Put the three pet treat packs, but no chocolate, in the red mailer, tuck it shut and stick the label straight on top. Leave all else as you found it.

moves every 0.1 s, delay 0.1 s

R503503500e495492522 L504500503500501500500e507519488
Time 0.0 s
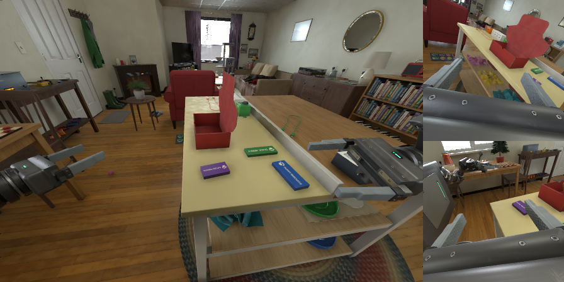C533 R559550304402518512510486599110e656592261 L417563330547507588588484455110e351589234

R502502501e493492527 L508497504e505513490
R503499501e496487523 L505495505e506513491
R503494500e498480518 L503490504e507512492
R503489499e498475518 L504485503e508508492
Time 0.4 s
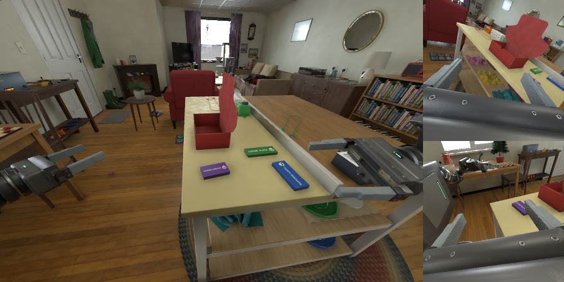C533 R559550305402518512510486599110e656593262 L418562331548507587587485453110e351588233

R504486500e497471518 L504481503e508504492
R504483500e497468519 L505478503e507500492
R503478500e498465520 L505474503e506495492
R503475500e498462521 L505472503e505493493
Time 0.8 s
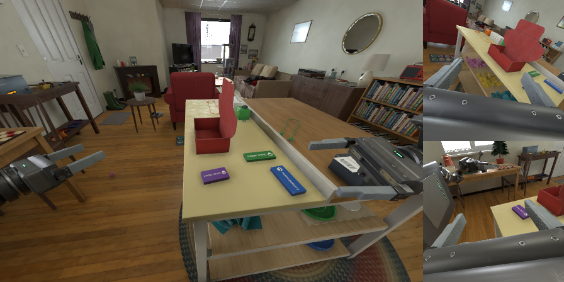C533 R559549305402518512510486599110e656593262 L418562331548507587587485453110e351588234

R503478500e498464520 L504474504e506497492
R504482500e497468519 L505477504e507501492
R503483500e497469519 L505478504e508503492
R503481500e497468519 L505477503e508502492
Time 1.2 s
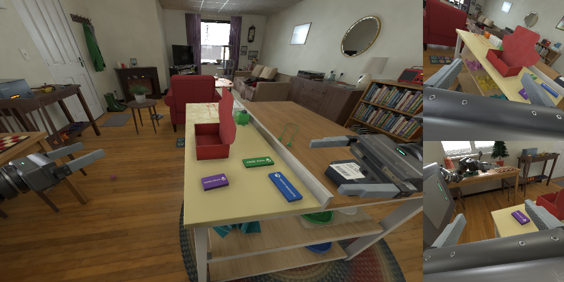C533 R560548305402518512510486599110e657592263 L418561331548507587587484453110e351585234

R503481500e497466519 L505477503e507501491
R504482500e497468519 L505478504e508502491
R504482500e496468520 L505478504500501501500e508503492
R504481500e496468520 L505478504e508504492
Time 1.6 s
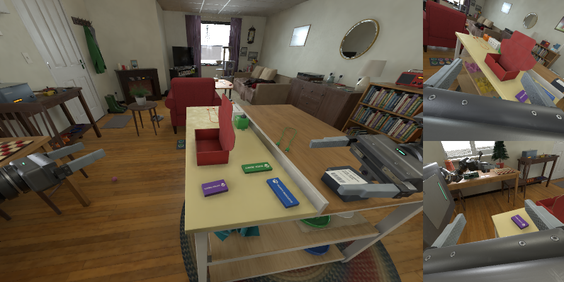C533 R560548305402518512510486599110e657592263 L418561331548507587587485453110e351585234

R503480500e497466520 L505476504e507502492
R503481500e497467520 L505477504e508502491
R504481500e496467520 L505476504e508502491
R504480500e496466520 L505476504e508502491
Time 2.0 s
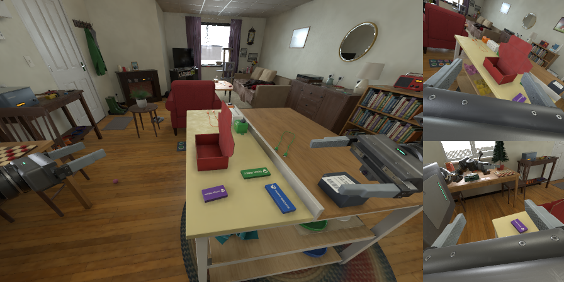C533 R560548305402518512510486599110e657592263 L418561331549507587587485453110e351585234

R504480500e497465520 L506475504e508501491
R504480500e497465520 L506475504e508501491
R504479500e496465521 L505474504e507500491
R504479500e496466522 L505474504e507501490
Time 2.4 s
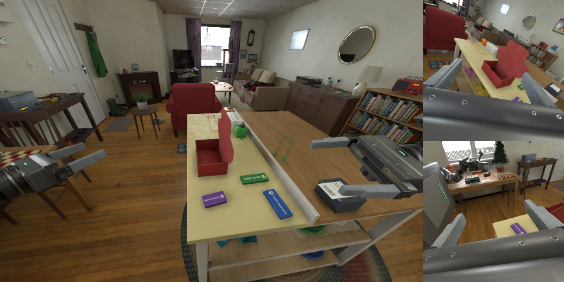C533 R560549305402518512510486599110e657593262 L419561331549507587587485453110e351585234

R503481500e496466521 L506476504e508503490
R503480500e496465521 L506475504e508502491
R504479500e496465521 L506475504e508502491
R504478500e496465522 L506474504500501500500e507501490
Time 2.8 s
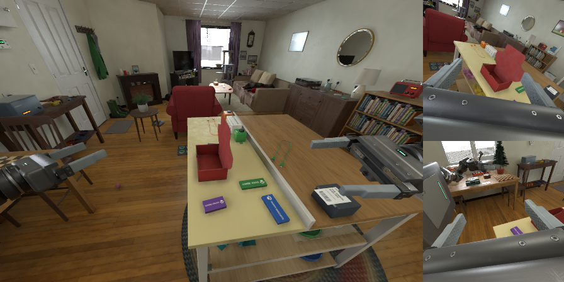C533 R560549305402518512510486599110e658593262 L419561331549507587587485453110e351585234

R504480500e496466522 L506475504e508502490
R504481501e496466522 L505476504e508503490
R504483501e496468521 L505478505e508506491
R504486500e495471521 L506481505e509509490
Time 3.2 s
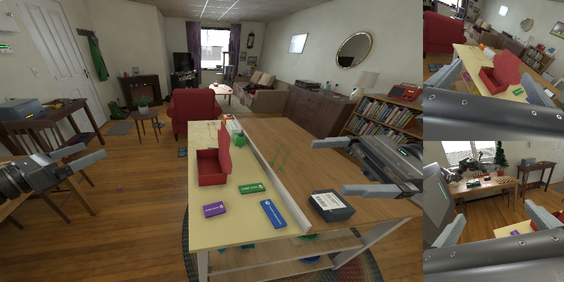C533 R561549305402518512510486599110e658592262 L419561331549507587586485452110e351584234

R504490500e495475520 L506485505e510513489
R504495500e495480521 L506491504e510518489
L506495504
hold
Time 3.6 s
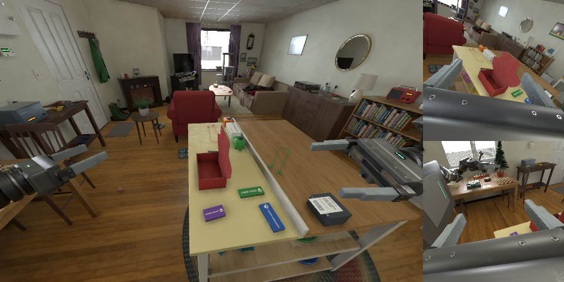C533 R561550305402518512510486599110e658593261 L419563331549507587586485452110e352585234

hold
R508510509498503499500 L512507503500503502500e512537493
R513519517496506497497 L519517501501507503500e520552497
R518529527493510495500 L526528500501512504500e524559496
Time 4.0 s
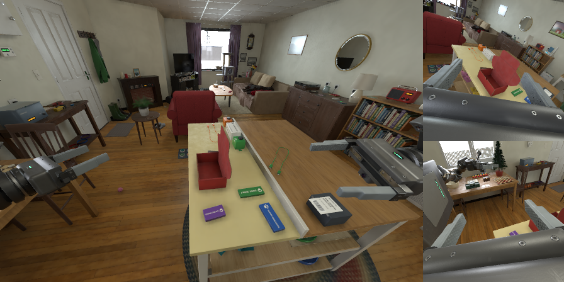C533 R562552307403519515512488598110e658593261 L421565331551508585585486450110e353586234

R522535534491513493496 L529534500501516505496e523551492
R524539537490514492500 L530539499500518506500e519540489
R525540537491515492500 L530541498500519507494
R523541535491515492500 L530541498500519507500
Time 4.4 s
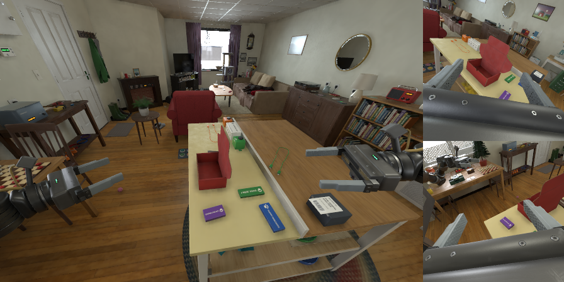C533 R569565320409531528528498596106e660590258 L430579329568511572573492432104e359602237

R521542532490516492497 L530541498500519507500
R518543528491516492500 L532543499500519507500
R515544523491516493500 L535544501499518509500
R511546517491516493500 L540544504497515511500
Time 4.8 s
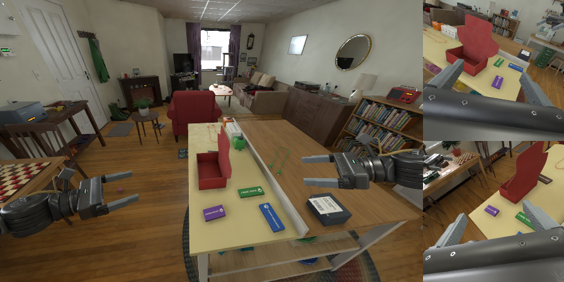C533 R576581333421544542548505587103e661588257 L442596327584518552553499415104e364609242

R508547512492516493500 L544542508495511513496
R506548507492516493500 L547539512494507514500
R504549503492517494497 L547536515493504515495
R503551501492517494500e489505526 L548535516493503516500
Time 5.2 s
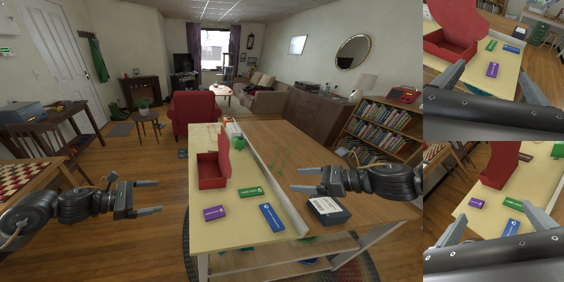C533 R578599338437557552568508573103e660590257 L459612330586535538540503408099e371613259

R502550502492516494500e488504531 L547534516493502516500
R503550502492516493500e486504537 L547534516494502515500e524498536
R503552501492516493500e482508543 L547534516494502516500e523492536
R503552501492517494500e479509547 L546533516494502516500e521484537
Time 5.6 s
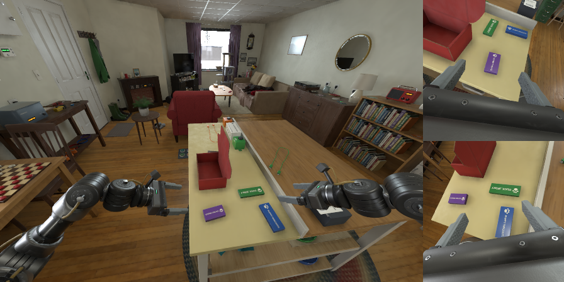C533 R578618339456568559583507555100e659591259 L478626337577556531535503407099e387615282

R503552501491517494497e474512552 L547533516493501516496e522479537
R503551501491516494500e470513556 L545532516493501515500e523476535
R503548501492514494500e468511556 L542530515494502514500e523476530
R502541500493512495500e469508552 L534524512496501512500e517481523
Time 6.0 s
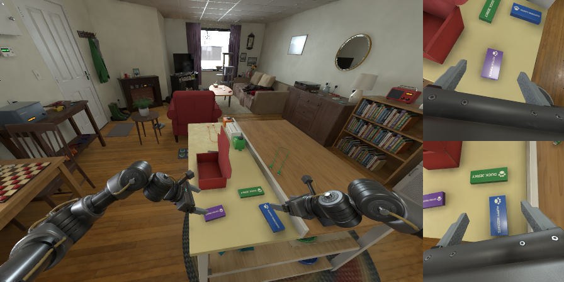C533 R578636340476577559594503534097e655593268 L496638343564573523532502405095e404608302

R502532500495508497500e472505547 L525517508497501509500e509486511
R503521499497504498500e476504538 L513510504
L505504502
L501501501
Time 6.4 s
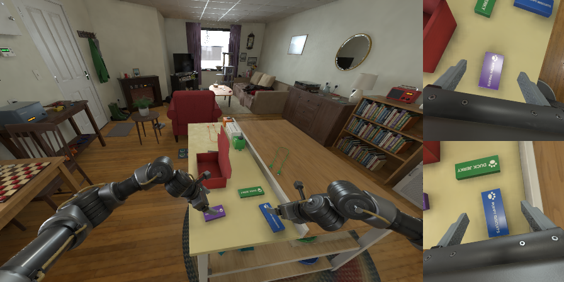C533 R577644340487581558597499524097e651594276 L504644345556580520531502405095e417601311

R503508500498500501500
hold
hold
hold
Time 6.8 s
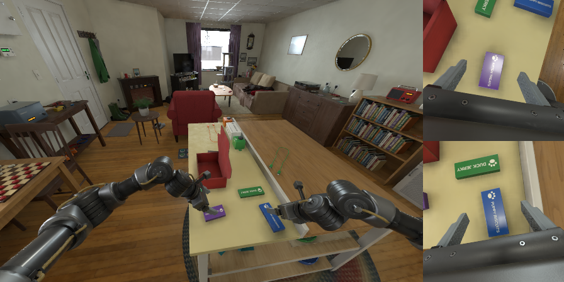C533 R578644340487581557597499524097e651594277 L505644345556580520531502405095e417601312

R503508499
R504509500 L502502501
R504510500 L503503502
hold
hold
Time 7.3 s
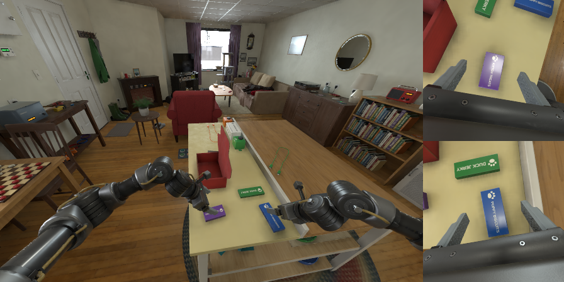C533 R578645340487581557597500524097e651594276 L505644346556580520531502405095e417601312

hold
R502516501e483505523 L503510500499500500500
R500526503499500501497e484508521 L505520500
R499535504e482515517 L508530501498501500500
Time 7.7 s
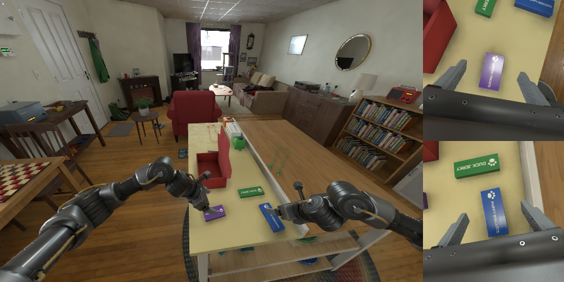C533 R578646340487581557597499524097e651594276 L505646346556580520531502405095e418602311

R497537504 L509534501498501500490
R497536504499500501492 L508533501
R498534503500499501482 L506529501500500500480
R500529502 L504524501
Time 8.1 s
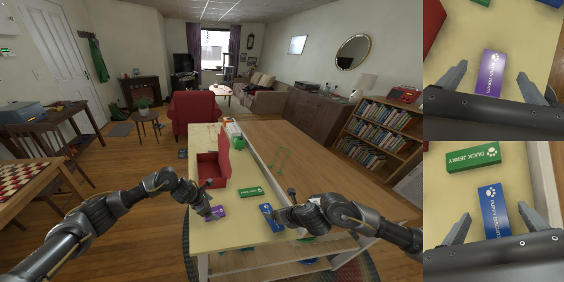C533 R576658342486581557597500524086e649600274 L508658346556581517530500405086e420608308

R501524501 L504519501
R501516501 L503512501
hold
L501502501
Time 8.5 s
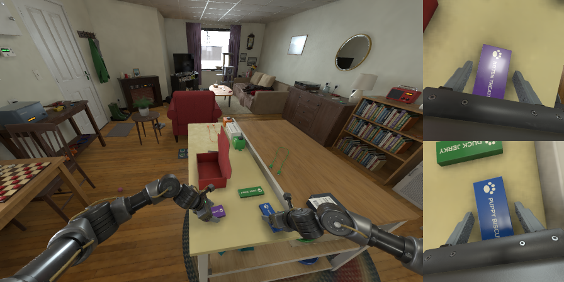C533 R575665343486581557597500525076e648604271 L509665346556581518530500404075e421612306

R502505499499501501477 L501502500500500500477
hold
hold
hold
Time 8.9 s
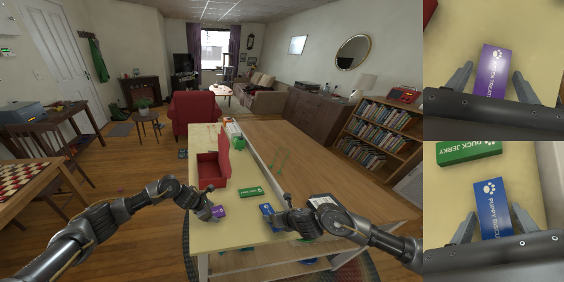C533 R575665343486581557597501524059e648604271 L509666346557581518530500404067e421612306

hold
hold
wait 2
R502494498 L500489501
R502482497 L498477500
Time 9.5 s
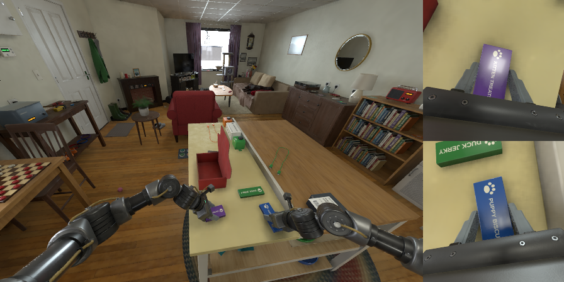C533 R575665343486581557597501524055e648604271 L509665346556581518530500404054e421612306

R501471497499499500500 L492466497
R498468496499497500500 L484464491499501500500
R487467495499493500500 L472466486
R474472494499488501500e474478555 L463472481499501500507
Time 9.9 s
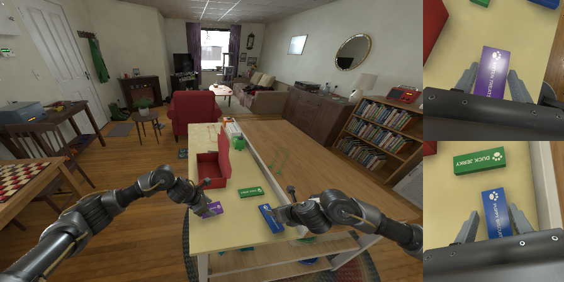C533 R573651342484581557596500527053e649598276 L504651343557580517529500404055e417606309

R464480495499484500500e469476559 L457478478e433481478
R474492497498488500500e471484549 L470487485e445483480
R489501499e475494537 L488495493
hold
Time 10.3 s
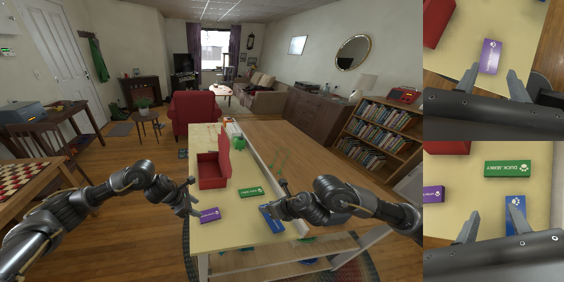C533 R562642340475581553590500543053e647590287 L490643337557580517529500404052e402599306

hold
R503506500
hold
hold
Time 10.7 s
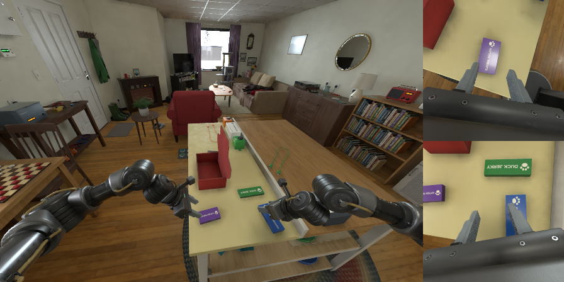C533 R561642340475581553590500543053e646590287 L490643336557581517528500404052e401598306

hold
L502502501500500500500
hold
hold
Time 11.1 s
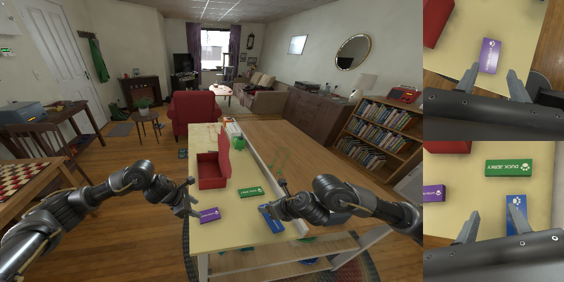C533 R561642340475581553590500543053e646590287 L490643336557580517528500404052e401598306

R504507501499501501533 L502501500500500500533
R512512501499504501500 L510506504
R521518502499507501500 L519511509
R529524503499510501500 L526516513500500501500
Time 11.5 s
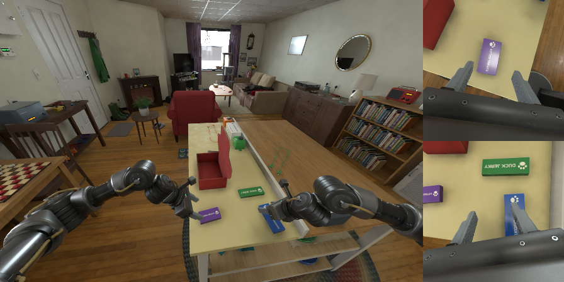C533 R564643340477581554592500540070e647590286 L492644337557580517528500404079e402599306

R531528503499511500500 L528519514
R525532502499509500500 L523525511
R516535502499506501496 L517529508500500500496
R508536502499503501500 L509531505
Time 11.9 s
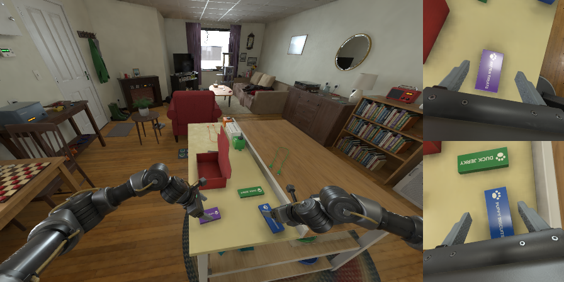C533 R573652341484581556596500527086e650592279 L501653342556581517528500404085e411603309

R503534502500501501490 L506530503500500500494
R501531502 L503526502
R501526501 L503521501
R501517500 L502513501
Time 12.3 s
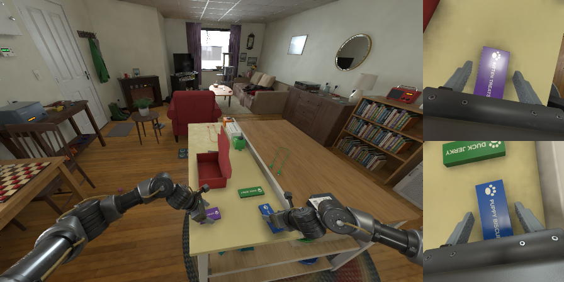C533 R574663342484581557597501526076e650599274 L503663343556581517528500404076e415609306

hold
R502506499
R503506499499501500477 L501502500500500500477
hold
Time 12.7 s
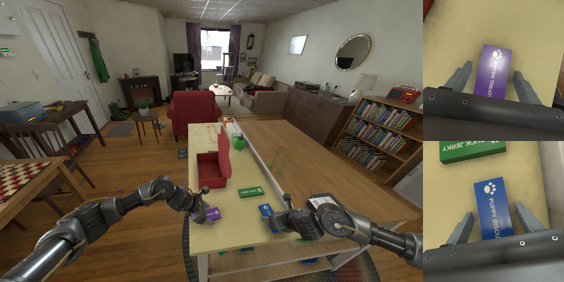C533 R574665342484581557597501526076e649600273 L503665343556581517528501404076e415610305

hold
hold
hold
hold
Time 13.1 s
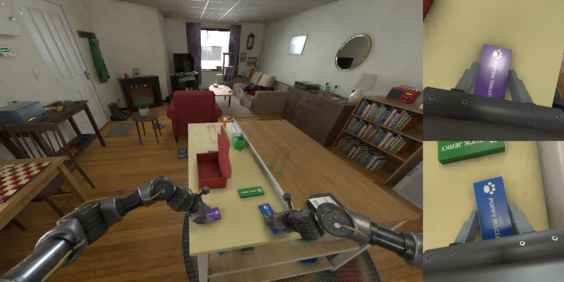C533 R575665342485581557597500525055e649600274 L503666343556581517528501404054e415610305

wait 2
R501494498 L500490501
R501483497 L499479500
R502473497499499500500 L494469498
R499470496499498500500 L489467494
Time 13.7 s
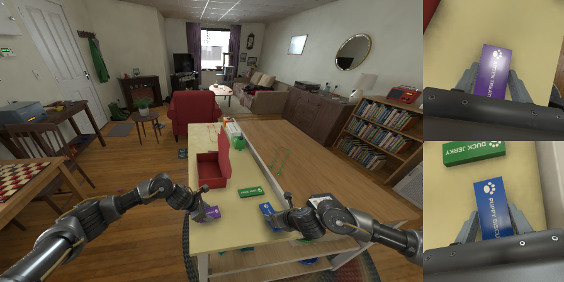C533 R574661342485581557597500525055e650598275 L503661343556581517528501404054e414608306

R489469496499494501500 L480467489
R478471496499489501500e473484549 L471471485
R466478495499485500500e466487556 L463475481
R458484495499482500500e461486559 L458477479
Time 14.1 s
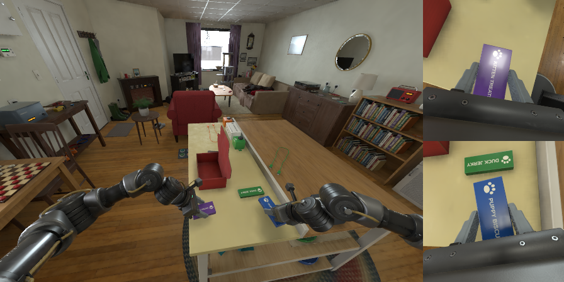C533 R569646340480581555594501533055e649591281 L494648339556581517528501404054e405601307

R454488494499480500500e458489558 L457479477499501499500
R455489494499480501500e456485555 L458480477
R455488494499480501500e454483554 L460480478
R455487494499480501500e450484553 L462481479
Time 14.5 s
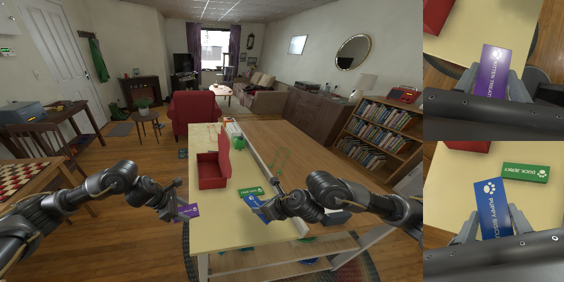C533 R551638338467581549582500557055e642587294 L477639330557580517528500404054e389594300

R454486494500480501500e447487550 L470485483
R454486493500480501500 L479490487
R456486493500480501500 L491495493
R460487494499481501500 L499499498
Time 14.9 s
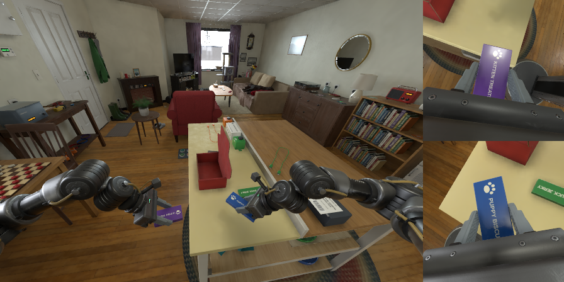C533 R532632335455581538564500577055e631583306 L463632323557580517527501404054e376588291

R467490496499485500500
R477494497500489500500
R488497499
R497500500500498501500 L502501499499500500500
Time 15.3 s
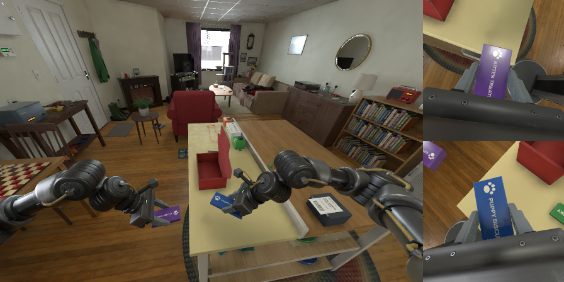C533 R517627332448581527545500589055e621581313 L462631323557580517527500404054e375587290

hold
hold
hold
hold
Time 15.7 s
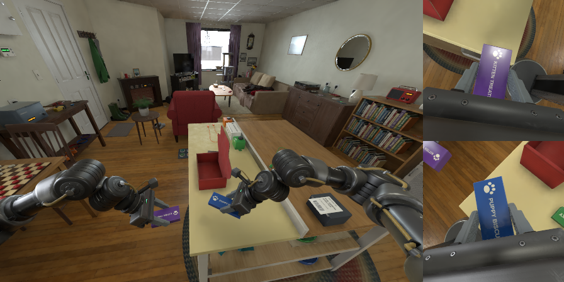C533 R516626332447581526544500590055e620581314 L462631323557580516527500404054e375587290

hold
R501502502
hold
R502502502
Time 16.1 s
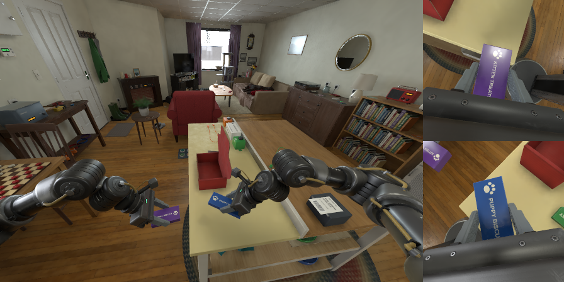C533 R516627333447581526544500590055e621581314 L462631323557580516527500404054e375587290

hold
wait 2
B500500502
B500500506
B500500513
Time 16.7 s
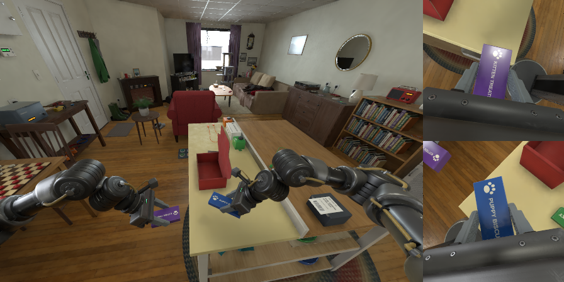C533 R516626333447581526544500590055e620581314 L462631323557580516527500404054e375587290

B500500520
R500502501 B500500527
B500500533
B500500539
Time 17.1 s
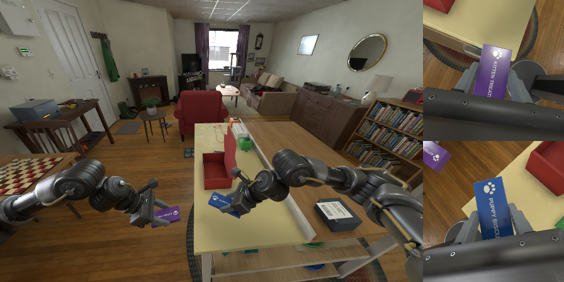C533 R516627333447581526544500590055e620581314 L462631323557580516527500404054e375587290

B500500545
L502501499 B500500550
B500500555
B500500560
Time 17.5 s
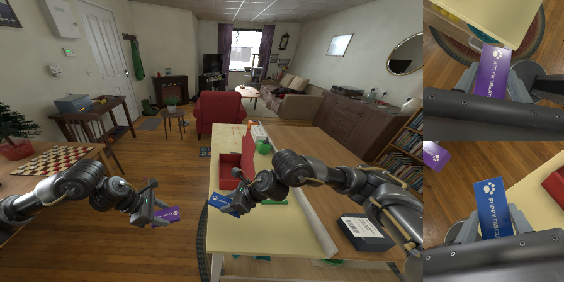C533 R516627333447581526544500590055e620581314 L462631323557580516527500404054e375587290

R500502501 B500500565
L502501499 B501500572
B502500576
R501502501 B501500578
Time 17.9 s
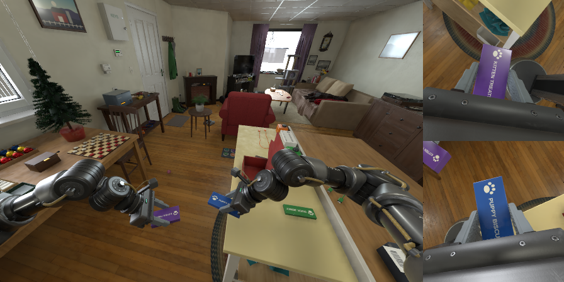C533 R516627333447581526544500590055e620581314 L462631323557580516527500404054e375587290

B500500579
B500500580
B499500581
R483499499500499498500 B499500584
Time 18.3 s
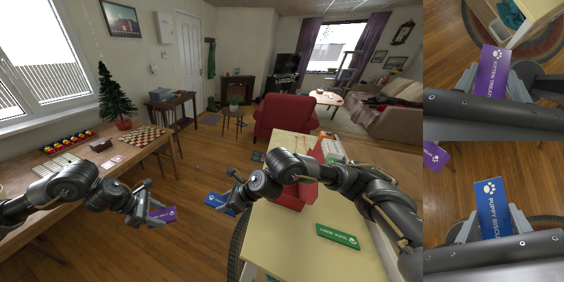C533 R507627333445580526544501590055e601579317 L453630322556581516527500404054e358586285

L492501499 B499500584
B500500583
B500500582
B500500581
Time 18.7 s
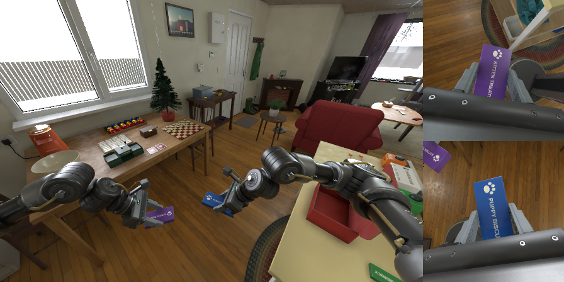C533 R508626333447581526543500590055e607579318 L455631322558580516527499404054e364586284

B500500579
B500500577
B500500574
B500500572
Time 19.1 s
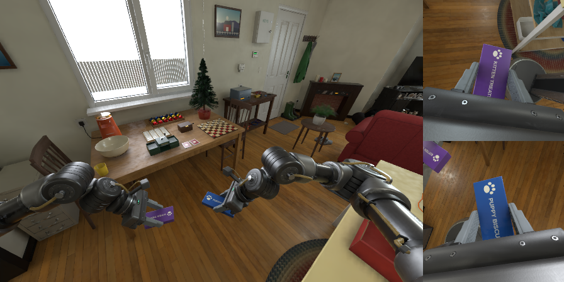C533 R507626333447581525543500590055e605579317 L454631322557580516527499404054e362586283

B500500567
B500500563
L500501501 B500500559
R499500500 B500500553
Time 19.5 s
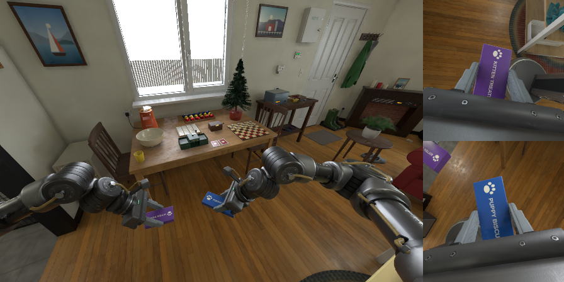C533 R507626333446580526543500590055e604579318 L453631322557580516527500404054e361586284

B500500547
B500500543
B500500537
R504498492 L504497492 B500500528
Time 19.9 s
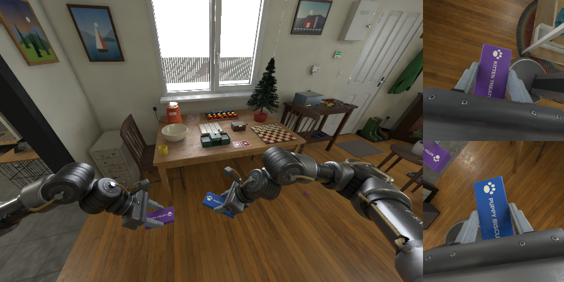C534 R508627330447581525543501590055e606579313 L455632320558580515527499404054e363586279

B499500521
B499500515
R500500497 B499500509
R502501498500501500500 B500500502
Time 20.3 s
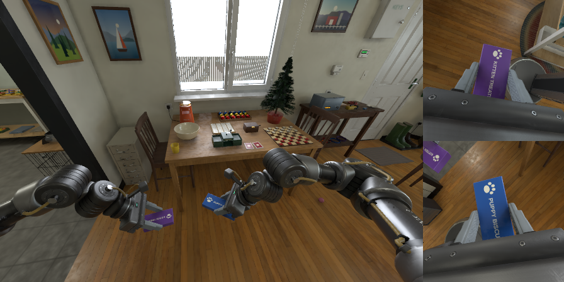C534 R508626328447581526543500590055e605578313 L454631317557580516527499404054e361586278

L504500500 B503500496
R503500498 B508500491
B514500486
B519500482
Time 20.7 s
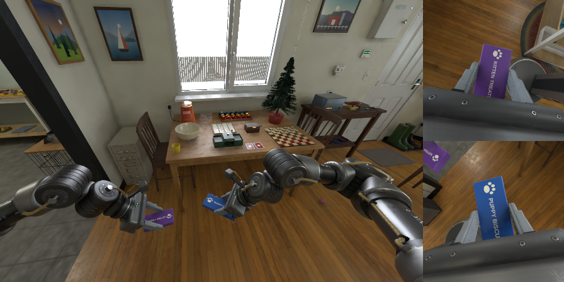C534 R508626328447580526544500590055e604578313 L454631317557580516527500404054e360586278

B524500479
B529499475
B535499472
R501505509 B541499470
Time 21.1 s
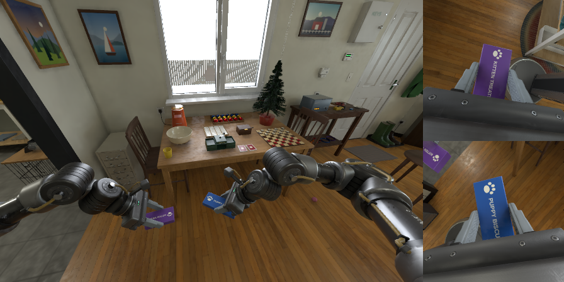C533 R508625333447580527544499590055e605579320 L454630323557580517527501404054e361586287

B546499467
B550499462
L502498497 B553498458
B556498454
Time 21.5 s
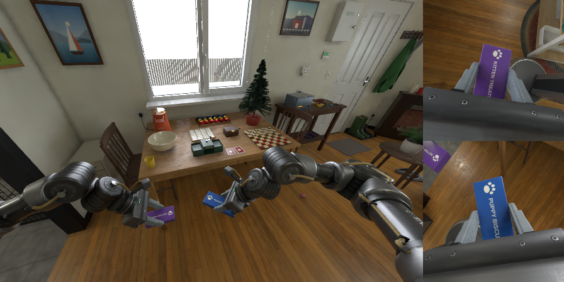C533 R508627333447581526544500590055e605579317 L454631322557580516527499404054e362586284

B559498453
B562498450
B565497446
B567497445
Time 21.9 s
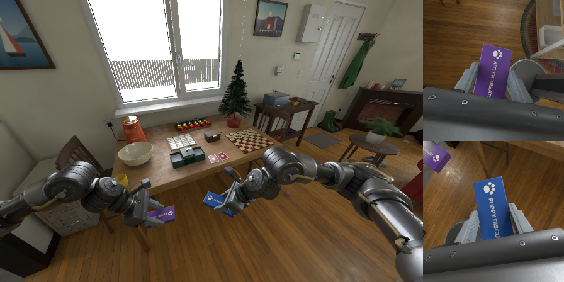C533 R508626333447581526544500590055e605579318 L454631323557580516527499404054e362586285

B570496444
R502500501 B571496443
B571496443
B573496442
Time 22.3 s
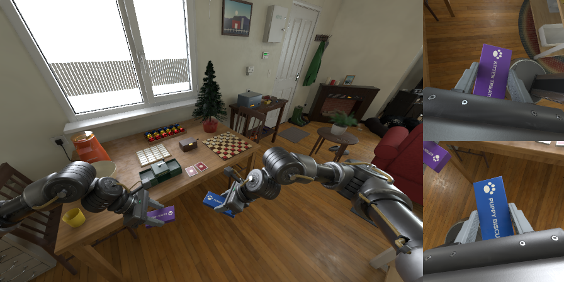C533 R508626333447581526544500590055e605579317 L454631323557580516527499404054e362586284

B573496441
B572496442
B573496441
B572496443
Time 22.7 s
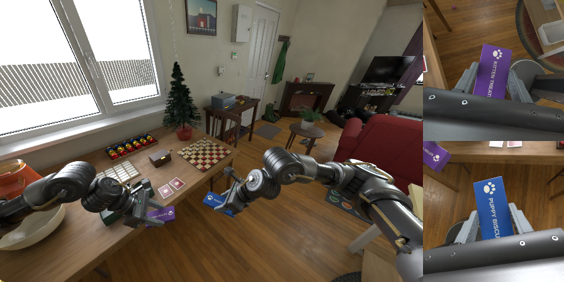C533 R508626333447581526544500590055e605579318 L454631323557580516527499404054e362586285

L501500500 B570496445
B568496445
B566496448
B564496450
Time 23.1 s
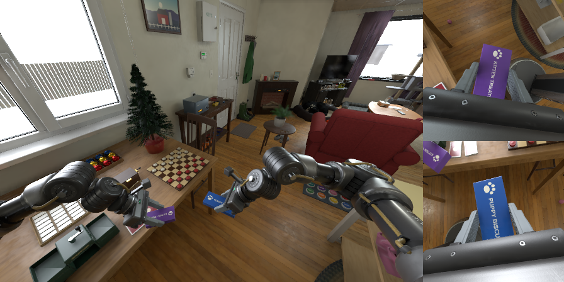C533 R508626333447581526544500590055e605579317 L454631322557580516527499404054e362586284

B562497451
B558497454
B556497456
B551497460
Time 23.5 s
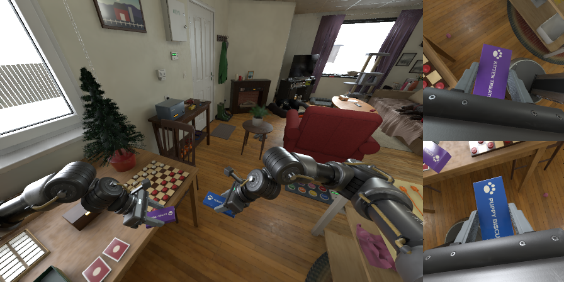C533 R508626333447581526544500590055e605579317 L454631322557580516527499404054e362586284

B547498464
B542498468
R499499498 B538498470
B533498474
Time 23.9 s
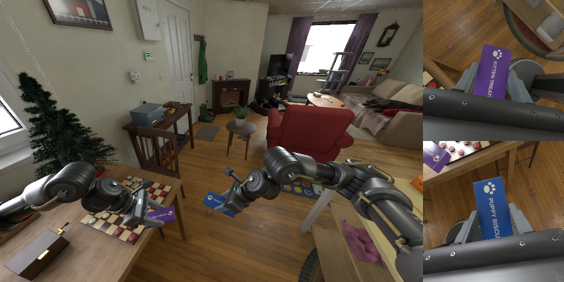C533 R508626333447581526544500590055e605579317 L454631322557580516527499404054e362586284

L500499499 B529499479
B524499484
R499499498 L499499498 B518499488
B513499491
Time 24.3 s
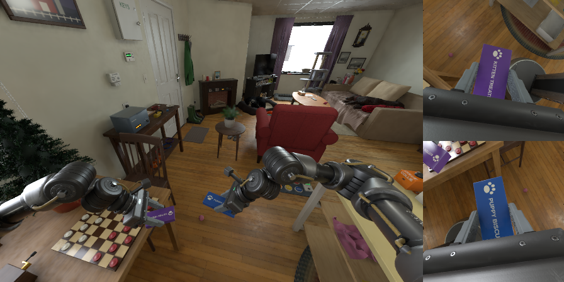C533 R508627332447581526544500590055e604579317 L454631322557581516527499404054e361586284

L499499498 B507499494
R500499499
B501499493
B503499486
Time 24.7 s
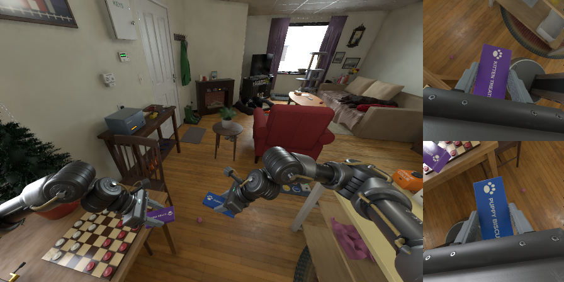C533 R508627332447581526544500590055e604579317 L454631322557580516527499404054e362586284

B506499479
R502501502 L502501502 B507499474
B509499469
B511499463
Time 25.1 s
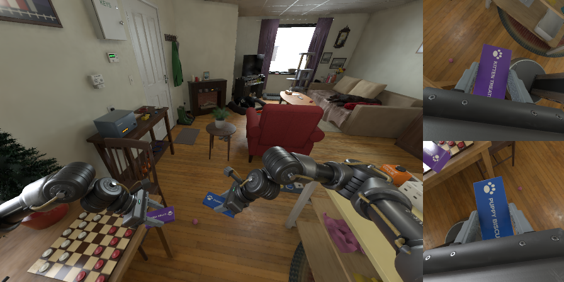C533 R508626333447581526544500590055e605579318 L454631322557580516527499404054e362586284

B512499458
B514499452
L501500501 B515498447
B517498442
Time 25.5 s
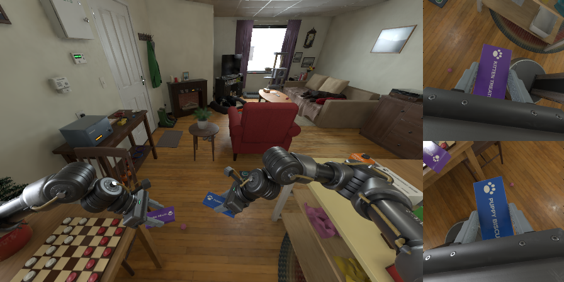C533 R508626333447581526544500590055e605579318 L454631323557580516527500404054e362586285

R502500500 B518498437
B519498436
B520498430
L501499500 B521498429
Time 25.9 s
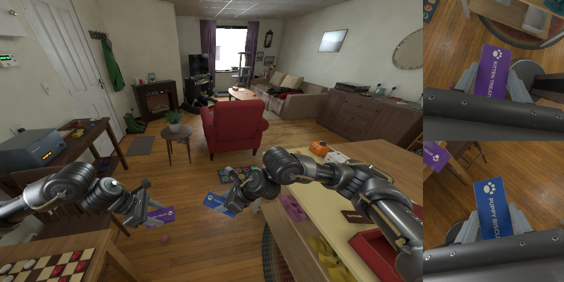C533 R508626333447581526544500590055e605579317 L454631323557580516527499404054e362586285

B521498425
B521498425
B522498422
B523498421
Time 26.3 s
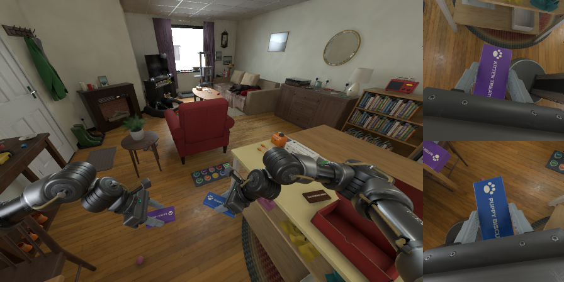C533 R508627333447581526544500590055e605579317 L454631323557580516527499404054e362586284

B523498423
L501500500 B522498425
R500499499 B521498424
B521498425
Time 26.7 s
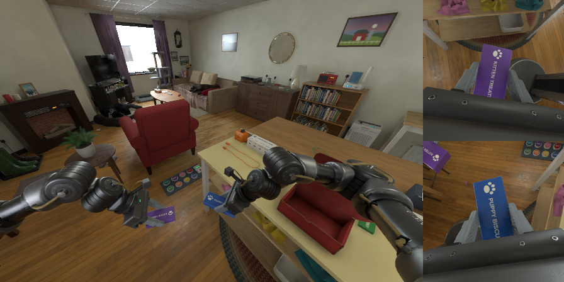C533 R508627333447581526544500590055e605579317 L454631322557580516527499404054e362586284

B520498429
B520498430
B519498434
B518498438
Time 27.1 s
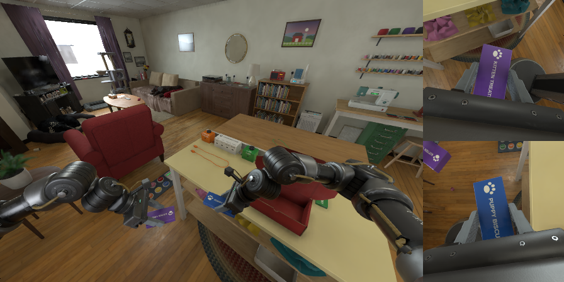C533 R508626333447581526544500590055e605579317 L454631323557580516527499404054e362586285

B517498442
B515498446
B514498451
B512498457
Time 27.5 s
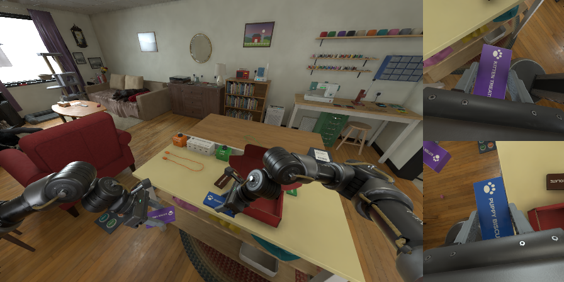C533 R508626333447581526544500590055e605579317 L454631323557580516527499404054e362586285

L499500499 B511498463
R499499499 B509499468
B507499475
L499499499 B505499480
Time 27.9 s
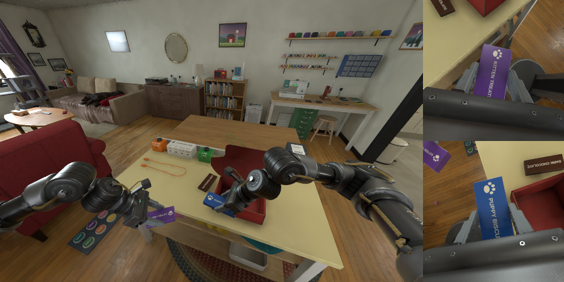C533 R508626333447581526544500590055e605579317 L454631322557580516527499404054e362586284

R499500499 B503499486
R499500500 L499499499 B501499492
hold
R499499499
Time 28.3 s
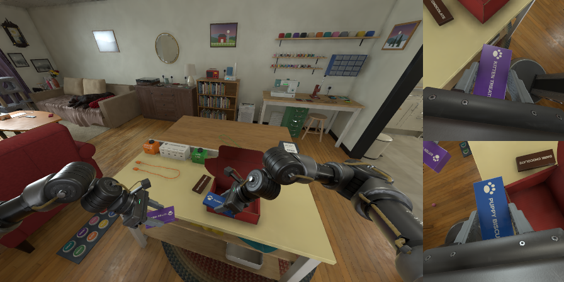C533 R508627333447581526544500590055e604579317 L454631322557580516527499404054e361586284

hold
hold
hold
hold
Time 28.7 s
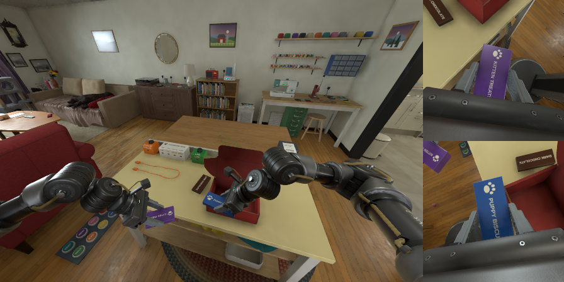C533 R508626333447581526544500590055e605579318 L454631322557580516527500404054e362586284

hold
B500500500
B504500494
B513500479
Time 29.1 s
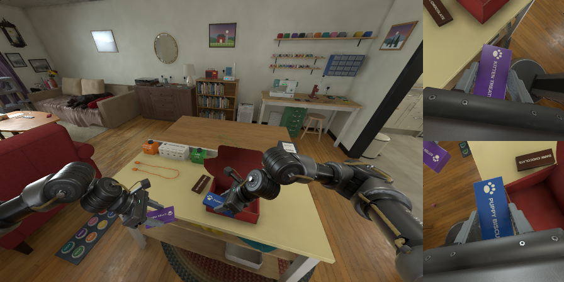C533 R508626333447581526544500590055e604579318 L454631322557580516527500404054e362586284

B524499464
R503502504 L503501504 B530499461
B527500468
B517500481
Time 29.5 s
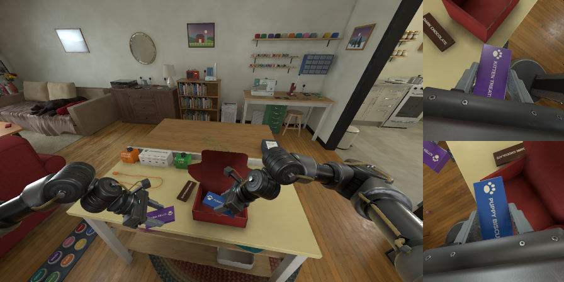C533 R508627332447581526544500590055e603579317 L454631322557580516527499404054e360586280

L497498495
hold
hold
hold
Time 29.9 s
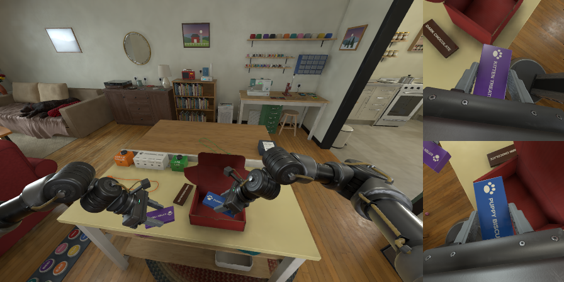C533 R508626333447581526544500590055e605579319 L454631323557580516527500404054e362586286

hold
hold
hold
hold
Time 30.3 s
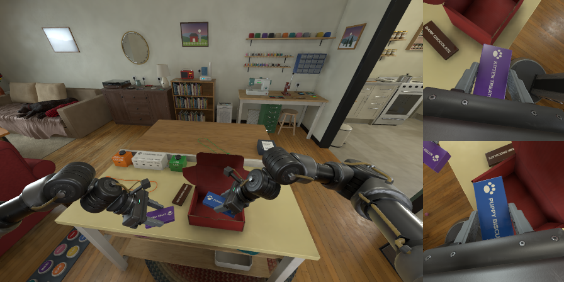C533 R508627332447581526544500590055e604579317 L454631322557580516527499404054e361586284

hold
hold
R499506509500497500500
R496512517500495500500
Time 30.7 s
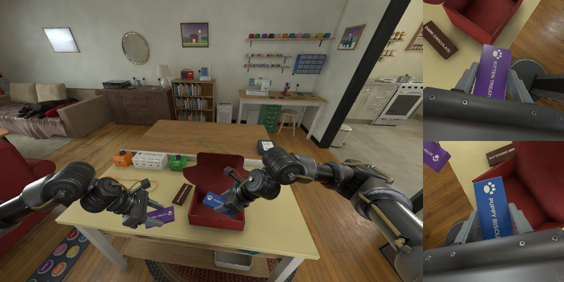C533 R508627333447581526544500590055e604579317 L454631322557580516527499404054e361586284

R494519526500492500500
R493523531500490500500
R494527532500490500500
R494529528500492500500
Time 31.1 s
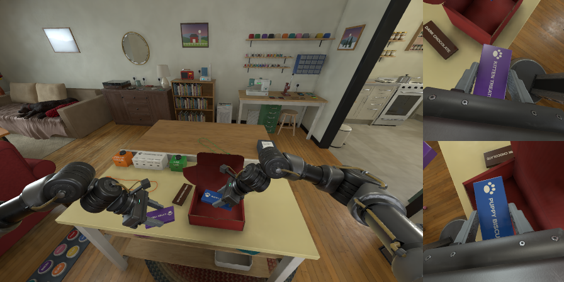C533 R505635344444581519533500594055e603584317 L454631322557580516527500404054e362586284

R496532518500495500500
R498533509501497500500
R500535503
R501535501
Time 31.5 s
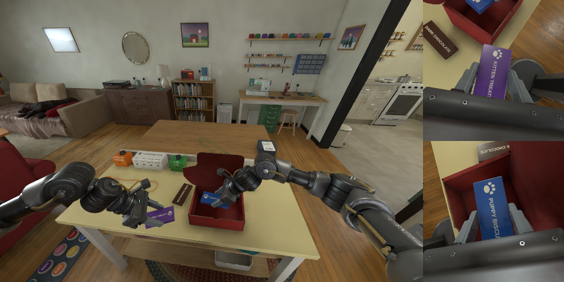C533 R504648350443581515526500597055e600590316 L454631322557580516527499404054e362586284

R501533500
R500530499
R500523499
R500517499500500500517
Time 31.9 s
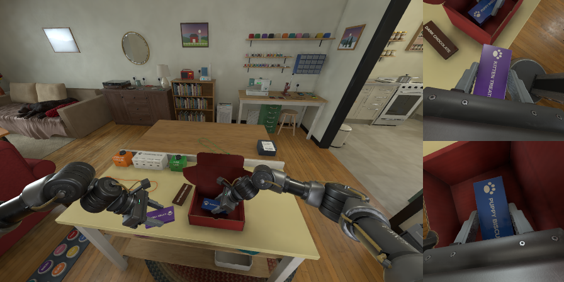C533 R504661350443581515526500597055e599598313 L454631322557580516527499404054e362586284

R500508500
R500503500
hold
hold
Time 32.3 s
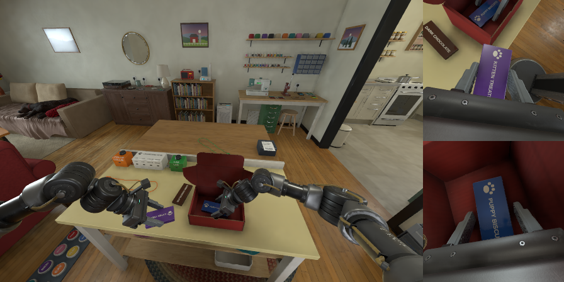C533 R504664351443581515526500597072e598600312 L454631322557580516527499404054e361586284

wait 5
R499498499
R499497499
R499498499
hold
hold
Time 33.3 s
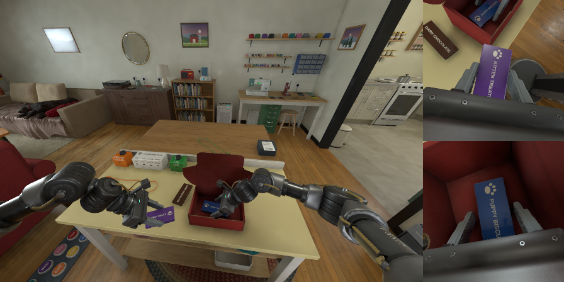C533 R504664350443581515526500597072e598600312 L454631322557580516527499404054e362586284

R500488500
R501475500
R501462500
R503457497
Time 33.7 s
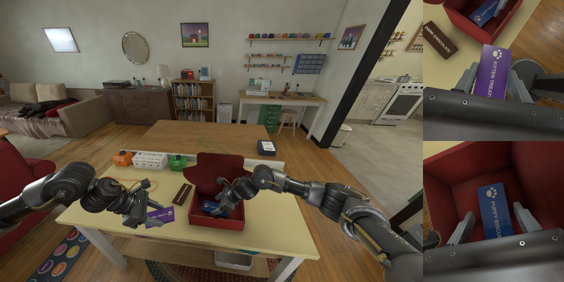C533 R504657350443581515526500597072e599598313 L454631322557580516527499404054e362586284

R508455491498502497500
R514459482496504494503
R522467470494507490500e505466509
R528476463493509487505e506456510 L501500500
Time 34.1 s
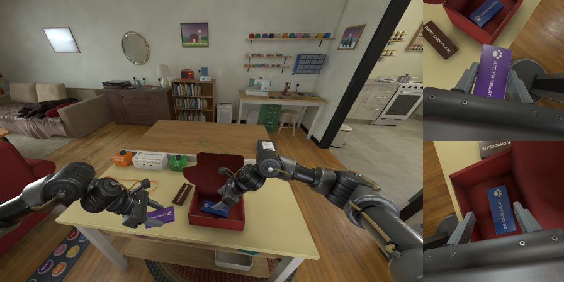C533 R508640345448584515530502595075e601587316 L454631322557580516527499404054e362586284

R534480462492511485500e504442511 L509501504500501500500
R537480466492512486500e504433508 L520503510500503500500
R542479478493514488500 L532505516500504500500
R546478492493516491503e516439492 L541507520500505501500e534501536
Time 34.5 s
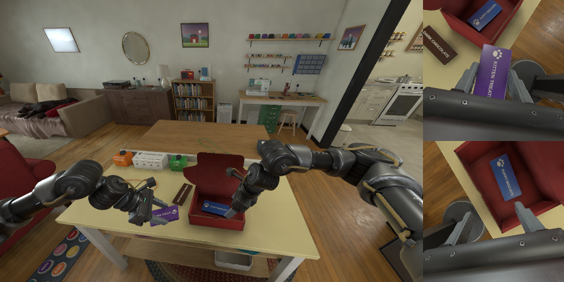C533 R521631331467593513545503589077e604566320 L459632325558580514525499403054e365587288

R547478509495518494500e524450486 L546508522500506501500e538498537
R546478523498519497500e527466482 L547507523501506500500
R544481530499519499500e527475480 L547508523501506500500
R543481534500518500500e525479480 L546507524500506500500
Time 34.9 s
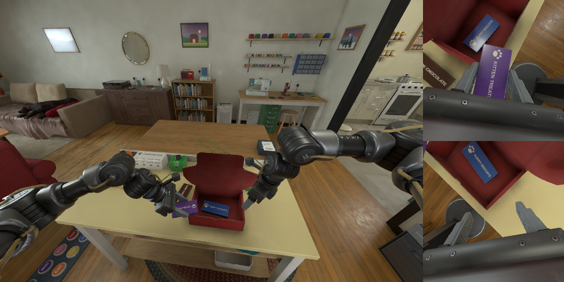C533 R539622336476596515566504575080e613547315 L477635334559580510517500401054e380589302

R543481536500518500500e522485482 L547508523500507500500
R543481536500518500503e519491484 L547508523501506500500
R542481535500517500500e514487486 L545508522501506501500
R542481536501518500504e510483487 L542507521500505500500
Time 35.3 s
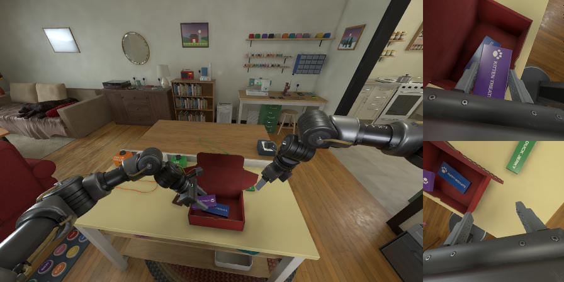C533 R557615350480596521583505556082e622541307 L496639343559581504508500400054e399590313

R539485538501518500500e505486492 L533505517500504500500
R534491539501519500500 L524504512501503500500
R521505541502519499500 L512501506
R507519541502518498503
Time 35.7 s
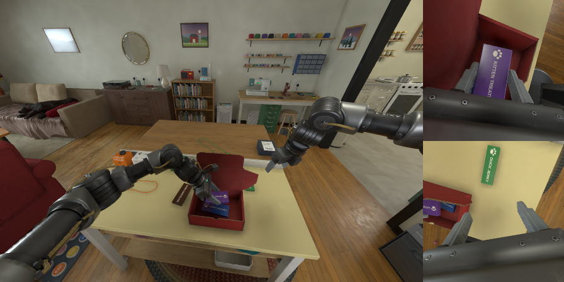C533 R572610365486596526594505533084e624536304 L509641349559581501502500400054e415588318

R491532539502516498500 L499500500
R481539534502514498500
R476544530502512498500
R475544529503511498503
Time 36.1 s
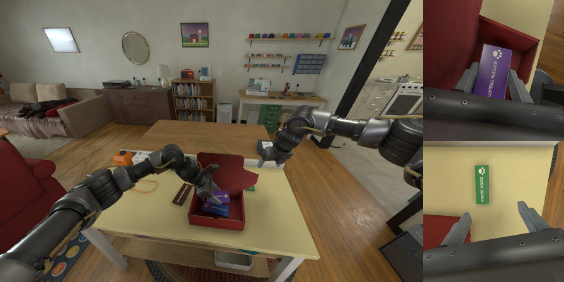C533 R569622380494595530599502512087e614542313 L509641349559581501502500400054e416588318

R474543528503511499500
R475540526502511499500
R479533521502508499500
R484525515502506499500
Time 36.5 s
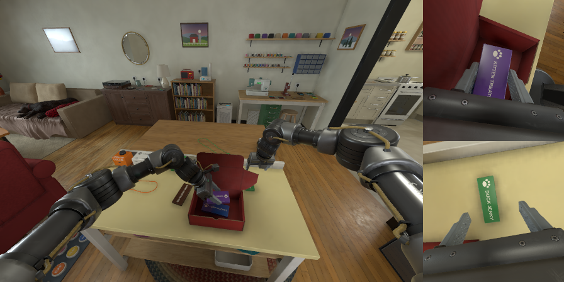C533 R560639391501595532600501496090e598553323 L509641349559581501502500400054e416588318

R491513507
R496505501
hold
hold
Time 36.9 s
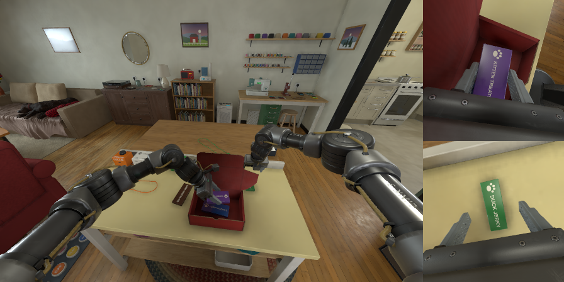C533 R557644394502594533600500493090e591558325 L509641349559581501502500400054e416588319

hold
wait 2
L499498500
hold
hold
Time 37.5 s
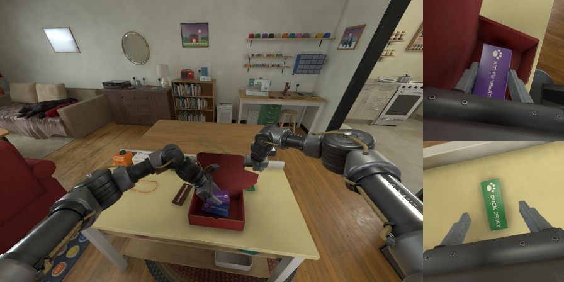C533 R557644394502594534600500493090e591558325 L509641349559581501502500400054e416588319

L499500499
hold
hold
R500509501 L500509500
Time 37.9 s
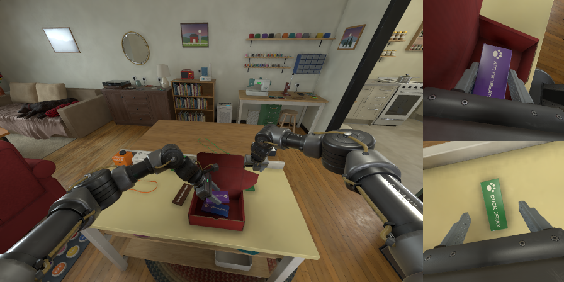C533 R557644394502594534600500493090e591558325 L509641349559581501502500400054e416588318

R499520502500501500500 L500519500
R499530503 L500527499499500500500
R499534503500501500490 L499530500
R499533503 L499529500
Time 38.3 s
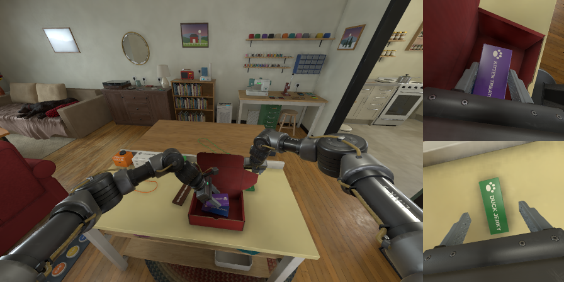C533 R557650395503594533600500492090e589563326 L509647349559581501502500400054e416591317

R500528502500500500480 L499526500
R500524501 L500520499
R500519501 L499515499
R500511501 L500508500
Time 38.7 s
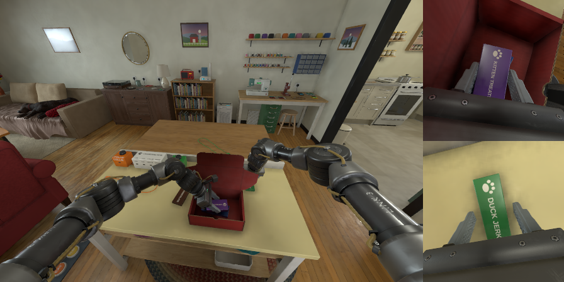C533 R557663396503594533600500492070e585571326 L508658349559581500502499400054e417597315

hold
hold
R500499500500500500477 L500499499500500500517
R500499500
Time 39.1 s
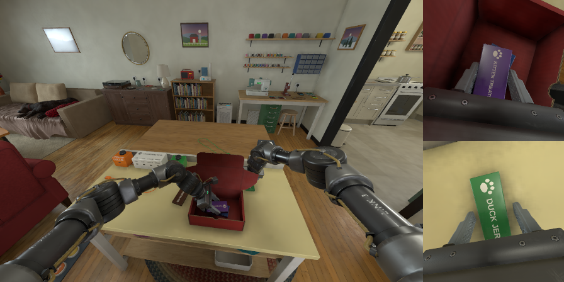C533 R557665396503594533600500492070e584573326 L508660349559581501502499400054e417598315

hold
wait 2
L500500500
hold
hold
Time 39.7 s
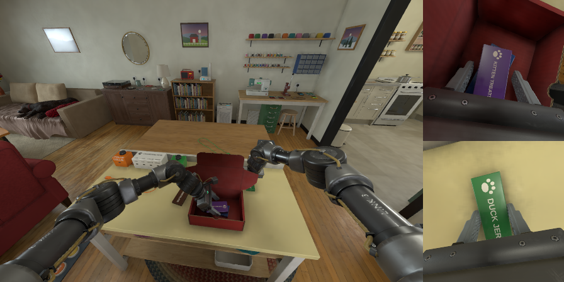C533 R557665396503594533600500492049e583573326 L508660349559581501502499400071e417598315

R500488499 L499489500
R501475497e508479502 L499476500
R504463496499499500500 L498464500
R510457494498497500500 L497458498500500499497
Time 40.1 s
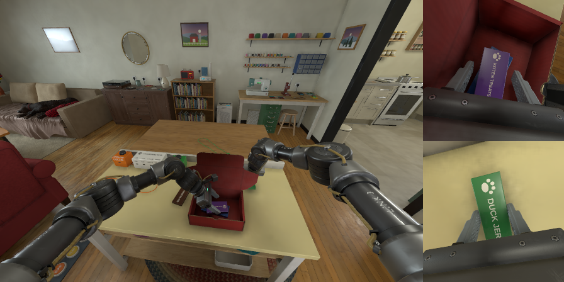C533 R557659396503594533600500492049e585569326 L508654349559581501502499400071e416596315

R517453492497495500500 L491454498500499497500
R524451490495494499500 L485453498501497495500
R526451489494493499500 L478453497501496493495
R526450490494492500500 L473453496501495492492
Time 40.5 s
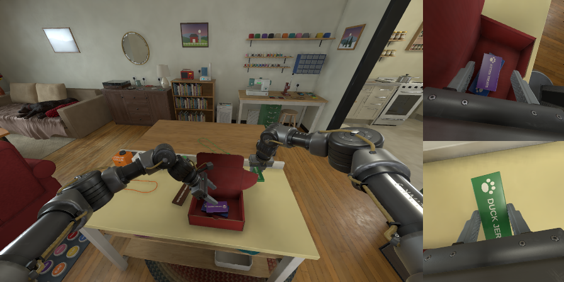C533 R564640392501596528600499499049e594556324 L504635349562578503505500400064e409588317

R526450489495492500500 L471453496501495491500
R526450488495492500500 L471453496501494491496
R520451482495490500500e516463486 L472453496501494491500
R510454473496487500500e518460482 L472454497501495491494
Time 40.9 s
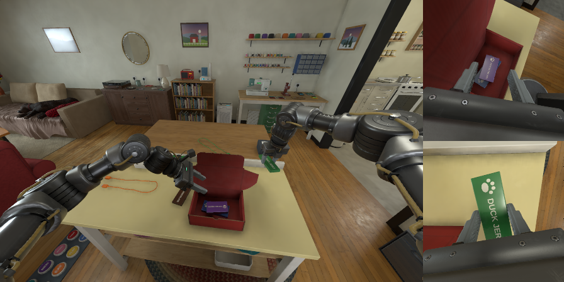C533 R575620388498598522599499510049e602543320 L492616347571570510513501401056e394584312

R496461464498485501500 L470454499501495491500
R484471457500485501500 L468458502501497492491
R474481454502485501500 L468474514500502496500
R469487454503485502500e517483482 L468494527500508502493
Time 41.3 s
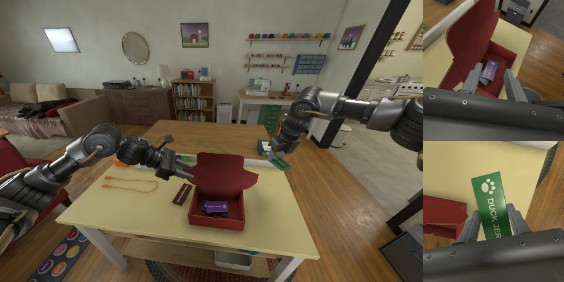C533 R572606373493598520595500530049e612530312 L480599348578561515518501402041e380579306

R467491455503485502500e512482484 L475514536499512507500e512477512
R466491454502485502500e510486487 L481527539499514510495e524469520
R466490453502485502500e507491491 L486534537500514511500e533464525
R466490453503484503500e503491493 L487533535500513511497e540462526
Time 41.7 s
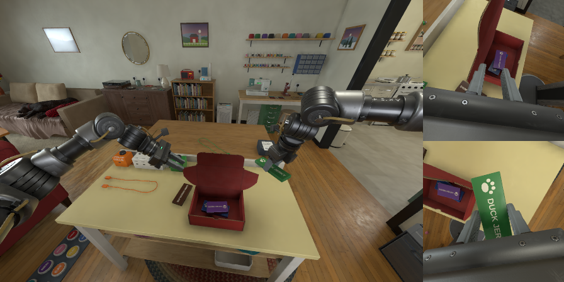C533 R559601354487597522587500550049e617524305 L470605362573568501502500400029e383570309

R464493455503484503500 L489526528500510509500e538467522
R461498458503484502500 L492518520500507507500e533475516
R455509468502483502500 L495511511501504505500
R452521482501483502500
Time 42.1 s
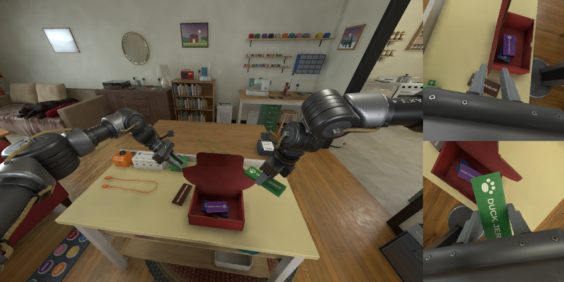C533 R544599337480595523574499568049e616520304 L466614372565576492488499401026e397556318

R454532497501485502500
R459538509500488501500
R462541516500490501500 L500500501
R464542518500490501500e467530524
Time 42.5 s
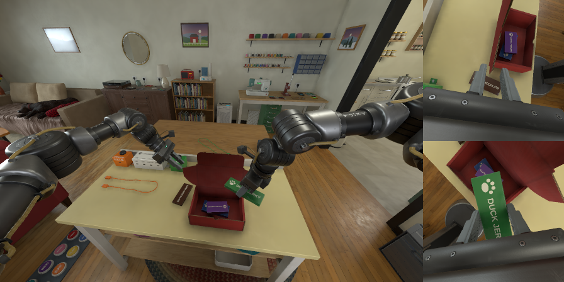C533 R527612337474595519559500581049e605527314 L466615372564577492488500401026e400555319

R465542518501490501500
R465541518501490501500
R465540518501490501500 L500500499
R467538517501491501500
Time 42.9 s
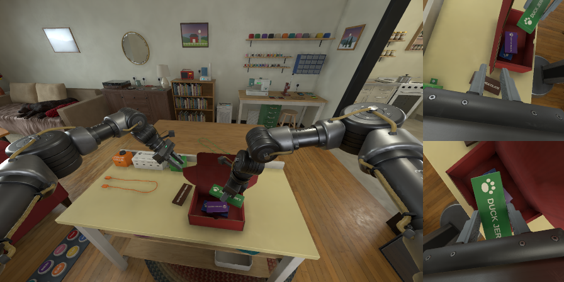C533 R513629344471594515547500588049e591540324 L466615373564577492488500401026e400555319

R474532514501493501500
R482523510500495500500
R490512506
hold
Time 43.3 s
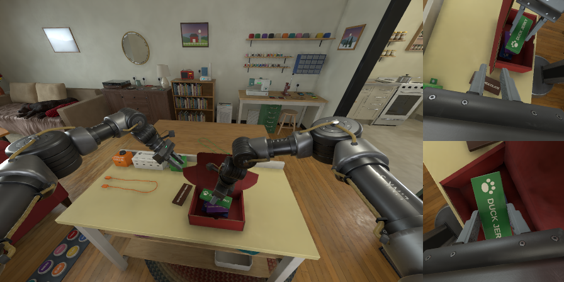C533 R503641349470594512538500593049e580550327 L466615372564577492488500401026e400555319

R500500500501500501500
hold
hold
R500510500500496500500
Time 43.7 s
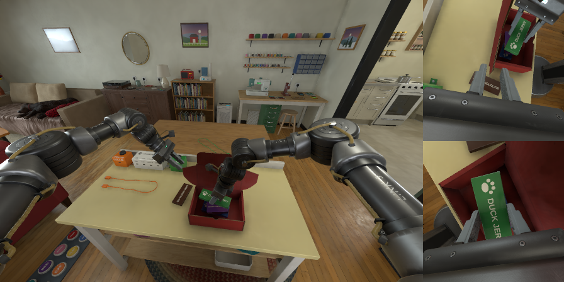C533 R502641349469594513538500593049e579551328 L466615373564577492488500401026e400555319

R501521500500493500500
R502529500500491500500
R502529501500491500500
R501524501500494500500e495513501
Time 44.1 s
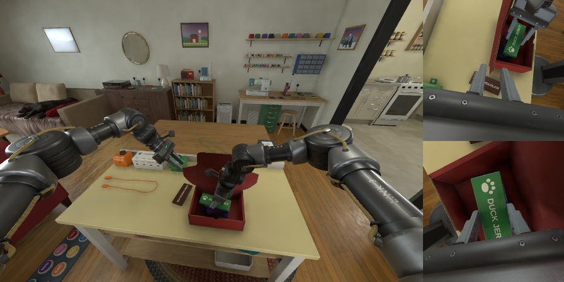C533 R503650349468594510528500596049e579556328 L466615372564577492488500401026e400555319

R501517500500497500517
R500508499
R500503499
hold
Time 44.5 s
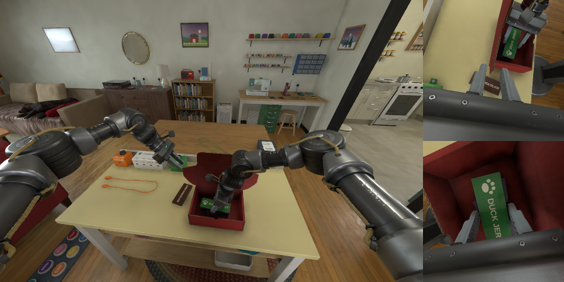C533 R503656350467594508524500597060e578561328 L466615373564577492488500401026e400555319

hold
hold
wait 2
R500489500
R501476500
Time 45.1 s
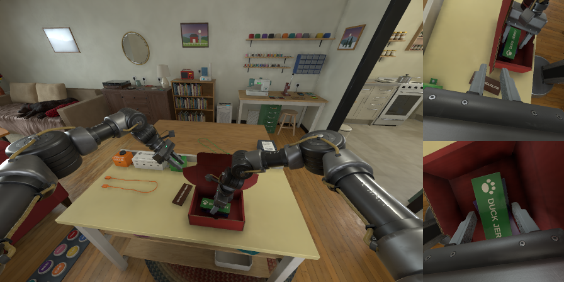C533 R503656349468594508524500597066e578561328 L466615372564577492488500401026e400555319

R502463499500501500500
R505456496500502501497
R509452493501504503500
R514451490501505504500
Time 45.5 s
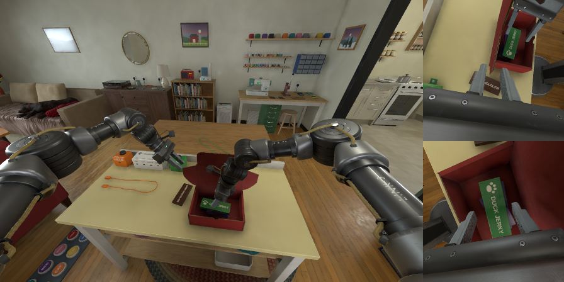C533 R505641349467594510526500596063e581552327 L466615372564577492488500401026e400555319

R516450488502507504497
R517449488502507504493e532465485
R517449487502507505500
R517449487501508505497
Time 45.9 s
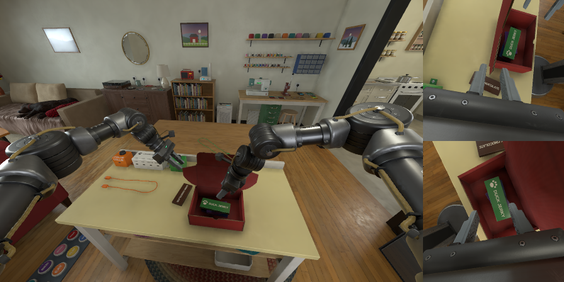C533 R511620344462591516535499594056e593539323 L466615372564577492488500401026e400555319

R517449487501508505500
R517449488501507505497
R518450488502507505500
R519451489502507505494e528473472
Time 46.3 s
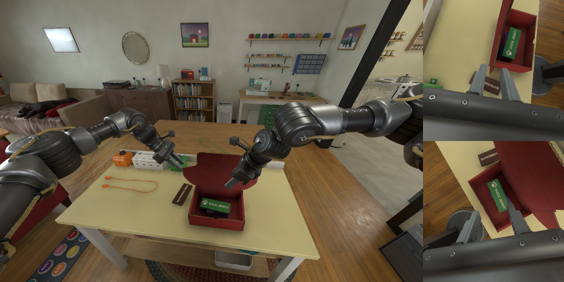C533 R518600339457588522545499589050e606528314 L466615372564577492488500401026e400555319

R525457494502504506500
R531468502502501506495
R534494514502495506500
R533517523501490505496
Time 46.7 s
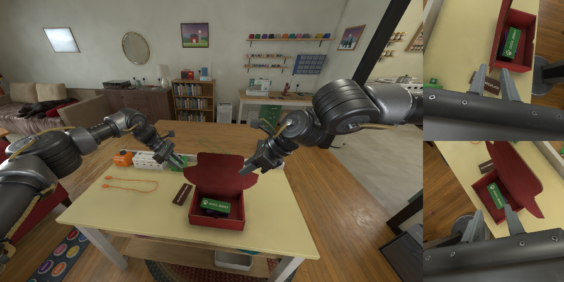C533 R529584338452583527549500587039e620521303 L466615373564577492488500401026e400555319

R530533528501488504500
R526537529501488503497
R525538528501487503500
R525536527502487503496e506523501
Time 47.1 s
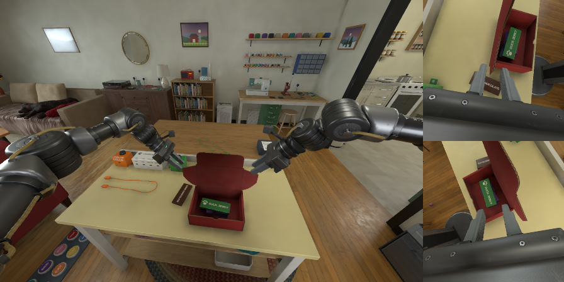C533 R540597348443580519534502594032e630535298 L466615372564577492488500401026e399555318

R525536526502488503500e501519504
R524534525502489503500
R519528520501491502500
R514520514501493501500
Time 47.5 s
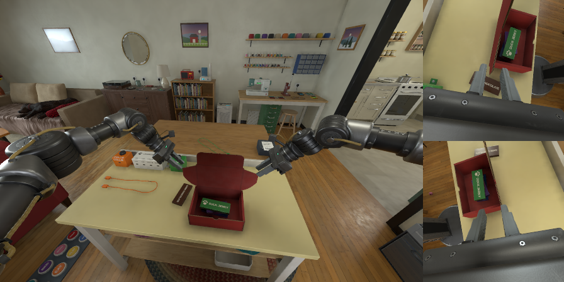C533 R551611359437577510517501598028e631544300 L466615373564577492488500401026e399555319

R506509507501496501500
R502503502501499500497
R500500500500500500497
R500499500500500500497
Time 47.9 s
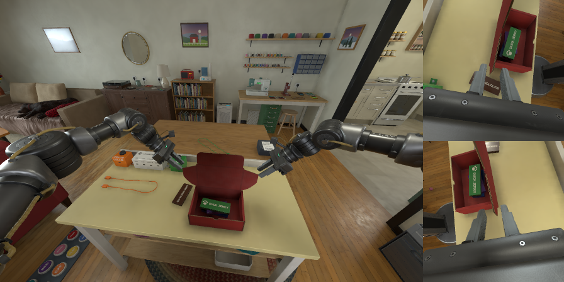C533 R553615362436577508513500599028e630547302 L466615373564577492488500401026e400555319

R500500500
hold
hold
hold
R494507501500500500496 L507507499500500500495
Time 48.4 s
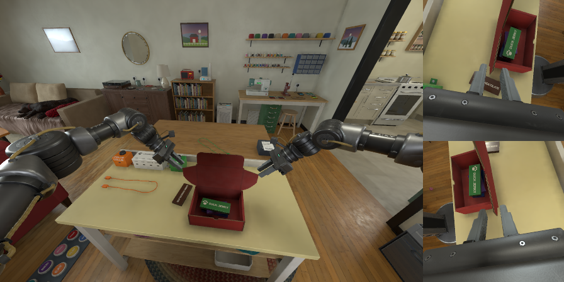C533 R553615362436576508512500599025e630547302 L466615372564577492488500401026e400555319

R487515502500500500490 L515516499499500500489
R482521503 L520522499
R481523503500501500495 L521523499499500500493
R483521502 L519520499
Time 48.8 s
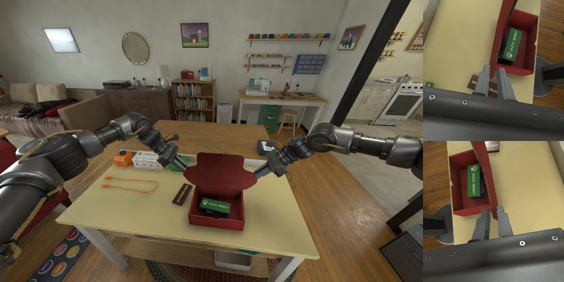C533 R549620362436577508512500599015e627550305 L471620372564577491488499401015e403559320

R485516500500502500500 L515517498500498500500
R491510499500507499500 L509511497500493500500
R495504497500512499500 L504505496500488501500
R498500496500517499500 L500500495501483501500
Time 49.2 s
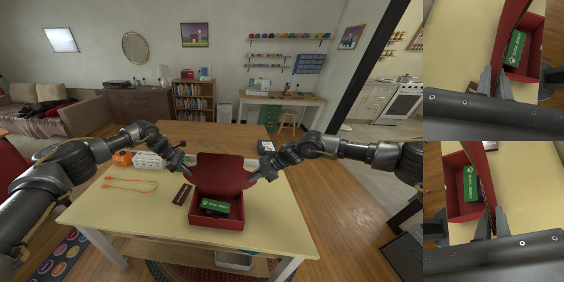C533 R543627363437577510517501599010e624554307 L477627371564577493491498400011e404565320

R498499495500519499500 L500499495501481501500
R498499495499519499500 L500499495500480501500
R498500496499520499500 L501499496500480501500
R498500496499520499500 L501500496500481501497
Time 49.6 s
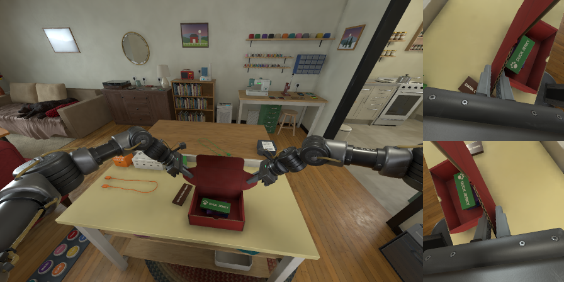C533 R542627361442578525540501592010e628555305 L477628370562578510516499401011e395570316

R498500496500519499500e497495502 L502499496500481501509
R497500496500519499500e494493505 L502499496500480501500
R497500497499520498500e491494507 L502499496500480501490
R496500497499520498500 L503499496499480501500
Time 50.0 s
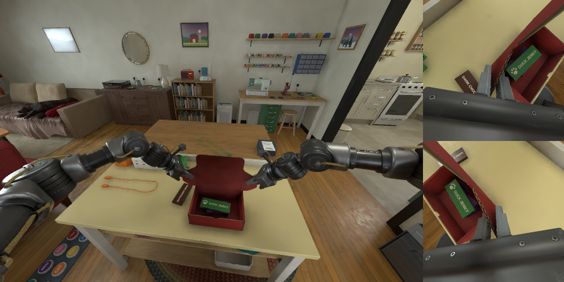C533 R542627360452579539564501577011e628554305 L478627368556579526543499410011e390573313

R496501497499520498500 L503501496499480501500
R496500498499520499500 L503500497499480501504
R497501498499520499500 L503500496499481501507
R496500498499520499500 L504501496498481500500
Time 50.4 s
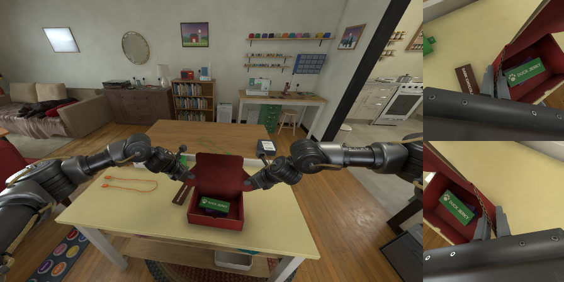C533 R540626358466580549582501557011e622551310 L479626367545580540566500425003e392574314

R495499498499520499500 L505501496498481500500
R495500498499520499500 L504501497498480500500
R495500499499520499500 L505500497499480501500e524487512
R496500499498519499500 L505500498499480501500e526479513
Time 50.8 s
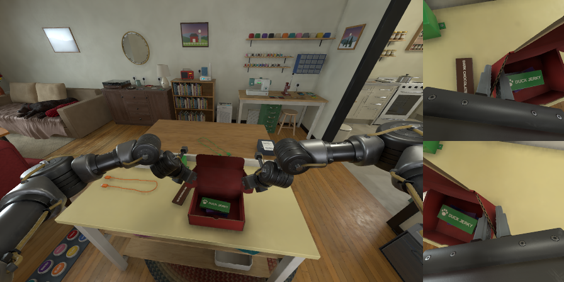C533 R539626358481581555595501532010e610547317 L480626365533581549584499445010e398573317

R496500499498520499500 L505500498499480501500e530476513
R495500499498520499500e451481514 L505500498498480501500e532475513
R495500500499520499500e448476511 L505500498498480501500e536474512
R495500500499520499500e450475507 L504500499499481501500e536474509
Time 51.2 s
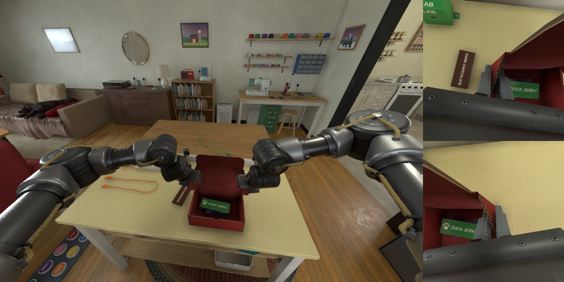C533 R537627357496582557600501505010e593542323 L482627365518582555595499470010e409565322

R496500500498519499500e454478504 L504500499499482501500e536475507
R497499500498515499500e464484502 L503499499499485501500e532480504
R498499500499510499503e475489500 L502499499499489501503e522485503
R500500500500502499500 L501500499499498501500e507487500
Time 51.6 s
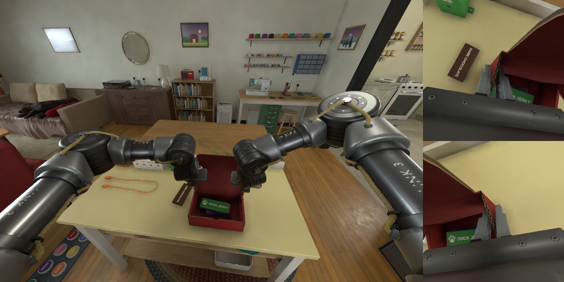C533 R535627358510583555598500481010e577534325 L483627364504582556600499494010e423556325

R501500499500494500509 L499500500500506500508e494486499
R503500499501488500500 L496500500501512500500e480485496
R504500499501484500506 L496500500501516500506e474489495
R505500499501482500500 L496500500501519500500e469496494
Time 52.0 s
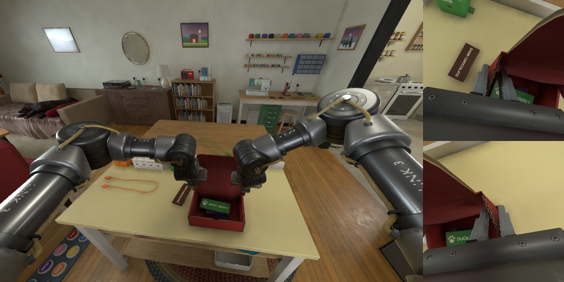C533 R536627357508583556599500486019e578533325 L483627364506582556599500489019e421551324

R504500499501481500505 L496500500501519499505e465501492
R504500498502481501500 L494500499501519499500
R505500498503481501500 L493500499502519499500
R507500496504481502500 L493500498503519498500
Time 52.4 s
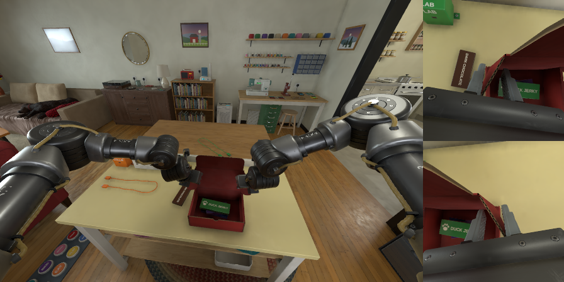C533 R537628357493582557599500511031e593536322 L481628364521581554593500464031e408550321

R508500495504481502504 L492500497504519497504
R508499495505481502500 L491500497505519496500
R509500494506481503500 L489500496505519496500
R513500490507482504500e554526466 L485500494505518495500
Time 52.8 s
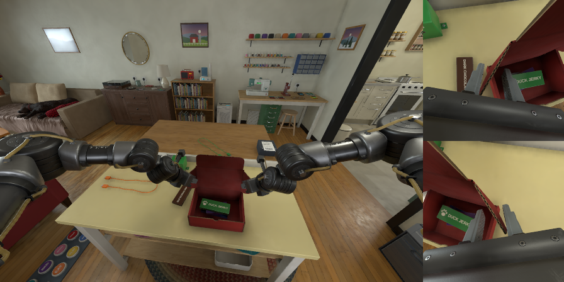C533 R540628356476578558593501537035e612543315 L478628363538578550581499441035e393555316

R518500487508483505500e555527459 L481499491506517494500
R521499484509483506500 L477498489508516492500
R522499484509484507500 L474499490508516491500
R519499490509484508500 L479500496506516490500
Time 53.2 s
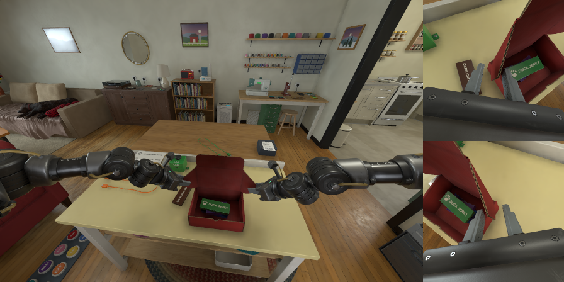C533 R547628351458570558581501558035e634553298 L470627360555570545564499423035e376561305

R515500499508484508500 L485501503505516490500
R512501506508484509500 L490501508505516490500
R510501509507484509500 L492501511505516490500
R508499509507484509500 L494499512505516490500
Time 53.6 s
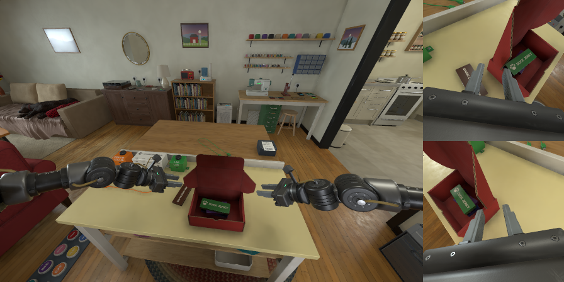C533 R553627349439558554567502574035e646562283 L464627361573558536545498411035e367567297

R506497510507484509500 L497498511504516490500
R503496511505483509500 L500496511502516490500
R500496513504483509500 L503495512501516490500
R498494515503483510500 L505494514501516490500
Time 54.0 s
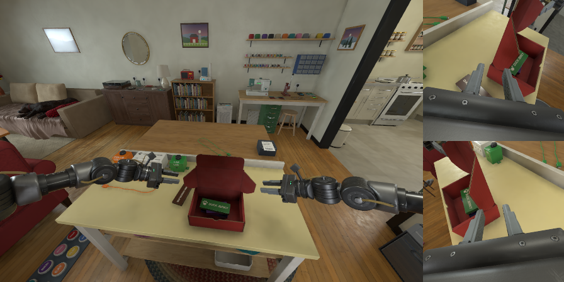C533 R556626353421545542548501588035e647565281 L462627365587545521524499403035e370571299

R498494514503484510500 L506494514501517490500
R498493513503484509500 L506493513501516490500
R498493512503485508500 L505493511501515490500
R498494510502488507500 L503495508500512492500
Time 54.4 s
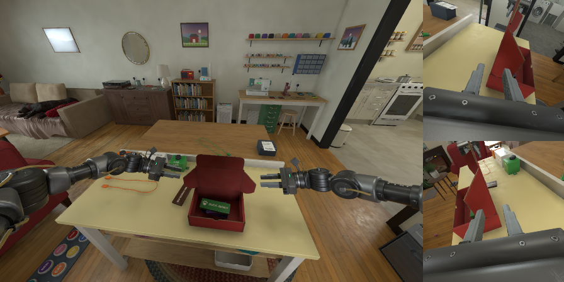C533 R556624359408532524526502597035e642568288 L464624371595532500501498400035e381574307

R499496507502491505500 L502496506500509495500
R499498503501495503500
L501498501
hold
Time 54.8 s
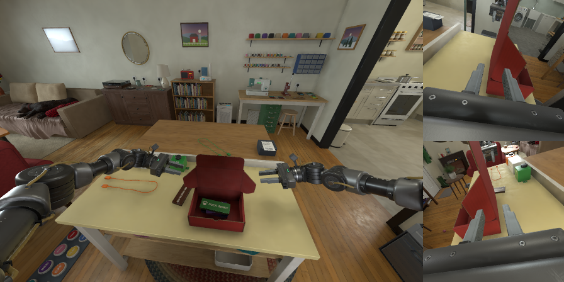C533 R555622362404525512513501599035e637571294 L465623373596524488487499401035e391577313

hold
hold
R493501497501500500503 L507500495501500499503
R485501493502500500505 L514500489502500499505
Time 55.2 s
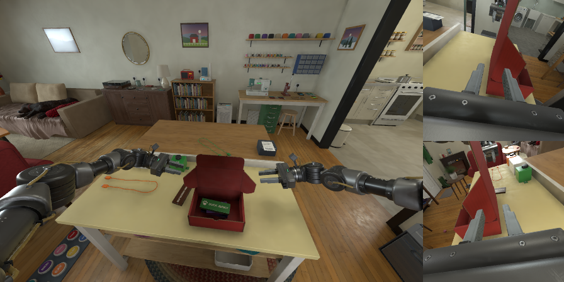C533 R555622362404524512513501599035e637571294 L465622374596524488488499401035e392577313

R479500490503500500500 L517500485502500499500
R478500490503501500504e498497503 L517500485502500500504
R478500492e496498505 L519501487502500500500
R478500495501500499500 L520501490502500500500
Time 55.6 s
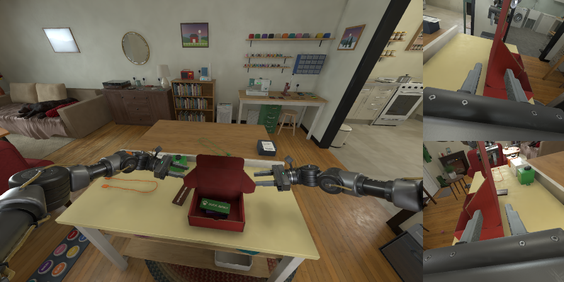C533 R548623359404524513513498599043e637571295 L471622369596524488488502401043e388577311

R477500498 L522501492
R477500500501500500500 L523500494
R476500501 L524500496
R477501501502500500495 L523500496502500500495
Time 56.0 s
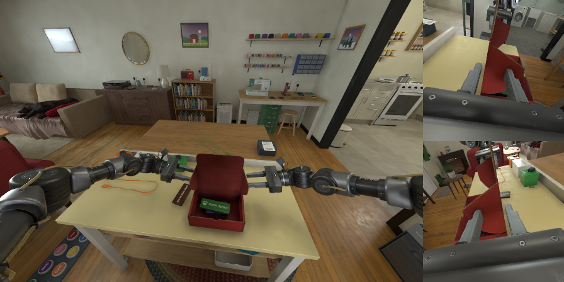C533 R539623358404524513513496599043e634571298 L480623365596524489488504401043e389578312

R482502497506500499500 L517501492506500499500
R489503491511500499500 L509502487511500498500
R494503486515500498500 L501504485515500498500
R496504485516500498500 L499504485516500498500
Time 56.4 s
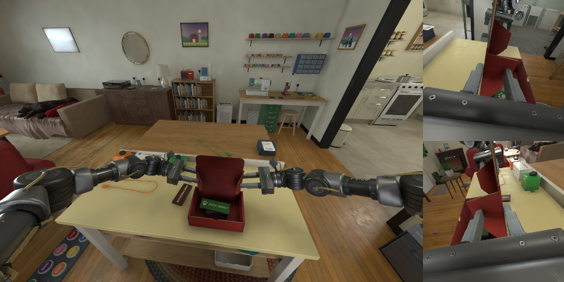C533 R532623356404524515513488599038e632572299 L486623362597524490487512401038e389579311

R498505486516501498500 L499506487516500498500
R498507487516500498500 L499507487516500498500
R499508487516500498500 L499508488516500498500
R499509488516500498500 L499508488516500498500
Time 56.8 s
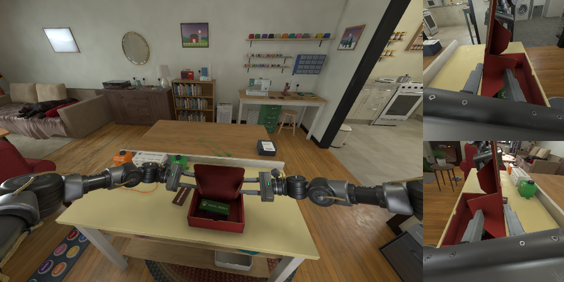C533 R530625351405523521512466593038e634574297 L486625357597522496488534407038e384580308

R498511487516500498500 L498511487516500498500
R498514486516500498500 L498514486516500498500
R498516486515500499500e500511497 L498517487515500498500
R498519487515500499500 L499519487515500498500
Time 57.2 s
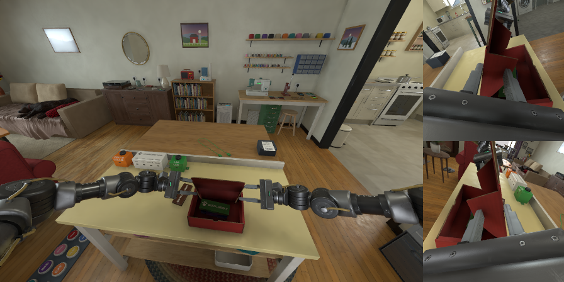C533 R530629346405520526511445583038e635577295 L485629352598520500489554417038e380583305

R498517490513500498500 L499517490513500498500
R498513493510500498497 L500513493509500499500
R497505495507500499500 L500508497505499500500
R494497496505500500495
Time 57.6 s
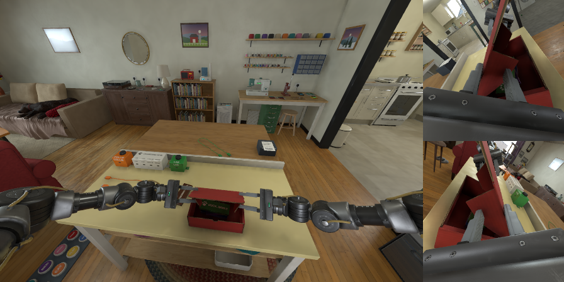C533 R529635342406517529509430571038e635581294 L485635347598517504491569428038e379587302

R490492498504500500495 L500501500
R487491500503500500495
R488490504502500500495
R492490507501500500495
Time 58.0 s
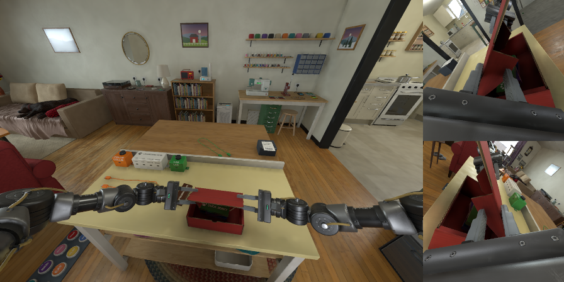C533 R526634340406516530509426567029e634582294 L485636347598517505491571430038e379588302

R495493506500500500495
R498497503500500500495
R499500500500500500495
R500500500500500500495
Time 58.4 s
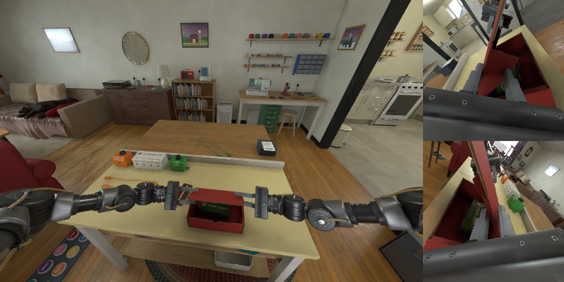C533 R524631342406516530509425566019e633581296 L485636347598517505492571430038e379588302

R500500500499500501495
R500499500500500501496
R500500500500500500497
R500500500500500500497
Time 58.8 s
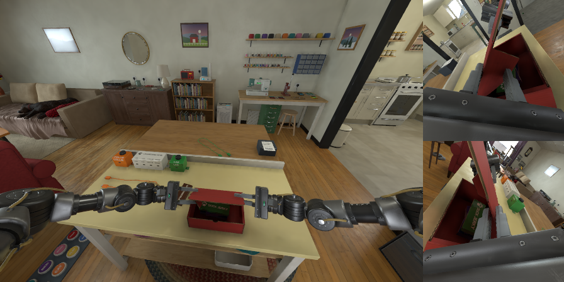C533 R524631342406516530509426566011e633581296 L485636347598517505491571430038e379588302

hold
R500500500500500500497
hold
hold
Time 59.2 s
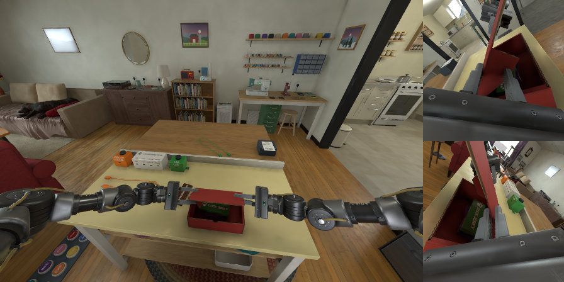C533 R524631342406516530508425566007e633581296 L485636347598517505491571430038e379588302

R500500500499501501500 L491500500
L481498499e490492495
L473496499
L472492499499500502500
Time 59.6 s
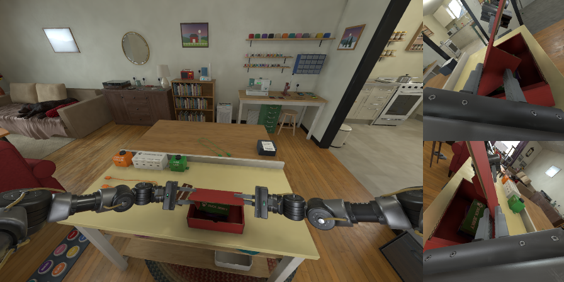C533 R524631342406517530508425566007e633580296 L482636347598517505491571430038e377587301

L479483502499498506503
L491474505499495511505
L502468507499494514500
L508466508498493516503
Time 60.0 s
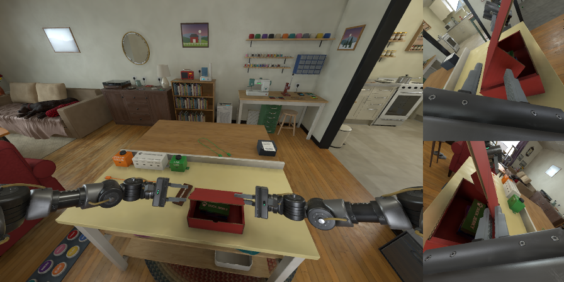C533 R524631342406517530508425566007e634580296 L474630347597525508488569429043e371578298

L511465508498492517500
L512467506499492517504
L515470503499491517500
L520475500498490516503e519456515
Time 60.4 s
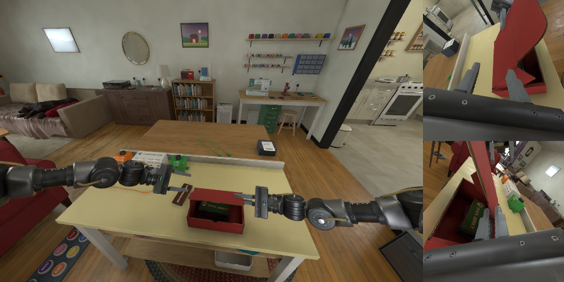C533 R524631342406517530508425566007e633581296 L477616350587546517481564426050e371560301

L524479495497489515500
L528484491497488514503
L532488486497487513500
L534491483498486512503
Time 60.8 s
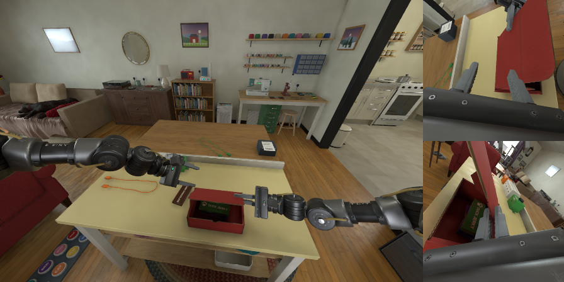C533 R524631342406517530508425566007e633581296 L487607349572564527480557420056e381544308

L534493483498487511500
L532495483498487510500e565459515
L526496486498489509500
L519497490498492507500
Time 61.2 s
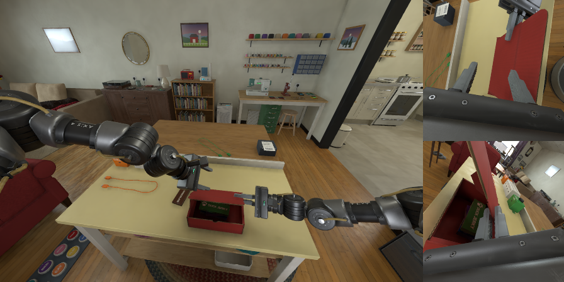C533 R524631342406517530508425566007e633581296 L500604342555575537486552416059e404528315

L510498495
hold
hold
L499500500
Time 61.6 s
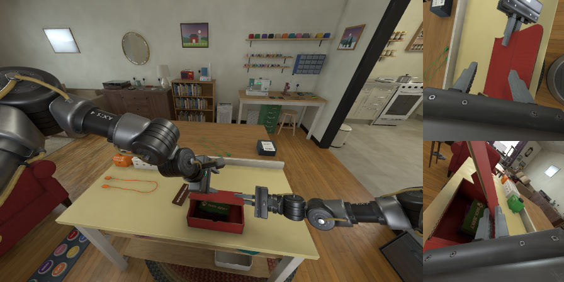C533 R524631343406516530508425566007e633581296 L505604339548578539489550414059e416521316

hold
L501500499
L501500499
hold
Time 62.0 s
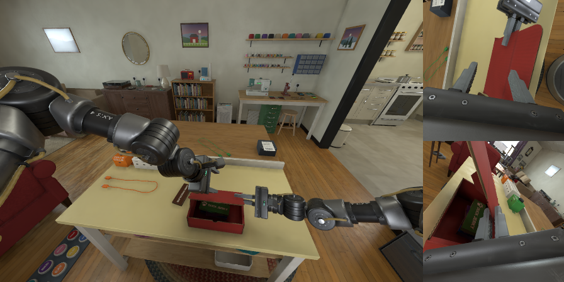C533 R524631342406517530508425566007e633581296 L505604339548578539489550414059e416521316

hold
L499507495
L498515490500501500500
L497519486
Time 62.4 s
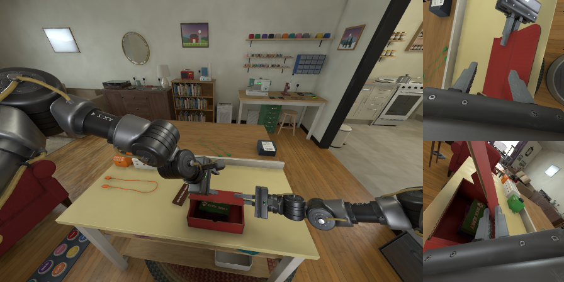C533 R524631343406517530508425566007e633581296 L505606337548578539489550414059e416523317

L498519486500501500503
L498520488
R500501500 L499523490500500500505
L499525495500500501500
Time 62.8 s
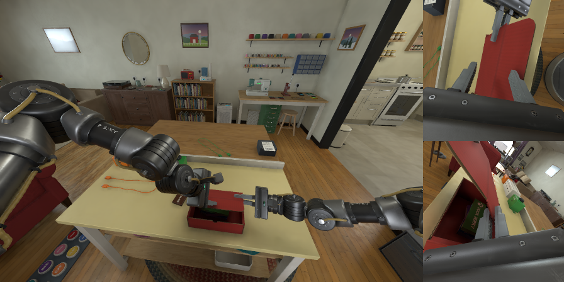C533 R524632342406517530507425566007e633581296 L504613333549578539488550414063e417527319

L500526499e504521507
L501525505e502521506
L501524510e499522505
L502522514e497521504
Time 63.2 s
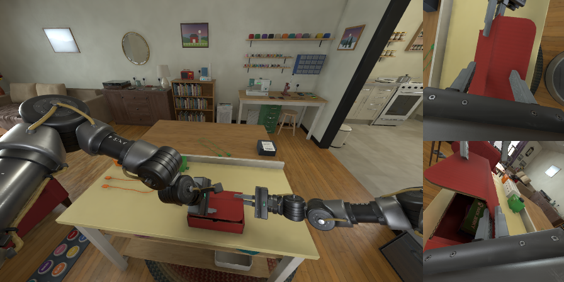C533 R524632342406517530507425565007e633581296 L504622333548578539488550414063e418535321

L502519517500500500495e499521504
L502516516e498517503
L501514514e498513502
L501509509501500500495
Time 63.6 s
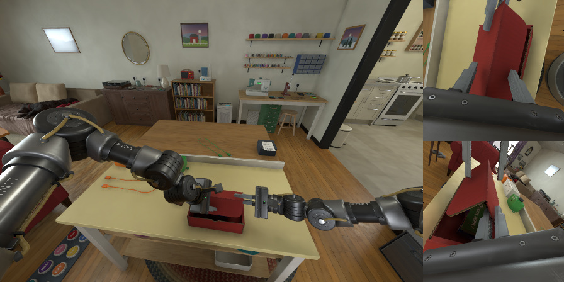C533 R524631343406517531508425565007e633581296 L505629338548579538488549414058e417542322

hold
L500500503501500500495
hold
L500499502501499500495
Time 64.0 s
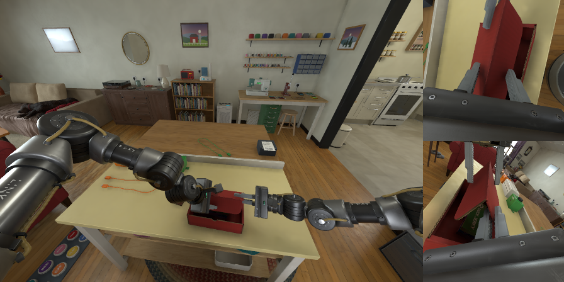C533 R524631343406516531509425566007e633581296 L505630339548579538487550414049e417544323

hold
L500500502501500500495
hold
L500501501500500500495
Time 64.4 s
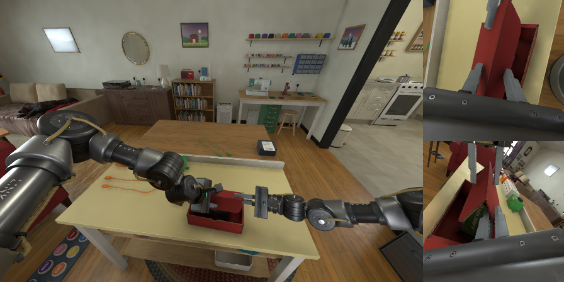C533 R524631343406516531509425566007e633581296 L505630339548578539488550414040e417544323

hold
L500501500
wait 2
R500502498499499501509
R499503497499499501525
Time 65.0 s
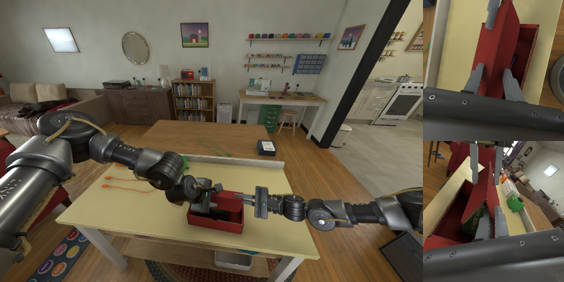C533 R524631343406516531509425566007e633581296 L505630340548578539488550414037e417544323

R499504496
R499502498500500500500
R500502499
R501501499
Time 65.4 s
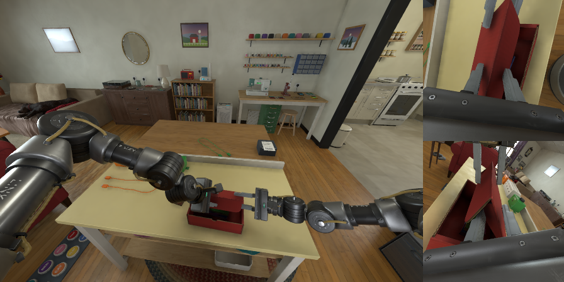C533 R524632341406516530509425566032e633582295 L505630340548578539488550414037e417544323

R510498496
R520496493
R529495491
R532494491e519487480
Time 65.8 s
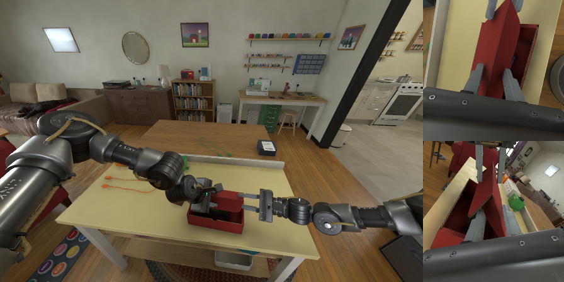C533 R529632339406516530509426566032e636581292 L505630340548578539488550414037e417544323

R535494493498501502500e518489478
R536495496496503505500e517493477
R534497503493505510500
R530498509490507513500
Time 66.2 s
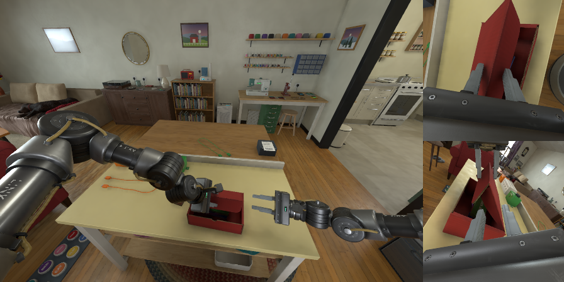C533 R543630337406513533514429568032e643577283 L505630340548578539488550414037e417544323

R527499512489507514500
R526499512489508515500 L500501500500501500497
R526500512489508515500 L499506498500502500500
R527500512489508515500 L498512496500504500500
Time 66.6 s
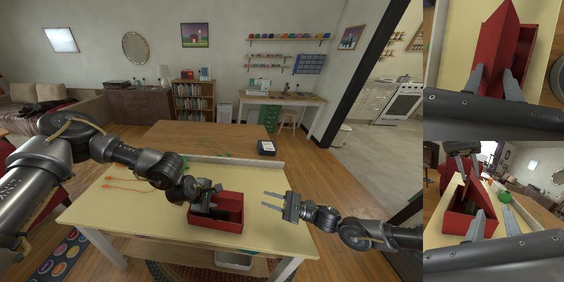C533 R555629341409500541534445576032e646581278 L505630339548578539487550414036e417544323

R527500513489508514500 L498516494
R527500513489508514500 L498518493500502500507
R527500514489508515500 L498517492
R528500513489508515500 L498516492500500500525
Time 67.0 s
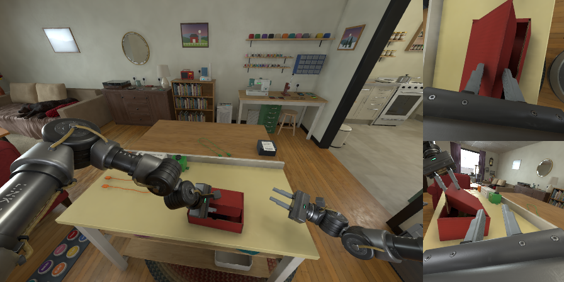C533 R566629346415489552552466578032e646587274 L504636337550578537484551415036e415549323

R527500513489508515500 L499513492
R528500513489509515500 L499511490499500500514
R528501513489509514500 L498511489
R528501513489508514500 L498512491
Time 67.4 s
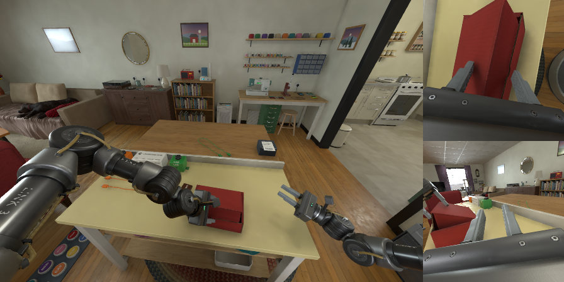C533 R577629351425481563565490575032e645592270 L503641333550578537484550415070e415554323

R528501513489508515500e498507497 L498516493
R528501513489508515500 L499518495
R528501512488508515500 L499517496499500500500
R528501512488509515500 L499513497498500500500
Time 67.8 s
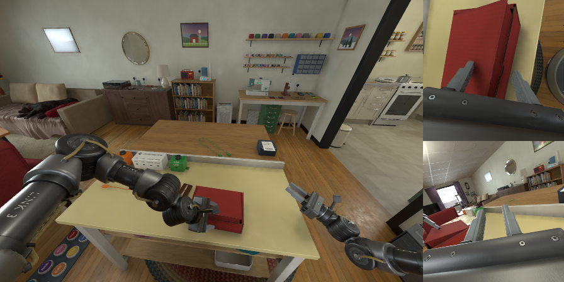C533 R589630357436478574572516567032e645595269 L503647331550578537484550415070e414560323

R529501512489509514500 L500509498496500501500
R529502512489508514500 L500506499496500501500
R529502512489508514500 L500505500496500501500
R529502513489508515500 L500505500
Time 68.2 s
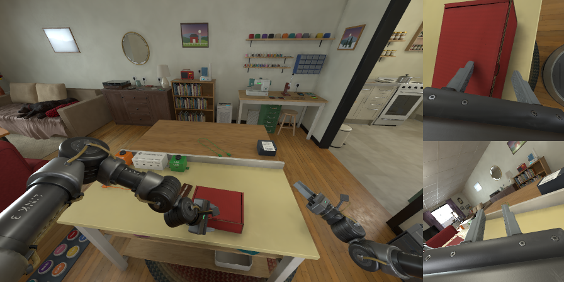C533 R601630361450479584574541554032e645596266 L503650330549580533484546413070e414563323

R528503512489508515500 L500503500498500500500
R528503512489508514500 L500500500499500500490
R529503512488508514500 L500491500
R528503511488508514500 L500481500500500500481e503479500
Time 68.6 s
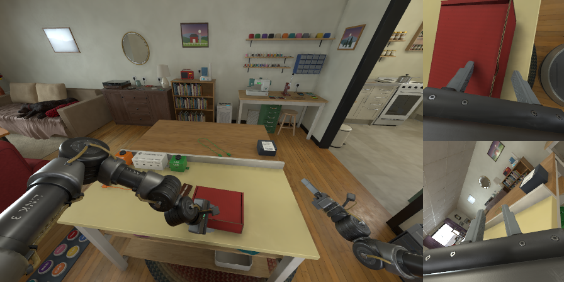C533 R612631366464483592568563538032e646596264 L503651330549581531483544412070e414563323

R528503511489509514500 L500473500
R528503511489509514500 L500470499500500500495
R528503511489508515500 L500468499
R528503511489508515500e505486499 L499468500
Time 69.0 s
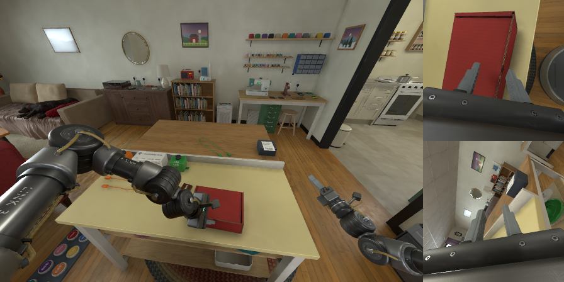C533 R624633371477492597557580520032e648593263 L503640330549581532484544412050e415553323

R528503511489508514500 L500471500
R529503511488508514500 L500477500
R529504510488508514500 L500487500
R528504510488508514500 L500495500
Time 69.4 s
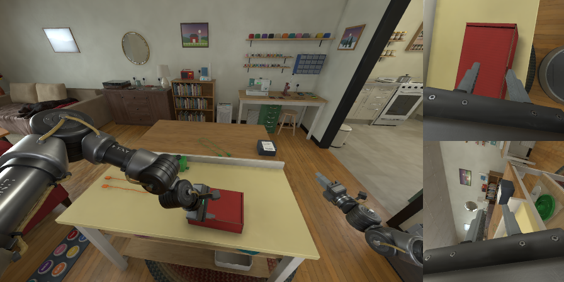C533 R636634375488504599540592501032e650588262 L503629330549581532484544412050e415543322

R527504511489508514500
R527504511489508515500
R527504510488508515500
R527504509488508514500
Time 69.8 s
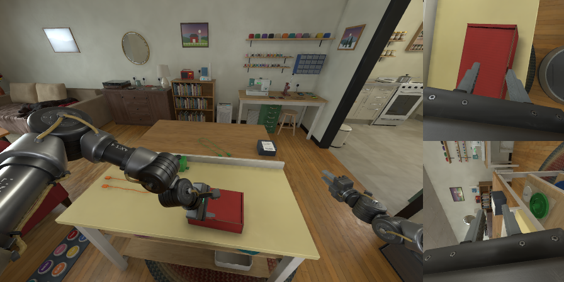C533 R647636380497518598519597483032e651584262 L503629330549581532484544412050e415542322

R527504509489508514500
R526504509489508514500
R526504509489508514500
R524504508489507513500
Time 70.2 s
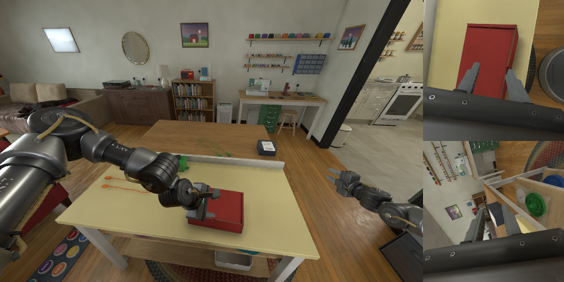C533 R658638384502533594496594467032e651581264 L503629330549581532484544412050e415542322

R520503507491506511500
R514502505493504508500
R507501502
hold
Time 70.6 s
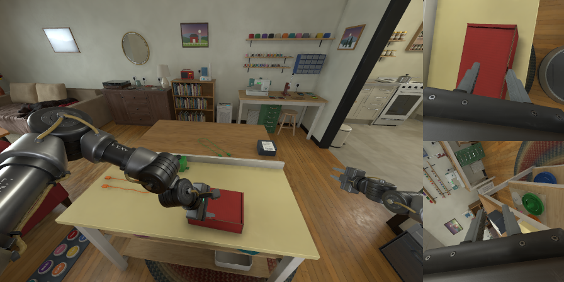C533 R665639386504544590480588457032e650580268 L503629330549581532484544412050e415542322

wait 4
L499499501
hold
hold
hold
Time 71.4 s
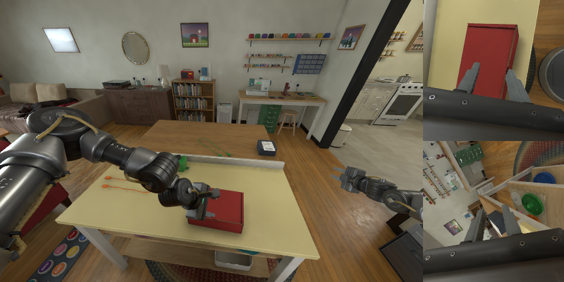C533 R665639386504544589480588457032e650580268 L503628330549581532484544412050e414542322

B501500504
B504500517
B509500535
R496500503 L497501501 B512501549
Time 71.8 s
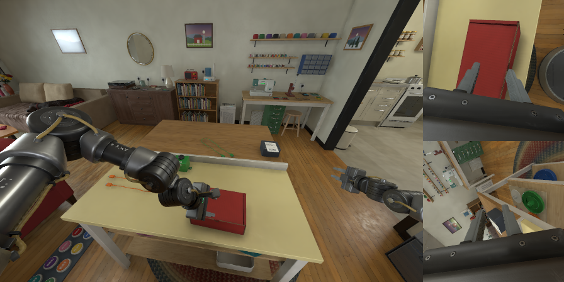C533 R665639386503544590480588457032e650580266 L502628331549581532484544412050e415542324

R496500504 B515501557
R497499503 L497501501 B516501559
B514501555
B512500548
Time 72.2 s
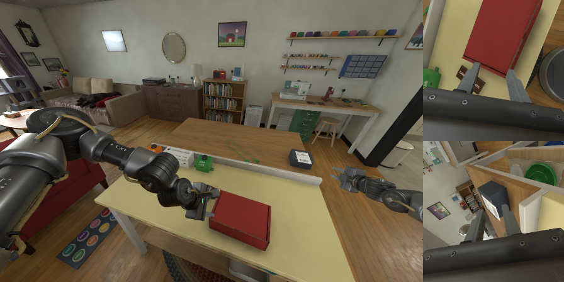C533 R665639386504545589481588457032e652580264 L502629330549581531484544412050e417542322

R501499497 L501499498 B509500536
B504500521
R502500498
R503499496 L503499498
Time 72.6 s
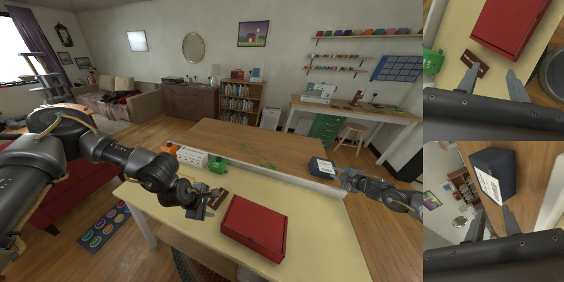C533 R665639386504545589481588457032e651580268 L502629330549581531484544412050e415542321

R502499497
R500500500
hold
hold
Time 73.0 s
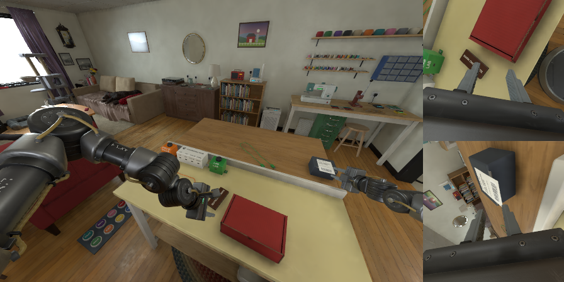C533 R666639386504544589480588457032e650580268 L503629330549581532484544412050e414542322

hold
L500499499
hold
hold
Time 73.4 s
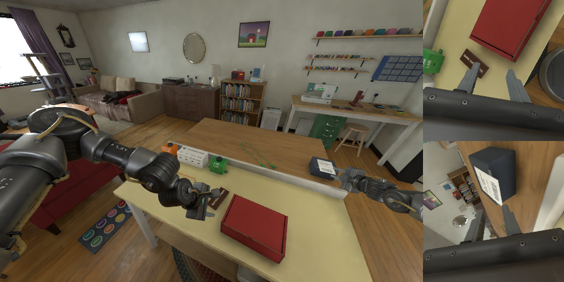C533 R665639386504544590480588457032e650580268 L502629330549581532484544412050e414542322

R500501501500500500508
R501507506
R502513512499499500500
R504515516
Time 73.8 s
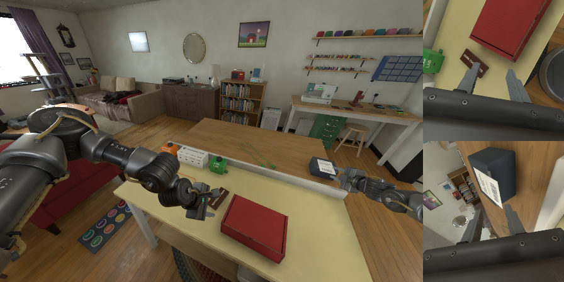C533 R666641388503545589480588457040e650581270 L503628330549581532484544412050e414542322

R505513516
R505510514
R505507512
R505506510
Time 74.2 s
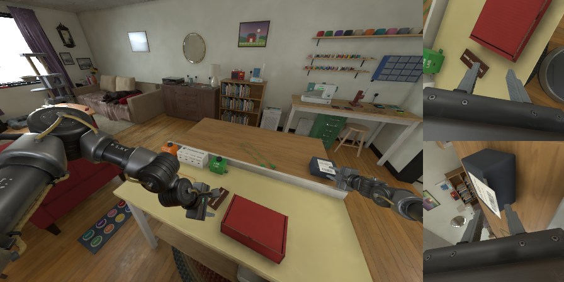C533 R668646394503545589481588456040e644586278 L502629330549581532484544412050e414542322

R504506509
R503504506
R501501503
hold
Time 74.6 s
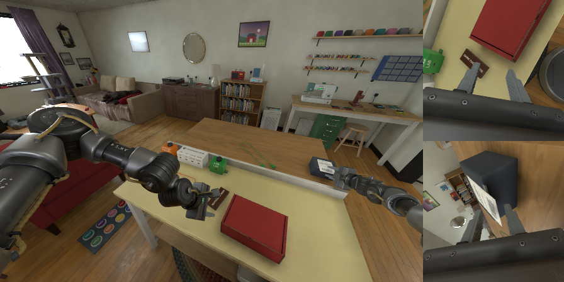C533 R669648397503545589481588456040e639589283 L503629330549581532484544412050e414542322

R500499500500500501497
hold
hold
R499500500500500500497
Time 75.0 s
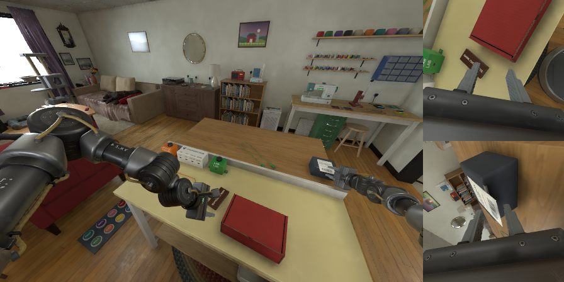C533 R670648397502545589480587456037e639589284 L503629330549581532484544412050e414542322

hold
R500500499500500500497
hold
R500500500500500500497
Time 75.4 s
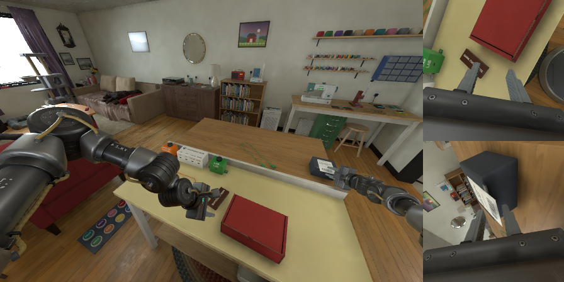C533 R670648397502545589480587456032e639589284 L503629330549581532484544412050e414542322

hold
R499499500500500500497
hold
R500499500500500499497
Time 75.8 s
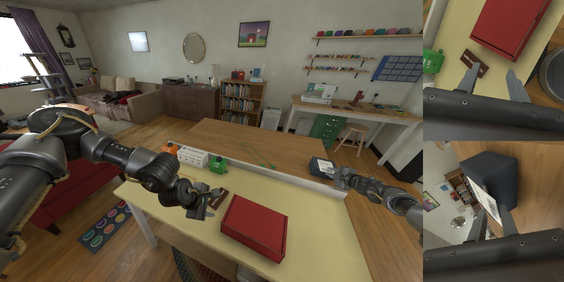C533 R669648397502545589480587456026e639589284 L503629330549581532484544412050e414542322

hold
R500500500500500500497
hold
R500500500500500500497
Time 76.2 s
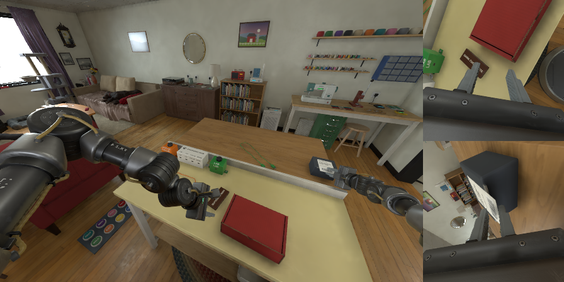C533 R669648397502545589480588456020e639589284 L503629330549581532484544412050e414542322

hold
R500500500500500500497
hold
R499499500500500500497
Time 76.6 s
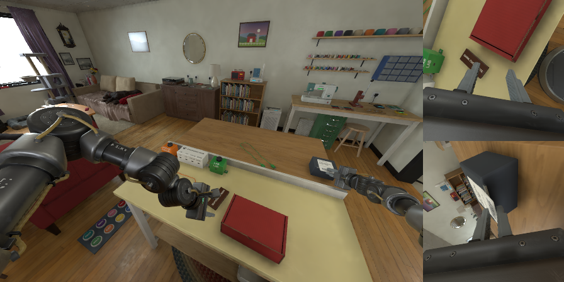C533 R670648397502546589480588456014e639589284 L503629330549581532484544412050e414542322

hold
R500499499500500500497
hold
R500501499500500500497
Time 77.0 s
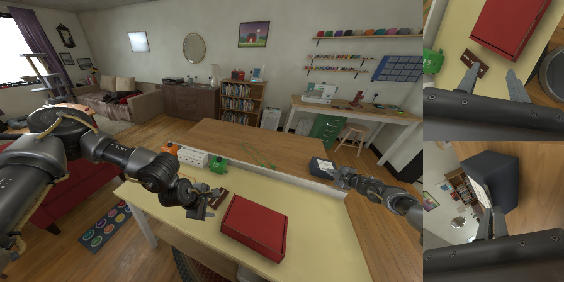C533 R669647397502545589480588456006e639589284 L503629330549581532484544412050e414542322

hold
hold
hold
hold
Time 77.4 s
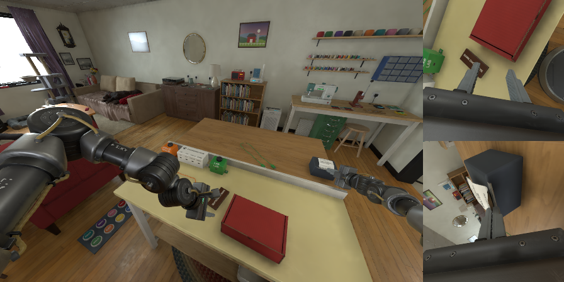C533 R670646398503543590481589458000e639589284 L503629330549581532484544412050e415542322

R499503498500500499500
R499498497503500498500
R499492495505500497500
R499486494507500497500
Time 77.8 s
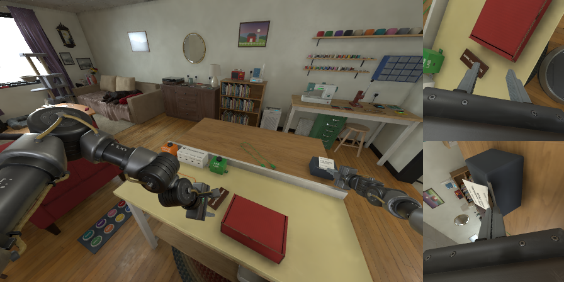C533 R669646397504540592483590461000e640590282 L502629330549581532484544412050e414542322

R497484494508500496500
R496485492509500495500
R496486491511500495500
R496487489512500495500
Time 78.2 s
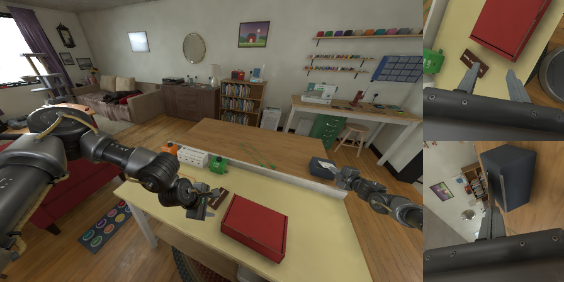C533 R668639394506529596488595472000e644590276 L503628330549581532484544412050e415542322

R495487489513499495500
R495487489512499495500
R495488490511500495500
R496491493508500496500
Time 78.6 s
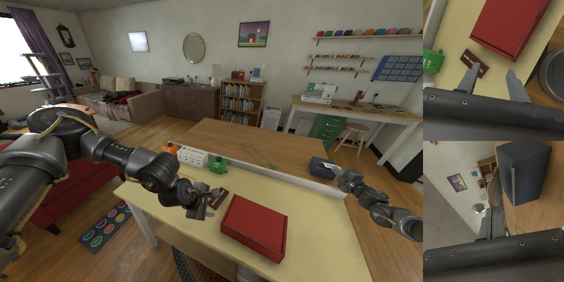C533 R666634390507512599495599488000e645592270 L502629330549581532484544412050e414542322

R498495496505500498500
hold
hold
hold
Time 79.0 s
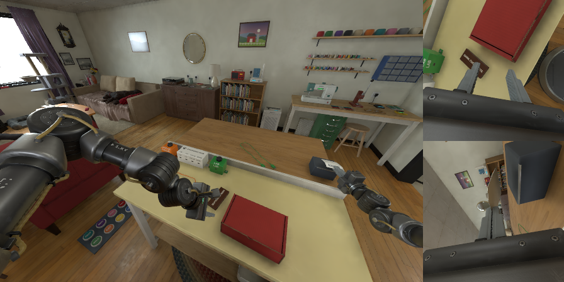C533 R666633388508506600498600494000e645594269 L502629330549581532484544412050e414542322

R489499493
R478499486
R465498477
R457498472501501500500
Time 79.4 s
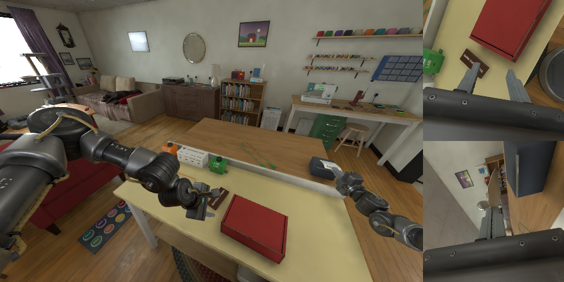C533 R660633385508506600498600494000e647593266 L503629330549581532484544412050e414542322

R452498469e509490484
R450498469
R451497470501501499500
R451498470 L501500500500500500495
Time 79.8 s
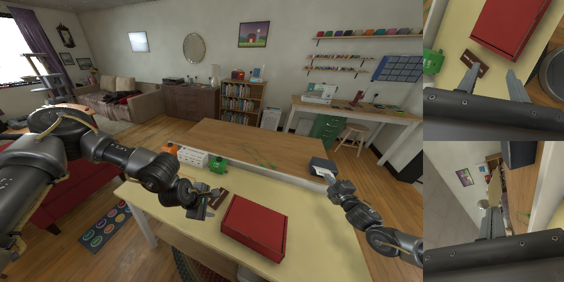C533 R641632372509505599498600495000e651589259 L503629330549581532484544412050e414542322

R451497469 L509500502497499499500
R451497469501500500500 L518501505494497497485
R450498469502500500500 L529502508491495495500
R451499470502501500500 L536502510489494494490
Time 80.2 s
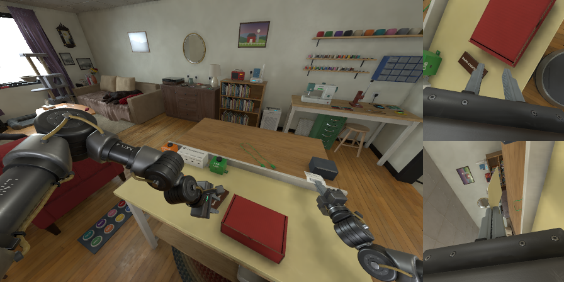C533 R621631360510505599499600496000e651591255 L507629332551582528487540409035e417543323

R450499470 L542502511487494493500
R450498470e480542491 L544502512486493492489
R450497469e473550482 L544502512486493492500
R451497469502501499500e466557473 L543501511487493493494
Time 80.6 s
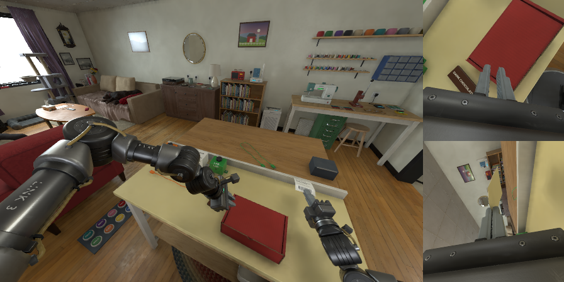C533 R601630347511504599498600496000e645604253 L524630336556581518499523403014e426549324

R451497469e457560467 L542501511488493493500
R451497468502501500500e448560460 L539501510488493493495
R451497468502501500500e440557453 L531501509490495494500
R450497468e432551448 L521500507493497496500
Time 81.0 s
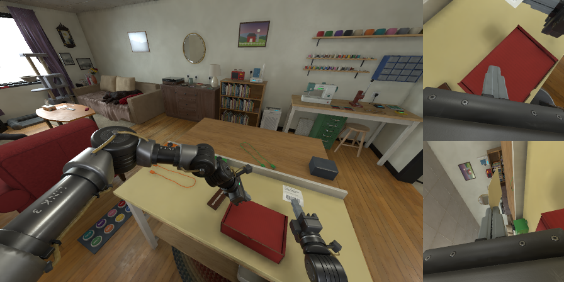C533 R581629335512503599499600497000e629627241 L541631340562578509509505401000e438556325

R450497468502501499500e428542446 L511500503497498498500
R450497469e431530453
R451500471e438519464
R452504475501501500500e447513473
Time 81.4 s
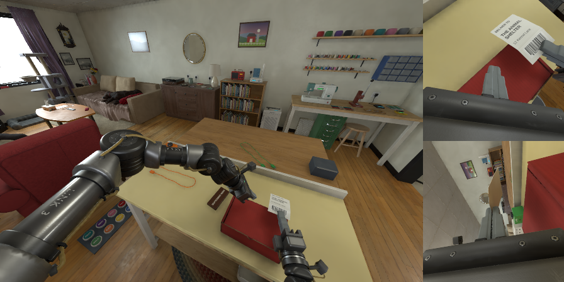C533 R561628322514501599500600499000e601644221 L545630342564577507512500401000e442558325

R457512486
R464519497501500500500
R472523504
R480520505
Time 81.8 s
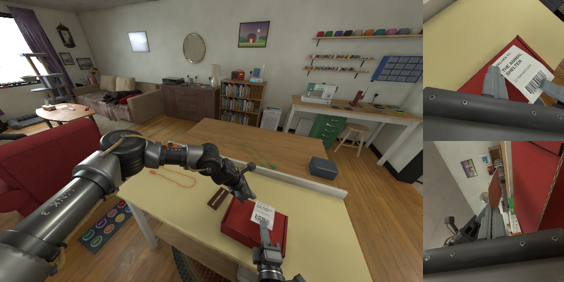C533 R545633318515500599500600500000e583649214 L545631342564576508512500401000e442558325

R489512504 L500500500
hold
hold
hold
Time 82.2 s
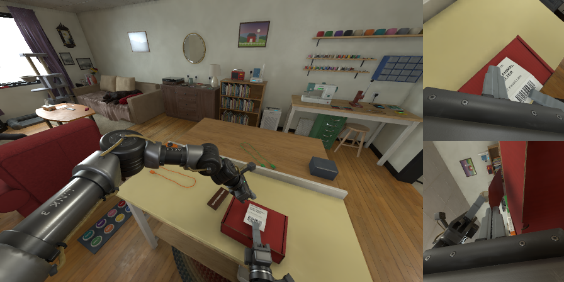C533 R541638319514500599499600500000e579650215 L545631342564577508512500401000e442558325

R499504500498500501500
R499507500496500501500 L501501499
R498509500495500502500 L504508497
R499508500495500502500 L509516494
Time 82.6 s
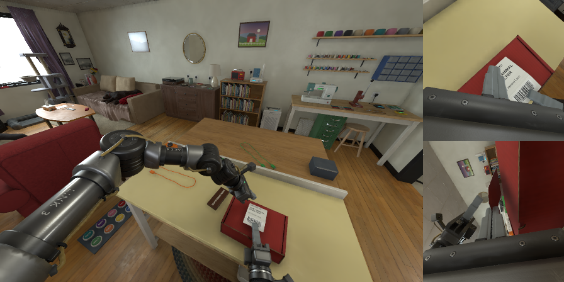C533 R541639319514504599498600496000e578650214 L545631341564576508512500401000e442558325

R500506500495499502500 L513522492
R500505500495499502500 L514524491
R500504500496500503500 L512523492
R499504500496500503500 L508520494
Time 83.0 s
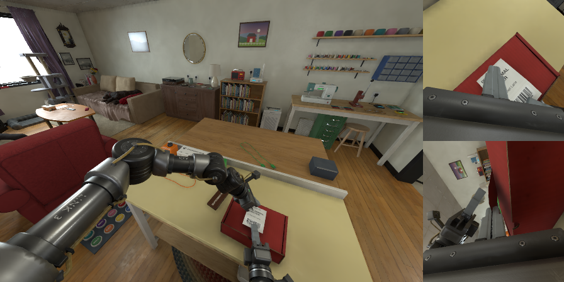C533 R540642319513511599495599490000e577650214 L550640338564577508512500401000e447564324

R499504500496500502500 L504516496
R500503500496500501508 L501512499
L500507500
R500498500499500501513
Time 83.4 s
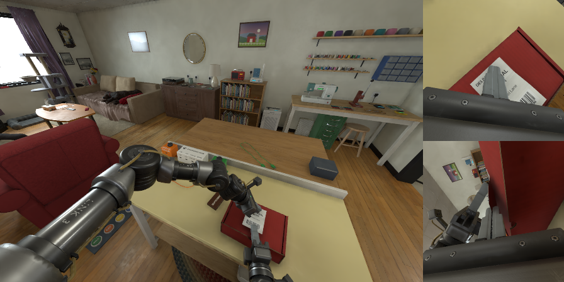C533 R540643319513516598493599485003e576650214 L552646337564576508512500401000e450570323

R500497500
R500497500
R500498500
hold
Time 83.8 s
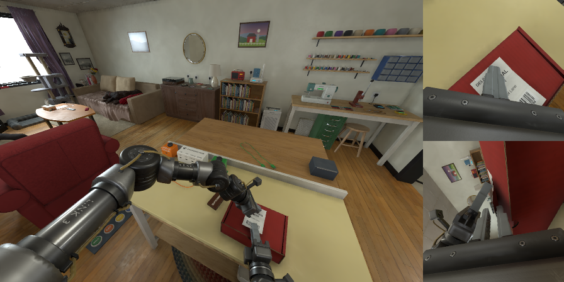C533 R540642319513517598492598484013e575650214 L552646337564576508512500401000e450570324

hold
R500499499
R500496491
R499493483500500500503
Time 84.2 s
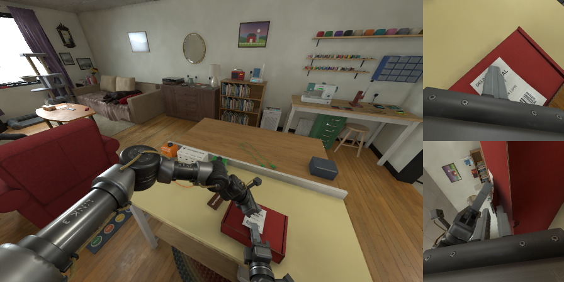C533 R540642319513517598492598484013e575650214 L552646337564576508512500401000e450570323

R502491477500497500500
R507491476500492500506e534490484
R515493479500487500500
R519495484500484500507 L500500500
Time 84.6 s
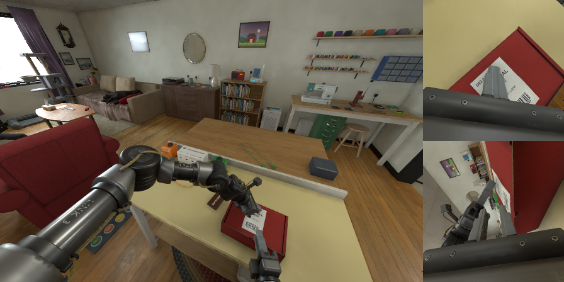C533 R542638310506517598493598483023e581647207 L552646337564576508512500401000e450570324

R520496488501483500500 L499497498
R518496489501485500500e571465501 L498493496
R516496490501486500506e548461474 L497492494
R516496489500486500500e534457455 L493494489
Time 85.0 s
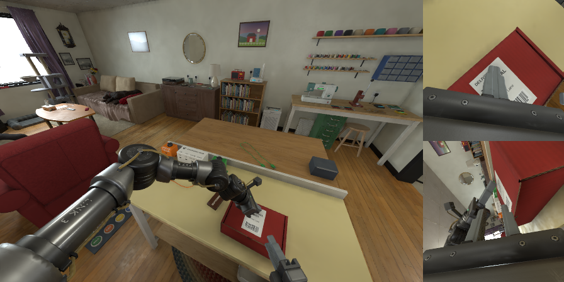C533 R549637304485516597497599483035e610637207 L551644336564577508512500401000e449569323

R517497486500485500506e537454465 L491498484
R519497485500484500500e553447494 L491501483
R521497486500482500506 L492505484
R523496486500481500500 L494507489
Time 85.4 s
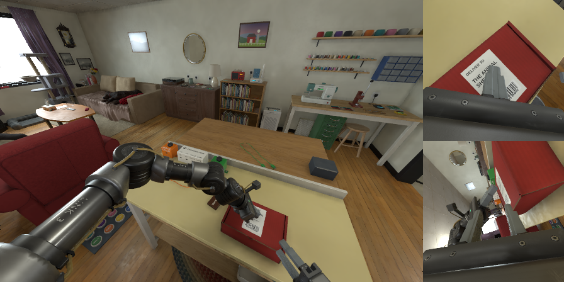C533 R557635299464516592500599483047e627618196 L548644331564576508512500401000e446568325

R523496485500482500503 L497509493
R518496486500485500500 L498506497
R513497490500489500500
R508498494500493500500 L498498498e500493501
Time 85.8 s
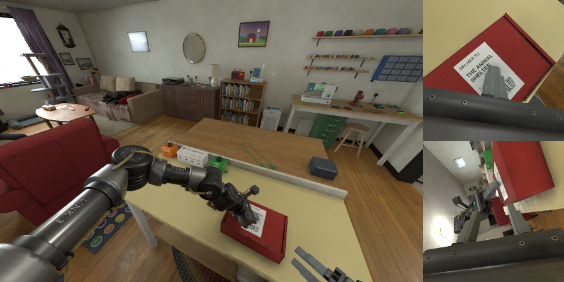C533 R565634293444516581504598483051e650591210 L547646328564576508512500401000e444570324

L498493496e501491501
L496491490
L491494483
L489500481
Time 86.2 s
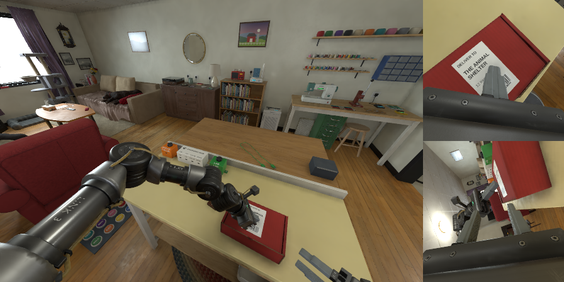C533 R567634292440517579505598483051e653584215 L546644325564577508512500401000e443568324

L490503483
L494507487
L497508493
L498507497
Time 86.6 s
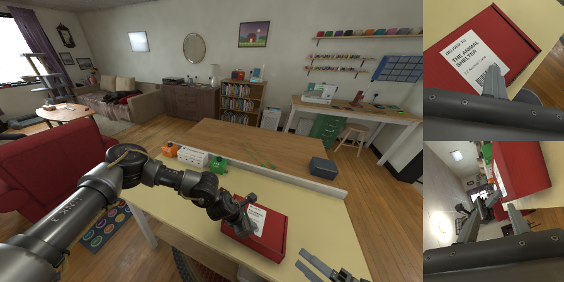C533 R567634292440517579505598483051e653585214 L542645319564576508512500401000e440569325

hold
hold
hold
L499490500
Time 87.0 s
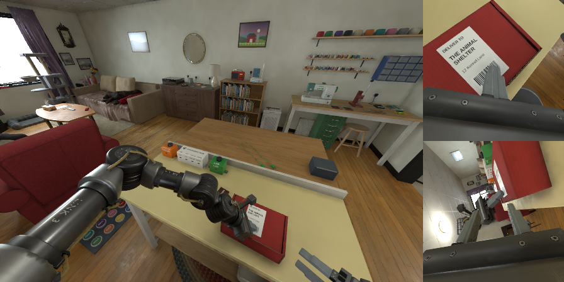C533 R567634292441516579505598483051e653585215 L542646318564576508512500401000e440570325

L496478500500500501514
L488465499
L479460497499500500529
L473456496
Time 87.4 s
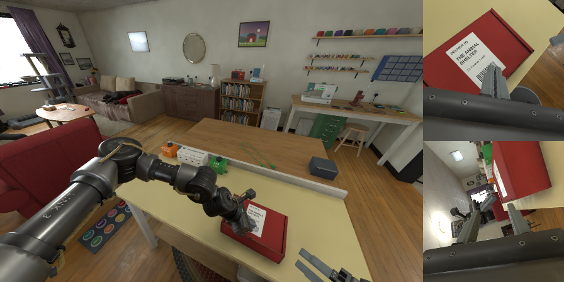C533 R567634292441516579505598483051e653585214 L539637318564577508512500401009e438564325

L470455496500500500527e471460498
L470456496e471458495
L472460496500500500507
L478467497
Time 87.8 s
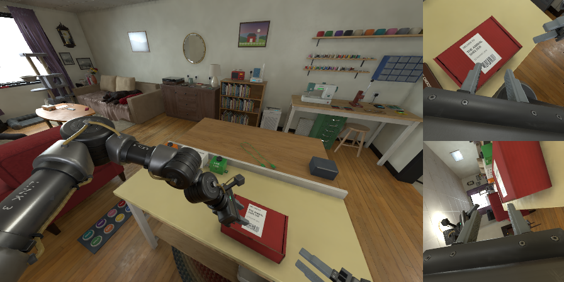C533 R567633292441516579505598483051e653584215 L527618317564577508512500401049e426548325

L484476498
L491488498
R500500500 L497496500
L500500500
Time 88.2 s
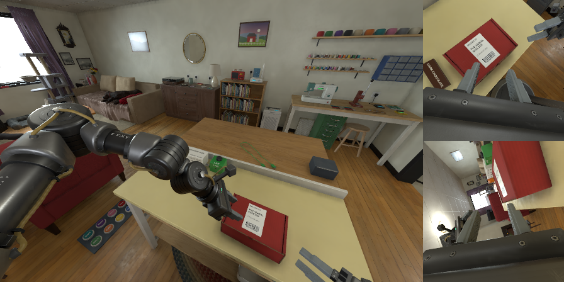C533 R567633292441516579505598483051e654584215 L521610316564576508512500401050e418540322

hold
hold
hold
hold
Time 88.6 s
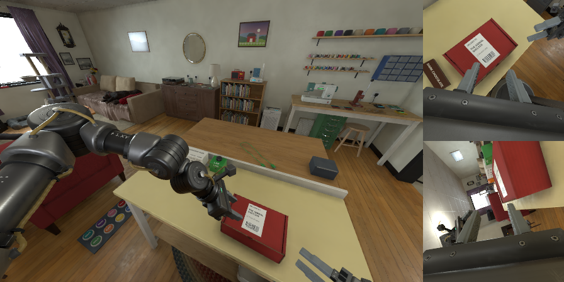C533 R567633292441516579505598483051e654584215 L521610316564577508512500401050e418539322

hold
hold
hold
hold
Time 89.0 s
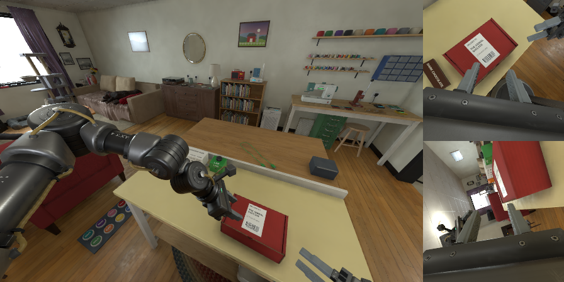C533 R567633292441516579505598483051e654584215 L521610316564577508512500401050e418539322

done
